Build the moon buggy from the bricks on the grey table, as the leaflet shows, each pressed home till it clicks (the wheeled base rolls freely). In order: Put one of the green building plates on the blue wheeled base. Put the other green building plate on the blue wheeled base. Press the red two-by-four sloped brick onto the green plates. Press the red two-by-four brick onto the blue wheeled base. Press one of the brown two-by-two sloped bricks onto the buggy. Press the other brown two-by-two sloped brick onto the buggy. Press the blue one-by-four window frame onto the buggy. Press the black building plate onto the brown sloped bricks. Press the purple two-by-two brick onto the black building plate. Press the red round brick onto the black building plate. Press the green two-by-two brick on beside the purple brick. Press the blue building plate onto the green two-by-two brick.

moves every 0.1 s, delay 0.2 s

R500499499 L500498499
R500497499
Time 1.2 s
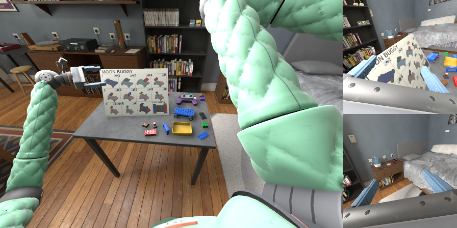C542 R674522355559512580581487442110e537498374 L406572407583514554547536419110e356640277 E481542

R500495498e492502501 L500495499e502497502
R500492498e492498501 L500492499e502493502
R500489498e492495502 L500488498e502490502
R500485499e492492502 L500485498e503487502
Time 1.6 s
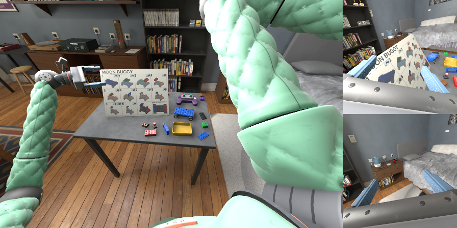C543 R674521355559512580581487442110e537499374 L406572407583514554547536419110e356640277 E481542

R500482499e492489502 L500482499e503483503
R500479499e492486501 L500479499e502480503
R501477498e492485501 L500477499e501479503
R500473498e491483500 L500473499e501477505
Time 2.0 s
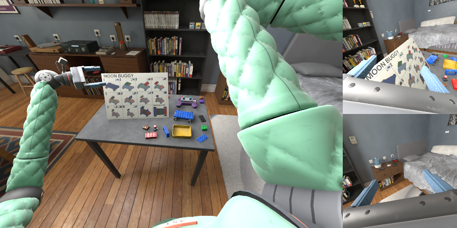C542 R674522355559512580581487443110e537499374 L406572407583514554547536419110e356641277 E481542

R500473499e490483500 L500473499e502477505
R500476499e491484501 L500476499e502479504
R500478499e492485501 L500478499e502480503
R500480499e492486502 L500479499e502480502
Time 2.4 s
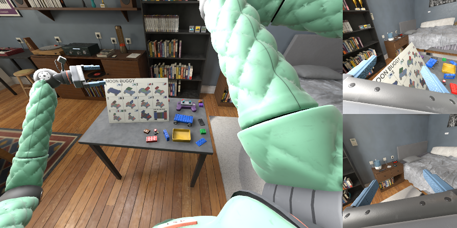C542 R674520355559513580581487442110e537499373 L406571407583514554547536419110e356640278 E481542

R500480498e492486502 L500479499e502480502
R500478498e492485501 L500478499e502480503
R500478498e492486501 L501479498e502480503
R500478499e491486502 L500478498e502480503
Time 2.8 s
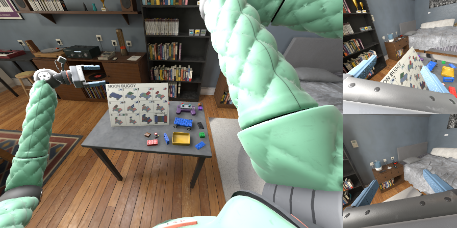C543 R674520354559512580581487443110e537498373 L406571407583514554547536419110e356640277 E481542

R500479499e491486502 L500478499e503480503
R500478499e491485501 L500477499e502479503
R501478498e492486501 L500478499e502480503
R501479498e492487502 L500479498e502481503
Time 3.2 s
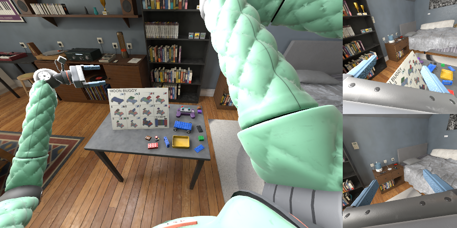C542 R674520355559512580581487443110e537498373 L406571407583514554547536419110e356640277 E481542

R500479498e491487502 L500479499e503481503
R500480499e491486502 L500479499e503480503
R500478499e491485501 L500478499e502479503
R500477498e491485501 L500478498e502479503
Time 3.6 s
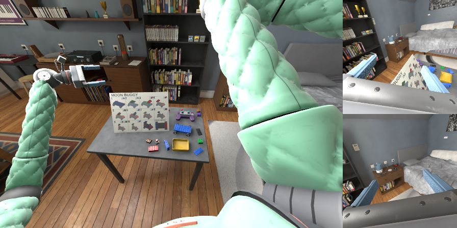C542 R674520354559512580581487443110e537498373 L406570407583514554547536419110e356640277 E481542

R500479498e491486502 L500479498e502480503
R500478498e491486501 L500477499e502479504
R500478498e490486501 L500478499e502480504
R500478499e490486501 L500479499e503480504
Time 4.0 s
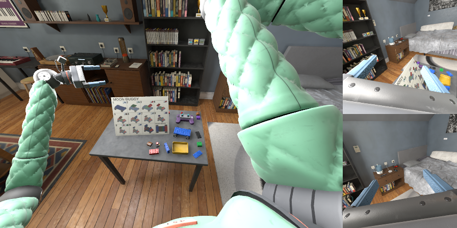C542 R674520354559512580581487443110e537498373 L406571407583514554547536419110e356640277 E481542

R500480499e491487502 L500480498e503481503
R500479498e491487502 L500478498e502479503
R500479498e491486502 L500478499e502479503
R501479498e491486502 L500478499e503479504
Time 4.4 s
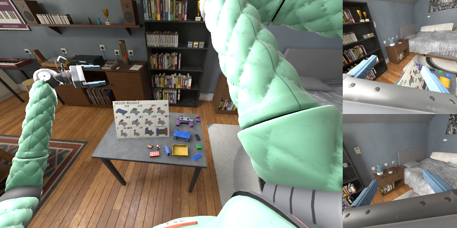C543 R674520354559512580581487443110e537498373 L406571406583514554547536419110e356641277 E481542

R501478498e491486502 L500478498e503479504
R500477498e490485501 L500477498e502479504
R500477499e489485501 L500477499e502479504
R500479499e490487502 L500479499e503480504
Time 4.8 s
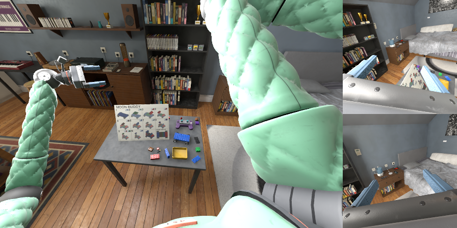C543 R674520354559513580581487443110e538498373 L406571406583514554547536419110e356641277 E481542

R500480498e490487502 L500480499e503480503
R500478498e490486501 L500478499e502479504
R500479498e490487501 L500478498e502480504
R500480498e490488502 L500480498e503481504
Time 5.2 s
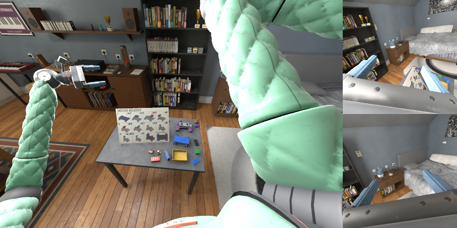C543 R674520354559512580581487442110e538498373 L406571407583514554547536419110e356641276 E481542

R500478498e490486502 L500478498e503479504
R500479498e490486502 L500479498e503479503
R501482498e491488503 L500482498e503480502
R501486498e491492503 L500486499e503484503
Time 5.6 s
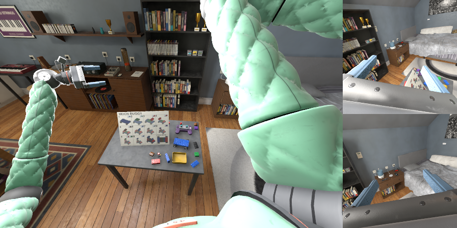C543 R674520354559512580581487443110e538498373 L406571406583514554547536419110e356641276 E481542

R500488499e490495502 L500488499e503488504
R500492499e489499501 L500492499e503493505
R500495498e489503501 L500495499e502496505
hold
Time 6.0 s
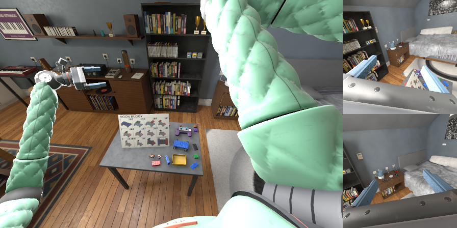C542 R674522354559512580581487443110e538499373 L406572406583514554547536419110e356641276 E481542

hold
hold
B500498502
B499494505
B497489510
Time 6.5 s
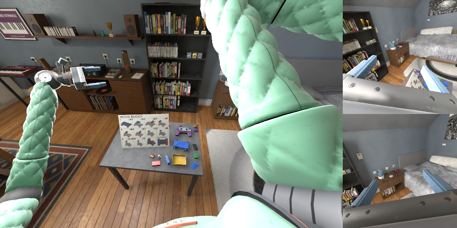C543 R674522354559512580581487443110e538498373 L406572406583514554547536419110e356640276 E481542

B496484515
B496478520
B495473524
B494468528
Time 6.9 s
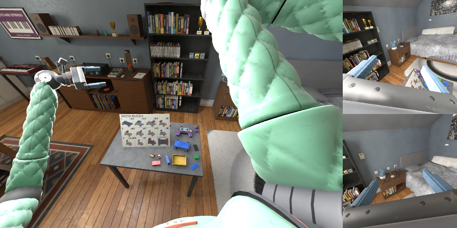C542 R675521354559512580581487442110e539498373 L406572406583514554547536419110e357640276 E481542

B493463533
B492459537
B491455541
B491453543
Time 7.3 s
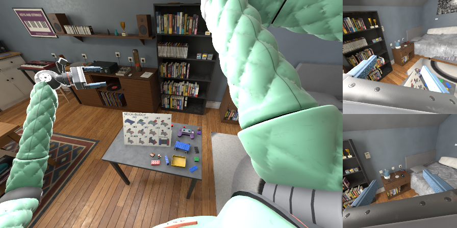C542 R675521354559512580581487442110e539498373 L406572406583514554547536419110e357640276 E481542

B491448546
B491446548
B490443552
B490442552
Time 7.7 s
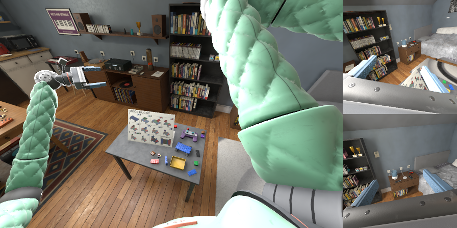C542 R674521354559512580581487442110e538498373 L406572406583514554547536419110e357640276 E481542

B490442552
B489441554
B488440554
B489439555
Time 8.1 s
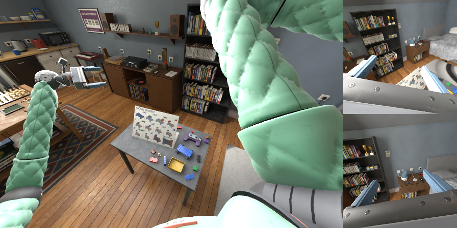C543 R674521354559512580581486443110e539498372 L406573406583514554547536419110e358640275 E481542

B489441553
B489442551
B491444550
B492447548
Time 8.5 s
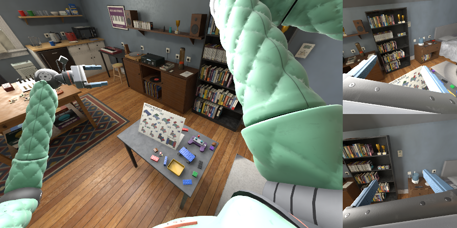C543 R680521350559512580581487442110e551496370 L411572403583514554547536419110e362640273 E481542

B492451544
B493454542
B493457539
B492461536
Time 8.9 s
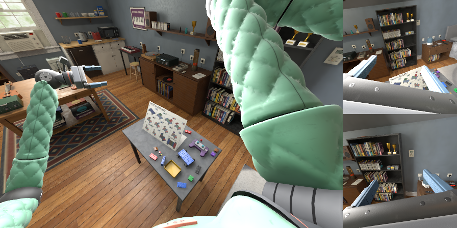C543 R677522352559513580581487442110e544497372 L409572405583515554547536419110e360640271 E481542

B493466531
B494470527
B494475522
B496480518
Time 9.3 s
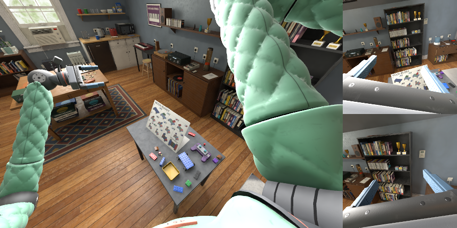C544 R676522346559513580581487442110e546493363 L408572398583515554546536419110e357641262 E481542

B498485513
B498490509
hold
B500498502
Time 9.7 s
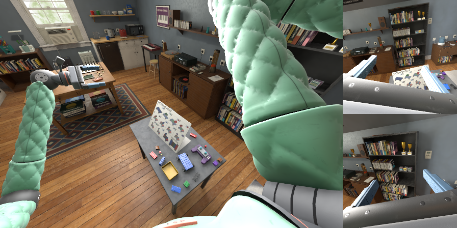C543 R676522348559513580581487443110e545495366 L408572400583515554546536419110e357641267 E481542

B500496502
B499492504
B498489506
B498486508
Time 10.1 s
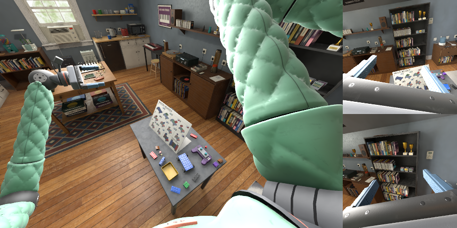C543 R676521347559512580581487442110e547494365 L408572399583514554547536419110e358641266 E481542

B498482509
B497479511
B497476513
B497472515
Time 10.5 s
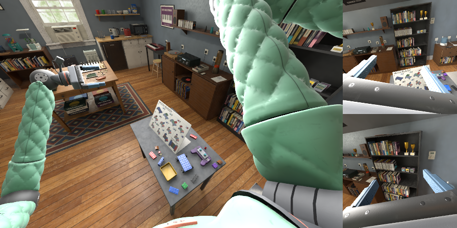C543 R677521347559512580581487442110e547494365 L409572400583514554546536419110e358641267 E481542

B496469516
B495467518
B495464520
B495460521
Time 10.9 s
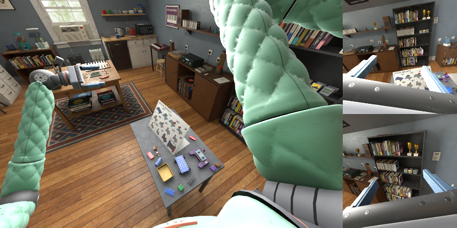C543 R676521347559512580581487442110e548494366 L409572399583514554547536419110e359641266 E481542

B495458521
B495455524
B495454525
B494451526
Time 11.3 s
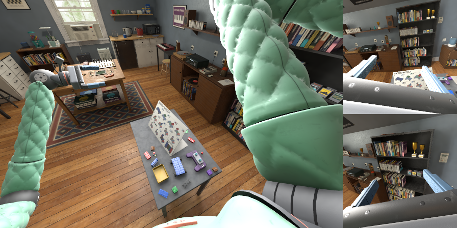C543 R676521347559512580581487442110e547494365 L409572400583514554547536419110e358641267 E481542

B494450527
B494448528
B494447528
B493443530
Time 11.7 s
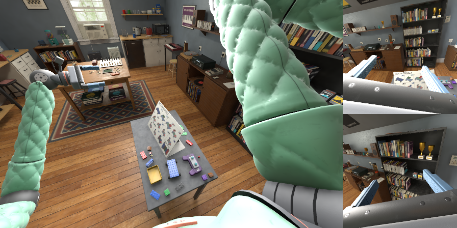C543 R676521347559512580581487442110e547494365 L409572400583514554546536419110e358641266 E481542

B493443530
B494443530
B494442531
B493441532
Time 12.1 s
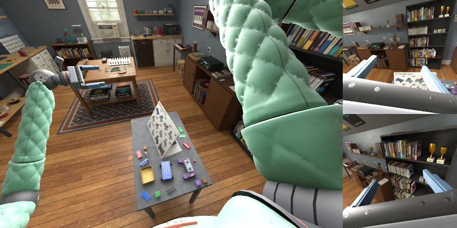C543 R676521347559512580581487442110e547494365 L408572400583514554546536419110e358641267 E481542

B493439533
B493438533
B493440532
B493438533
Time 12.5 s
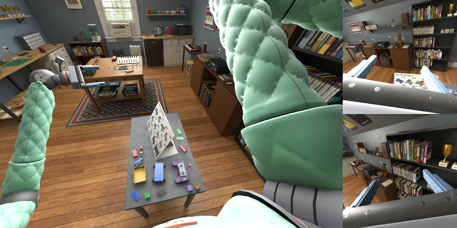C543 R676521347559512580581487442110e547494365 L409572400583514554547536419110e358641267 E481542

B493440531
B493440532
B494442531
B494442531
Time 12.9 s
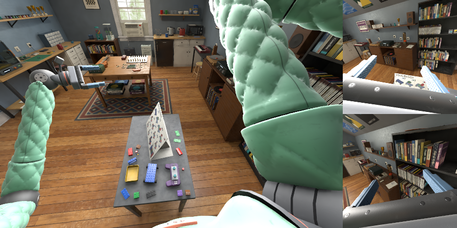C543 R676521347559512580581487442110e546494365 L408572400583514554546536419110e357641267 E481542

B493442531
B493443531
B494445529
B494447528
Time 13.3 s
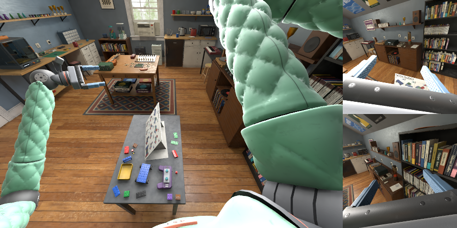C543 R676521348559512580581487442110e548494366 L408572400583514554547536419110e360641265 E481542

B494447528
B494449527
B495453525
B495455524
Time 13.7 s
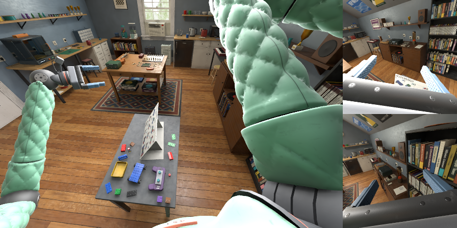C543 R676521348559512580581487442110e546494365 L408572400583514554546536419110e357641267 E481542

B495457523
B495459522
B495462521
B496465519
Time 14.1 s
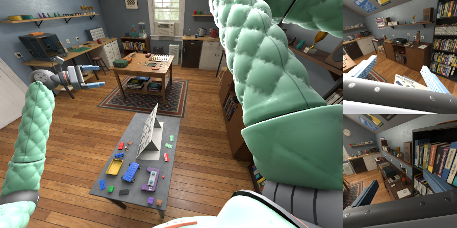C543 R676521347559513580581487442110e546494365 L408572400583515554546536419110e357641266 E481542

B496467517
B496470516
B496474514
B497477512
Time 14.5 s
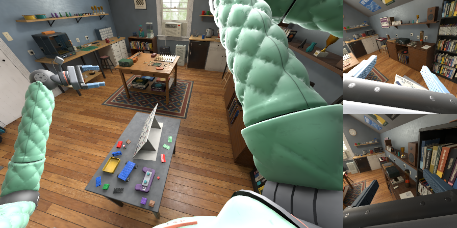C543 R676521347559513580581487442110e546494365 L408572400583514554546536419110e357641266 E481542

B498479511
B498483509
B498487507
B498490506
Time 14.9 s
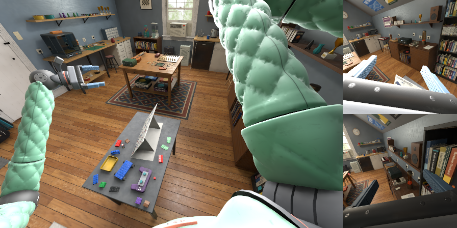C543 R676522347559513580581487442110e544494366 L408571400583515554546536419110e355641267 E481542

B499493504
hold
hold
hold
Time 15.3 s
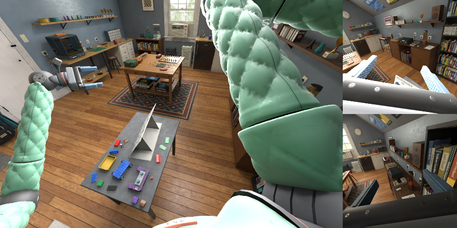C543 R671522350559512580581487442110e533496368 L403571402583515554546536419110e351641269 E481542

hold
hold
hold
L498500498
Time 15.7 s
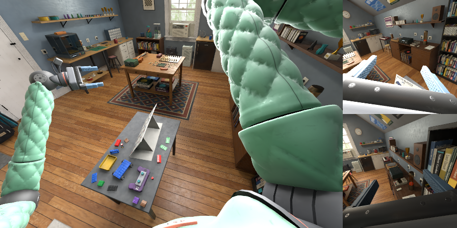C543 R673521349559512580581487442110e538495367 L405572402583514554547536419110e354640268 E481542

hold
hold
hold
R499500498 L501500498
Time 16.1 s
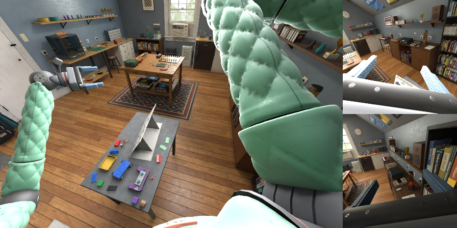C543 R672522350559513580581487442110e535495367 L404572402583515554546536419110e352641269 E481542

L502499497 E510503
E535509
E568517
E598525
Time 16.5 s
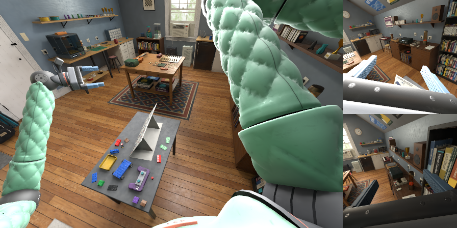C543 R673522348560513579580487442110e537496367 L406572403583515553546536419110e354641270 E481542

E614529
E610528
E588523
R499499497 E553514
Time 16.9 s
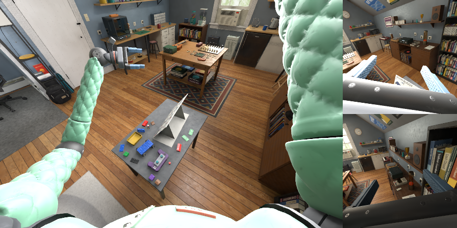C548 R703520282583512554555487417110e581494346 L472570425597515521515536408110e376639319 E502547

hold
hold
hold
hold
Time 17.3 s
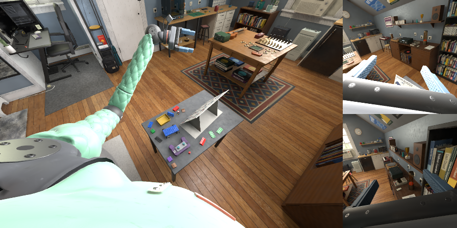C553 R709519221595512527529487405110e612493318 L529569426599515492487536408110e407638352 E519551

hold
hold
R501508509491502500474 L502509496510498501474
R505517521481503500500e480565542 L507519491522497502500
R507523531475504500500e470576546 L510528489530496503500
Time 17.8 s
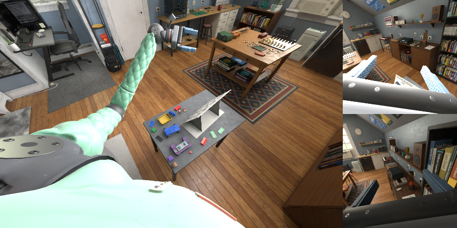C553 R709519218596513524526485405110e613493316 L533569425598515491486538409110e409638354 E520552

R508526535472504499500e466588545 L512532487534496504500
R506527534471503498500e466598540 L513532486536496506500
R506527533470503497500 L513532484537496508500
R506527532471502495500 L513532483538497509500
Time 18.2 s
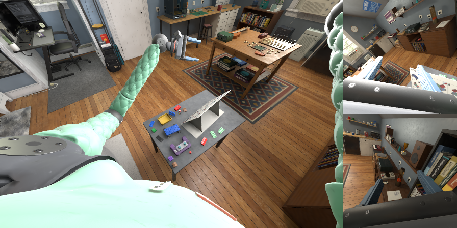C553 R712528230597519514522454414084e604518332 L538580421598521503487570430084e406643348 E520552

R504527532472501494500 L513532484537498510500
R503527533472500494500 L513533484537498512500
R503527535473499494500 L512532484536499514500
R502528535474499493500 L512532484535500515500
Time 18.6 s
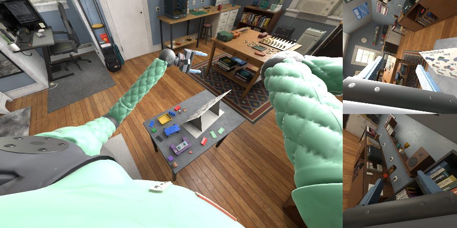C553 R716542247599516502514417447084e591560341 L546596413593528524475596486084e401647342 E520552

R501529535475498492500 L513533485534500517500
R500529535475497491500 L513534485534500519500
R500530535476497491500 L513533485534500520500
R499530535477496491500 L513533485532500522500
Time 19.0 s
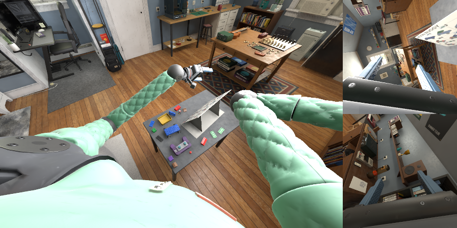C553 R717555264600505500505401484084e576599337 L552611407585532541453581536084e399649338 E520552

R498530534478495490500 L513534485530500524500
R497531535479495490500 L513534485529500525500e524500510
R496532536479494490500 L513536484528500528500
R495532536480493489500 L512536485527500530500
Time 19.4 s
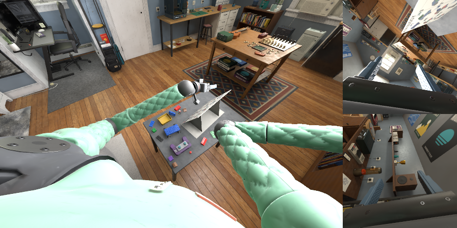C553 R717569280600492506491402520084e564633320 L559626400573536557432534565084e401651338 E520552

R494535537481493489500 L513538484526500533500
R492535537481492489500 L513538485524500534500e539493519
R491536539481491488500 L514540484522501537500e543490521
R490537538481490487500 L513541484520502539500e547490520
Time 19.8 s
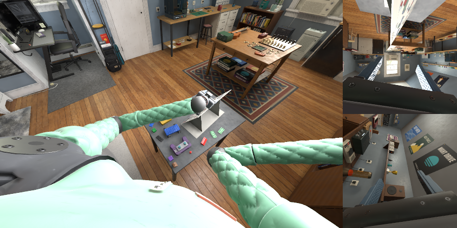C553 R715584297596481520474415546084e556660296 L565642394555540573432472567084e409651341 E520552

R488540540481489487500 L514544482518503542500e552491519
R486542541481487487500 L514547482515504545500e557490518
R484542542481485486500 L514549483511505546500e561489515
R482544542481484486500 L514552483508506547500e563490510
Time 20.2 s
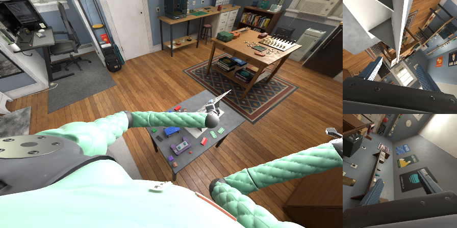C553 R711602314588473540452438562084e557679261 L572662387532543584469421552084e424647349 E520552

R481544540481484486500 L513552483504507545500e562492505
R480543538482483487500 L512551483500507543500e561494500
R480541534483482488500 L511548484497507540500e559495496
R479539532483482488500 L510547484495508539500
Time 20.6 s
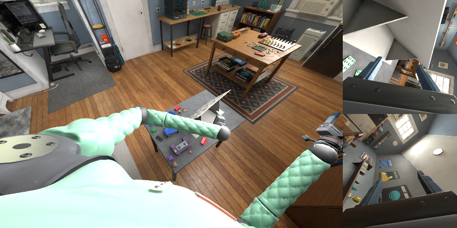C553 R703622332570472566429468562084e573687221 L578684380509548587534416543084e445642355 E520552

R478539531483482488500e584465452 L510547484493509539500
R479536527484483489500 L509542486492509535500
R480533524485484490500 L507536488492508530500
R479531522486484491500 L506532488492507526500
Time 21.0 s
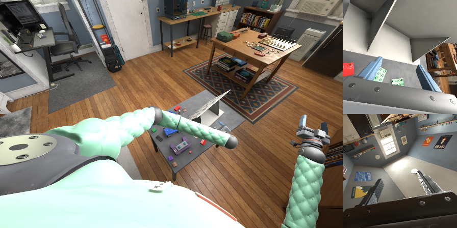C553 R693641347546481587411495546084e600678192 L582705374489553584580455540084e465641353 E520552

R478532520485484491500 L505528489493506522500
R478532517485484491500 L504523491494504517500
R476533516484484491500 L502516493495503512500
R473535514482483491500
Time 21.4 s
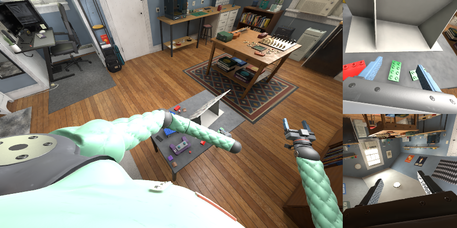C553 R684657355524496597404515524084e628660180 L585719370476555580594492534084e479641348 E520552

R473535510482484491500
R476531503484487491500
R477528498485488492500
R474528493483489492500
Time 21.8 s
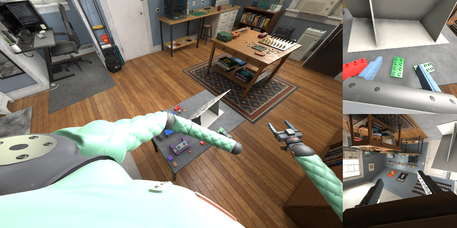C553 R674671361504515599404529499084e655634182 L585722369473556579595500532084e482641346 E520552

R469533485480489490500
R465536475478490489500e529453532
R465532465477493488500e519466521 L499500500
R464528457476495487500e515472516
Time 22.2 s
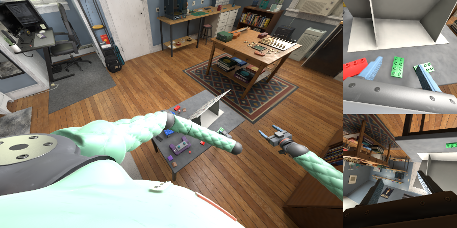C553 R662687356491544590412539472084e670613189 L585722368473556579595500532084e482641346 E520552

R468519454476496487500e513474514
R472514452475496489500e510479512
R476510452475497490500
R478507451475496490500
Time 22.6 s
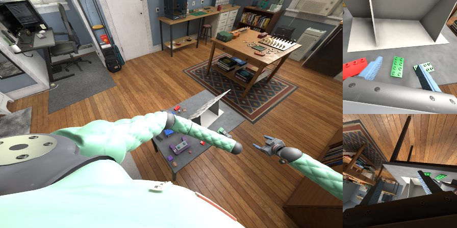C553 R649698338497573568422541452084e676600190 L585721369473556579595500532084e482641346 E520552

R480504449475495491500
R481501448475495491500
R481499448475495491500
R482497448474495491500
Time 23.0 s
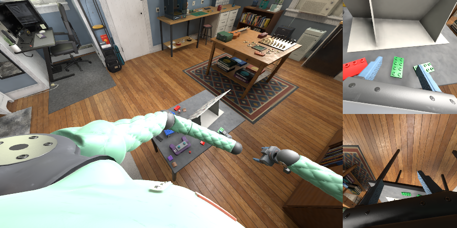C553 R641702316506592538431531435084e679593190 L585722369473556579595500532084e482641346 E520552

R484496449475494492500
R486495454477494493500
R487496458479494494500
R490496470484496496500
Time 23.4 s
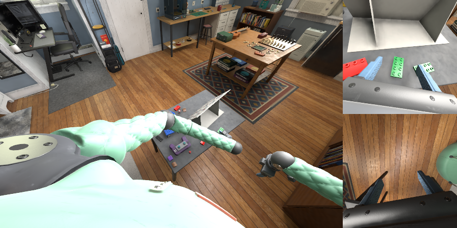C553 R634701293516599503440512421084e679592190 L585722369473556579595500532084e482641346 E520552

R494497485
R497499497498499499500
R498500501
hold
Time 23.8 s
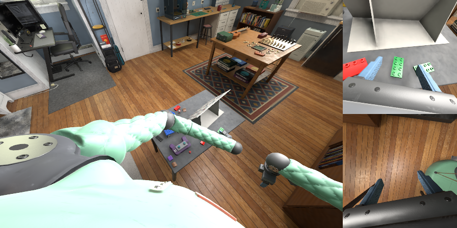C553 R631700282521597486444500417084e679593192 L586722369473556579595500532084e482641346 E520552

hold
hold
R497499499 L498500498
hold
hold
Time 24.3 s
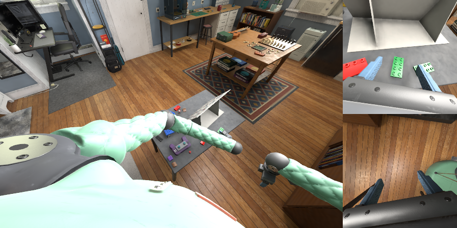C553 R631700282521597486445500417084e679594192 L586722369473556579595500532084e482641346 E520552

R498500500
hold
L499500500500500500468
L498502504
L496506508
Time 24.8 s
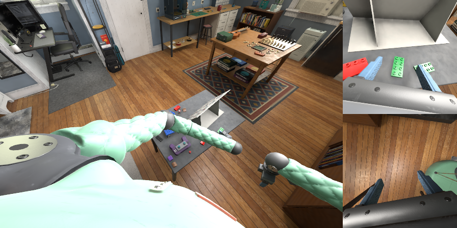C553 R631700283521597486445500417084e679594192 L585722368473556579595500532084e482641346 E520552

L495511509500499500500
L496514507
L498513504
L499510501
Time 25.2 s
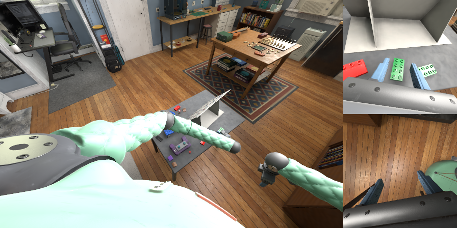C553 R631700283521597486445500417084e679594192 L584725371473556578594500533052e482642345 E520552

L499505499
L499502498
hold
hold
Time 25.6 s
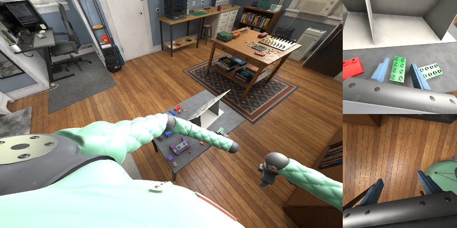C553 R631700283521597486445500417084e679594192 L584729373472556578594500533052e483643344 E520552

L499499499500500500460
L499499499500500500460
L499500499500500500460
L499500500500500500465
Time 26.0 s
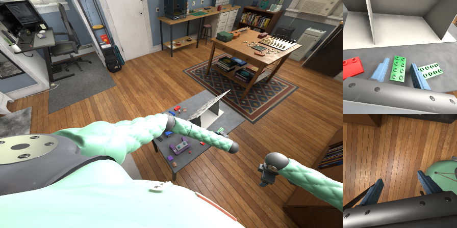C553 R631700283521597486445500417084e679594192 L584729373472556578594500533046e483643344 E520552

hold
L497491499501502499500
L494481498501506499500e503491508
L485477497500511500500
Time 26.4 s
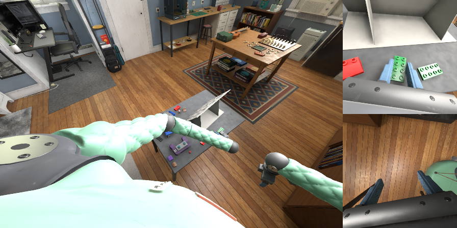C553 R631700283521597486445500417084e679594192 L584729373473556578594500533031e483643344 E520552

L474477494500515501500
L466481491500517500500
L463485490500518500500
L462489491500518500500
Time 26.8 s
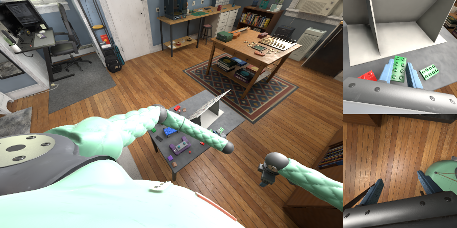C553 R631700283521597486445500417084e679594192 L576719370488556582599500515031e471638354 E520552

L461492493500518501500
L459493496501519501500e463478520
L459495498501519500500e464475518
L460497501500518500500e463475516
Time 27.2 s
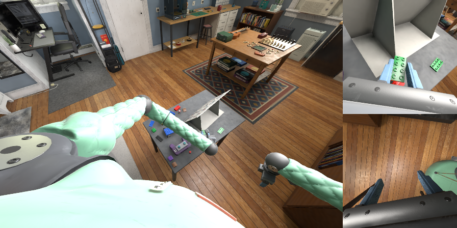C553 R631700282521597486445500417084e679594192 L560714367511556582599500487031e450629365 E520552

L458497504500519500500e461473514
L459499505500519500500e461473512
L460499507500518500500
L459501509500518500500e450483500
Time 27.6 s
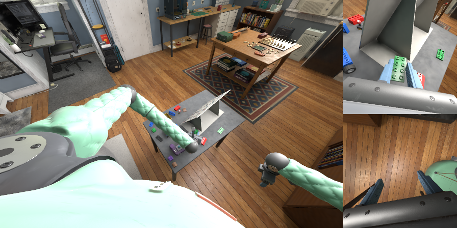C553 R632700282521597486445500417084e679594192 L543712367534555576591500459031e429617372 E520552

L459501509500519500500e447485495
L459501509500519500500e445488490
L461501510500519500500e450486489
L459503510500519499500e458481491
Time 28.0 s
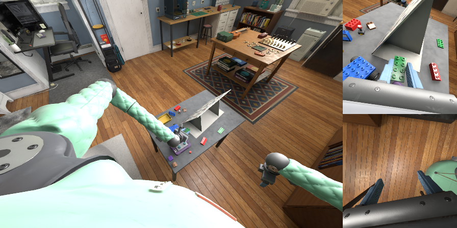C553 R632700282521597486445500417084e680594192 L526712371553556564577501436031e403607372 E520552

L460504510500518499500e463483490
L462506509500517500500e462493483
L467507507500516500500e471498484
L477510505500511500500e488502492
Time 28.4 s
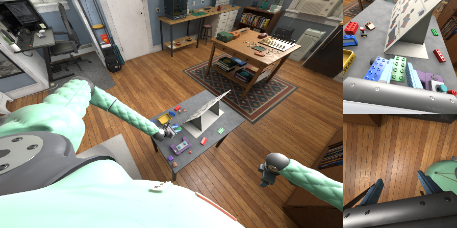C553 R632700282521597486445500417084e680594192 L509713375569556547556501417031e379600365 E520552

L488513502500506500500e502507499
L496509501
L498504500500501500500
hold
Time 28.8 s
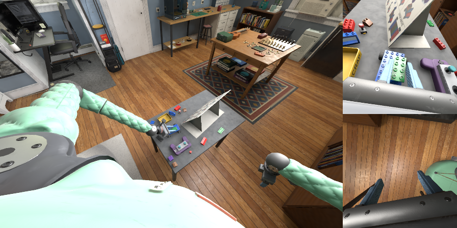C553 R633700282521597486445500417084e681594192 L502717377575556536543501410031e367600358 E520552

hold
L497502499
L496504499499499499500
L497504500
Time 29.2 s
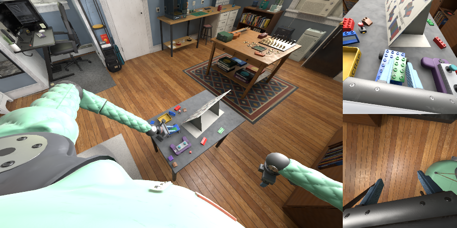C553 R632700282521597486445500417084e680594191 L501718377575556536543501410031e366600358 E520552

L498504500
L499504499
L499504499
L499505499
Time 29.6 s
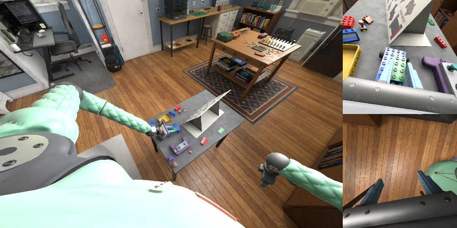C553 R633700282521597486445500417084e681594192 L501719377575556536544500410031e366602357 E520552

L499505499
L498506499
L498507499500500501500
hold
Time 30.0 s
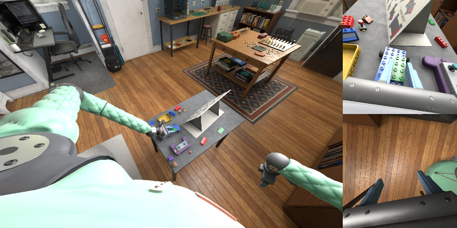C553 R633700283521597486445500417084e680594192 L501720377575555536544500410031e366603357 E520552

L498507499
hold
hold
L498504499
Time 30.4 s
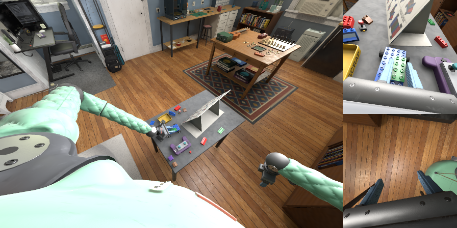C553 R633700283521597486445500417084e680594192 L501720378575555537544500410031e366603357 E520552

L498500499
L498496499
L499493500
L499494499
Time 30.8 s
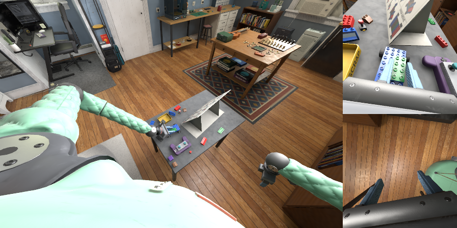C553 R633700283521597486445500417084e680594192 L501720377575556536544500410031e366603357 E520552

hold
hold
hold
hold
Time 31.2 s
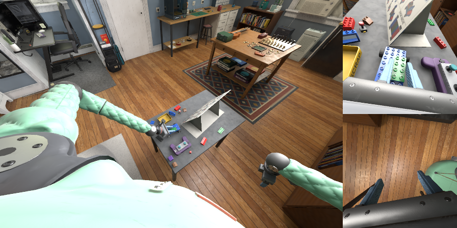C553 R633700282521597486445500417084e680593192 L501718377574556536544500410031e366601357 E520552

hold
L498501500
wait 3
L499503500
L499504500501500499500
L499504499
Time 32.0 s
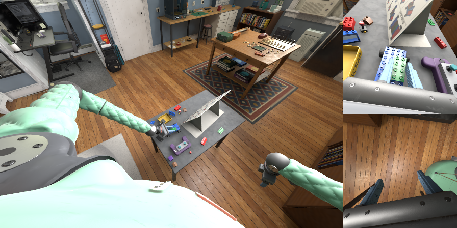C553 R633700282521597486445500417084e681594192 L501718377575556536544500410031e366601357 E520552

L499504499
L499504499
L499504499
L498502500
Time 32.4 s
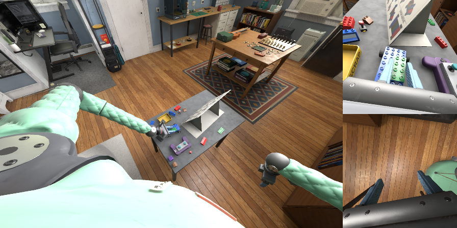C553 R633700282521597486445500417084e681594192 L501720377575555537544500410031e366603356 E520552

L498502500
L498502500500498500500
hold
L499503498
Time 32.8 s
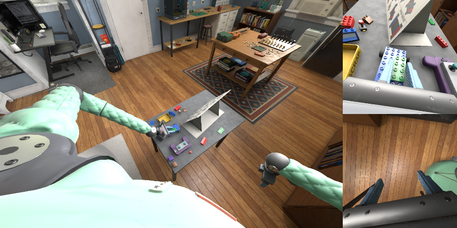C553 R633700282521597486445500417084e680594192 L501720377575555537544500410031e366603356 E520552

L499503498500501500500
L499503498500502501500
L499503498500503501500e516500511
L499503499500502500500
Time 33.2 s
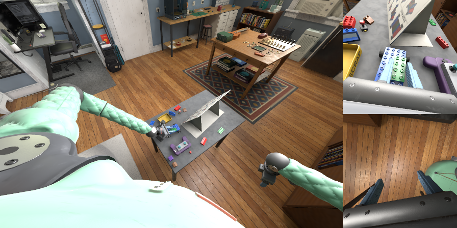C553 R633700282521597486445500417084e680594192 L501720377575555538545501411031e366603356 E520552

L498503499500500500500
L498504499
L498506499
L498508499499499501500
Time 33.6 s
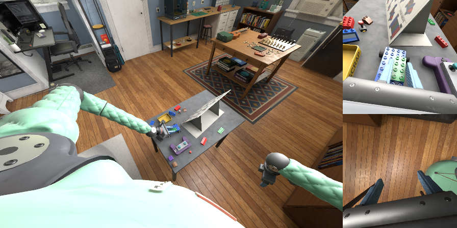C553 R633700282521597486445500417084e680594192 L501720377575555537543501410031e366603357 E520552

L498509499
L498510499
L498509499499500501500
L498507499
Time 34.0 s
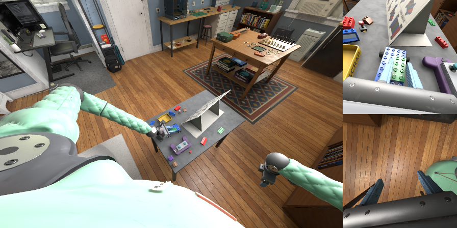C553 R633700283521597486445500417084e681594192 L501720378575554537544501410031e366604357 E520552

hold
hold
L498509499
L498510499
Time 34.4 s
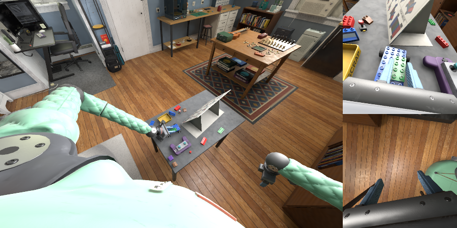C553 R633700283521597486445500417084e680594192 L501721378575554537544501410031e366604357 E520552

L497511498
hold
hold
L498508499
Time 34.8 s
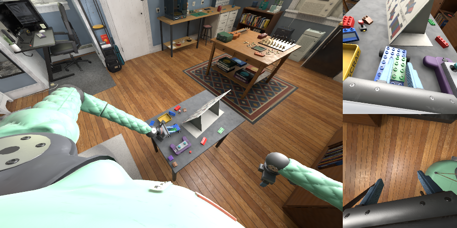C553 R633700283521597486445500417084e680594193 L501721378576554537544501410031e366605356 E520552

L498505499
L498502499
hold
hold
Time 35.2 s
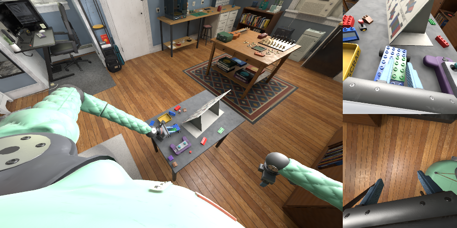C553 R633700283521597486445500417084e680594192 L501721378575554537544501410031e366604356 E520552

hold
hold
hold
hold
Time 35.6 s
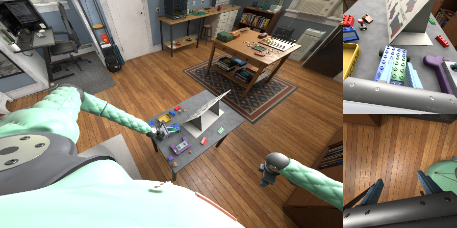C553 R633699282521597486445500417084e680593192 L501721377575555537544501410031e366604356 E520552

hold
L499502499500500500510
L498502499500500500508
hold
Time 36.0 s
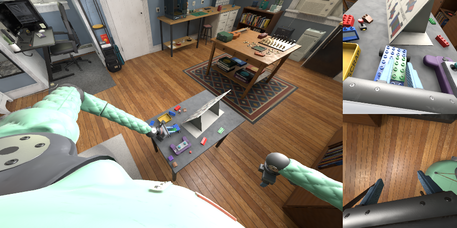C553 R633699282521597486445500417084e681594192 L501721377575555537544501410031e367604356 E520552

hold
L499501500
L499498500
L499494499
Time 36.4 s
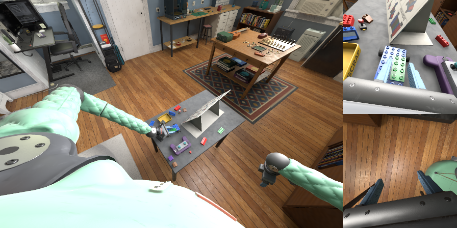C553 R633700282521597486445500417084e680594192 L501721377575555537544501410039e366604356 E520552

L499492499
L500493500499500501500
L500496500
hold
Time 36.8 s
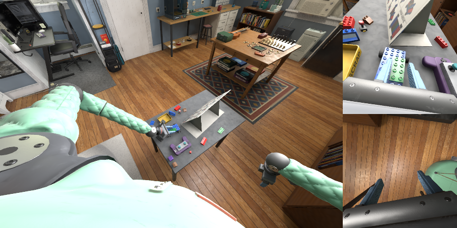C553 R633699282521597486445500417084e681593191 L501719377575555537544501410039e366602356 E520552

hold
L498501500500500499470
hold
hold
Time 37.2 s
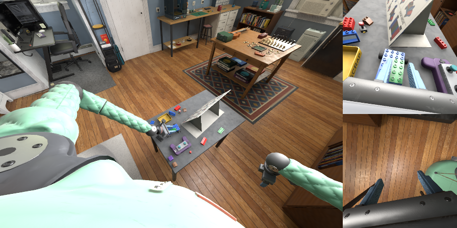C553 R633700282521597486445500417084e680593192 L501718377574556537544500410039e366601357 E520552

hold
hold
L498503499
L497506499
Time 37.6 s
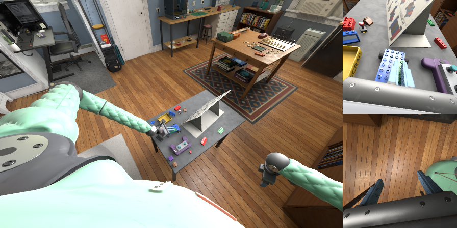C553 R633700282521597486445500417084e681593192 L501718377575556537544500410008e366601357 E520552

L497508499
L498508499
L498510499e518505510
L498513499e520506510
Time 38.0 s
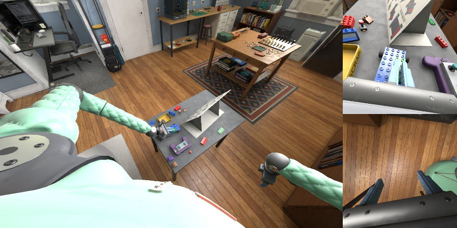C553 R633700282521597486445500417084e680594192 L501720377575555537544500410007e366603356 E520552

Le518507509
hold
hold
hold
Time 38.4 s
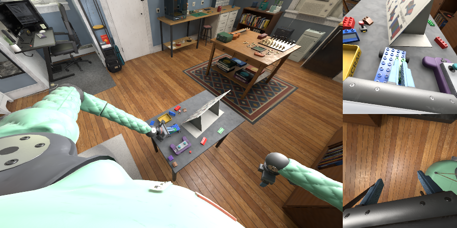C552 R633700283521597486445501417084e680594193 L501720378576554537544500410008e366604357 E520552

L497513499
L497510499
L497501499
L498494499
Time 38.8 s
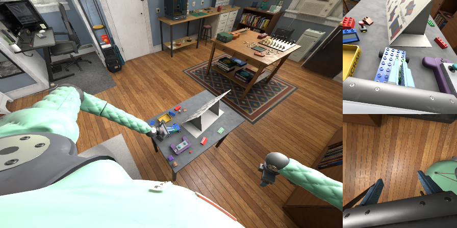C552 R633700283521597486445500417084e680594193 L501720378576553537544500410008e366604357 E520552

L499493500
L499497498500500501500
hold
hold
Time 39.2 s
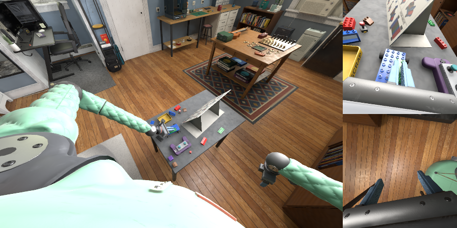C553 R633699282521597486445500417084e680594191 L501718377575555537544500410008e366601357 E520552

hold
R496503510499501499500 L496491501500496500540
R494505522498502498500 L493481501500492500540
R492507534498502498500 L487478500499487501540
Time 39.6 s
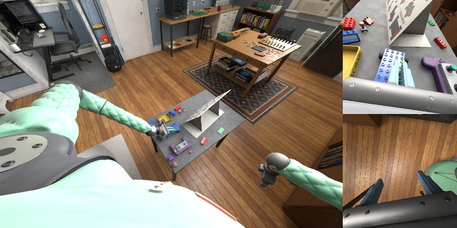C553 R633699283522597486444500417084e681593192 L501717377574556537545500411008e366600358 E520552

R490509542498502497500e489537543 L481479498499483501537
R488510547498502496500 L477480497500481501500
R488509549498502496500 L475483497500481500500
R487510551498503496500 L474483497499481500500
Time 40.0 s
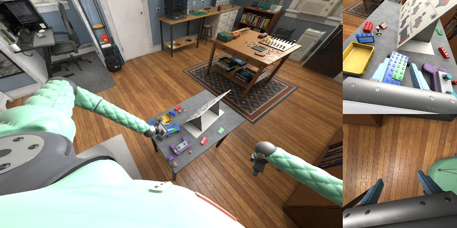C553 R629703299524595482442500419084e677606204 L495708377564557552563500422050e362595357 E520552

R488510550498503496500 L474484496499482501500e501499501
R488510549498502496500 L474485496499482501500e503500502
R488510550498502497500 L473485496500481500500e503503501
R487510552498503497500 L472485495500481500500e502503501
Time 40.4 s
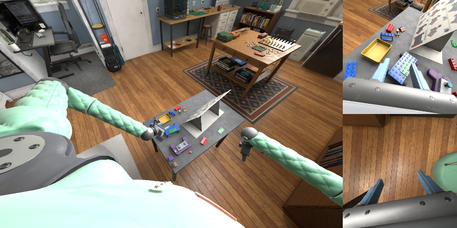C553 R625708321528593477438500421084e670621224 L484700375546558567582500443050e357593353 E520552

R487510551498503496500 L472485495499481500500
R488510549498502496500 L472486496499481500500
R488510549498502497500 L472486495500481500500
R487511550498503497500 L472485494500481501500
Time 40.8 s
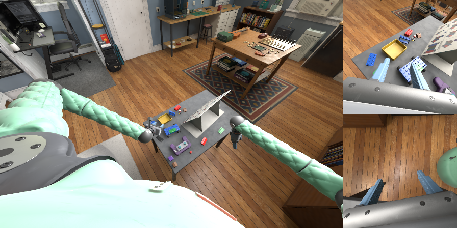C553 R620712341531591473435500424084e659631246 L474694374528559575594500465050e352592349 E520552

R487511546498503496500e463507555 L472486494499482501500
R488511539498502497500 L472486494499482500500
R489511532499501498500 L472486494499481500500
R491511521500501498500 L476488494500484500500
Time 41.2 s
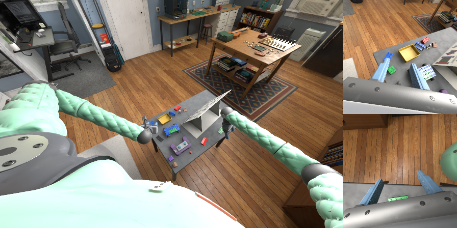C553 R615717364535588467432500427084e646636267 L461686371503561579600500496050e349592346 E520552

R494508512 L482491495500489500500
R496504505500500499500 L490496497500494500500
L496500499
L498501500500499500500
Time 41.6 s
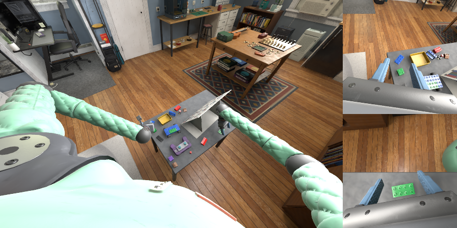C553 R612722373536587466431500428084e637637277 L452681369487561578599500517050e346591342 E520552

hold
hold
hold
hold
R500500499
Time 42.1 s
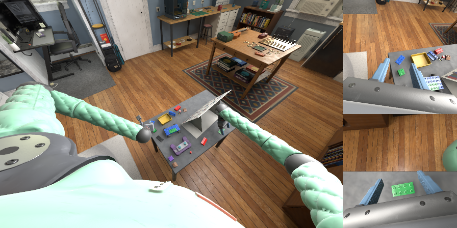C553 R612722373536587466431500428084e636637278 L452681369486561578598500518050e346591343 E520552

L499501499
hold
R499499499
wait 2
R495505503
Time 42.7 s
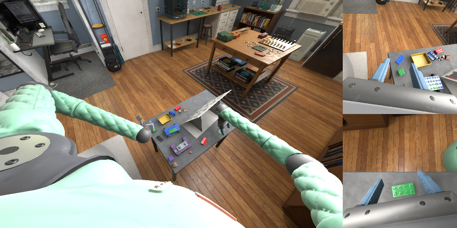C553 R612722373536587466431500428084e637637278 L452682369486561578598500518050e346591343 E520552

R492510506500501500500
R490513508
R490514508
R492512506
R494508504
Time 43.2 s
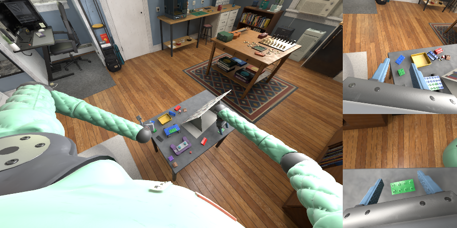C553 R610726376536587465430500428084e633639281 L452682369486561578598500518050e346591343 E520552

R496504502
hold
R499499499
hold
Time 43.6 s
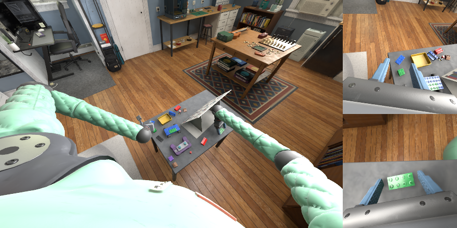C553 R608730378536587465430500428084e629640283 L452681369486561578598500518050e346591343 E520552

R499499499500500500460
R499500499500500500460
R499500499500501500460
R499500499500500500460
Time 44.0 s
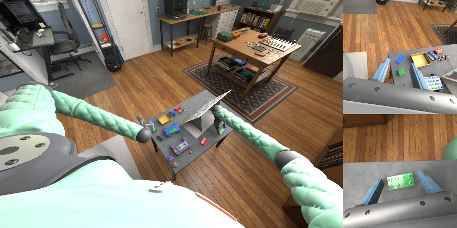C553 R608730378536587465430500428084e629640283 L452681369486561578598500518050e346591343 E520552

R498499500500500500490
R498499500500500500490
R499498498500499500490
R503491493500496500500
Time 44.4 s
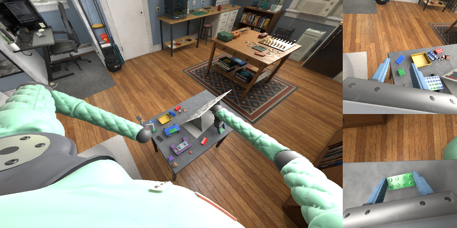C553 R607730378536587465430500429063e629640283 L452681369486561578598500518050e346591343 E520552

R504483487500492500500
R499481481500487500500
R490484478500484500500
R483487477500482499500
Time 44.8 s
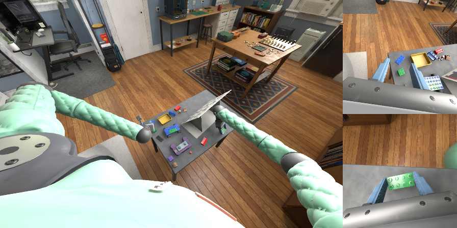C553 R609725374539587469437500422063e634639279 L452682369486561578598500518050e346591342 E520552

R479491478499482499500
R478493479499482500500e508495497
R477494479499482500500 Le513502512
R477495479500482500500
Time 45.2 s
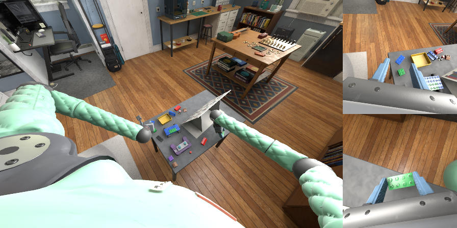C553 R601720365546587481461501408063e641636273 L452681369486561578598500518050e346591343 E520552

R475496480500482500500
R475496480500482500500
R475495480499482500500
R475496480499482500500
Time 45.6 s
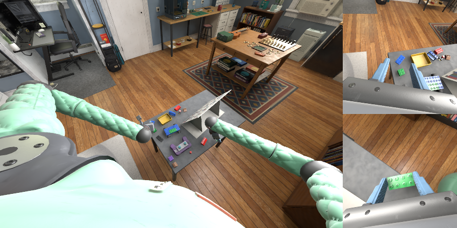C553 R591717355550586495488501401063e645634270 L452681369486561578598500518050e346591344 E520552

R473496480500481500500
R473497481500482500500
R472497483500482500500
R470497486500482500500
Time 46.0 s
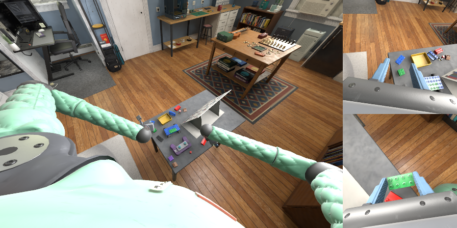C553 R580715347549586509517500401063e648633268 L452681369486561578598500518050e347591344 E520552

R467496489500482500500
R467497493500482500500
R466497498500481500500
R465498503499481500500e492495519
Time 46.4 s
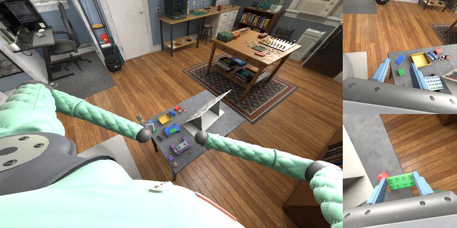C553 R567714342545586522543500410063e647633270 L452681369486561578598500518050e347591344 E520552

R465498508499482500500
R466498512500482500500
R468499515500482500500
R469500518500482501500
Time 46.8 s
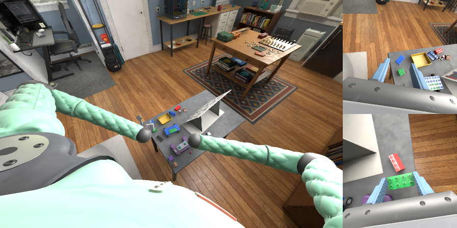C553 R553713344538587533567500426063e643632278 L452681369486561578598500518050e347591344 E520552

R470499520500482501500
R471500520500481500500
R470500521500481500500
R471500521500482500500
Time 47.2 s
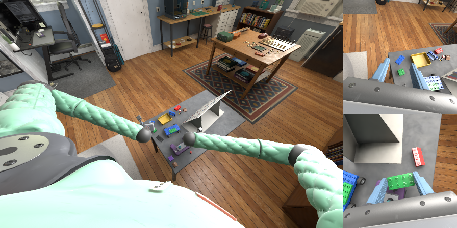C553 R540713352527587542585500447063e637630286 L452681369486561578598500518050e347591344 E520552

R470500520500481500500e490487521
R470499521500481501500e490485521
R471499521500481501500
R472500519500482500500
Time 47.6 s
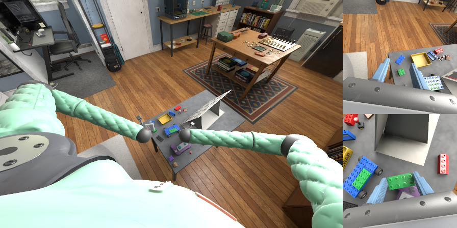C553 R527713362514587548596499474063e631626296 L452681369486561578598500518050e347591344 E520552

R471500519500482500500
R470500520500482500500
R470500520500481501500
R471501520500481500500
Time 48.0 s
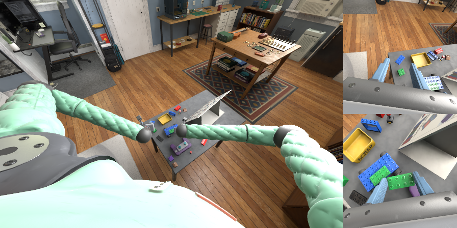C553 R515713371500587550600500501063e625621305 L452682369486561578598500518050e347591344 E520552

R472502518500482500500
R472504517500482501500
R475506516500483500500
R483508510500489500500
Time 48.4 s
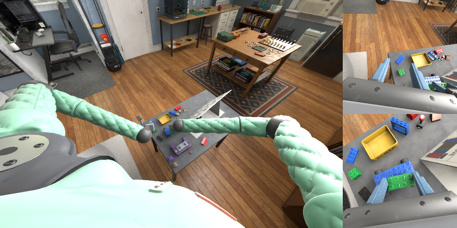C553 R502714380486587548596500529063e618615314 L452682369486561578598500518050e347591343 E520552

R491510503500494500500
R498507499
R500502498
hold
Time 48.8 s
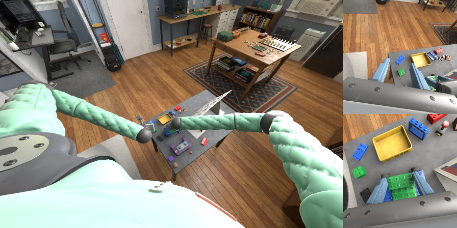C553 R497718383478587545590500544063e613612318 L453682368486562578598500518050e348591343 E520552

hold
hold
hold
R498502500
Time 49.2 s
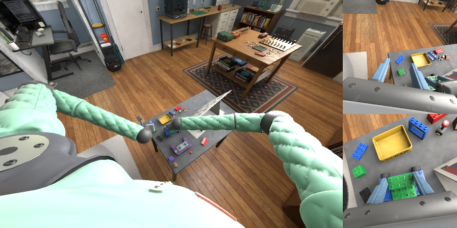C553 R497717383478586545590500543063e613612318 L453681368486561578598500518050e348591343 E520552

R498503500
hold
hold
hold
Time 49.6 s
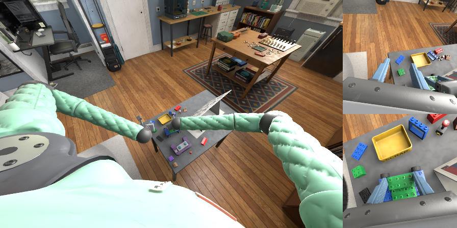C553 R497718384478587545590500543063e612613319 L452681369486561578598500518050e348591343 E520552

hold
R498502500
R497503501500499500500
R498504500
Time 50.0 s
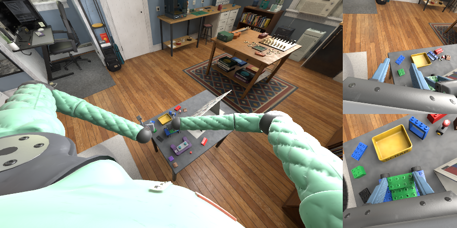C553 R497718383478587545590500543063e612613318 L453682368486561578598500518050e348591343 E520552

R499505499
R499505498
hold
R499502498
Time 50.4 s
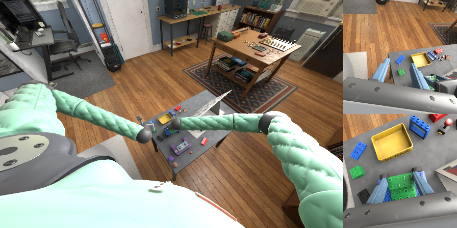C553 R496720384478587545590500544063e611613318 L453681368486561578598500518050e348591343 E520552

hold
R499502498
R499502499
R499504499
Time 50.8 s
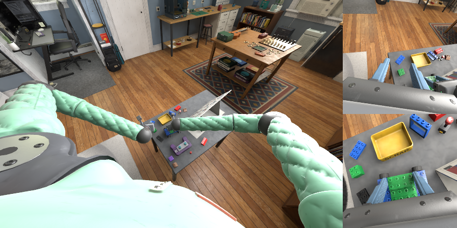C553 R496721384478587545590500544063e611614318 L453681368486561578598500518050e348591343 E520552

R499505500
R499507500
R499510500
hold
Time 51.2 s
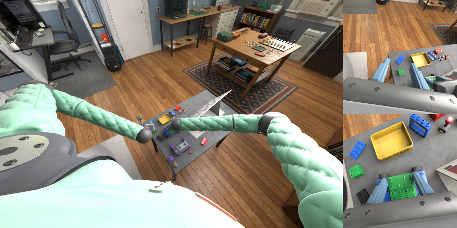C553 R496721384478586545590500544063e611614318 L453681369486561578598500518050e348591343 E520552

hold
hold
hold
R498509499
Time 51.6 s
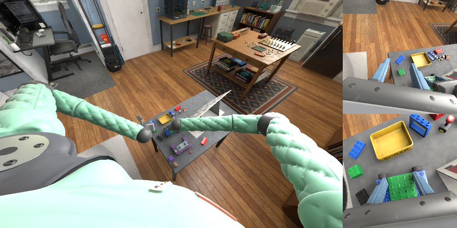C553 R496722385478586545590500544063e610615319 L452682369486561578598500518050e348591344 E520552

R498511499
R499511500
hold
R499506500
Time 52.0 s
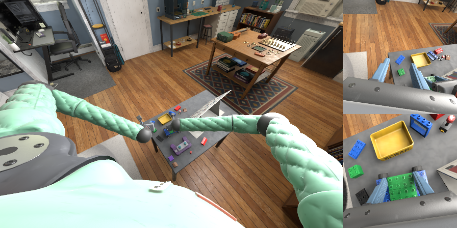C553 R496722385478586546590500544063e610615319 L452682369486561578598500518050e348591344 E520552

R499502499
R499501499
R498501499
hold
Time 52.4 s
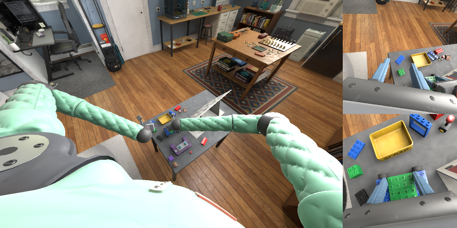C553 R496722384478586545590500544063e610615318 L452682369486562578598500518050e348591344 E520552

hold
hold
hold
hold
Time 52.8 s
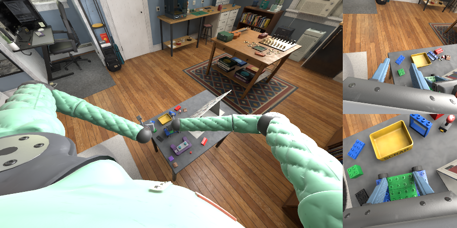C553 R496722384478587545590500544063e611615318 L453681368486561578598500518050e348591343 E520552

hold
R499501499500500500510 L498501499500500500534
R499501499500500500508
hold
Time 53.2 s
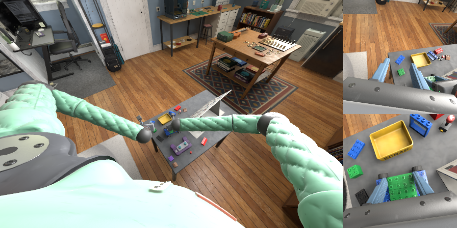C553 R496722384478586545590500544063e610615318 L452681369486561578598500518050e348591343 E520552

hold
R499495498500501500500
R501485497500502500500
R509479491501504501500
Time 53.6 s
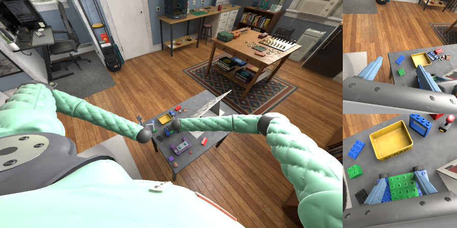C553 R496722384478586545590500544071e611615318 L452681368486561578598500518084e348591343 E520552

R521480479503508501500
R531485470504511501500
R535490466504512501500
R538493463504513501500 L505502498
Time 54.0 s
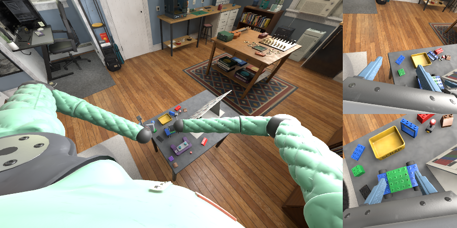C553 R504713377481585550594500535071e619613313 L453682368486562577598500518084e348591342 E520552

R538496462505513501500 L515505497
R538497464505513500500 L527507496
R539498464504513500500 L538510496
R539498465504513500500 L545512495
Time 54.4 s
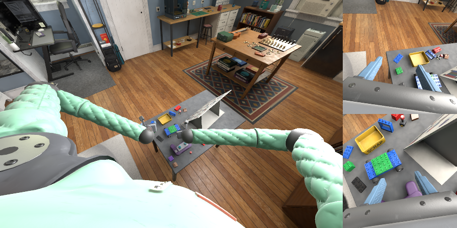C553 R520710363490581558599500516071e634619299 L457682368486561578598500518084e350593346 E520552

R539497465505513500500 L549512494e560531529
R538496464505513499500 L550511492e562530526
R538496462505513499500 L551510491e563529522
R539496461505514499500 L551510491
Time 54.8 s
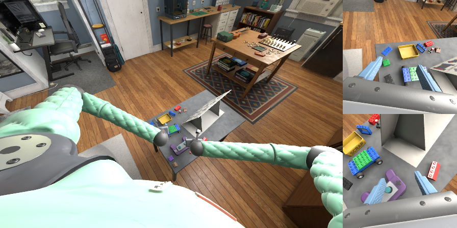C553 R537708348502577564600501497071e646623281 L477687366486561578598500518084e369605356 E520552

R538496463504513499500 L550510492
R539496463504513498500 L550512492499499500500
R538496464505513498500e522493462 L547511493497498499500
R538496463505513498500e521491461 L544511492494495498500
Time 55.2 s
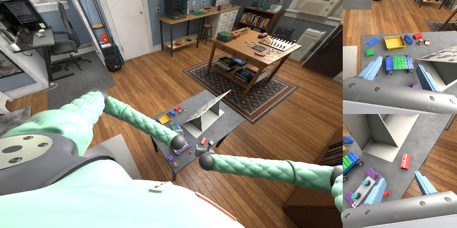C553 R555705332516572567597501477071e656625263 L500691363485562577598500519084e392617362 E520552

R538495463504513498500e520489460 L539511491490491497500
R539495463504513497500e519487460 L536510491487489496500
R537496464504513497500e518487462 L535510491487488495500
R533496467504512498500e516486466 L536510491487488494500
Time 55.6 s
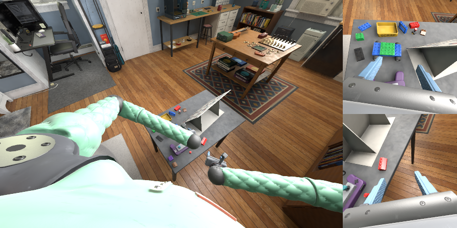C553 R572703316531567567591501458071e664623246 L519696360479570568596500529084e411628362 E520552

R527497472503509498500 L536510491487489494500
R521497479502507498500 L537509491488488493500
R514499486501505498500 L536510491488488493500
R507499492501503498500 L537510491488488492500
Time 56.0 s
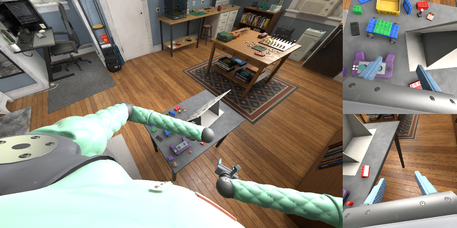C553 R586702303543563565583501444071e669619232 L535700356475584548589500546084e423638358 E520552

R502499496 L537509491489488491500
L538510490489488491500e540516486
R498500499500500500500 L537510491490489491500
L539511491490489490500
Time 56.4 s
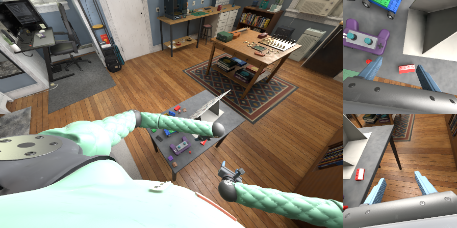C553 R589701300547561564581500441071e670618227 L552704353478594528578500562084e435647351 E520552

L537513492491489490500
L528518494492488490500
L514525497492489489500
L501525500494492491500
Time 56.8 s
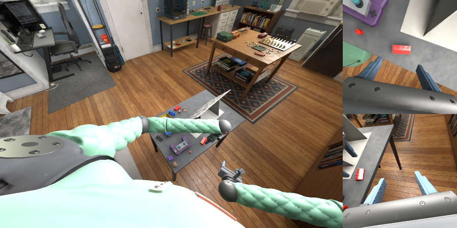C553 R589701300546561564581500441071e670618227 L569710349488599510566500575084e445653345 E520552

L495518502496494493500
L494511503498496496500
hold
hold
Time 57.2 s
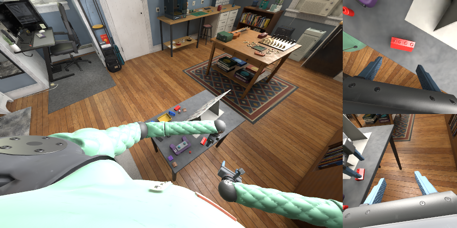C553 R589701300546561564581500441071e670618228 L570719350499600500556500583084e443659338 E520552

hold
hold
L499500499500500499500
R497499500
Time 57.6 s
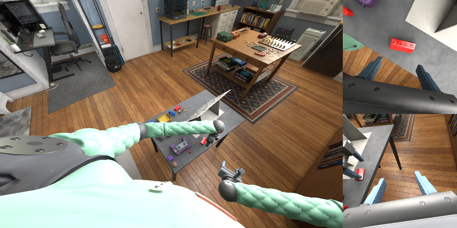C553 R589701300546561564581500441071e670618227 L570720350500600500556500583084e442659337 E520552

hold
hold
L499499500
hold
L498501500
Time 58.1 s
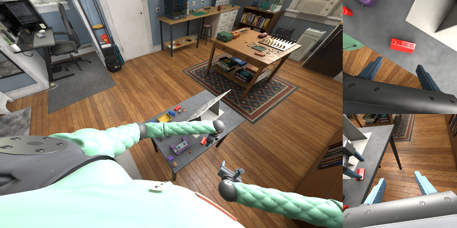C553 R589701300546561564581500441071e670618228 L570720350500600500556500583084e441660337 E520552

L493507502
L488514506
L485520509
L484522510500499500500
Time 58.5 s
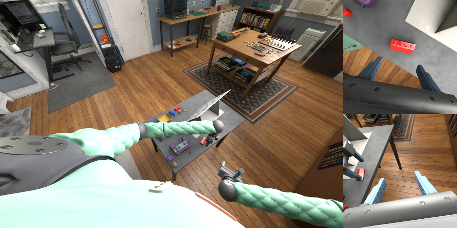C553 R589701300546561564581500441071e670618228 L569721350500600500556500583084e440660337 E520552

L487517507
L491512504
L495506502
hold
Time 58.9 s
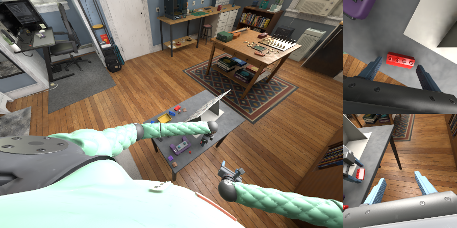C553 R589701300546561564581500441071e670618228 L563729354500600500555500583084e436660336 E520552

hold
L499500499
R498500500500500500460 L499500499500500500460
R498500499500500500460 L499500499500500500460
R498500499500500500460 L499500499500500500460
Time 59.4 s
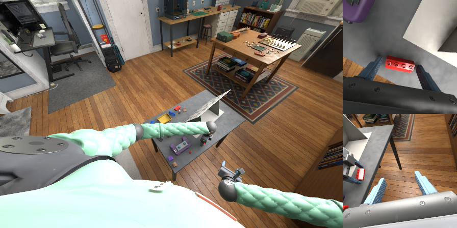C553 R589701300546561564581500441071e670618228 L562731355500600500555500583084e435661336 E520552

R498500499500500500478 L499500499500500500490
L499500500500500500490
L499500500500500500490
R499501500 L500498499
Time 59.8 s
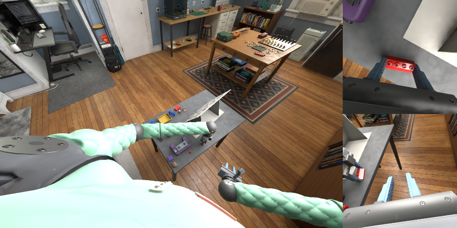C553 R589701300546562564581500441031e670618227 L562731355500600500555500583063e435661336 E520552

L503491495500497499500
L506483491500493499500
L503475486501489500500
R496500499 L497471483500485501500
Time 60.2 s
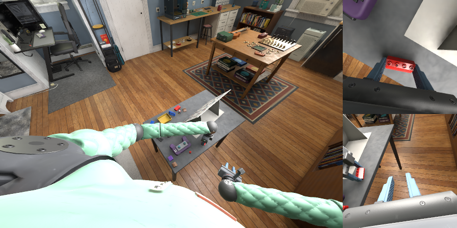C553 R589701300546562564581500441030e670618227 L564728353501600500552500585063e436661336 E520552

R487502500498496501500 L491470481500483500500
R476504502495492503500 L486471482500482500500
R468505504492489504500e500495515 L483473482500482500500
R462507505491488505500e499496519 L482473483500482500500
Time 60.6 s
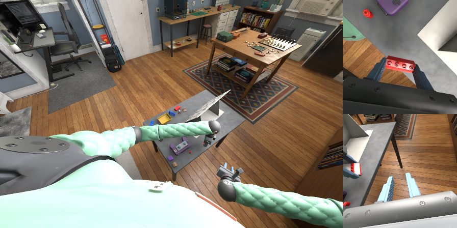C553 R586701300543564564583500444030e670618228 L562715346500600501531499595063e434663333 E520552

R460508504490487505500e498497520 L480475483500483500500
R459508503490486504500 L478475484499483500500
R460507504490486504500 L475477488499483501500
R460507503490486504500 L472479494500482501500
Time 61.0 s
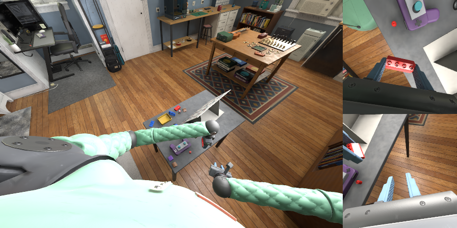C553 R570704302526575561592500461030e667621237 L554703339501600501504499600063e428667327 E520552

R461506503489487503500 L469485503500482500500
R460506503489487502500e492497531 L468493511500483500500
R461507503489486502500e491495533 L471500519500483500500
R461507503489486502500e490494533 L473506525500483500500
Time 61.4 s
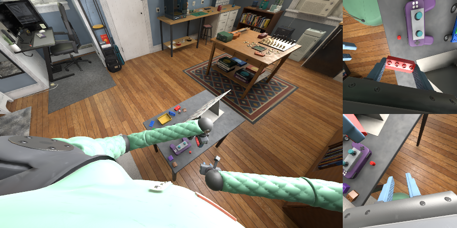C553 R553707304511585552598500480030e662624249 L542695338501600500477500597063e419669321 E520552

R461507502489486501500 L473512531500488500500
R461506501489486500500 L473515536500494500500
R462506501489487499500 L472517539
R462506502489487499500 L472517540501499500500
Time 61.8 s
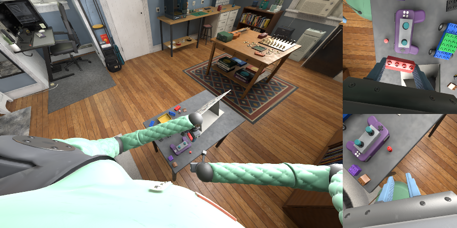C553 R537710305499592538600500502030e655625265 L531699350500600500458500591063e410669317 E520552

R463507502489486499500 L472518539
R462506501489486498500 L472518540
R464507501489487497500 L473519538
R465508502489487496500 L475519535
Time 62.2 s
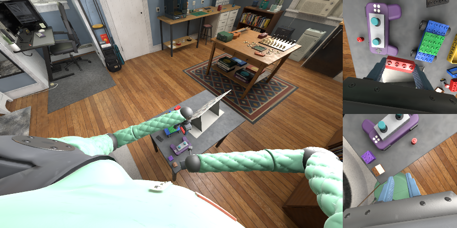C553 R521713306495597522597500522030e643626282 L519706368500600500456500590063e401665320 E520552

R466509501490487496500 L478519530
R471509501491489497500 L484517521
R480509500493491498500 L490514512
R488509499496494498500 L496512505
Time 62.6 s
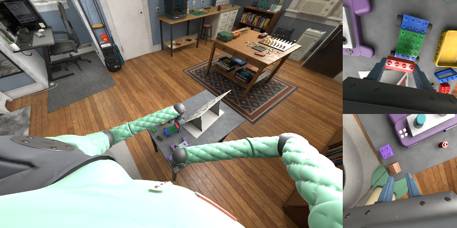C553 R506717306498600506591500541030e627627298 L510715382500600500456500590063e396661322 E520552

R494506499498497499500 L499507500
hold
hold
hold
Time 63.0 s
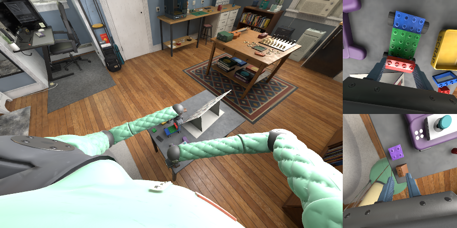C553 R502720307500600500588500548030e619627304 L508719384500600500456500590063e395661322 E520552

hold
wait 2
R500501499
hold
hold
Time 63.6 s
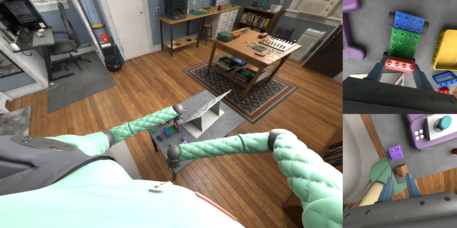C553 R502720307499600500588500548030e619627304 L508719384500600500456500590063e395661322 E520552

hold
L501502500499500500500
L502505500499500501500
L502506500
L500505500
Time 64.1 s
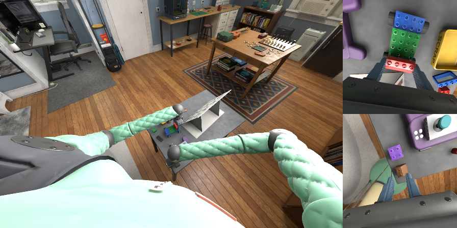C553 R502720307499600500588500548030e619627304 L509719384500600500456500590063e396661322 E520552

L499503499
L498502499
hold
L498501499
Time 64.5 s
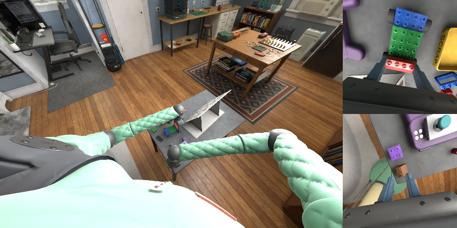C553 R502720307499600500588500548030e619627304 L509721385499600499456500590063e397661322 E520552

L498502499
L499502499
L499503499
L499505499
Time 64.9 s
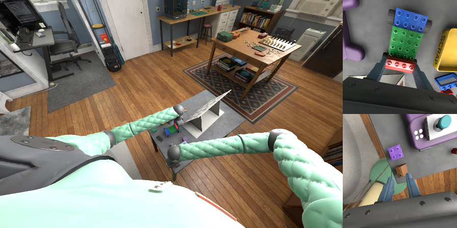C553 R502720307499600500588500548030e619627304 L509722384499600499456500590063e397662322 E520552

L499508499
L498511499
L498511499
hold
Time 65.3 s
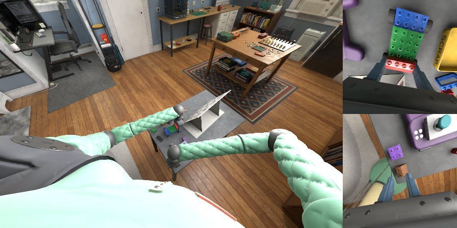C553 R502720307499600500588500548030e619627304 L509722385499600500456500590063e397662322 E520552

hold
hold
hold
L497510498
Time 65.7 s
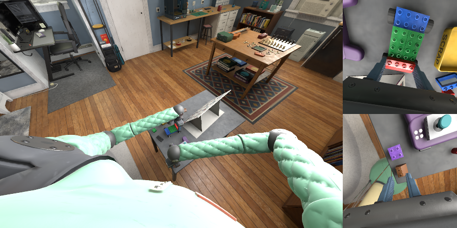C553 R502720307499600500588500548030e619627305 L510723385500600500456500590063e397662322 E520552

L497512498
L497513498
L497512498
L497508498
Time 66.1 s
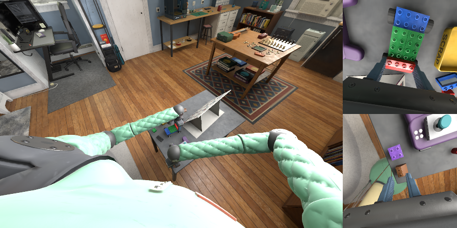C553 R502720307499600500588500548030e619627305 L510723386500600500456500590063e397662323 E520552

L497503498
L497502498
hold
hold
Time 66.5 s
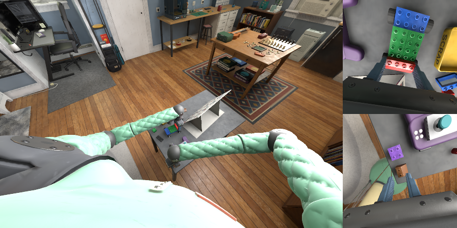C553 R502720307499600500588500548030e619627305 L509723385499600500456500590063e397662322 E520552

hold
L498502499
hold
hold
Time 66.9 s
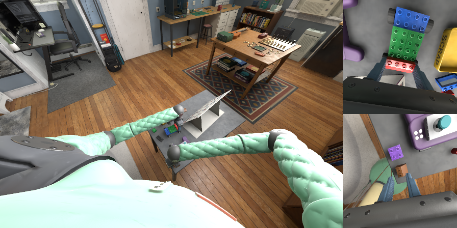C553 R502720307499600500588500548030e619627304 L509723385499600500456500590063e397662322 E520552

L499502499499499500521
hold
L498502499500500500500
hold
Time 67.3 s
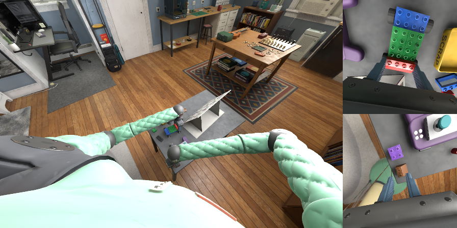C553 R502720307499600500588500548030e619627304 L509723385499600500456500590063e397662322 E520552

L499498499
L499489499
L499480501500501501500
L499478506499506503500
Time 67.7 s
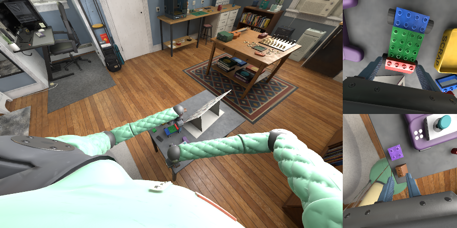C553 R502720307499600500588500548030e619627304 L509723384499600499456500590084e397662321 E520552

L499480511497511506500
L499486518497513508500
L500492523497514508500
L500497524498515509500
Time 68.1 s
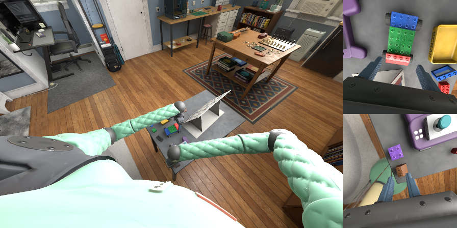C553 R502720307499600500588500548030e620627304 L509714387494600498464500593084e398658327 E520552

L500499525499515509500
L500500525499515509500
L500500525499515509500
L501500525500515508500
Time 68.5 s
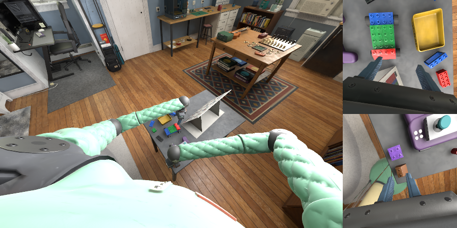C553 R502720307499600500588500548030e619627304 L510712398480598497486500599084e406652339 E520552

L501501525501515508500
L500502525502515509500
L500502526502515509500
L501502527502515508500
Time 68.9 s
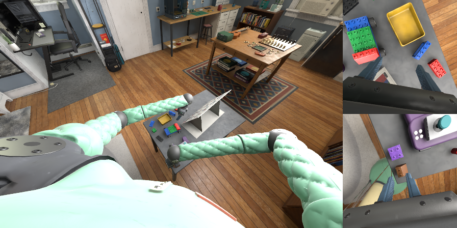C553 R502720306499600500588500548030e619627304 L510712408468595502506500600084e414646348 E520552

L501501527503515508500
L501501527504515508500
L501502527504515508500
L501503526504515508500
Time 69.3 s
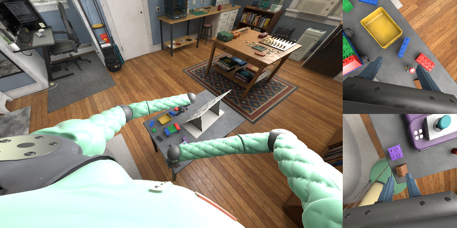C553 R502720306499600500588500548030e619627304 L511713421456589515532500595084e421639355 E520552

L502503527505515508500
L502504526505515507500
L502505524505515506500
L502507519505513505500
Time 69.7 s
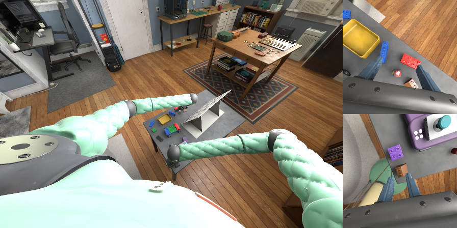C553 R502720306499600500588500548030e619627303 L512715433451581531553500585084e427634360 E520552

L501508513504509504500
L501505505502505502500
L499501501
hold
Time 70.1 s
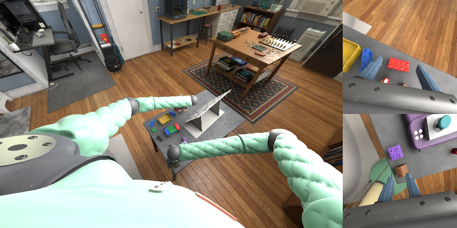C553 R502720306499600500588500548030e619627303 L513718442451575545568500574084e431632362 E520552

hold
L496506502
L493513504
L493518503
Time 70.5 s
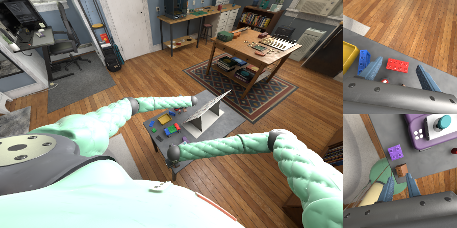C553 R502720306499600500588500548030e619627303 L513718443451574546569500573084e431632362 E520552

L495520502e529506497
L498517500e529505497
L499511500e528505496
L499506498
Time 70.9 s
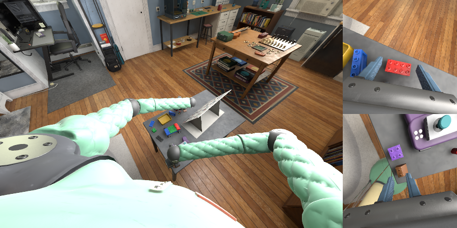C553 R502719306499600500588500548030e619627303 L511725444451574546569500573084e433633361 E520552

hold
hold
hold
L499500500500501500460
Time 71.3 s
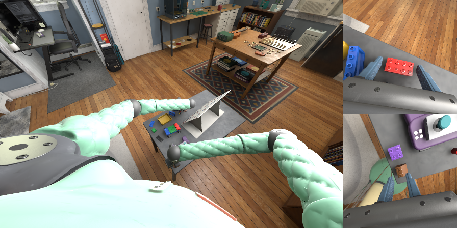C553 R502719306499600500588500548030e619627303 L511728444451574546569500573084e434634360 E520552

L499500500500501500460
L499500499500500500460
L499500499500500499460
L499500499500500499490
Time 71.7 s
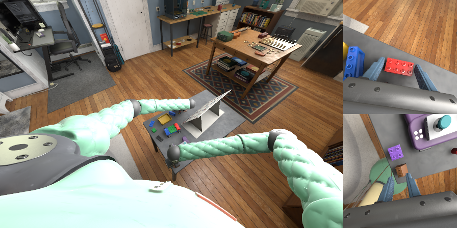C553 R502719306499600500588500548030e619627303 L511728444451574546569500572064e434634360 E520552

L499500499500500500490
L500498499500500500490
L499489500
L498478499
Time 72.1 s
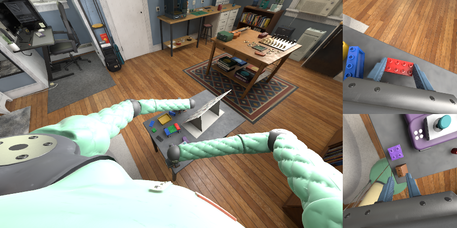C553 R502719306499600500588500548030e619627304 L511728444452574546569500572063e434634360 E520552

L496468493
L492465486
R498500499500500499500 L486475471
L480488457
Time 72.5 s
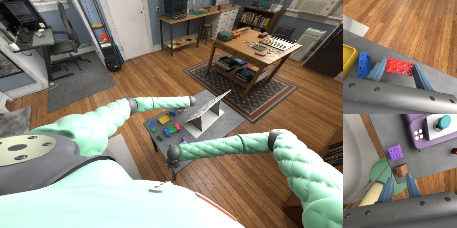C553 R502719306499600500588501548030e619627303 L510717442452575546569500572062e428632362 E520552

L477497451e482506492
R499501499 L477499451500501501500
L484500464500507501500
L491502478500514500500
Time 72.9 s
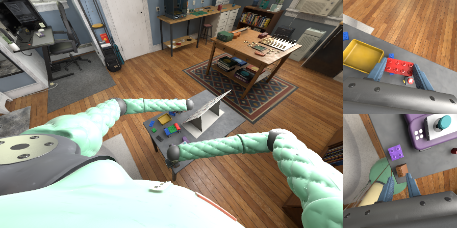C553 R502719306500600500588500548030e619627304 L502712424452574547570499572062e413631360 E520552

L494501486500518500500
L494501487500519500500
L495500487500519500500
L495500486500519500500
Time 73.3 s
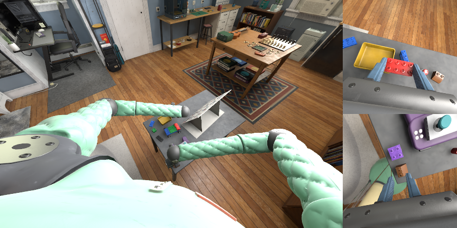C553 R502720306500600500588500548030e619627304 L499712415463574556584500555062e401629357 E520552

L495500485500519500500
L495500485500519500500
L496501485500518500500
L496501485500518500500
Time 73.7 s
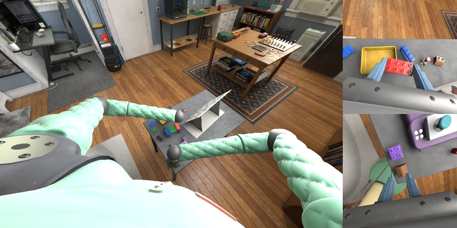C553 R502720306500600500588500548030e619627304 L497712409481574565596500529062e390625356 E520552

L495500486499519499500
L495500485499519499500
L495500484500519500500e491489502
L495501484500519500500e492489502
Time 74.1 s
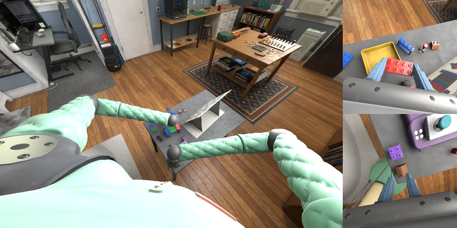C553 R502720306500600500588500548030e619627304 L496712403500574567600500501062e380620354 E520552

L496500485500518499500e492490501
L496501484500518500500
L495501484500518500500
L495501483500519499500
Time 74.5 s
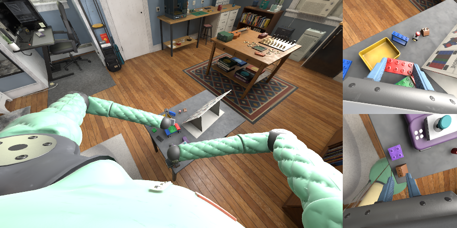C553 R503720307500600500588500548030e619627304 L495712396518574565596500473062e371613352 E520552

L495501483500519499500
L494501483500519500500
L495501483500519500500
L495502483500518500500
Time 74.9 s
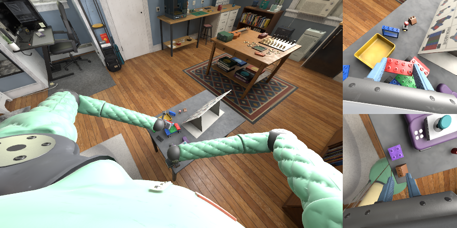C553 R503720307500600500588500548030e620627304 L493712389536574557584500446062e363608350 E520552

L495502483500518500500
L494503482499519500500
L494504482499519500500
L494506484500517500500
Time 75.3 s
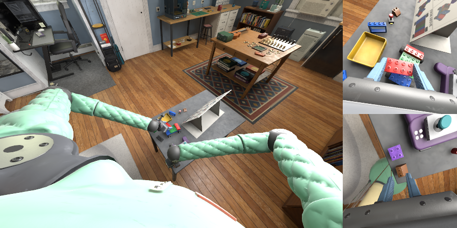C553 R503720307500600500588500548030e620627304 L491712381550574545566501425062e358602348 E520552

L495509488500514500500
L498510493500510499500
L499507496
L498504497499501500500
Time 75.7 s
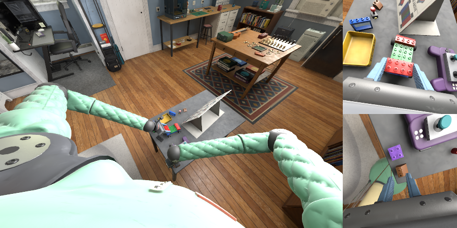C553 R503720307500600500588500548030e620627304 L490715376559574531546501411062e356597349 E520552

hold
hold
hold
hold
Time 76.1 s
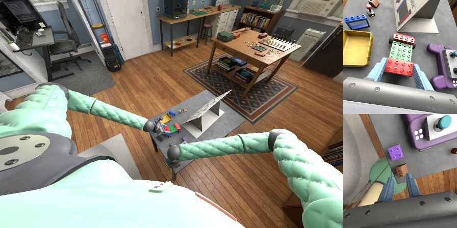C553 R503720307500600500588500548030e620627304 L490716375560574529544500410062e356597349 E520552

L500501499
hold
hold
L499501499
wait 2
L498503499501500500500
L498504498
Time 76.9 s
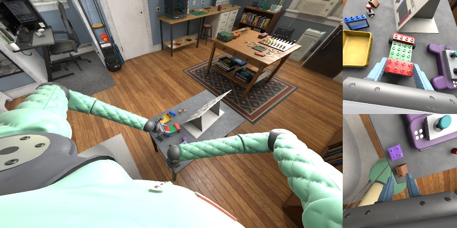C553 R503720307500600500588500548030e620627304 L490717375560574529544500410062e356597349 E520552

L499505498
L499506499
L499505499
L499503499
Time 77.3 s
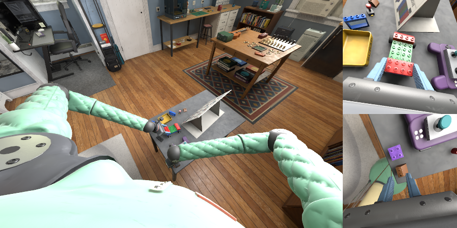C553 R503720307500600500588500548030e620627304 L490718375560574530544501410062e356598349 E520552

hold
L500501500
L500502500
L499503499
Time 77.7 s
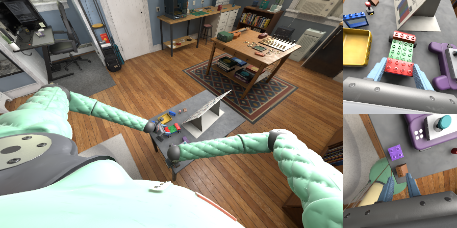C553 R503720307500600500588500548030e620627304 L490719375560574530544501410062e357599349 E520552

L498504499
L498506498
L498508498
L498509499
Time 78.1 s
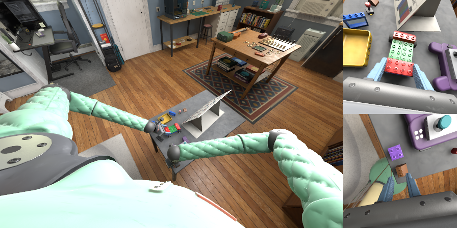C553 R503720307500600500588500548030e620627304 L490719375560574530544501410062e357600349 E520552

L498509499
hold
hold
L498509499
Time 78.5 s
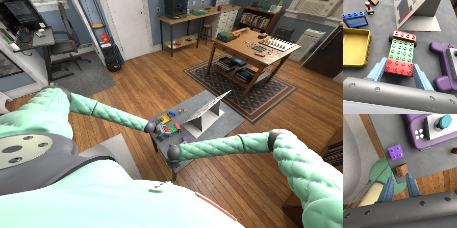C553 R503720307500600500588500548030e620627305 L490720376561574530544501410062e357601349 E520552

L498511499
L498511498500500501500
hold
L498508498
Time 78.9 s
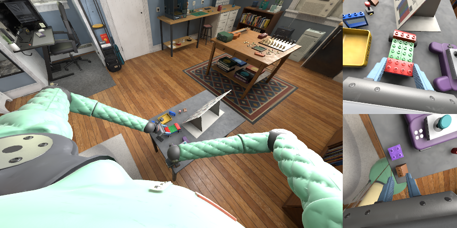C553 R503720307500600500588500548030e620627305 L490720376561573530544500410063e357601349 E520552

L498504498
hold
hold
hold
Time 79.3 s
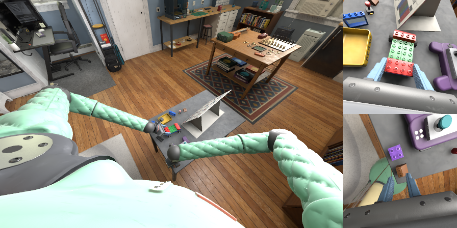C553 R503720307500600500588500548030e620627305 L490720376561574530544500410062e357600349 E520552

hold
hold
hold
L499503499500500500510
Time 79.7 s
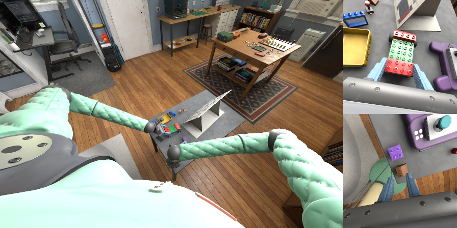C553 R503719307500600500588500548030e620627304 L490720375561574530544500410062e357600349 E520552

L499503499500500500509
hold
L499494499
L499484499
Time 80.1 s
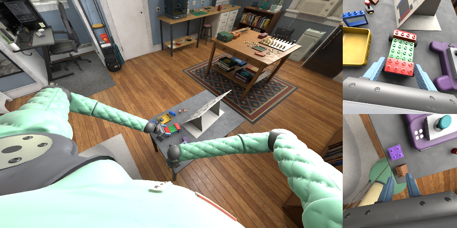C553 R503720307500600500588500548030e620627304 L490721375561574530544500410073e357600349 E520552

L502480505499496502500
L506482513497489505500
L511488520496486507500
L514493524495485507500
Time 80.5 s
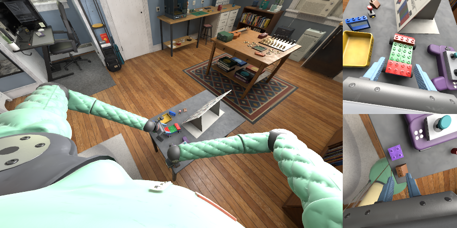C553 R503719306500600500588500548030e620627304 L490716375560574530545500411071e357596350 E520552

L515498526495485507500
L515500526495484507500
L515502526494484506500
L515502525494485506500
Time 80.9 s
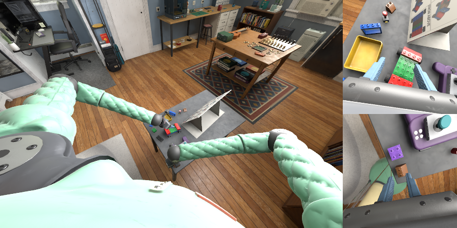C553 R503720307500600500588500548030e620627304 L497711387543582537565500424071e368592360 E520552

L515502525493485506500
L515502525493484505500
L515503525493484504500
L515503525493485504500
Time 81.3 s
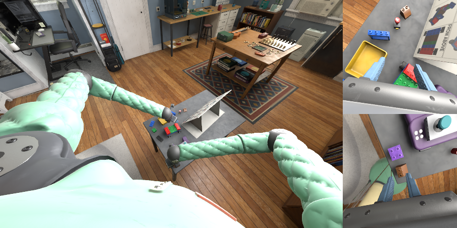C553 R503719306500600500588500548030e620627304 L504712398527589537581500441071e382592368 E520552

L515503525492485504500
L515503524492484504500e550505515
L516502523492485503500e550506513
L516502524492485502500
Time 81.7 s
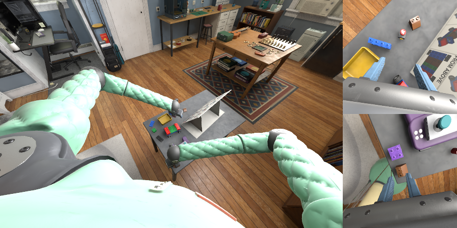C553 R502719306500600500588500548030e619627304 L511713409513594531592500462071e396592374 E520552

L516502524492484502500
L516503523492485501500
L517503524492485500500
L516503524492485500500
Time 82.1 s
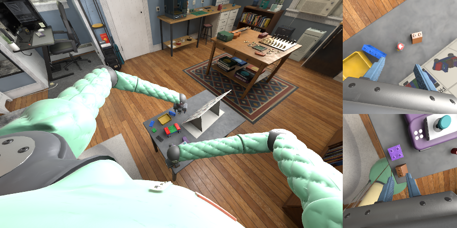C553 R502720306500600500588500548030e619627303 L518715420503598520599500485071e410593378 E520552

L516504522493485500500
L515506521493486500500
L513508517494488499500
L508508511496491499500
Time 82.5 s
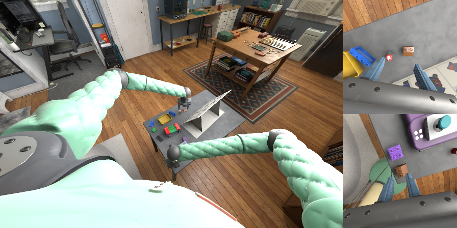C553 R502719306500600500588500548030e619627303 L526716431499600508600500508071e423597378 E520552

L503506505498495499500
hold
L499500500500499500500
hold
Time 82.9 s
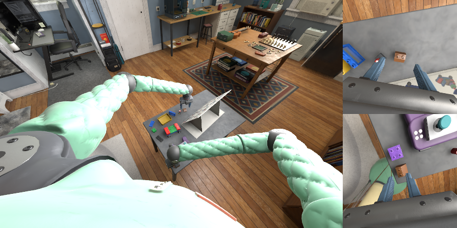C553 R502719306500600500588500548030e618627303 L530720436500600500598500522071e431602377 E520552

L499500500500500500481
L499504500e528510497
L499511499501498500500
L499516499501497500500
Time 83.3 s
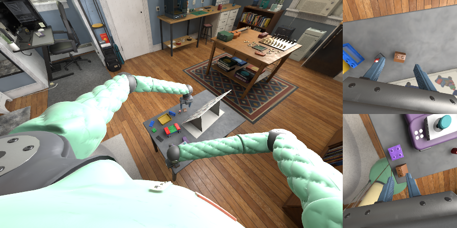C553 R502719306500600500588500548030e619627303 L530720436500600500597500523071e431602377 E520552

L498519499500497500500
L498517499
L498513499
L499507500
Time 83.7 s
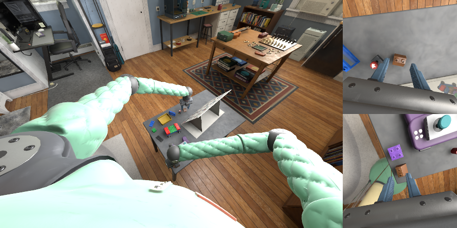C553 R502719306500600500588500548030e618627303 L530726437500600500596500527052e434605376 E520552

hold
hold
L498499499500500500460
L498500499500500500460
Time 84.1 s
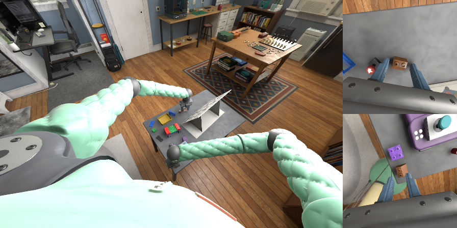C553 R502719306500600500588500548030e618627303 L530730436500600500596500527052e436608375 E520552

L499500499500500500460
L499500499500500500464
hold
L498493500501498500500
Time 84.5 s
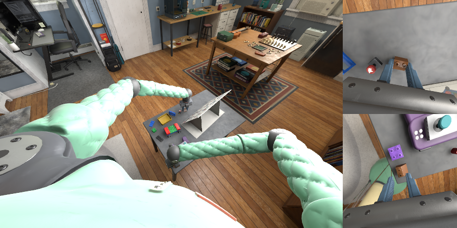C553 R502719306500600500588500548030e619627303 L530730436500600500596500527031e436608375 E520552

L498483500501495500500
L499475500500491500500e516495502
L499471500500486500500
L496473495500483500500
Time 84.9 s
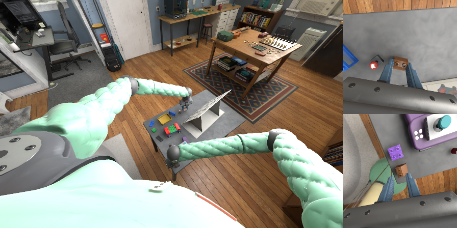C553 R502719306500600500588500548030e618627303 L530725436500600500595500532031e433606376 E520552

L492478486499482500500
L489486479499482500500
L487492476500482500500
L485495474500482500500e498504498
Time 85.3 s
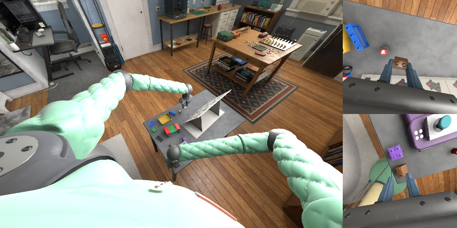C553 R502719306500600500588500548030e619627303 L528714432500600500583500555031e426599378 E520552

L485497473500482500500e498504498
L485498473500482500500e497507497
L484499473499482500500e497509496
L485498474499482500500e497509496
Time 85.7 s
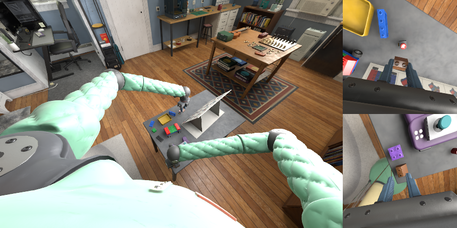C553 R502720306500600500588500548030e619627303 L523712421500600501565499576031e416597377 E520552

L485499474499483500500e497509496
L484500472500482500500e497509496
L484499473500482500500
L484499473500482500500
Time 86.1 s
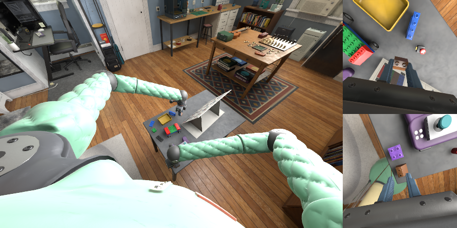C553 R502719306500600500588500548030e619627303 L516711410500600500542500591031e407598375 E520552

L485499473499483500500
L485499474499483500500
L486499474500482500500
L484500473500482500500e497508496
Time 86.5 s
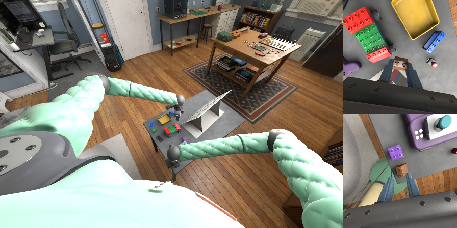C553 R502720306500600500588500548030e619627303 L510711398500600500515500599031e397599372 E520552

L484501472500482500500
L484500473500482500500
L485501473500482500500
L485503473499482500500
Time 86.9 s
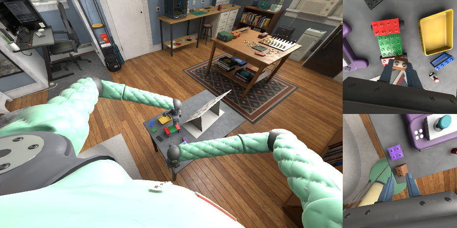C553 R502720306500600500588500548030e619627304 L505711388500600501491499600031e389601368 E520552

L486504475499483500500
L488508480500486500500
L492511488500491500500e509510500
L496510493500496500500
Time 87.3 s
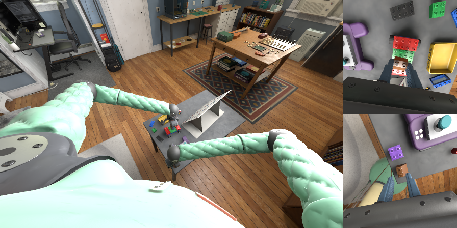C553 R502720306500600500588500548030e619627304 L498712376500600500462500592031e382604363 E520552

hold
hold
hold
hold
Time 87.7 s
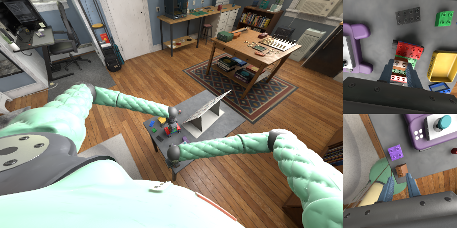C553 R502720306500600500588500548030e619627304 L497715374500600500456500590031e381606362 E520552

hold
L499500500
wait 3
L499502500500499500500
L499504500
L499506499
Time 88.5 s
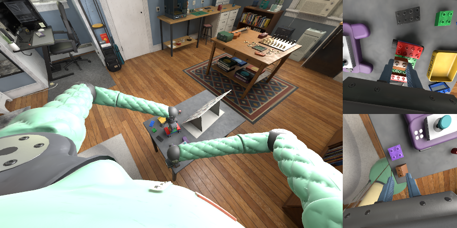C553 R502719306500600500588500548030e619627304 L497715374500600500456500590031e381606362 E520552

L498508499
L498507499
L497504499
L497503499
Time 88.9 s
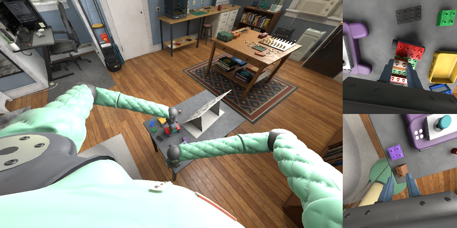C553 R502719306500600500588500548030e619627304 L497716374500600500456500590031e381607362 E520552

L498503499
L499503499
L499503499
L499504499
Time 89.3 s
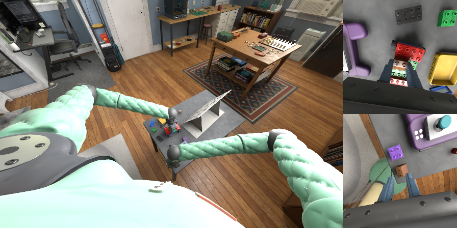C553 R502719306500600500588500548030e619627304 L497718374500600500456500590031e381608362 E520552

L499506499
L498507499
L498509499
L498508499
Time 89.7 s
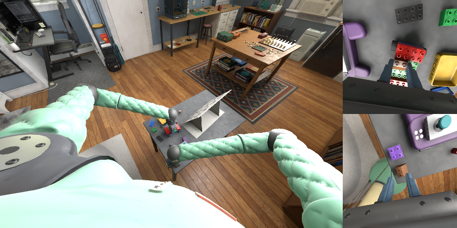C553 R502719306500600500588500548030e619627304 L497720374500600500456500590031e382608362 E520552

hold
hold
hold
L497503499
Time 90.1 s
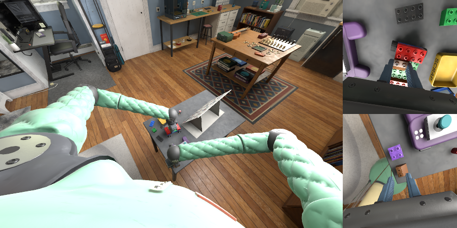C553 R502720307500600500588500548030e619627304 L497720375500600500456500590031e382609362 E520552

L497500499
hold
hold
hold
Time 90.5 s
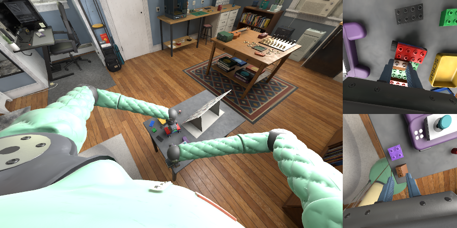C553 R502720307500600500588500548030e619627304 L497720374500600500456500590031e382609361 E520552

hold
hold
hold
hold
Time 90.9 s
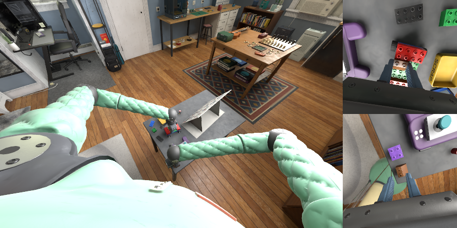C553 R502719306500600500588500548030e619627304 L497720374500600500456500590031e382609361 E520552

L499500499500500500520
hold
hold
hold
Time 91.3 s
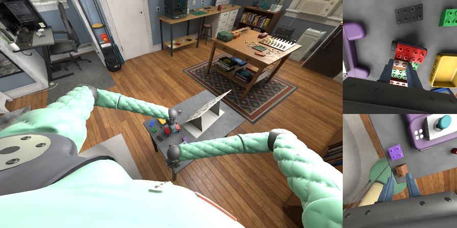C553 R502719306500600500588500548030e619627304 L497720374500600500456500590031e382609361 E520552

L499500500
hold
R499502499 L499499499
R498509500500498500500 L499495499
R498516501500496500500 L498489499
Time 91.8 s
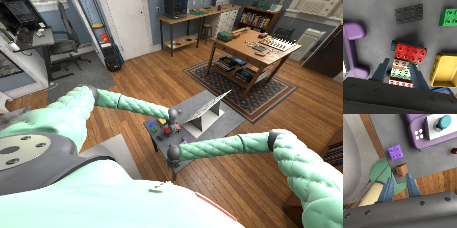C553 R502719306500600500588500548030e619627304 L497720374500600500456500590051e382609361 E520552

R498516500 L498483499e510494508
R498513500500498500500 L499480499
R499507500 L500481499
L499485500
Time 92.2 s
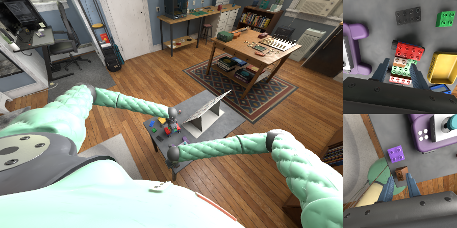C553 R502725307500600500586500551030e618629304 L497715374500600500456500590051e381606362 E520552

L498493500
L498498499
hold
hold
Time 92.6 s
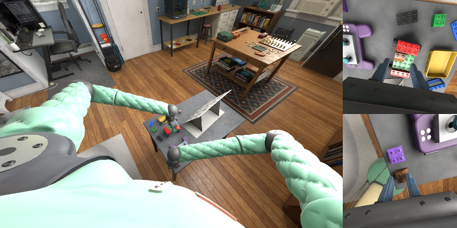C553 R502726307500600500586500552030e618629304 L497709374500600500456500590051e379603363 E520552

R498501499500500500470
hold
R499500499
hold
hold
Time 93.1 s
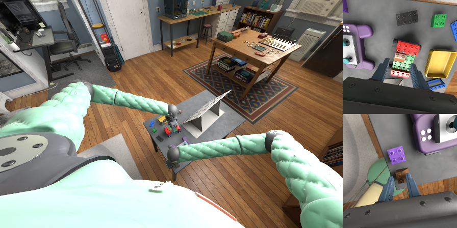C553 R502727307500600500586500552017e618629303 L497709374500600500456500590051e379603362 E520552

hold
L498499499
L495491499499502502500
R499499499 L489482499498504503500
R499491499 L474482499498508505500
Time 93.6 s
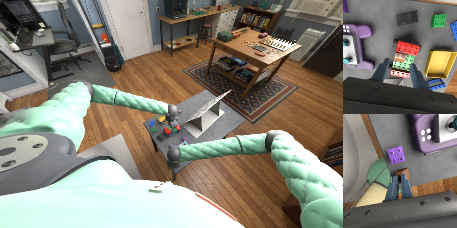C553 R502726307500600500586500552009e618629303 L497709374500600500456500590051e379603362 E520552

R498480499500501499500 L459488497497512508500
R498470501500502499500 L450493497497514510500e492485501
R497466507500502500500 L447497498497514510500e492484501
R496474524500502500500 L445500498497514511500
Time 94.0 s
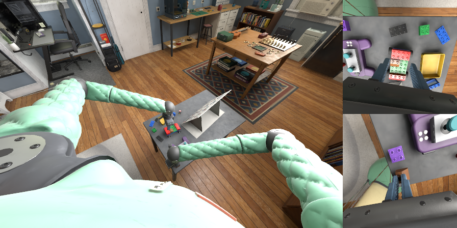C553 R502722307500600500586500551008e618627304 L486702373491600497467500594051e373597361 E520552

R494484540500503500500 L446501499498514511500
R492491547500503500500 L446502499499514511500
R492494549500503500500 L446502499500515511500
R493496549500503499500 L445501499500515511500e492490497
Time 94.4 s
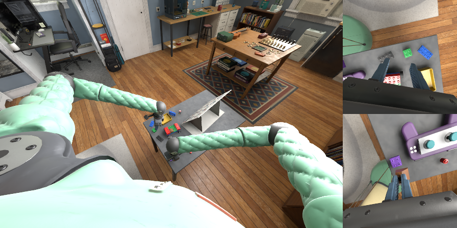C553 R501711315500600500587500549008e619621310 L466701373477597496485500599051e363589358 E520552

R493496548 L447500499501514511500
R492496548501501500500 L447500499502514511500
R492497546 L448501499502514511500
R493496547 L447500499502514511500
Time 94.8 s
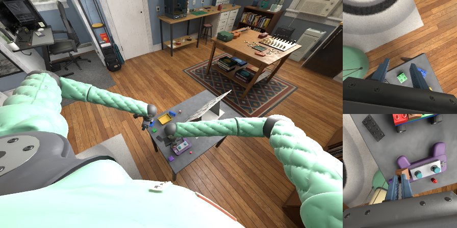C553 R498708339501600500589500545008e614615315 L440701372460592504510500599051e354583351 E520552

R493496548 L446500499503515511500e490493492
R493498545 L448501500504514510500e490493492
R493500544 L448501500504514510500e489494490
R494502538 L448501500505514510500
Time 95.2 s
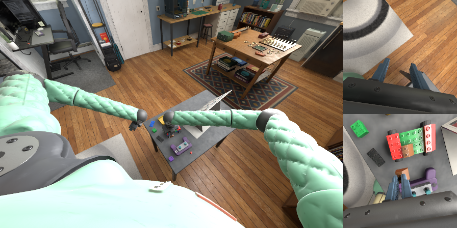C553 R496707359500600500590500544008e608612320 L418701372448584517532500595051e345579343 E520552

R495504531 L448501501506515509500e485500481
R496508518 L449501500506515509500e483501478
R497510506 L451500500506513508500
R499507501 L459500500506511507500
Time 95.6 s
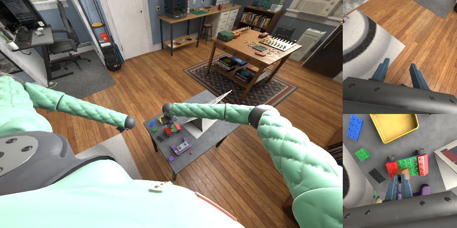C553 R494708377500600500590500544008e600610324 L396701372443574535552500585051e334575331 E520552

L466500500505510506500
L476501500503507504500e497503494
L484501499502505502500e500505498
L491501499502503501500e504505505
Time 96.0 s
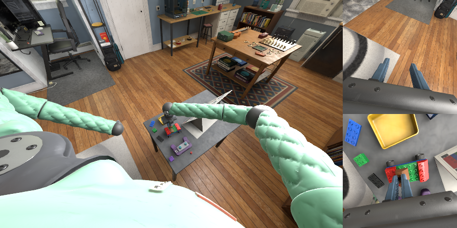C553 R494710379500600500590500544008e600611324 L378701373443564551567500575051e326571319 E520552

Le507508509
hold
hold
hold
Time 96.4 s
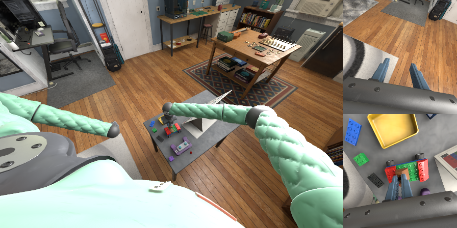C553 R494710380500600501590500544008e599611325 L373701373444561555570500571051e324571317 E520552

hold
L498502499
hold
hold
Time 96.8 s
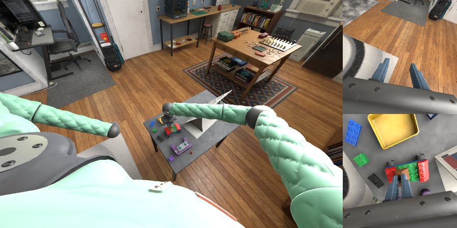C553 R494710379500600500590500544008e599612324 L374701373444561555570500571051e324572316 E520552

hold
R499501499499501500500
R499503500499501501500
R498509500
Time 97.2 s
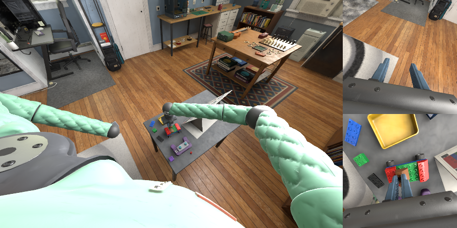C553 R494710379500600500590500544008e599611324 L374701373444561555570500571051e324571316 E520552

R498514500
R498511498
R499505497
R499503498
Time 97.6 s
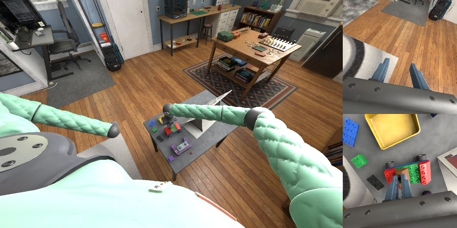C553 R494714380499600499590501543008e598614324 L373701373444561555570500571051e324571316 E520552

R499503498
R499503498
R499503499
R499504500
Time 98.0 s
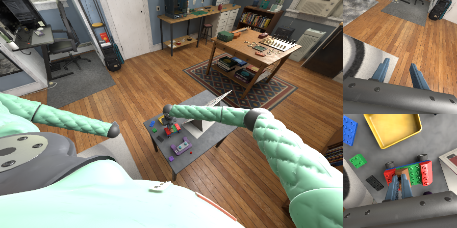C553 R494715379499600500590501543008e598615323 L374701373444561555570500571051e324572316 E520552

R499505500
R499507500
R499510500
R499509500
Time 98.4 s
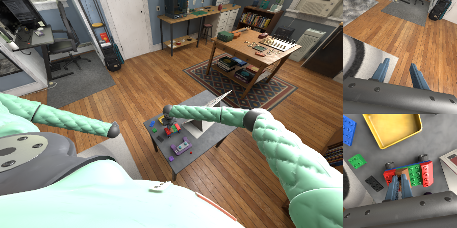C553 R494717379499600499590501543009e597615323 L374701373444561555570499571051e324572316 E520552

R499508500
hold
hold
R498511499
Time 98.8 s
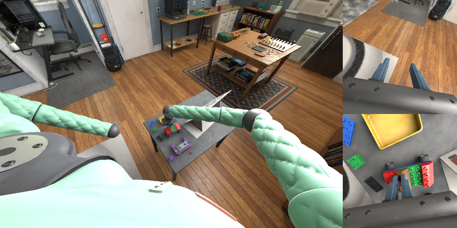C553 R493717381499600500590501543008e596616325 L373701375444561556570499571051e324572318 E520552

R499513499
R499513500
R499512500
R499506499
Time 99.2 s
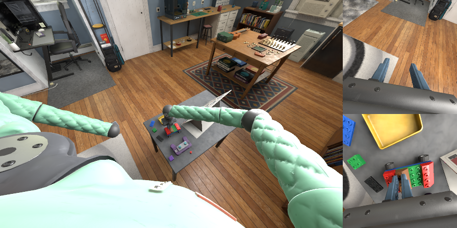C553 R493718381499600499590501543009e595616325 L373701375444561555570499571051e324572319 E520552

R499501499
R499500499
R498499499
hold
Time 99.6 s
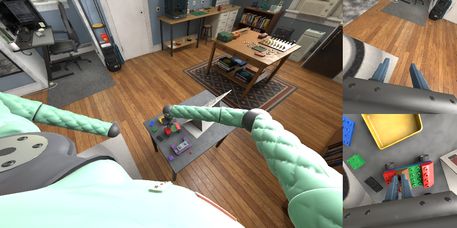C553 R493717380499600499590501543009e596616324 L373702375444562555570500571051e324572318 E520552

hold
hold
hold
hold
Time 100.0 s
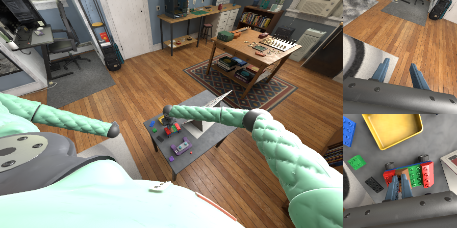C553 R494717379499600499590501543009e598616322 L374701373444562555570500571051e324571315 E520552

R500500499
hold
hold
hold
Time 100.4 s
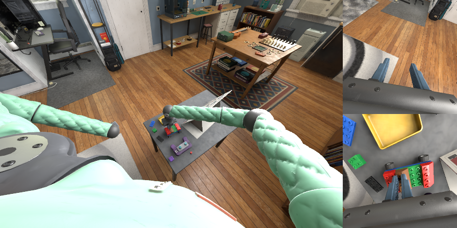C553 R494717379499600500590501543009e598616323 L373701373444561555570499571051e324571316 E520552

R498501500500500499540 L498503500500500500533
R498501500500500499540
R499500499500500500540
R499500499500500500531
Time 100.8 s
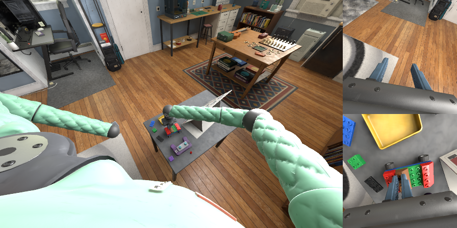C553 R493717379499600500590501543009e597616323 L373701373444561555570500571067e324572316 E520552

hold
hold
hold
R499494498 L506501502500502500500
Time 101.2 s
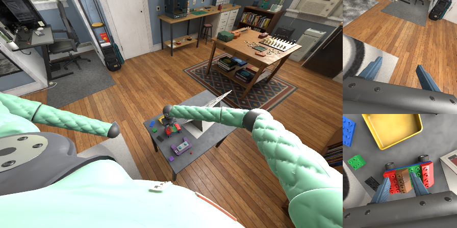C553 R494717379499600499590501543050e597616323 L374701373444561555570500571084e324572316 E520552

R499483499 L517502507499505500500
R499471501503500501500 L529503512499508499500
R498461501506500503500 L537504516499511499500
R504466492510499505500 L544505518499513499500e524516532
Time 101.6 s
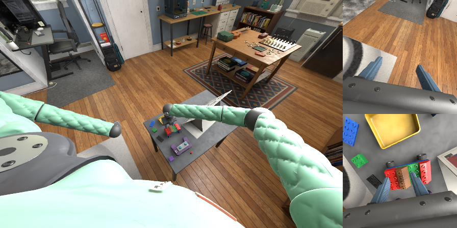C553 R494712379499600500590501543050e599614323 L379701376447562558573500568084e325573318 E520552

R515479480512499506500 L549505520498515498500e526514534
R524495470513499506500 L551504520498515498500e526513533
R528506464513499506500 L550503519499515499500e528515532
R530512460513499506500 L551504519499515499500e530515533
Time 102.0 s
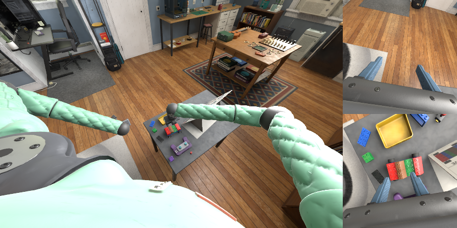C553 R498699374491598516590501544050e612608320 L399703384461564566586500551084e332577326 E520552

R529514461514499506500 L551505519498515499500e532513534
R528515463513499507500 L549505520498515499500
R528515463513500507500 L549505521498515499500
R528515463513500506500 L550506521498515499500
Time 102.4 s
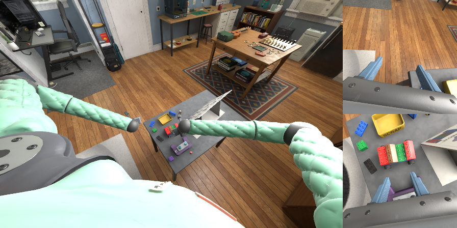C553 R511703358481591536589500545050e632614304 L422704393477566571595500531084e340581338 E520552

R528515464513499506500 L550506521498515499500e537508533
R527515465513499507500 L549505520498515499500
R526515465513499507500 L549504519498515500500
R525514467512499506500 L550503519498516500500
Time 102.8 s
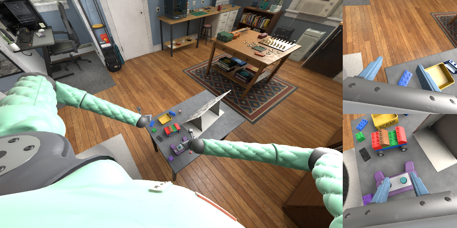C553 R524709343472580553589500546050e648623280 L444706404494568573600500509084e350584349 E520552

R520513473510499505500 L550503519498515500500e542504530
R514513481508500504500 L549504518497515500500e545503530
R508513488506500503500 L551504519497515500500e547502530
R503508495 L548505518498515500500e548503528
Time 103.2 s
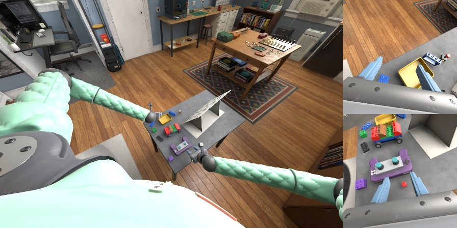C553 R534715331465568565588500547050e658630253 L466708413510571570599501485084e362586359 E520552

R500504498501500500500 L548505517498515500500
L542506514498513500500
L535507512499510500500
L524508508499508500500
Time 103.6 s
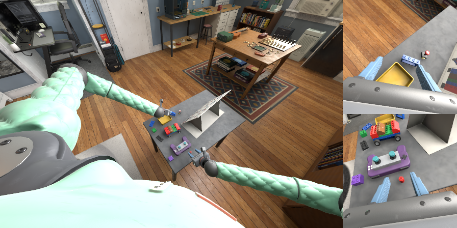C553 R535718328464565567588500547050e659632244 L488710421524573563593500464084e376585368 E520552

L514508503499506500500
L505506501500503500500
hold
L499501500
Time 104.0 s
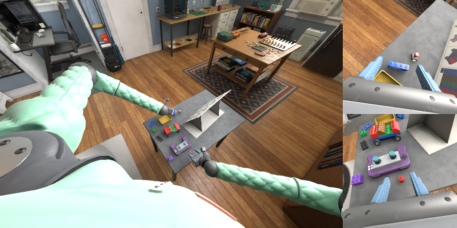C553 R535718328464564567588500547050e658632244 L498713424531574560589500454084e385586372 E520552

hold
L499501499
L500505501
L502512506500501500500
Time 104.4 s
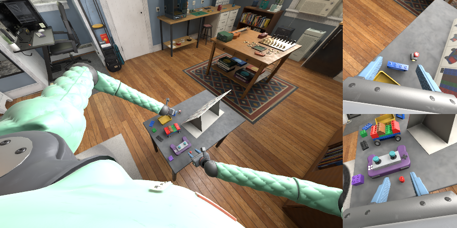C553 R535718328464564567588500547050e658632244 L498713424531574560589500454084e387586373 E520552

L502519507
L500523503
L500522499
R499500499 L499516499
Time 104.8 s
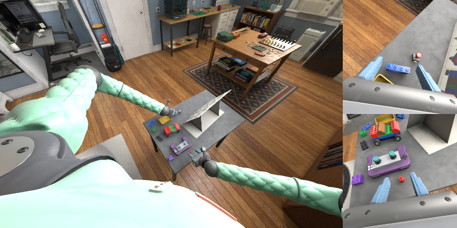C553 R535718328464564567588500547050e658632244 L499719427531574559588500453084e389590373 E520552

L498510499
L498504499500501500500
hold
hold
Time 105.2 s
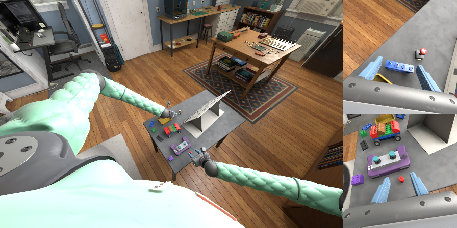C553 R535718328464564567588500547050e658632244 L499725427531574559588500453084e392595372 E520552

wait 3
L499500499
L499499499
hold
hold
L499501499500500500460
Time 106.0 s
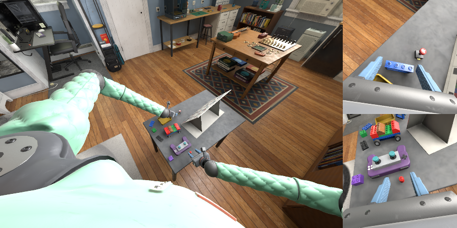C553 R535718328464564567588500547050e658632244 L499725427532574559588500452084e392595372 E520552

L499501499500500500460
L498501499500500500460
L498500499500500500460
L499500499500500499490
L499494499500501499490e516497507
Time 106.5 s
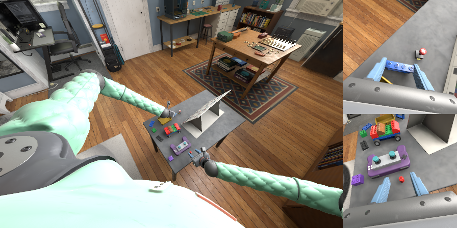C553 R535718328464564567588500547050e658632244 L499725427532574559588500452063e392595372 E520552

L499485499500503500490
L500474498500506500500
L499467494500511500500
L501469482500514500500
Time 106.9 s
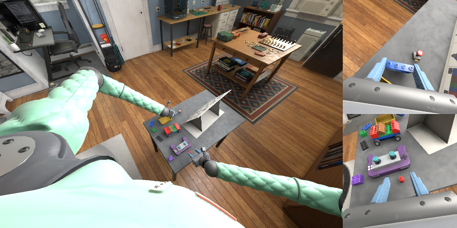C553 R535718328464564567588500547050e658632244 L500720426534574558586500449063e391591373 E520552

L503479464500516500500
L505488451500517500500
L505493447500517500500
L505496448499517500500
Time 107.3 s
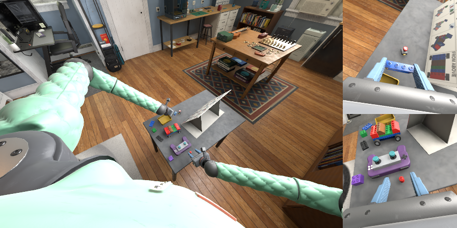C553 R535718328464564567588500547050e658632244 L501708416545574550573501432063e384581373 E520552

L504499450499516500500
L503502454500515500500
L503504462500513500500
L502507472499510500500
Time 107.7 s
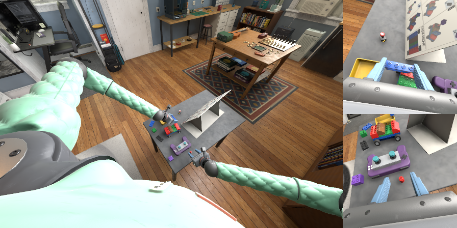C553 R535718329464564567588500547050e659632244 L504707394556574537555501416063e379579371 E520552

L500511485499505499500
L499509494500502499500
L499504498
hold
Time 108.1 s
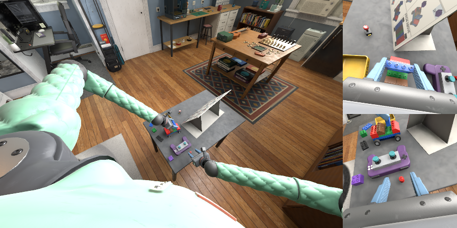C553 R535718329464564567588500547050e658632244 L505710384560574530544500410063e378581370 E520552

hold
hold
L499502498
L499504496500501501500
L499506497
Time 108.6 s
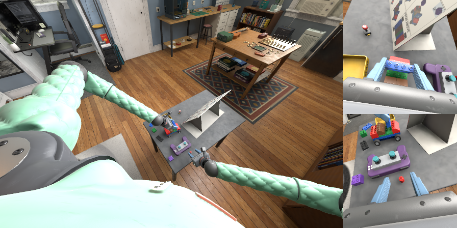C553 R535718329464564567588500547050e659632244 L505710384560574530544500410063e378582370 E520552

L499508499
L499507499
L500503500
L499502500
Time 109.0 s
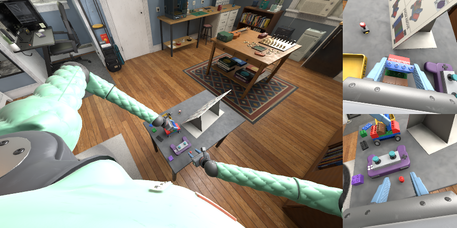C553 R535718329464564567588500547050e658632244 L505713383560575529543501410063e379584370 E520552

L499503499
L499504499
L499504500
L498505499
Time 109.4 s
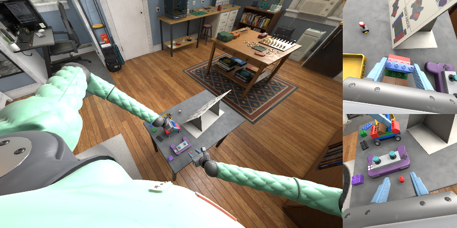C553 R535718329464564567588500547050e659632244 L506714383560575529543501410063e380585370 E520552

L497506499
L498508498
L498510499
L498509499
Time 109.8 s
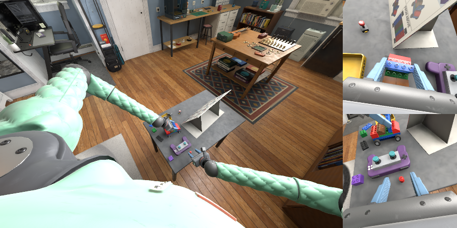C553 R535718329464564567588500547050e659632244 L505715383560574529543501410063e379586370 E520552

hold
hold
L498508499
L498505499
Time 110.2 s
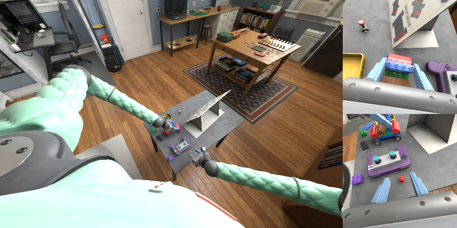C553 R535718329464564567588500547050e658632245 L506716384560574529543501410063e379587370 E520552

L498502499
L499501499
L499501499
hold
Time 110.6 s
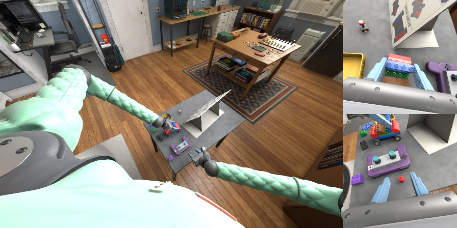C553 R535718329464565567588500547050e658632245 L505716383560574529543501410063e379587370 E520552

hold
hold
hold
hold
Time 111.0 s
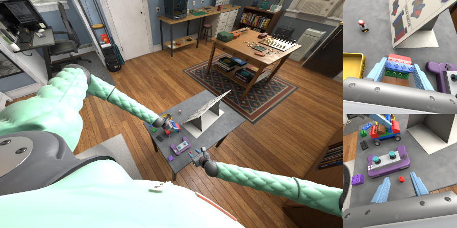C553 R535718329464564567588500547050e659632244 L506716383560574529543501410063e379586370 E520552

L499501499499500500521
hold
hold
hold
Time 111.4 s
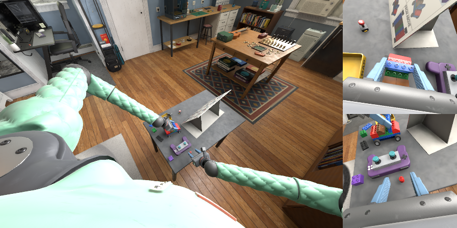C553 R535718329464564567588500547050e659632244 L506716383560575529543500410064e380586370 E520552

L498498499
L498489499
L496481498501499500500
L490477493501495499500
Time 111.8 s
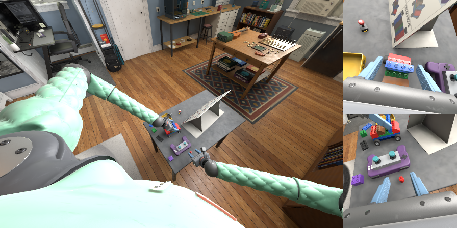C553 R535718329464564567588500547050e659632244 L505715383560575528543500410084e380586370 E520552

L483481487501492498500e485504491
L475493482501490497500e474520480
L469505479502489496500e478527478
L465512476502487496500e480528477
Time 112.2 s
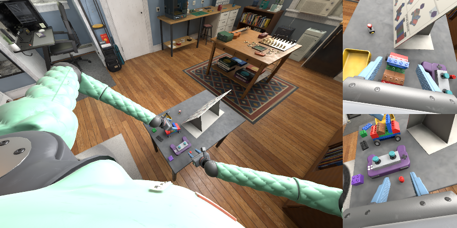C553 R535718328464564567588500547050e658632244 L500706379558573535551501414084e371582366 E520552

L463516475503486497500
L463518475503486497500
L465518476503486496500
L469518478503487497500
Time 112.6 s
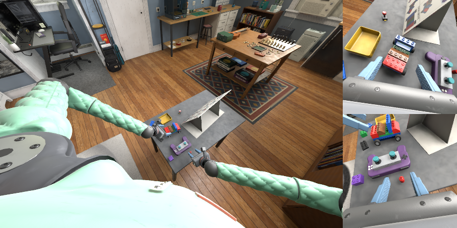C553 R536718329464564567588500547050e659632244 L486711369553569548567501426084e357593353 E520552

L474517483503490498500
L481515488502492498500
L488513492501494499500
L494509495501497499500
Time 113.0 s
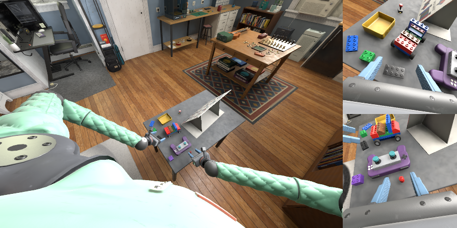C553 R536718329464564567588500547050e659632245 L473718361547565560579500438084e350602343 E520552

hold
hold
L500506504500502500500e513502512
L502511508500505500500
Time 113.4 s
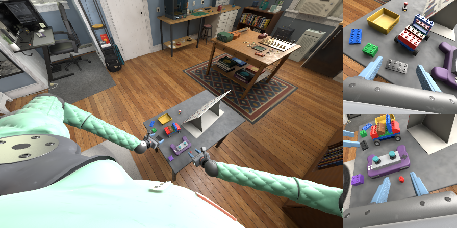C553 R536718329464564567588500547050e659632245 L472721360545564562581500442084e350605340 E520552

L503515508500506500500
L502517505500505500500
L501514502500503500500
L499510499
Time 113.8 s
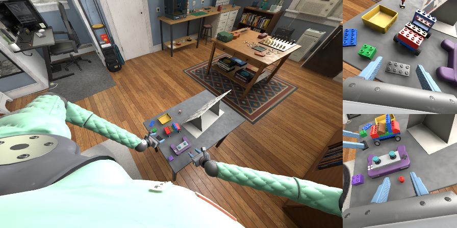C553 R536718329464564567588500547050e659632245 L473726363549564559577500436084e352605342 E520552

hold
L498502499
hold
hold
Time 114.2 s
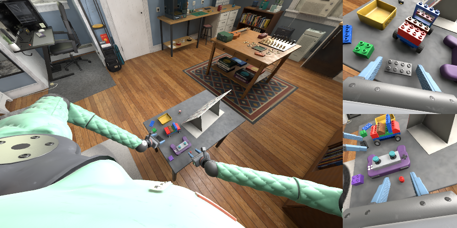C553 R536718329464564567588500547050e659632245 L473729363550564558576500435084e353608342 E520552

L499501500500500500460
L499501500500500500460
L499501499500500500460
L499500499500500500460
L499499499500501500490
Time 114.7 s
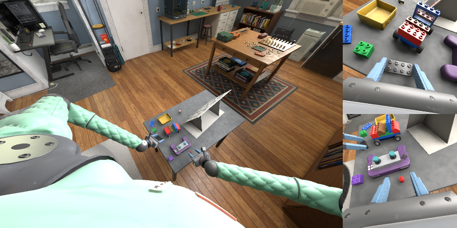C553 R536718329464564567588500547050e659632245 L473729363550564558576500435063e353608342 E520552

L499491500500502500490
L501482501500504500490
L508475506500509500500
L516473511500514500500e507478518
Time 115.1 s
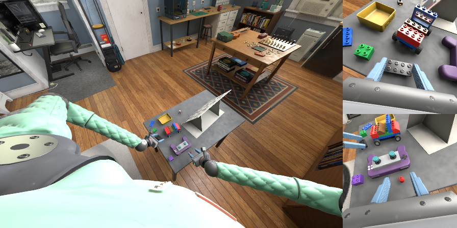C553 R536718329464564567588500547050e659632245 L473728363551564558575500434063e352606342 E520552

L521473516500517500500e512477522
L524476520500517499500e517479525
L523482520500516499500e521483526
L520488517500513500500e523488525
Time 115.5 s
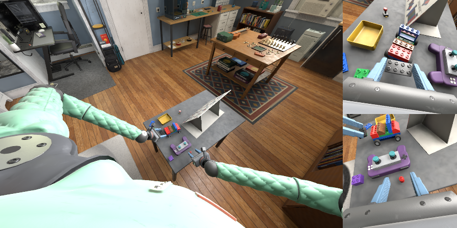C553 R536718329464564567588500547050e659632245 L482715369562564545559501419063e351597346 E520552

L513498511500509500500
L506507505500505500500
L501507500
hold
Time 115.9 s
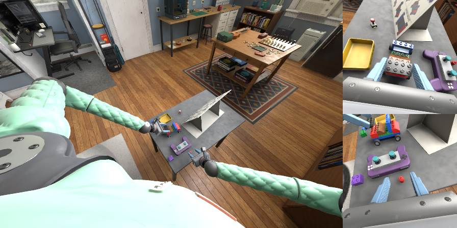C553 R535718329464564567588500547050e659632244 L489711375569564534544500410063e355591352 E520552

hold
L499501500
hold
hold
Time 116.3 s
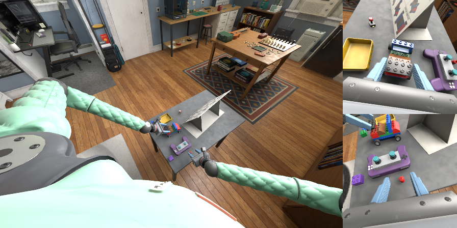C553 R536718329464564567588500547050e659632244 L490712375569564534543500410063e356592352 E520552

hold
L499501500
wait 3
L497502499
L497505498
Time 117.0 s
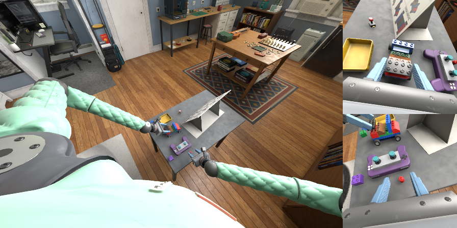C553 R536718329464564567588500547050e659632244 L490713376569564534543500410063e356592352 E520552

L497506498
L499506499
L499504499
L499503499
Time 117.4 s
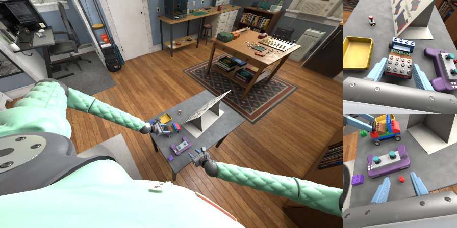C553 R536718329464564567588500547050e659632244 L489714375569564534543501410063e356594352 E520552

hold
L499502499
L499502499
L499503500
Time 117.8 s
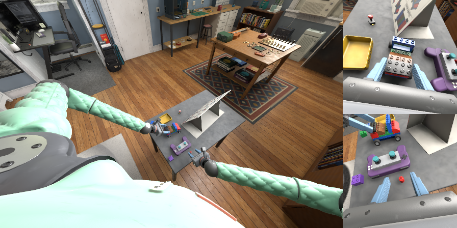C553 R536718329464564567588500547050e659632244 L489715375569564534543500410063e356594352 E520552

L499504500
L498505499
L498506499
L498508499
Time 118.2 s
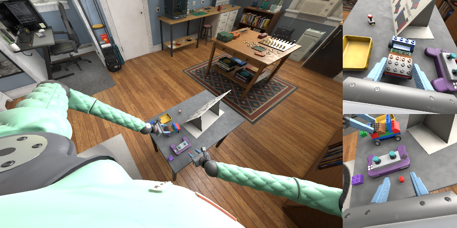C553 R536718329464564567588500547050e659632244 L490716376569564534543500410063e357595352 E520552

hold
hold
hold
hold
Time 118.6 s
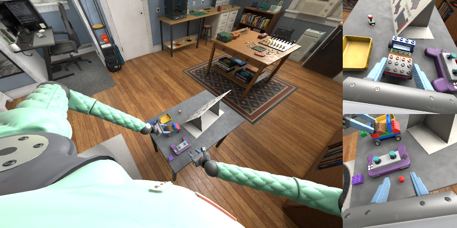C553 R536718329464564567588500547050e659632245 L490716376570563534543501410063e356596351 E520552

L498504499
L498501499
L498501500
hold
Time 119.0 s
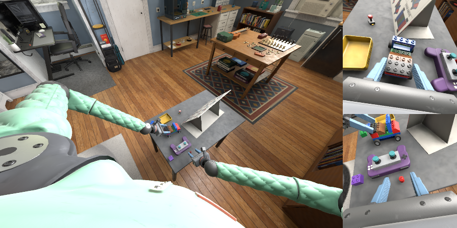C553 R536718329464564567588500547050e659632245 L489716376569564534543501410063e356596351 E520552

L498501500500499500500
L498501499500498500500
L499501498500499500500
L499501498500501500500
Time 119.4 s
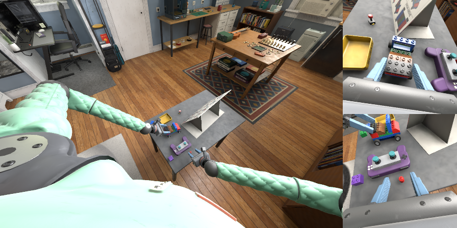C553 R536718329464564567588500547050e659632244 L489716376569564534544501410063e356595351 E520552

L499501499500502500500
L499501500500502500500
hold
L498502499500499500500
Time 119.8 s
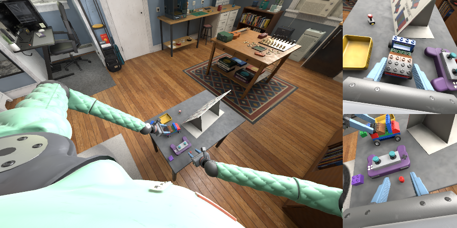C553 R536718329464564567588500547050e659632244 L490716375569564533543501410063e356595351 E520552

L498503499
L499504499
L499506499
L498508499
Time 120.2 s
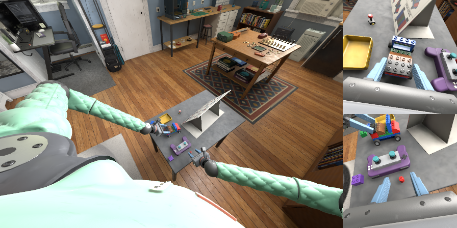C553 R536718329464564567588500547050e659632244 L489716376569564534543501410063e356595351 E520552

hold
hold
L498509499
L498508499
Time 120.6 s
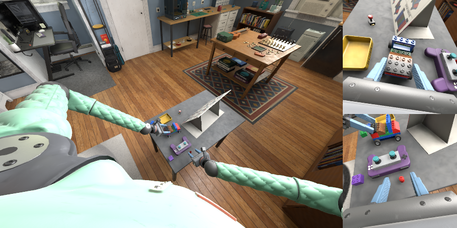C553 R536718329464564567588500547050e659632245 L490716376570563534543501410063e356597351 E520552

L498504499
L498499499
L499494499
L499491499
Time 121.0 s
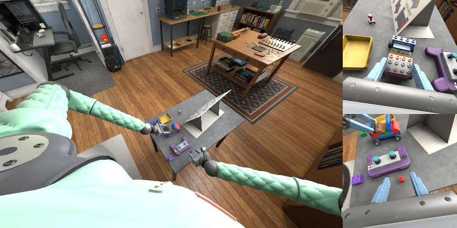C553 R536718329464564567588500547050e659632245 L489717376569563534543501410063e356596351 E520552

L499494499
L499498498
hold
hold
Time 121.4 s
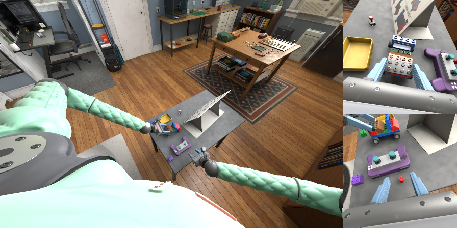C553 R536718329464564567588500547050e659632244 L489714375569564534543501410063e356593352 E520552

L500500500500499499500
L501501501
L501503500501499500500
L499504499
L499504499
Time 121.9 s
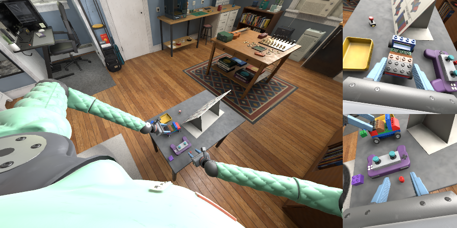C553 R536718329464564567588500547050e659632244 L490714376569564534544500410063e356594352 E520552

L499503500500500499500
hold
L499501500
L500501500
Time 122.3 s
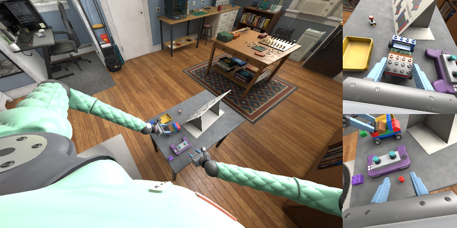C553 R536718329464564567588500547050e659632244 L490715376568564535545501411063e357595352 E520552

L500502500
L498502500
hold
L498500499500499500500
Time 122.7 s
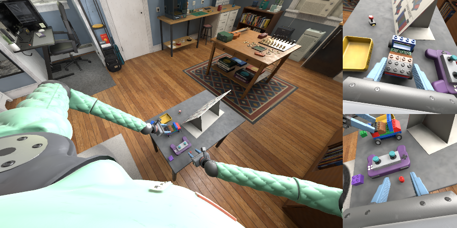C553 R536718329464564567588500547050e659632244 L491716376569564535545501411063e357596352 E520552

L499501498500498500500
L499501498500500499500
L499501498500502499500
L499500499500502500500
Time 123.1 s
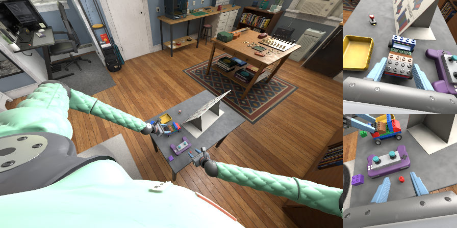C553 R536718329464564567588500547050e659632244 L490716376568564536546501411063e358596352 E520552

L499500500500502500500
hold
L498501500500499500500
L498502499
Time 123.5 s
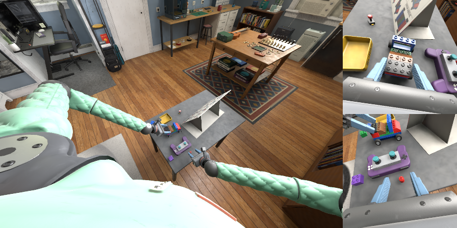C553 R536718329464564567588500547050e659632244 L491716376569564534544501410063e357596352 E520552

L499503499501499499500
L498505499
L498507499
hold
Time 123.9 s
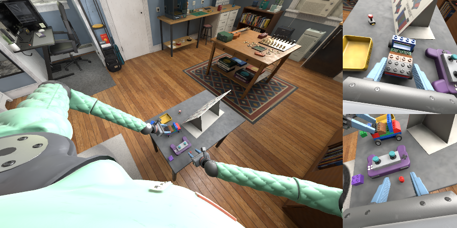C553 R536718329464564567588500547050e659632244 L490717376569564535545501411063e357597351 E520552

hold
hold
hold
hold
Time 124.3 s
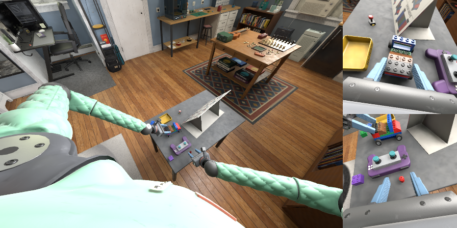C553 R536718329464564567588500547050e659632245 L491717377570563535545501411063e357598351 E520552

hold
hold
L498508499
L498509499
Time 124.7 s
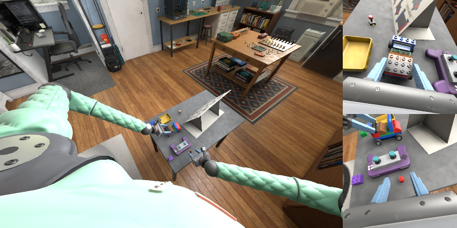C553 R536718329464564567588500547050e659632245 L491717377570563535545501411063e357598351 E520552

hold
hold
L497505499
L497502499
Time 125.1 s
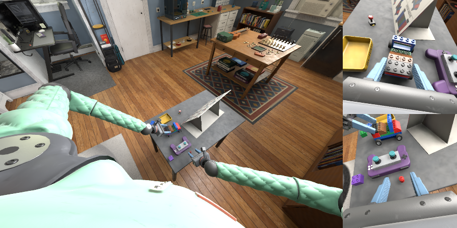C553 R536718329464564567588500547050e659632245 L491717377570562535545501411063e357598351 E520552

hold
L499502499499500501500
hold
hold
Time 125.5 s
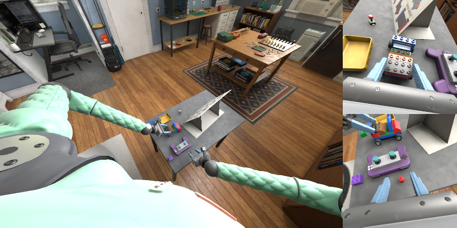C553 R536718329464565567588500547050e659632245 L490717376569563535545501411063e357597351 E520552

hold
L498502499500500500510
L498502499500500500508
hold
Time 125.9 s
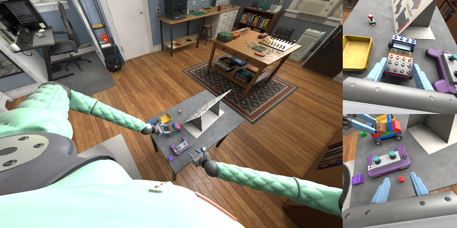C553 R536718329464564567588500547050e659632244 L490717376569563535545501411063e357597351 E520552

hold
L499498499
L499493499
L499492499
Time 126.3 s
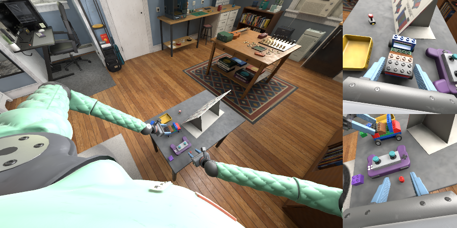C553 R536718329464564567588500547050e659632244 L490717376569563535545501411071e357597351 E520552

L498493499499500500500
L498495500
L499498500
hold
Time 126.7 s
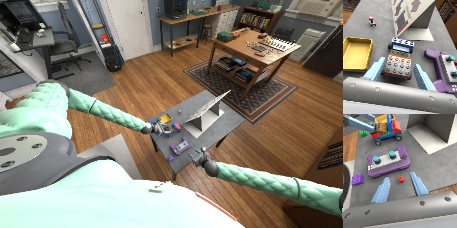C553 R536718329464564567588500547050e659632244 L490714376569564535545500411071e356594352 E520552

hold
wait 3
L498501498
hold
hold
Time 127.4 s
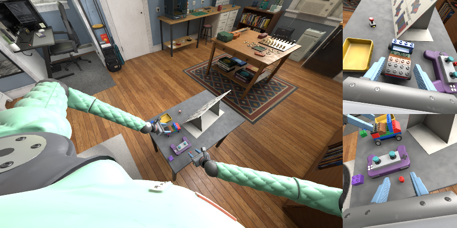C553 R536718329464564567588500547050e659632244 L490713376569564534545500411071e356594352 E520552

hold
L499501499500500500468
hold
hold
hold
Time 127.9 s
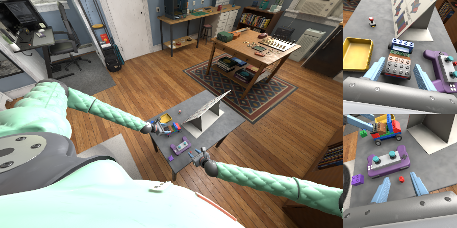C553 R536718329464564567588500547050e659632244 L490713376569564534545500411069e356594352 E520552

hold
hold
L498502500
L498505499
L499508499
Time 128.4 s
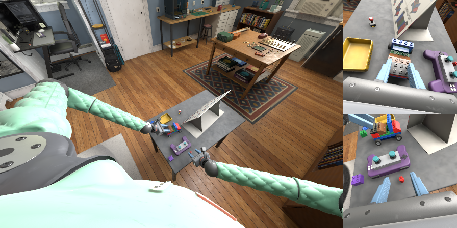C553 R536718329464564567588500547050e659632244 L490713376569564534545500411039e356594352 E520552

L499509499
L499508500
L498510499
L497512499
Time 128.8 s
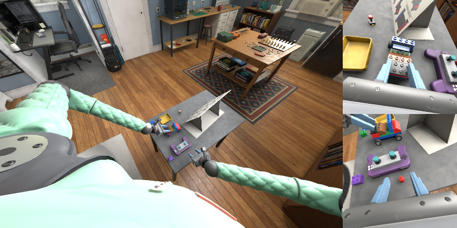C553 R536718329464564567588500547050e659632244 L490715376569564534545500411039e357596352 E520552

hold
hold
hold
L498502499
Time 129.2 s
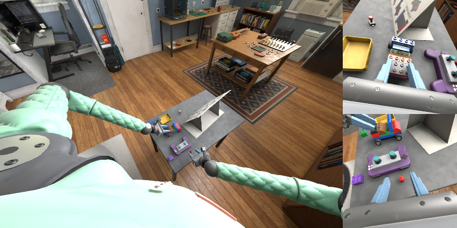C553 R536718330464564567588500547050e659632246 L490716377570562535545500411039e356597351 E520552

L498494499
L500492500
hold
L499498498
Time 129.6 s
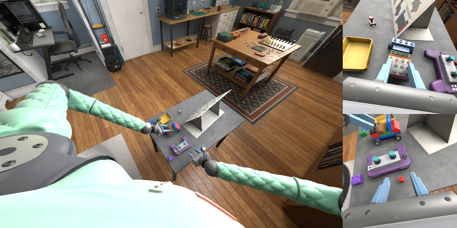C553 R536718329464565567588500547050e659632245 L490714376569564534545500411039e356595351 E520552

hold
hold
hold
hold
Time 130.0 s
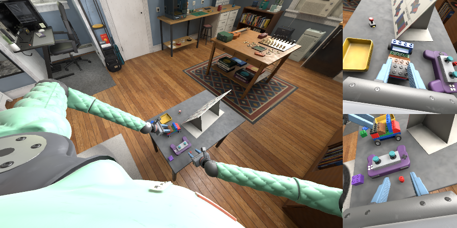C553 R536718329464564567588500547050e659632244 L490713376569564535545500411039e356594352 E520552

L498501500
L498501500
hold
hold
R497491499500500500503 L496491497500497500532e512492513
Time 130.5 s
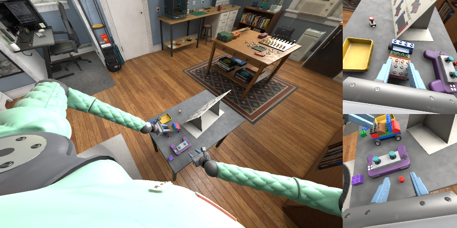C553 R536718329464564567588500547050e659632244 L490713376569564534545500411039e356594352 E520552

R492483498 L493483495500492500500e508489511
R480484494501498500500 L487482491500487500500
R467490490501497500500 L480488484500483500500
R456496487501497500500 L476491482501481499500
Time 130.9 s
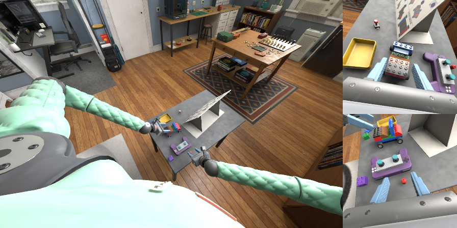C553 R533713328464564567588500548053e659631245 L488708375566564540552500415071e355591352 E520552

R452502486500497500500 L475495481501482499500
R453506486500497500500 L475497481501482500500
R456508487501497500500 L476498481500481500500
R461510488 L476499480500481499500
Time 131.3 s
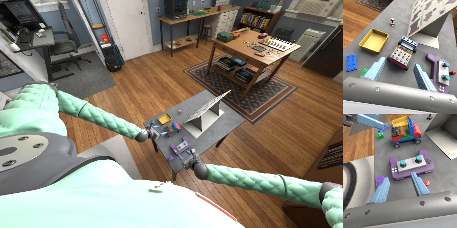C553 R515712323460564566586500552053e651639251 L479704367553563557573500432071e349592346 E520552

R469509491500498500500 L475499479501482499500e505513499
R479510493500498500500 L475499480501482500500e507514500
R487510496 L475499479501481500500e507517499
R493506497 L475500479501481500500
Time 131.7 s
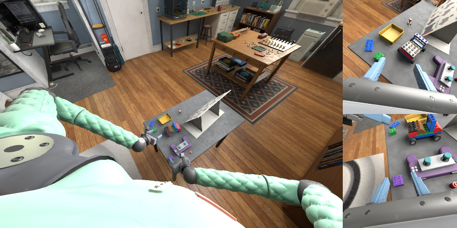C553 R500716319458563565584500555053e640649255 L468703358535563569589500455071e346596341 E520552

R497502498 L475499479501482500500
R499501499 L474499479501482500500
L474500478500481500500
L474500478500481500500
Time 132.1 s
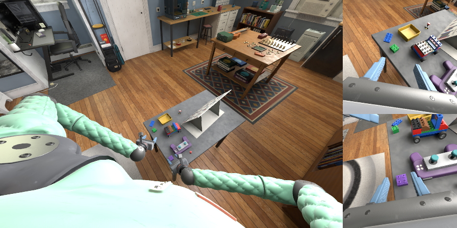C553 R498718318457563565584500555053e638651255 L458702349514562577598500482071e345602337 E520552

L474500477501481500500
L474500477501481500500e509516499
L475499479501482500500
L479499482501485501500
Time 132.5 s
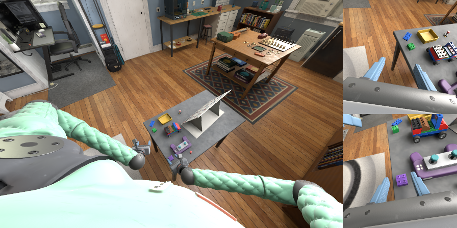C553 R498718318457563565584500555053e638651255 L447702340492562578599500510071e345608333 E520552

L484501486500489501500
L491501493500494500500
hold
hold
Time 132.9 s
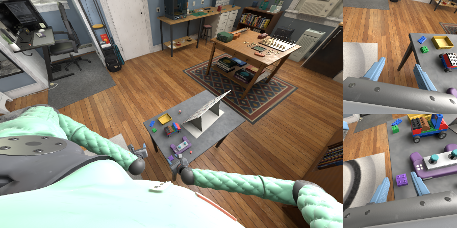C553 R498718318457563565584500555053e638651255 L439702333476562575595500530071e345612330 E520552

hold
R496505504500499500500
R493510509
R493515509500499500500
R495519505
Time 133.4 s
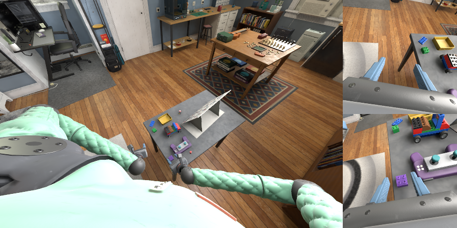C553 R497719319457563565583500555053e637651256 L439701333476561575595500530071e345612330 E520552

R497516501
R498511500
R499506499
hold
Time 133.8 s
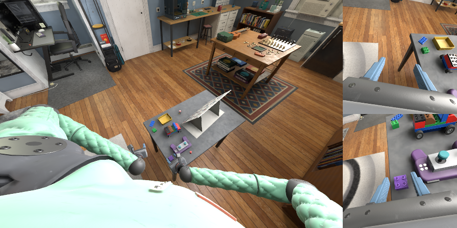C553 R496726322456563564583500556053e634653257 L439702333476561575595500530071e345612329 E520552

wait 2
R499500500500500500460
R499500500500500500460
R499500500500500500460
R499501499500500500460
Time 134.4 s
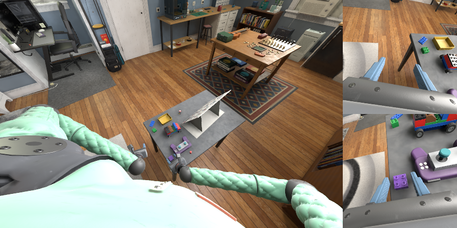C553 R496727322456563564583500556053e633654257 L439702333476561575595500530071e345612330 E520552

R499501499500500499469
hold
R498495500
R499485500
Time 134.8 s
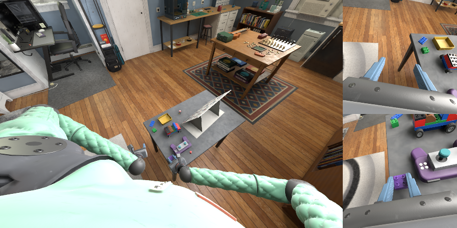C553 R496727322457563564583500556030e633654257 L439701333476561575595500530071e345612330 E520552

R499474501500501500500
R498466504501502500500
R496468517501503500500
R494476536500503500500
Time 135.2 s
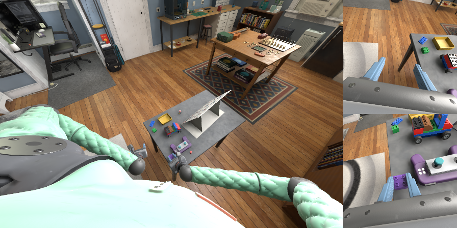C553 R496719322457563565583500555030e635652258 L439702333476561575595500530071e345612330 E520552

R491486547500503500500 L498501499
R492491550500503500500
R492492551500503500500
R492493551500503500500
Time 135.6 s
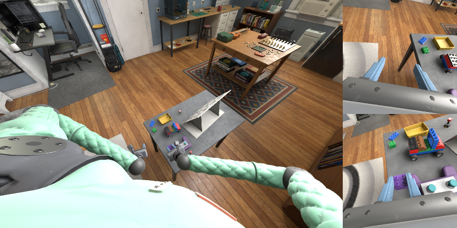C553 R493710338460563567586500551030e632649269 L439702333476561575595500530071e345612330 E520552

R492495549500503500500
R492496549500503500500
R493498544500503499500
R494500537
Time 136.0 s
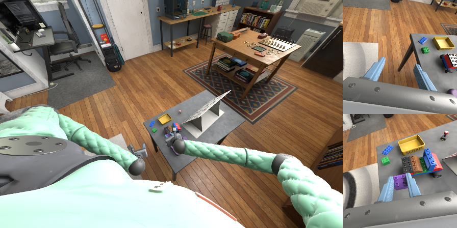C553 R490707361463563568588500548030e626645282 L439701332476561575595500530071e345612329 E520552

R495504527500501500500
R497509514501501500500
R499509505
R499505500
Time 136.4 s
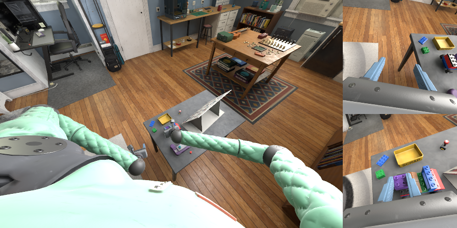C553 R489708376465563569589500545030e619642291 L439702332476561575595500530071e345612329 E520552

hold
hold
hold
R498502499499500500500
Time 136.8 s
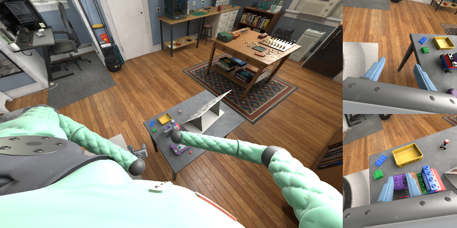C553 R489710376465563570589500545030e618643291 L439701332476561575595500530071e345613329 E520552

R498503499
R498503500
R498504499
R499504499
R499504499
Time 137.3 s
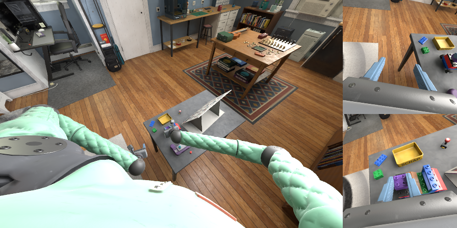C553 R488711376465563569589500545030e618644291 L439701332476561575595500530071e345612329 E520552

R499505499
R499506499
R499509499
R499511499
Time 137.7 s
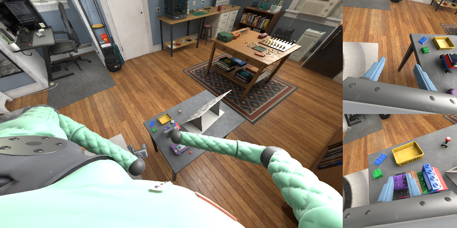C553 R488712376465563570589500545030e617644290 L439701332476561575595500530071e345613329 E520552

R499509499
R500509500
hold
hold
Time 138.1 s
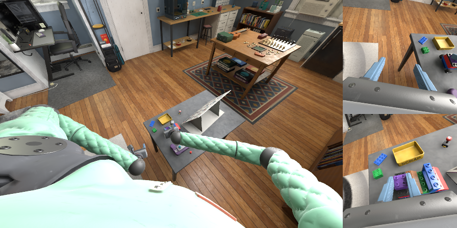C553 R488713377465562570589500545030e617645290 L439702333476561575595500530071e345613330 E520552

R500506500
R500503500
R499502499
hold
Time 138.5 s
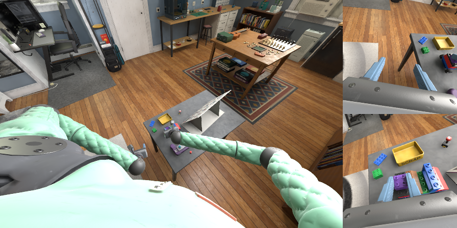C553 R488713377465562570589500545030e617645290 L439702333476561575595500530071e345613330 E520552

hold
hold
hold
R499502499499501499510
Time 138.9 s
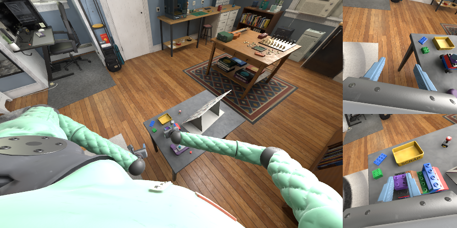C553 R488713376465562570589500545030e617645290 L439701332476561575595500530071e345612329 E520552

R499502499499501499509
hold
R499501500
hold
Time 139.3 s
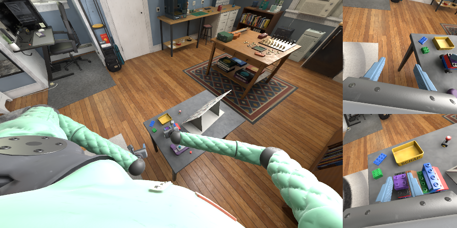C553 R488713376466563570590500544039e617645290 L439701332476561575595500530071e345612329 E520552

R499494499
R499484499
R506479492500502500500
R517481481500505500500
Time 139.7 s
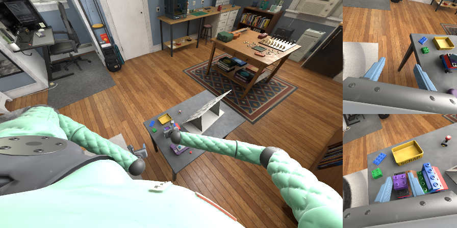C553 R488712376466563570590500544039e617644290 L439701332476561575595500530071e345612329 E520552

R527487471500508500500
R532494465500509500500
R534500463500510500500
R534503464500510499500
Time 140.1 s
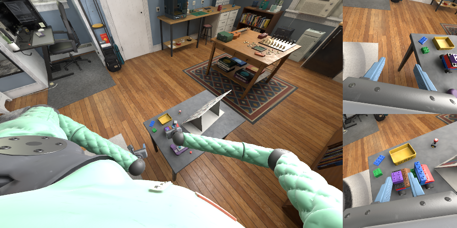C553 R496704369471563572593500538039e625643285 L439701332476561575595500530071e345613329 E520552

R535505463500510499500
R535505462500510500500
R535505461500510500500
R535505463500509499500
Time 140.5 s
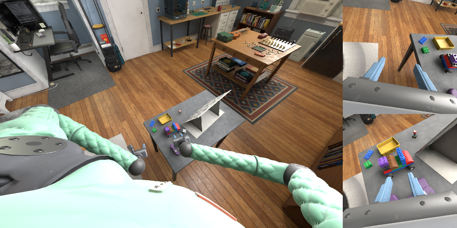C553 R511704354482564575597500524039e635646269 L439701332476561575595500530071e345612329 E520552

R534507464500509499500
R532510465500509500500
R524516474500508500500
R514523485500507499500
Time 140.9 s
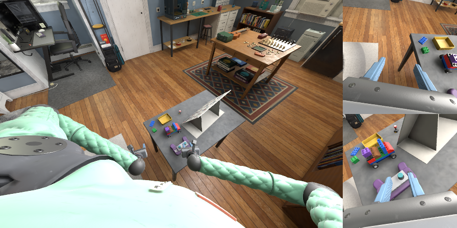C553 R527707337493564577600500509039e644647250 L439701333476561575595500530071e345612330 E520552

R505524494500506499500
R501520498500504499500
R499511500500502500500
R498505499
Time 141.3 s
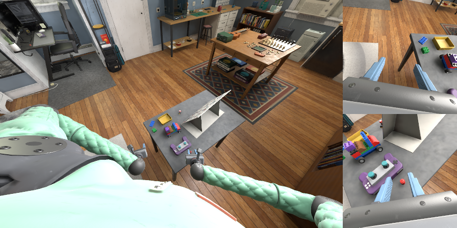C553 R534715330501564577600500499039e645650241 L438701333476561575595500530071e344612330 E520552

hold
R499500499
hold
hold
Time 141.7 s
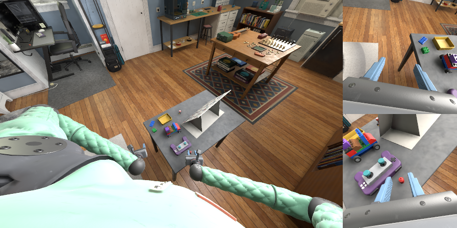C553 R535718329502564577600500497039e644651240 L439702333476561575595500530071e345612330 E520552

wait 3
R498504505500500499496
R498509510
R498514509500500500500
R498517505
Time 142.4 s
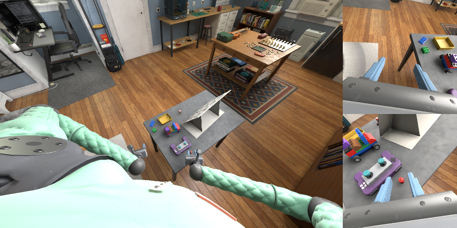C553 R535719331503564577600500497039e643651241 L439701333476561575595500530071e344612330 E520552

R499515502
R499510500
R499505499
hold
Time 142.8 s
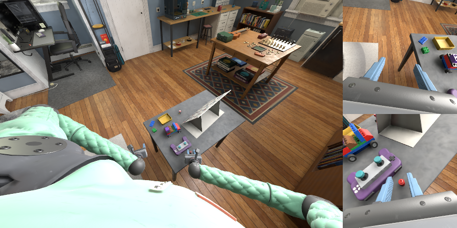C553 R534725333503564577600500497035e641653242 L439702333476561575595500530071e345612330 E520552

hold
R498501500500500500465 L499501500500500500481
hold
R499500499
hold
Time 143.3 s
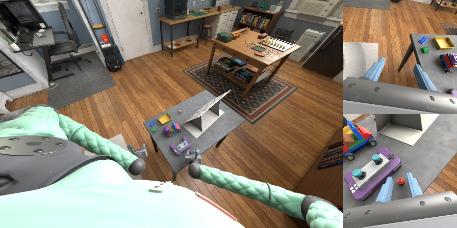C553 R534726334502564577600500497035e640654242 L439702333476561575595500530071e345612330 E520552

hold
hold
R498494500 L501502504500503500500
R498484500500499500500e509490507 L504504513500509500500
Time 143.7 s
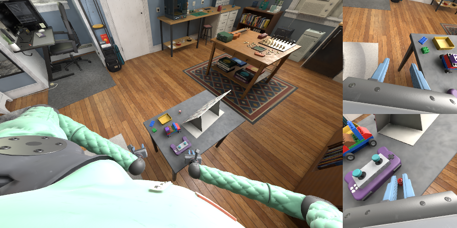C553 R534726333502564577600500497014e641653241 L439702333476561575595500530052e345612330 E520552

R498472500500497500500e515484510 L507506522500514500500
R496463501500494499500 L509508526500516500500
R487462509500492499500 L510508527500518499500
R473469521500491500500 L510507526499518499500e500483511
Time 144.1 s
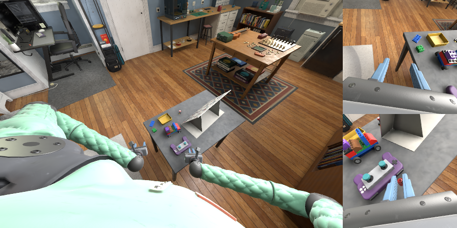C553 R534717334500564577600500500014e643650243 L442703340487561578599501516052e343609331 E520552

R463475530500490500500 L509507527499518500500e501483511
R460481532500490500500 L510508527500518500500e501486510
R459484532500491500500 L509508526500518500500e501487509
R459485532500491500500 L510507525499518499500e502488509
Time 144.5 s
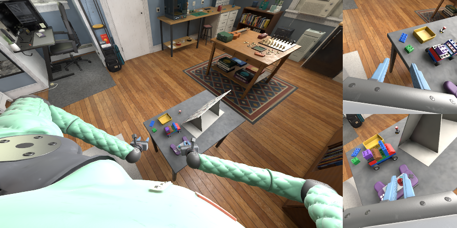C553 R522704344489564576599500514014e642647255 L447706352509562578599501489052e341601333 E520552

R459484533500490500500 L510507525499518499500e503489509
R460486532500490500500 L509508524500518500500e506491511
R460489531500491500500 L509508524500518500500
R459493532500491500500 L510509525500518500500
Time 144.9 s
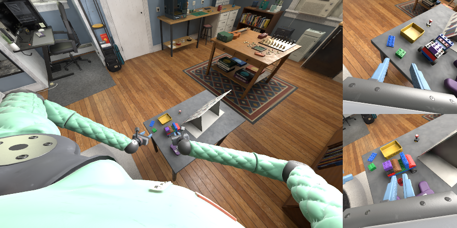C553 R505697358479564574596500528014e633645274 L452710363529562573593500462052e339594333 E520552

R468505524500491500500 L509510523499518500500
R483520511500492500500 L509510522499518500500
R494526502500495500500 L507511518500516500500
R499521498500497500500 L505511512500512500500
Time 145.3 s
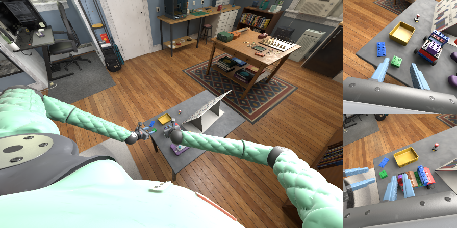C553 R490697370469564570591500541014e623641289 L457714374548563561579500438052e340590335 E520552

R499513497 L502509506500508500500
R499506498 L500504502
hold
hold
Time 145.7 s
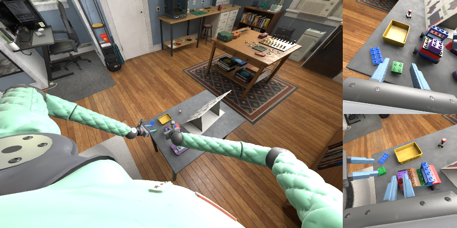C553 R489705369466564569590500544014e622643287 L459718378557563553568500427052e341590336 E520552

hold
hold
hold
R499502499
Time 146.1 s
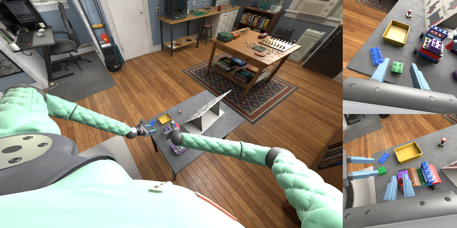C553 R489705370466564569590500544014e621643288 L459718379557563553568500427052e341590337 E520552

hold
hold
R499500499
hold
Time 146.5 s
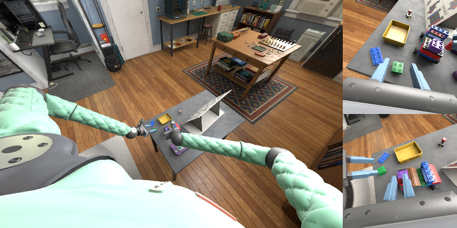C553 R489706370466564569590500544014e621643288 L459718379557563553568500427052e341590337 E520552

hold
R498501499
R498502498
R498506498
R498509498
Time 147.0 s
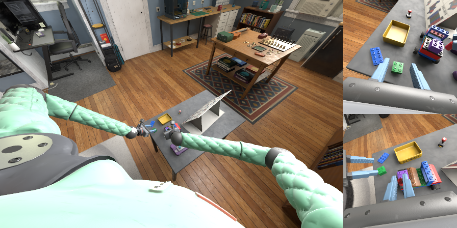C553 R489706370466564569590500544014e621643288 L459718379557563553568500427052e341590337 E520552

R498509499
R498509501
R498507501
R499504500
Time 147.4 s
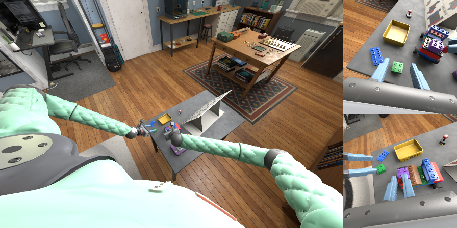C553 R489709370466564569590500544014e620645287 L459718379557563553568500427052e341590337 E520552

R499503500
R499503499
R499504499
R499503499
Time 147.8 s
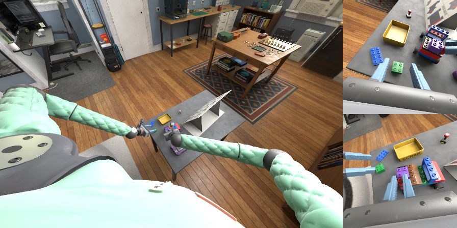C553 R489711370466564569590500544014e619645287 L459718379557563553568500427052e341590337 E520552

hold
hold
R499503499
hold
hold
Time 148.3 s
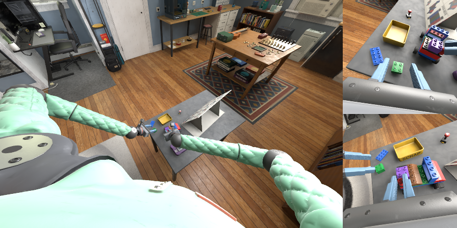C553 R489711370466564569590500544014e619646287 L459718379557563553568500427052e341590337 E520552

hold
R499502499
hold
hold
R499503499
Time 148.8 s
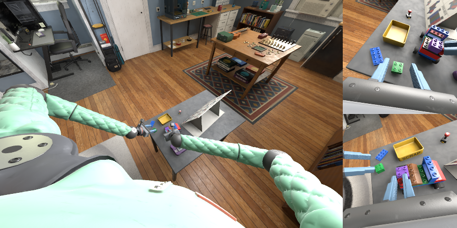C553 R489712370466564569590500544014e619646287 L459718379557563553568500427052e341590337 E520552

hold
hold
R498503498
hold
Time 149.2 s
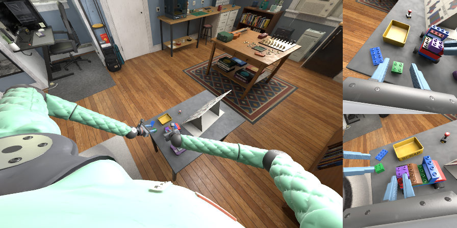C553 R489712370466564569590500544014e619646286 L459718379557563553568500427052e341590337 E520552

hold
R499502499
hold
hold
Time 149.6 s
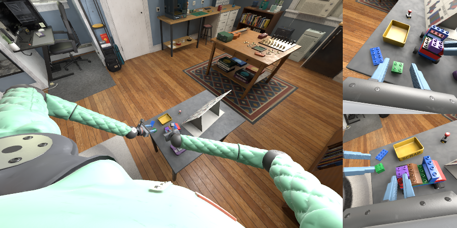C553 R489712370466564569590500544014e619646286 L459718379557563553568500427052e341590337 E520552

hold
R499501499500500500536
hold
hold
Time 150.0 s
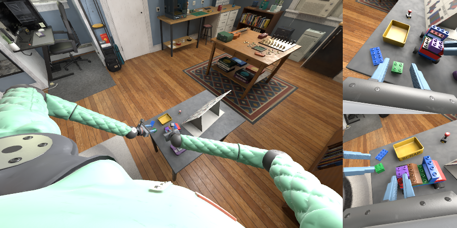C553 R489712370466564569590500544014e619646286 L459718379557563553568500427052e341590337 E520552

hold
hold
hold
R499498499 L501504501
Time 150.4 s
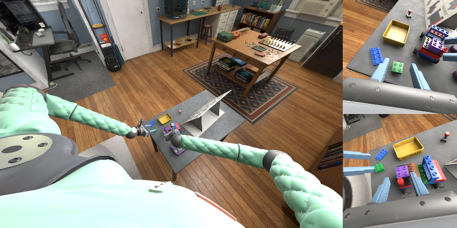C553 R489712370466564569590500544050e619646286 L459718379557563553568500427052e341590337 E520552

R499492499 L504510504500501500500
R499486499 L505516505
R499481499 L504521504e521516516
R498480500 L501520502
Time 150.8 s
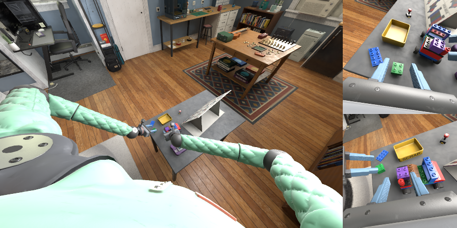C553 R489710370466564569590500544050e620645287 L460721381557563553567500426052e342592338 E520552

R498482500 L500516500
R498488499 L498510499
hold
hold
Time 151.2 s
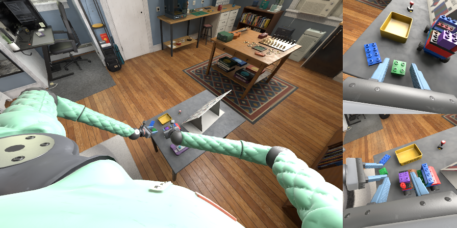C553 R489701369466564569590500544050e621642289 L461728381557563552567500426052e346597340 E520552

hold
hold
hold
L499501499500501500460
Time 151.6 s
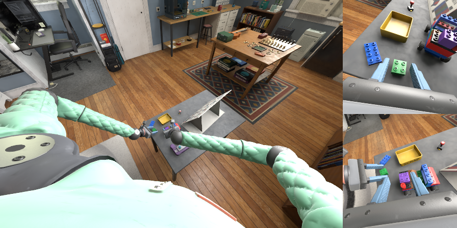C553 R489701370466564569590500544050e622641289 L461728381557563553567500426052e347597340 E520552

L499501499500501500460
L498501500500500499460
L499501500500500499461
L499501499500500500500
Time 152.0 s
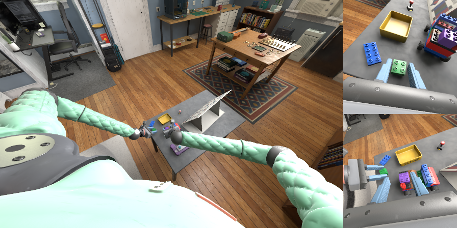C553 R489701370466564569590500544050e622641289 L461728381558563552567500426031e347597340 E520552

hold
R500500498 L498499499
R506500494500502500500 L499491499500501500500
R514501489500505500500 L499481499500502500500
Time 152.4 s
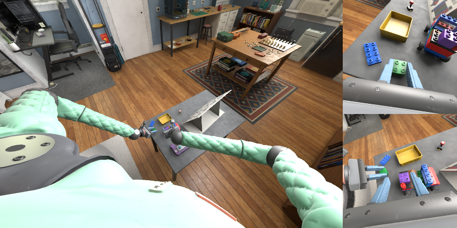C553 R489701370466564569590500544050e622641289 L461728381558563552567500426030e347597340 E520552

R522501483501509500500 L501470499500505500500
R529501478501511500500 L506463497500507500500
R533500474501513500500 L520465494500509500500e508482516
R537501472501514500500 L535471491500510499500e522489527
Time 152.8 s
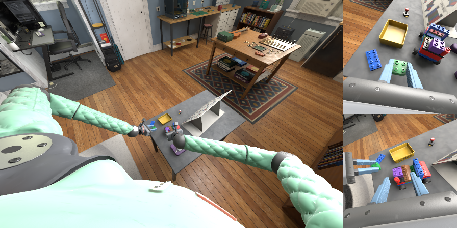C553 R497701364473564572594500535050e626644282 L462718381560563549563500422030e344592338 E520552

R538502473501514500500 L542479491500510499500
R535502476501514500500 L543484492500509500500
R529502479501512499500 L538489493500508500500
R524501482501510499500 L531494494500507500500
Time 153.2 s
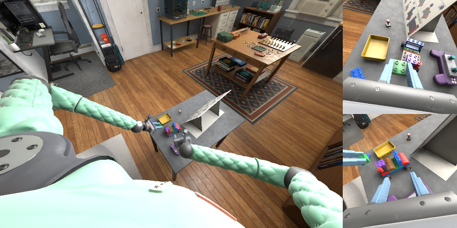C553 R513701353488563577599501515050e633648268 L478706378567563540551500414030e346585345 E520552

R517500486501508500500 L518502496500505500500
R511500489501505500500 L509508496
R505500494501503499500 L501508497
R501501497500501499500
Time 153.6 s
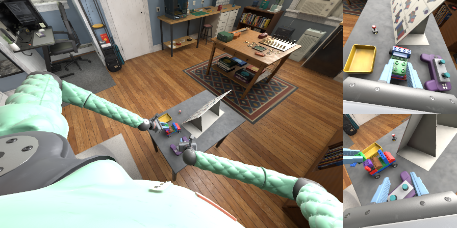C553 R523701346498562579600501501050e637650257 L489704376570563534543501410030e354585353 E520552

hold
hold
L500502500
L501504500
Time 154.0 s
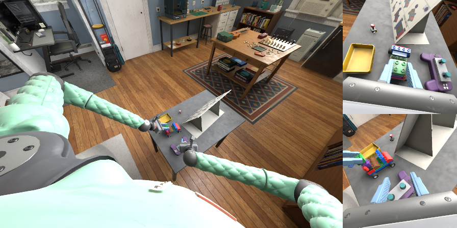C553 R525701345500562579600500500050e638650255 L490706376570563534543500410030e356586354 E520552

L500505499
L499504499
L498504499
L498504499
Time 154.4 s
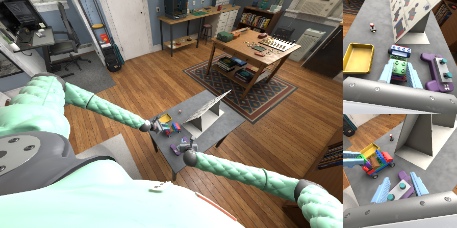C553 R524701345500562579600500500050e638650255 L490707376570563534543500410030e356587354 E520552

L499505500
L499506500
L498508499
L498510499
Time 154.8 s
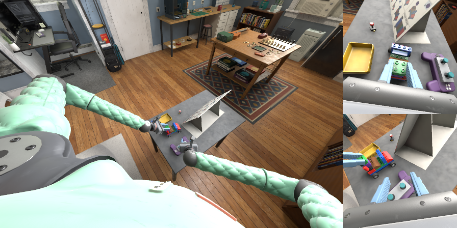C553 R525701345500562579600500500050e638650255 L491708376570563534543500410030e357589354 E520552

hold
hold
hold
hold
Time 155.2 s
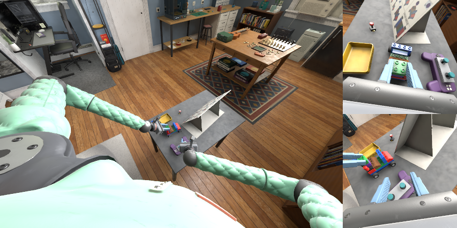C553 R524701345500562579600500500050e638650256 L491709376571562534543500410030e356590353 E520552

L498505499
L498502499
hold
L498501499
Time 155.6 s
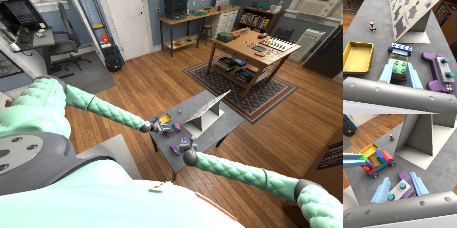C553 R524701345500562579600500500050e638650256 L490709376570563534543500410030e356590353 E520552

L497501499500500500500
L498501499
R498500499 L498501499500500500522
hold
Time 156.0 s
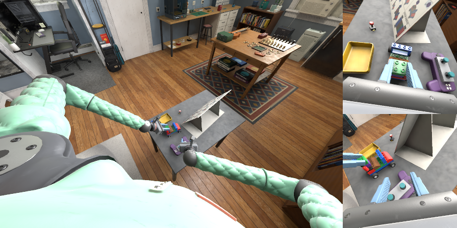C553 R524701345500562579600500500050e638650255 L490709376570563534543500410030e356589353 E520552

hold
L499501499
L499499499
L499491499
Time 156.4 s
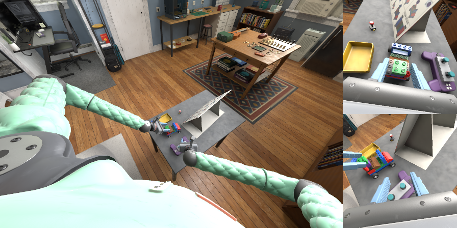C553 R524701345500562579600500500050e638650255 L490709376570563534543500410052e356589353 E520552

L497482500500499500500
L489482506500494500500
L480487511500488499500
L473498515501484499500e500500500
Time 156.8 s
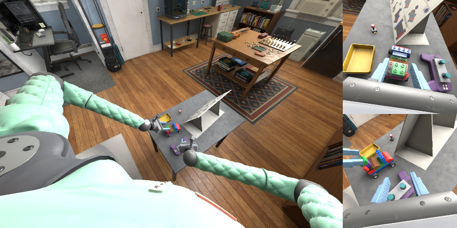C553 R524701345500562579600500500050e638650255 L490704376569563535545500411052e355586353 E520552

L470508516501483500500
L469513517500483500500
L470515516500483499500
L470516516501482499500
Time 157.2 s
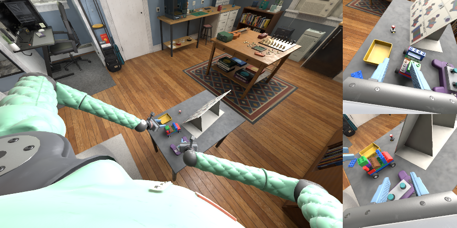C553 R524701345500562579600500500050e638650255 L478704383559563551565500424052e350584350 E520552

L470516515501482500500
L469517515501482500500
L470517515501483500500e512512507
L471519514500483500500
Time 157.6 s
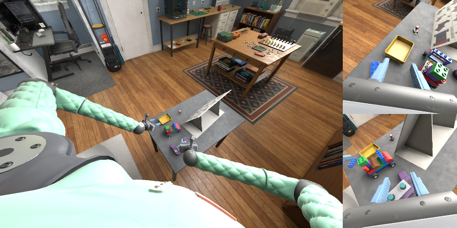C553 R525701345500562579600500500050e638650255 L466711390544562565583500444052e348589346 E520552

L474518513500484500500
L481517508500487500500
L488513504501491500500
L494508501501495500500
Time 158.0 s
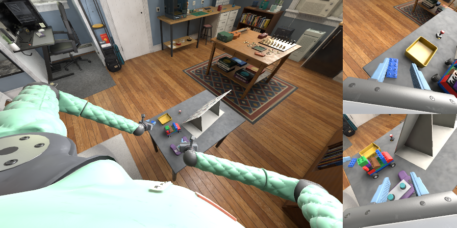C553 R525701345500562579600500500050e638650255 L454718396528562574594500465052e349593345 E520552

L497503500
hold
hold
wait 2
L499500499
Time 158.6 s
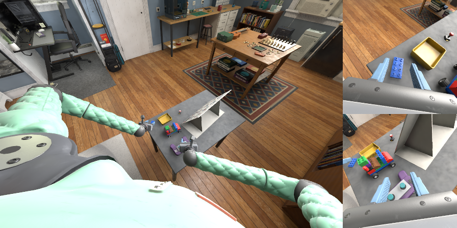C553 R525701345500562579600500500050e638650255 L452721397523561576596500471052e351596345 E520552

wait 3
L500505504
L501511508
L501515507
L500516504
L499514502
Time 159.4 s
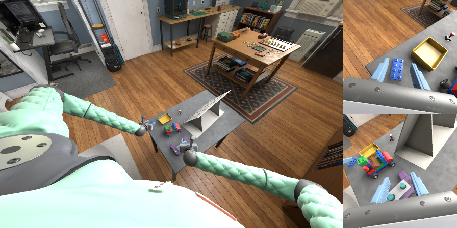C553 R525701345500562579600500500050e638650255 L453723399523561576596500471052e352597346 E520552

L499510501e516508510
L499505499
hold
hold
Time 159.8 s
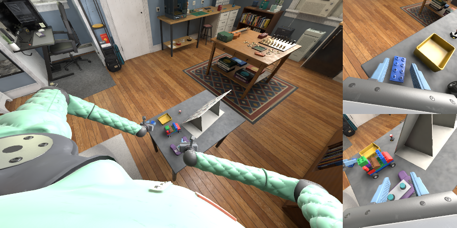C553 R525701345500562579600500500050e638650255 L453729400523561576596500471052e355601347 E520552

hold
L499501500500500500460
L499501500500500500460
L499500499500500500460
hold
L498500499500500500469
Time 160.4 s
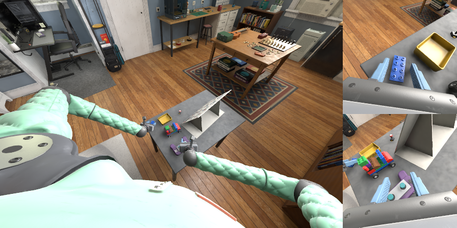C553 R525701345500562579600500500050e638650255 L453729401523561576596500471052e355601347 E520552

L498501500
R504500498500501500500 L499496499500499500500
R513500494500503500500 L501486498500497500500
R524500490500505500500 L506476495500494500500
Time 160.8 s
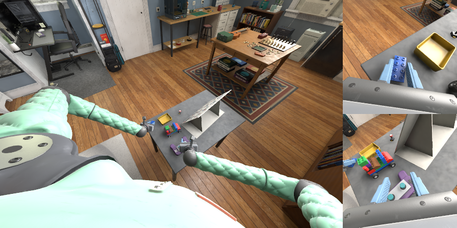C553 R524701345500562579600500500050e638650255 L453729400523561576596500471031e355601347 E520552

R533500487500507500500 L514471489500490500500
R537500487500508500500 L522469484500486500500e522505516
R535501487500508499500 L527469481500484500500e530510520
R529501489500506499500 L530470480500483500500
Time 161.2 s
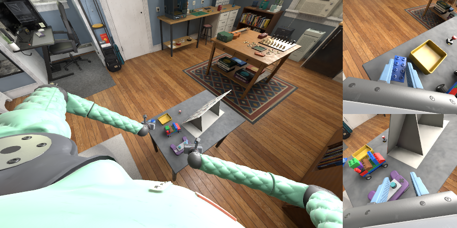C553 R535701341505562578600500493050e644648248 L456719398516561577598500480031e355598348 E520552

R521501492501505500500 L531472478500483500500
R511500495 L531472477500483500500
R504500497500501499500 L532472477501483500500
L532475477501483500500e551524520
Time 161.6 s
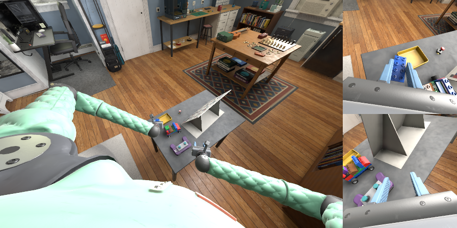C553 R548701337513561578599500483050e650645240 L469706390496562579600500505031e363603354 E520552

L533477476500484500500
L526490481500486500500
L514511488500487500500
L504522494501490500500
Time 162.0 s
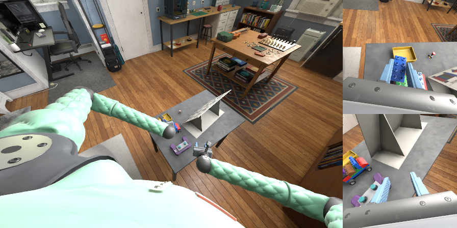C553 R549701337514561578598500482050e650644239 L483694380477562575596500529031e380611360 E520552

L499521498500495500500
L498514499500498500500
L498506499
hold
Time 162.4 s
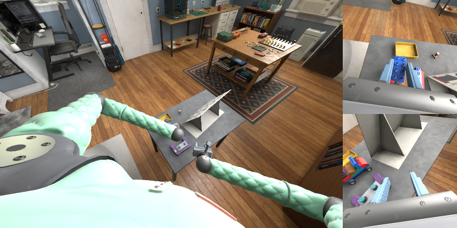C553 R549701336514561578598500482050e650644239 L487700376466561571590500543031e388620359 E520552

hold
hold
hold
hold
R498499499
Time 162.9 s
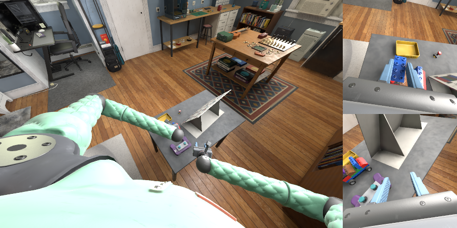C553 R549701337514561578598500482050e650644239 L487702376466561571590500543031e388621359 E520552

hold
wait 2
L500502500
L500503500500500499500
L499504500
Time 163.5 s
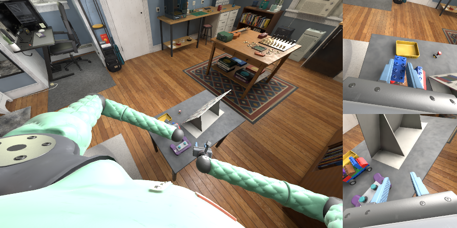C553 R549701336514561578598500482050e650644239 L487702376466561571590500543031e389621359 E520552

L498504499
L499504499
L499504499
L499505499
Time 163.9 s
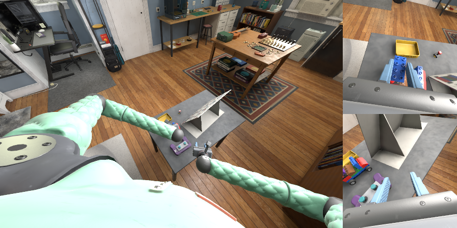C553 R549701336514561578598500482050e650644239 L487703377466562571590499543031e389622358 E520552

L499506499
L498509499
L498512499
hold
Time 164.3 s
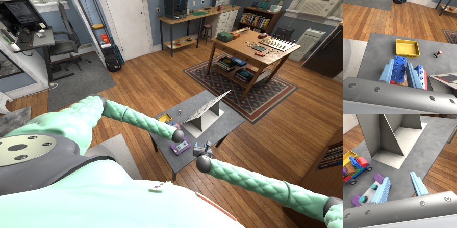C553 R549701337514561578598500482050e650644240 L488704377466561572590499543031e389622359 E520552

hold
hold
hold
L496505499
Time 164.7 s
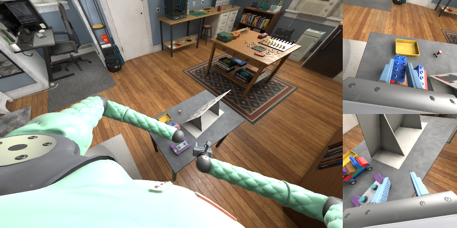C553 R549701337514561578598500482050e650644240 L488705377466560572590499543031e390623359 E520552

L496502499
hold
hold
hold
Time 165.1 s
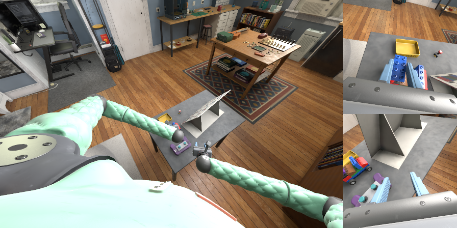C553 R549701337514561578598500482050e650644240 L487705377466561572590499543031e389623358 E520552

L498501499
L498500499
L498497500
L499494500
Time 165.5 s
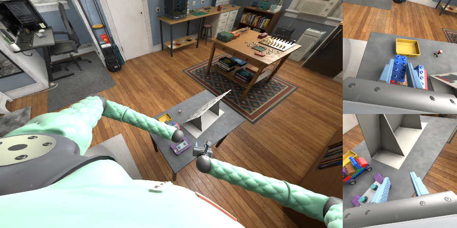C553 R549701337514561578598500482050e650644240 L487705377466561571590499543031e389623358 E520552

L499495499
hold
hold
hold
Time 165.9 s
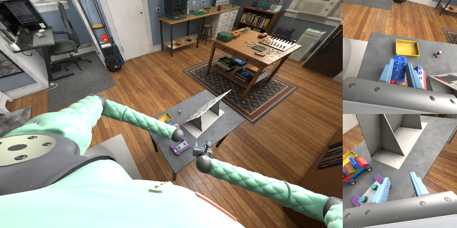C553 R549701336514561578598500482050e650644239 L487703377466562571590499543031e388622358 E520552

L499501499
L499502498
L499503498
L499504499
L499504500
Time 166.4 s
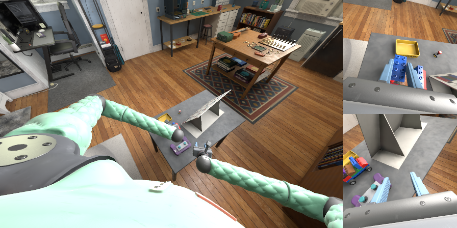C553 R549701336514561578598500482050e650644239 L487703376466562571590499543031e389622358 E520552

L499504500e513501505
L498503500
hold
L498501499500499500500
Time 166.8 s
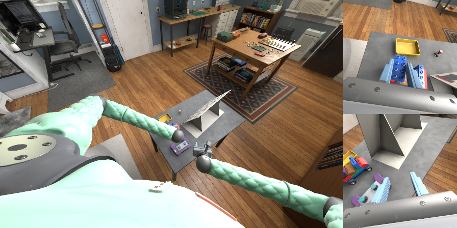C553 R549701336514561578598500482050e650644239 L487705376466562571590499543031e389622358 E520552

L499501499500498500500
L499501499500500500500
L499501499
L499501499499502500500
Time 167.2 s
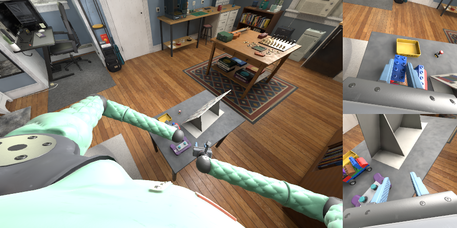C553 R549701336514561578598500482050e650644239 L487705376465561571590499545031e390623358 E520552

L499501500499503500500
L498502500500501499500
L498502499500499499500
L498503499
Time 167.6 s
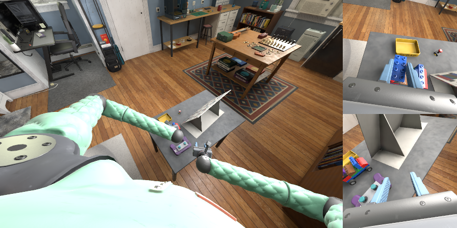C553 R549701336514561578598500482050e650644239 L487705376467562572591500542031e389622359 E520552

L499505500499499500500
L499508500
L498511499499500500500
L497511499
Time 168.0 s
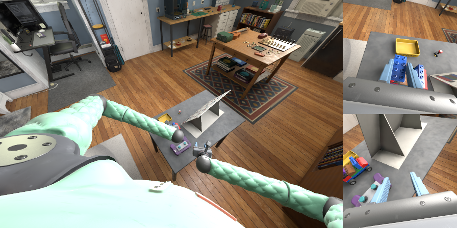C553 R549701337514561578598500482050e650644240 L488705377466561572590499543031e390622359 E520552

hold
hold
hold
L497507499
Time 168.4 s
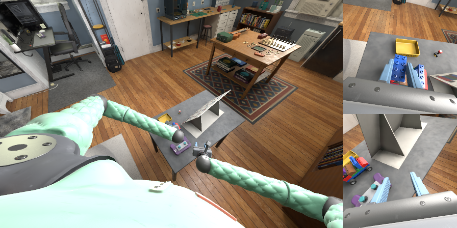C553 R549701337514561578598500482050e650644241 L488705377466560572590499543031e390623359 E520552

L497504499
L497503499
hold
hold
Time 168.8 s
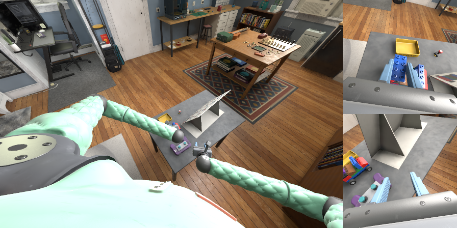C553 R549701337514561578598500482050e650644240 L488705377466561572590499543031e390623359 E520552

hold
hold
hold
L498502500
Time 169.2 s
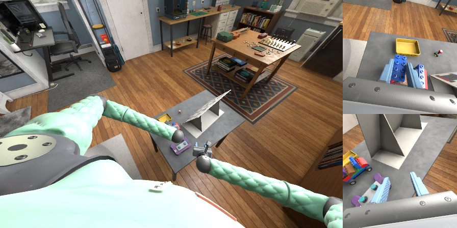C553 R549701337514561578598500482050e650644240 L487705377466561571590499543031e390623358 E520552

L498500500
L498497499
L498493499
L499494499
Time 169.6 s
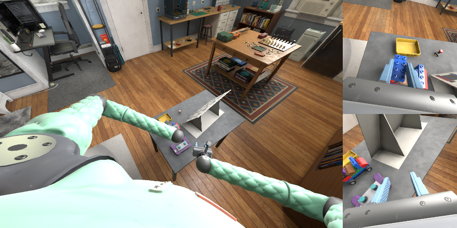C553 R549701337514561578598500482050e650644239 L487705376466562571590500543031e389622358 E520552

hold
hold
hold
L499502500
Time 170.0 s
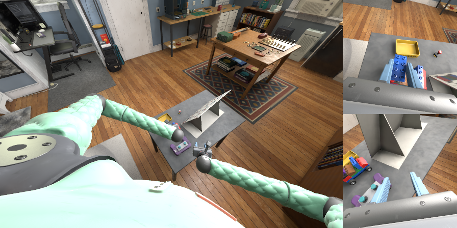C553 R549701336514561578598500482050e650644239 L487703376466562571590500543031e389622358 E520552

L499503500501500499500
L499504500
L499504500
L499504499
L499504499
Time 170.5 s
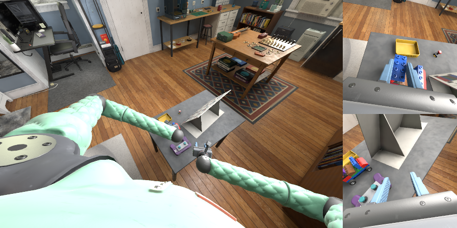C553 R549701336514561578598500482050e650644239 L487704377467562571590499543031e389622358 E520552

L499503500
L498502500
L498502500500499500500
L498502499
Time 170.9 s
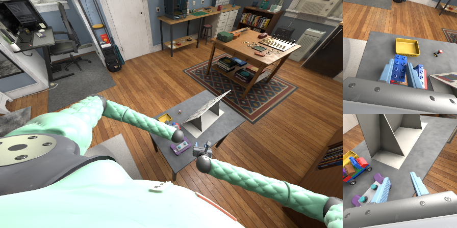C553 R549701336514561578598500482050e650644239 L488705377467562571590499543031e389623358 E520552

hold
L499502499499501500500
L499502499499502500500
L498502499500502499500
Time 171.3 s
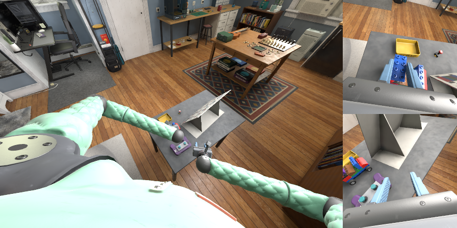C553 R549701337514561578598500482050e650644239 L487705377466561571590499544031e390623358 E520552

hold
L498503499499499500500
L499504500
L499506500
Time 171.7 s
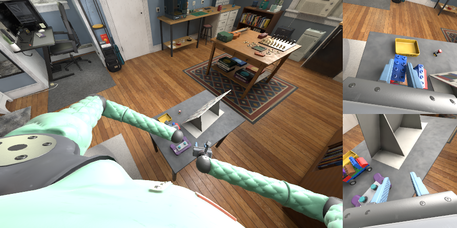C553 R549701337514561578598500482050e650644239 L488705377468561572591499542031e389622358 E520552

L498509499
L497512499499500499500
hold
hold
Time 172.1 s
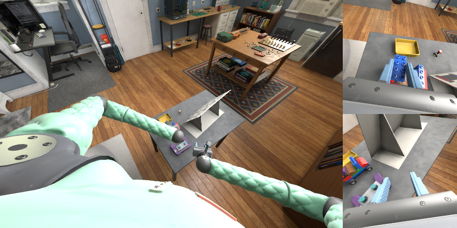C553 R549701337514561578598500482050e650644240 L488705377466561572590499543031e390623359 E520552

hold
hold
L497508499
L496505499
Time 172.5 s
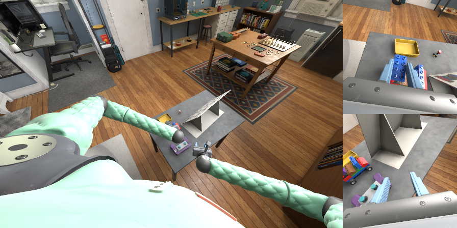C553 R549701337514561578598500482050e650644241 L488706378466560573590498543031e390623359 E520552

hold
L497505499
hold
hold
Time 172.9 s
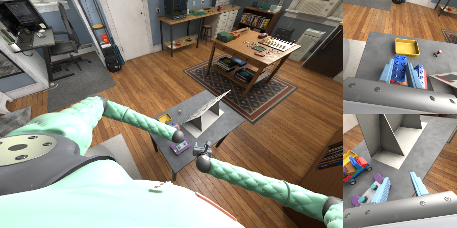C553 R549701337514561578598500482050e650644240 L488705377467561572590498543031e390623358 E520552

hold
hold
L497503499
L497501499
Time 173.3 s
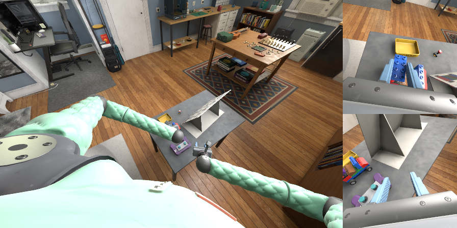C553 R549701337514561578598500482050e650644240 L488705377467561572590498543031e390623358 E520552

L498497499
L499493499
L499494499
hold
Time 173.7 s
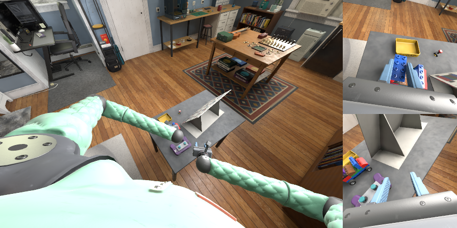C553 R549701337514561578598500482050e650644239 L487705377467562571590499543031e389623358 E520552

hold
hold
L498502499
L497503499
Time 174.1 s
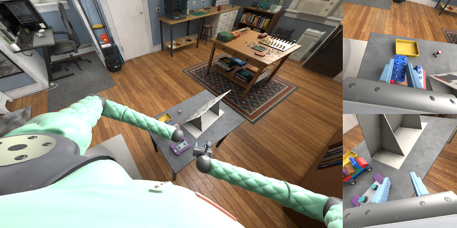C553 R549701336514561578598500482050e650644239 L487703377467562571590499543031e388622358 E520552

L497503499
L498504499
L499504499
L499504499e515503505
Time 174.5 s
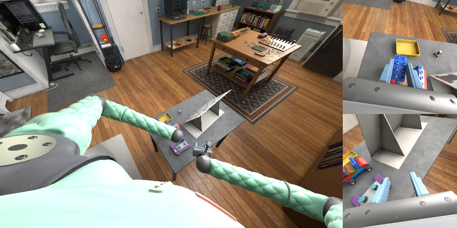C553 R549701336514561578598500482050e650644239 L487704376467562571590499543031e388622358 E520552

hold
L499501500501499500500
L499501500500498500500
L499501499
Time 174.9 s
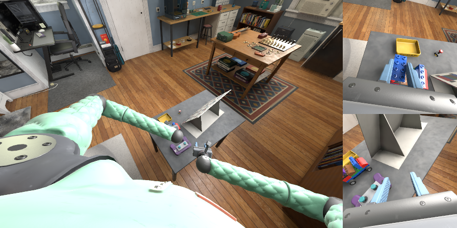C553 R549701336514561578598500482050e650644239 L487705376467561571590499543031e389622358 E520552

hold
L499501498500501500500
L499501499500502500500
L498501500500503499500
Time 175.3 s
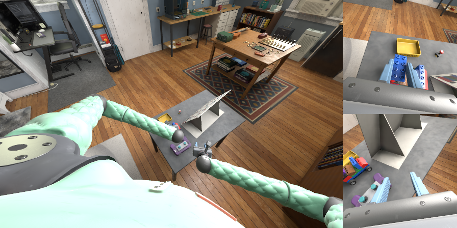C553 R549701336514561578598500482050e650644239 L487705376466561571590499544031e390623358 E520552

L498501500500501499500
L499501499500499500500
L499503500
L499505499500499500500
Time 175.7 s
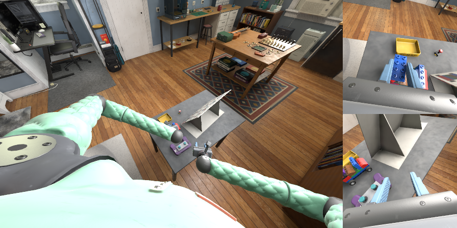C553 R549701336514561578598500482050e650644239 L487705376467562572591499542031e389622358 E520552

L498507499
L498509499
L498510499
R498501500
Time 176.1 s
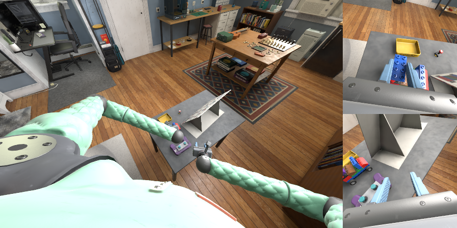C553 R549701337514561578598500482050e650644240 L487706377466561572590499543031e390623358 E520552

hold
L497508499
L497505499
L497502499
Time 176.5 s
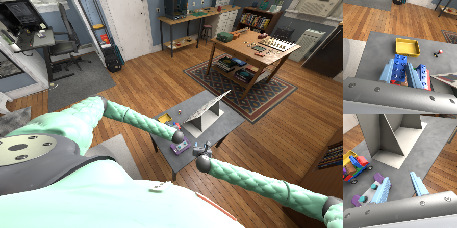C553 R549701337514561578598500482050e650644240 L488706377466560572590498544031e390623359 E520552

hold
hold
hold
L498502499500500499510
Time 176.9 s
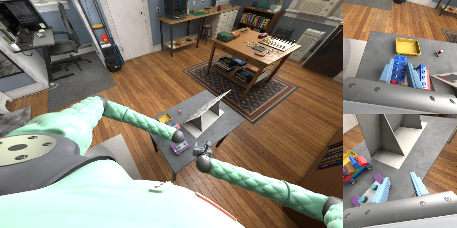C553 R549701337514561578598500482050e650644240 L487706376466561572590499543031e390623358 E520552

L498502499500500499508
hold
hold
L498498499
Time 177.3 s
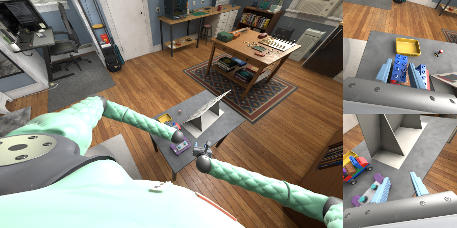C553 R549701337514561578598500482050e650644240 L487706376467561572590498543041e389623358 E520552

L499493499
L499490499500500501500
L498491500499499501500
L498493500499498501500
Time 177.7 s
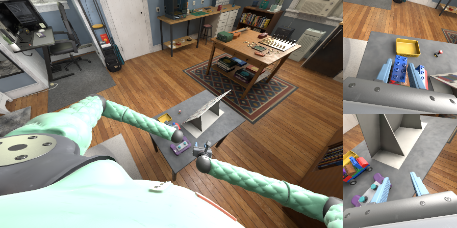C553 R549701336514561578598500482050e650644239 L487704376467561572590498544039e389623358 E520552

hold
hold
hold
L499500500500500500470
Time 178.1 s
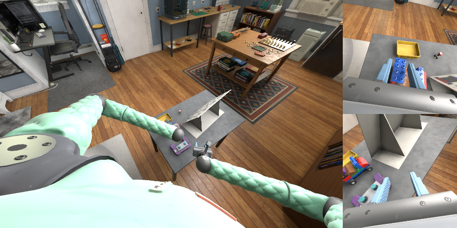C553 R549701336514561578598500482050e650644239 L487702376464562570589500545039e389622358 E520552

hold
hold
L499501499
hold
hold
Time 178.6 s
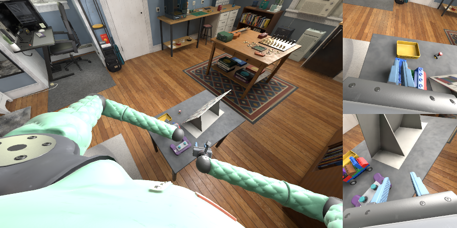C553 R549701336514561578598500482050e650644239 L487702376464562570589500545008e389622359 E520552

L499502499
L501505499500502500500
L502507500500503500500
L500507500
L499506499
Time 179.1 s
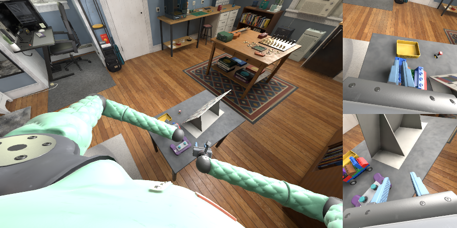C553 R549701336514561578598500482050e650644239 L487703376465562571590500544008e389622358 E520552

L498507499
L498509499
hold
hold
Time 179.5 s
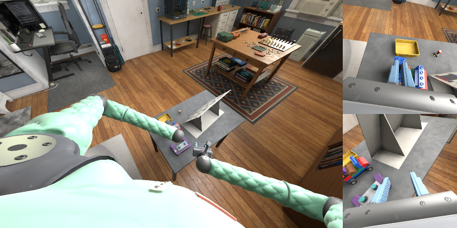C553 R549701337514561578598500482050e650644240 L488704377466561572590500543008e390623359 E520552

hold
L497500498
L497493498
L498492499
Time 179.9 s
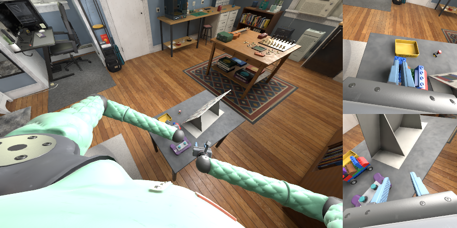C553 R549701337514561578598500482050e650644240 L488704377466560572590500543008e390623359 E520552

L499496499500500499500
hold
hold
L497491498500500500540e509496506
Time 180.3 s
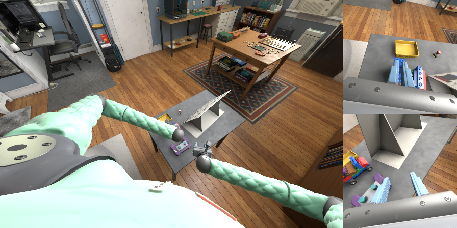C553 R549701336514561578598500482050e650644239 L488702376466561571590500543008e389622358 E520552

L494481498500500500540e504491507
L485473496500500500540e494487505
L474470493500500500540
L466469492500500500526
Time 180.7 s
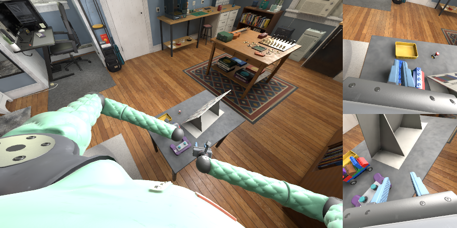C553 R549701336514561578598500482050e650644239 L487698376466561571590500543009e387619359 E520552

L462470491
L466476491
L471482492
L478486494
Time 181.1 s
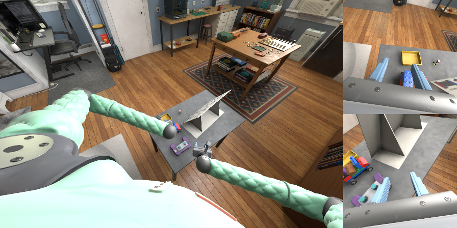C553 R549701336514561578598500482050e650644239 L474684373467562571591500542057e373610357 E520552

L485491496
L491496498
hold
hold
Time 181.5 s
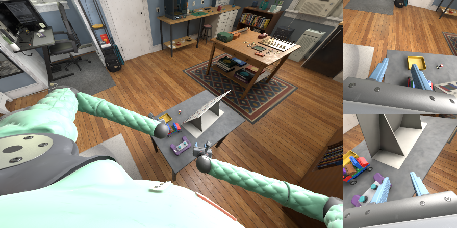C553 R549701337514561578598500482050e650644239 L465677370467562571591500542057e363604353 E520552

hold
hold
hold
hold
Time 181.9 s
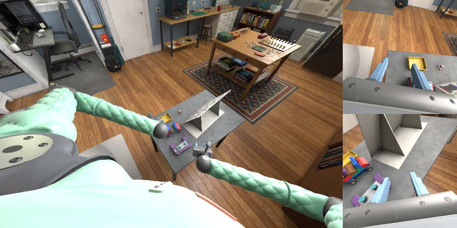C553 R549701337514561578598500482050e650644239 L464677370466562571590500543057e363604353 E520552

hold
hold
hold
hold
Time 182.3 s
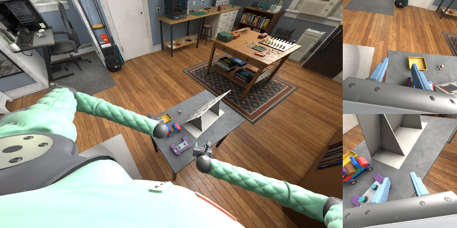C553 R549701337514561578598500482050e650644239 L464677370466562571590500543057e363604353 E520552

done
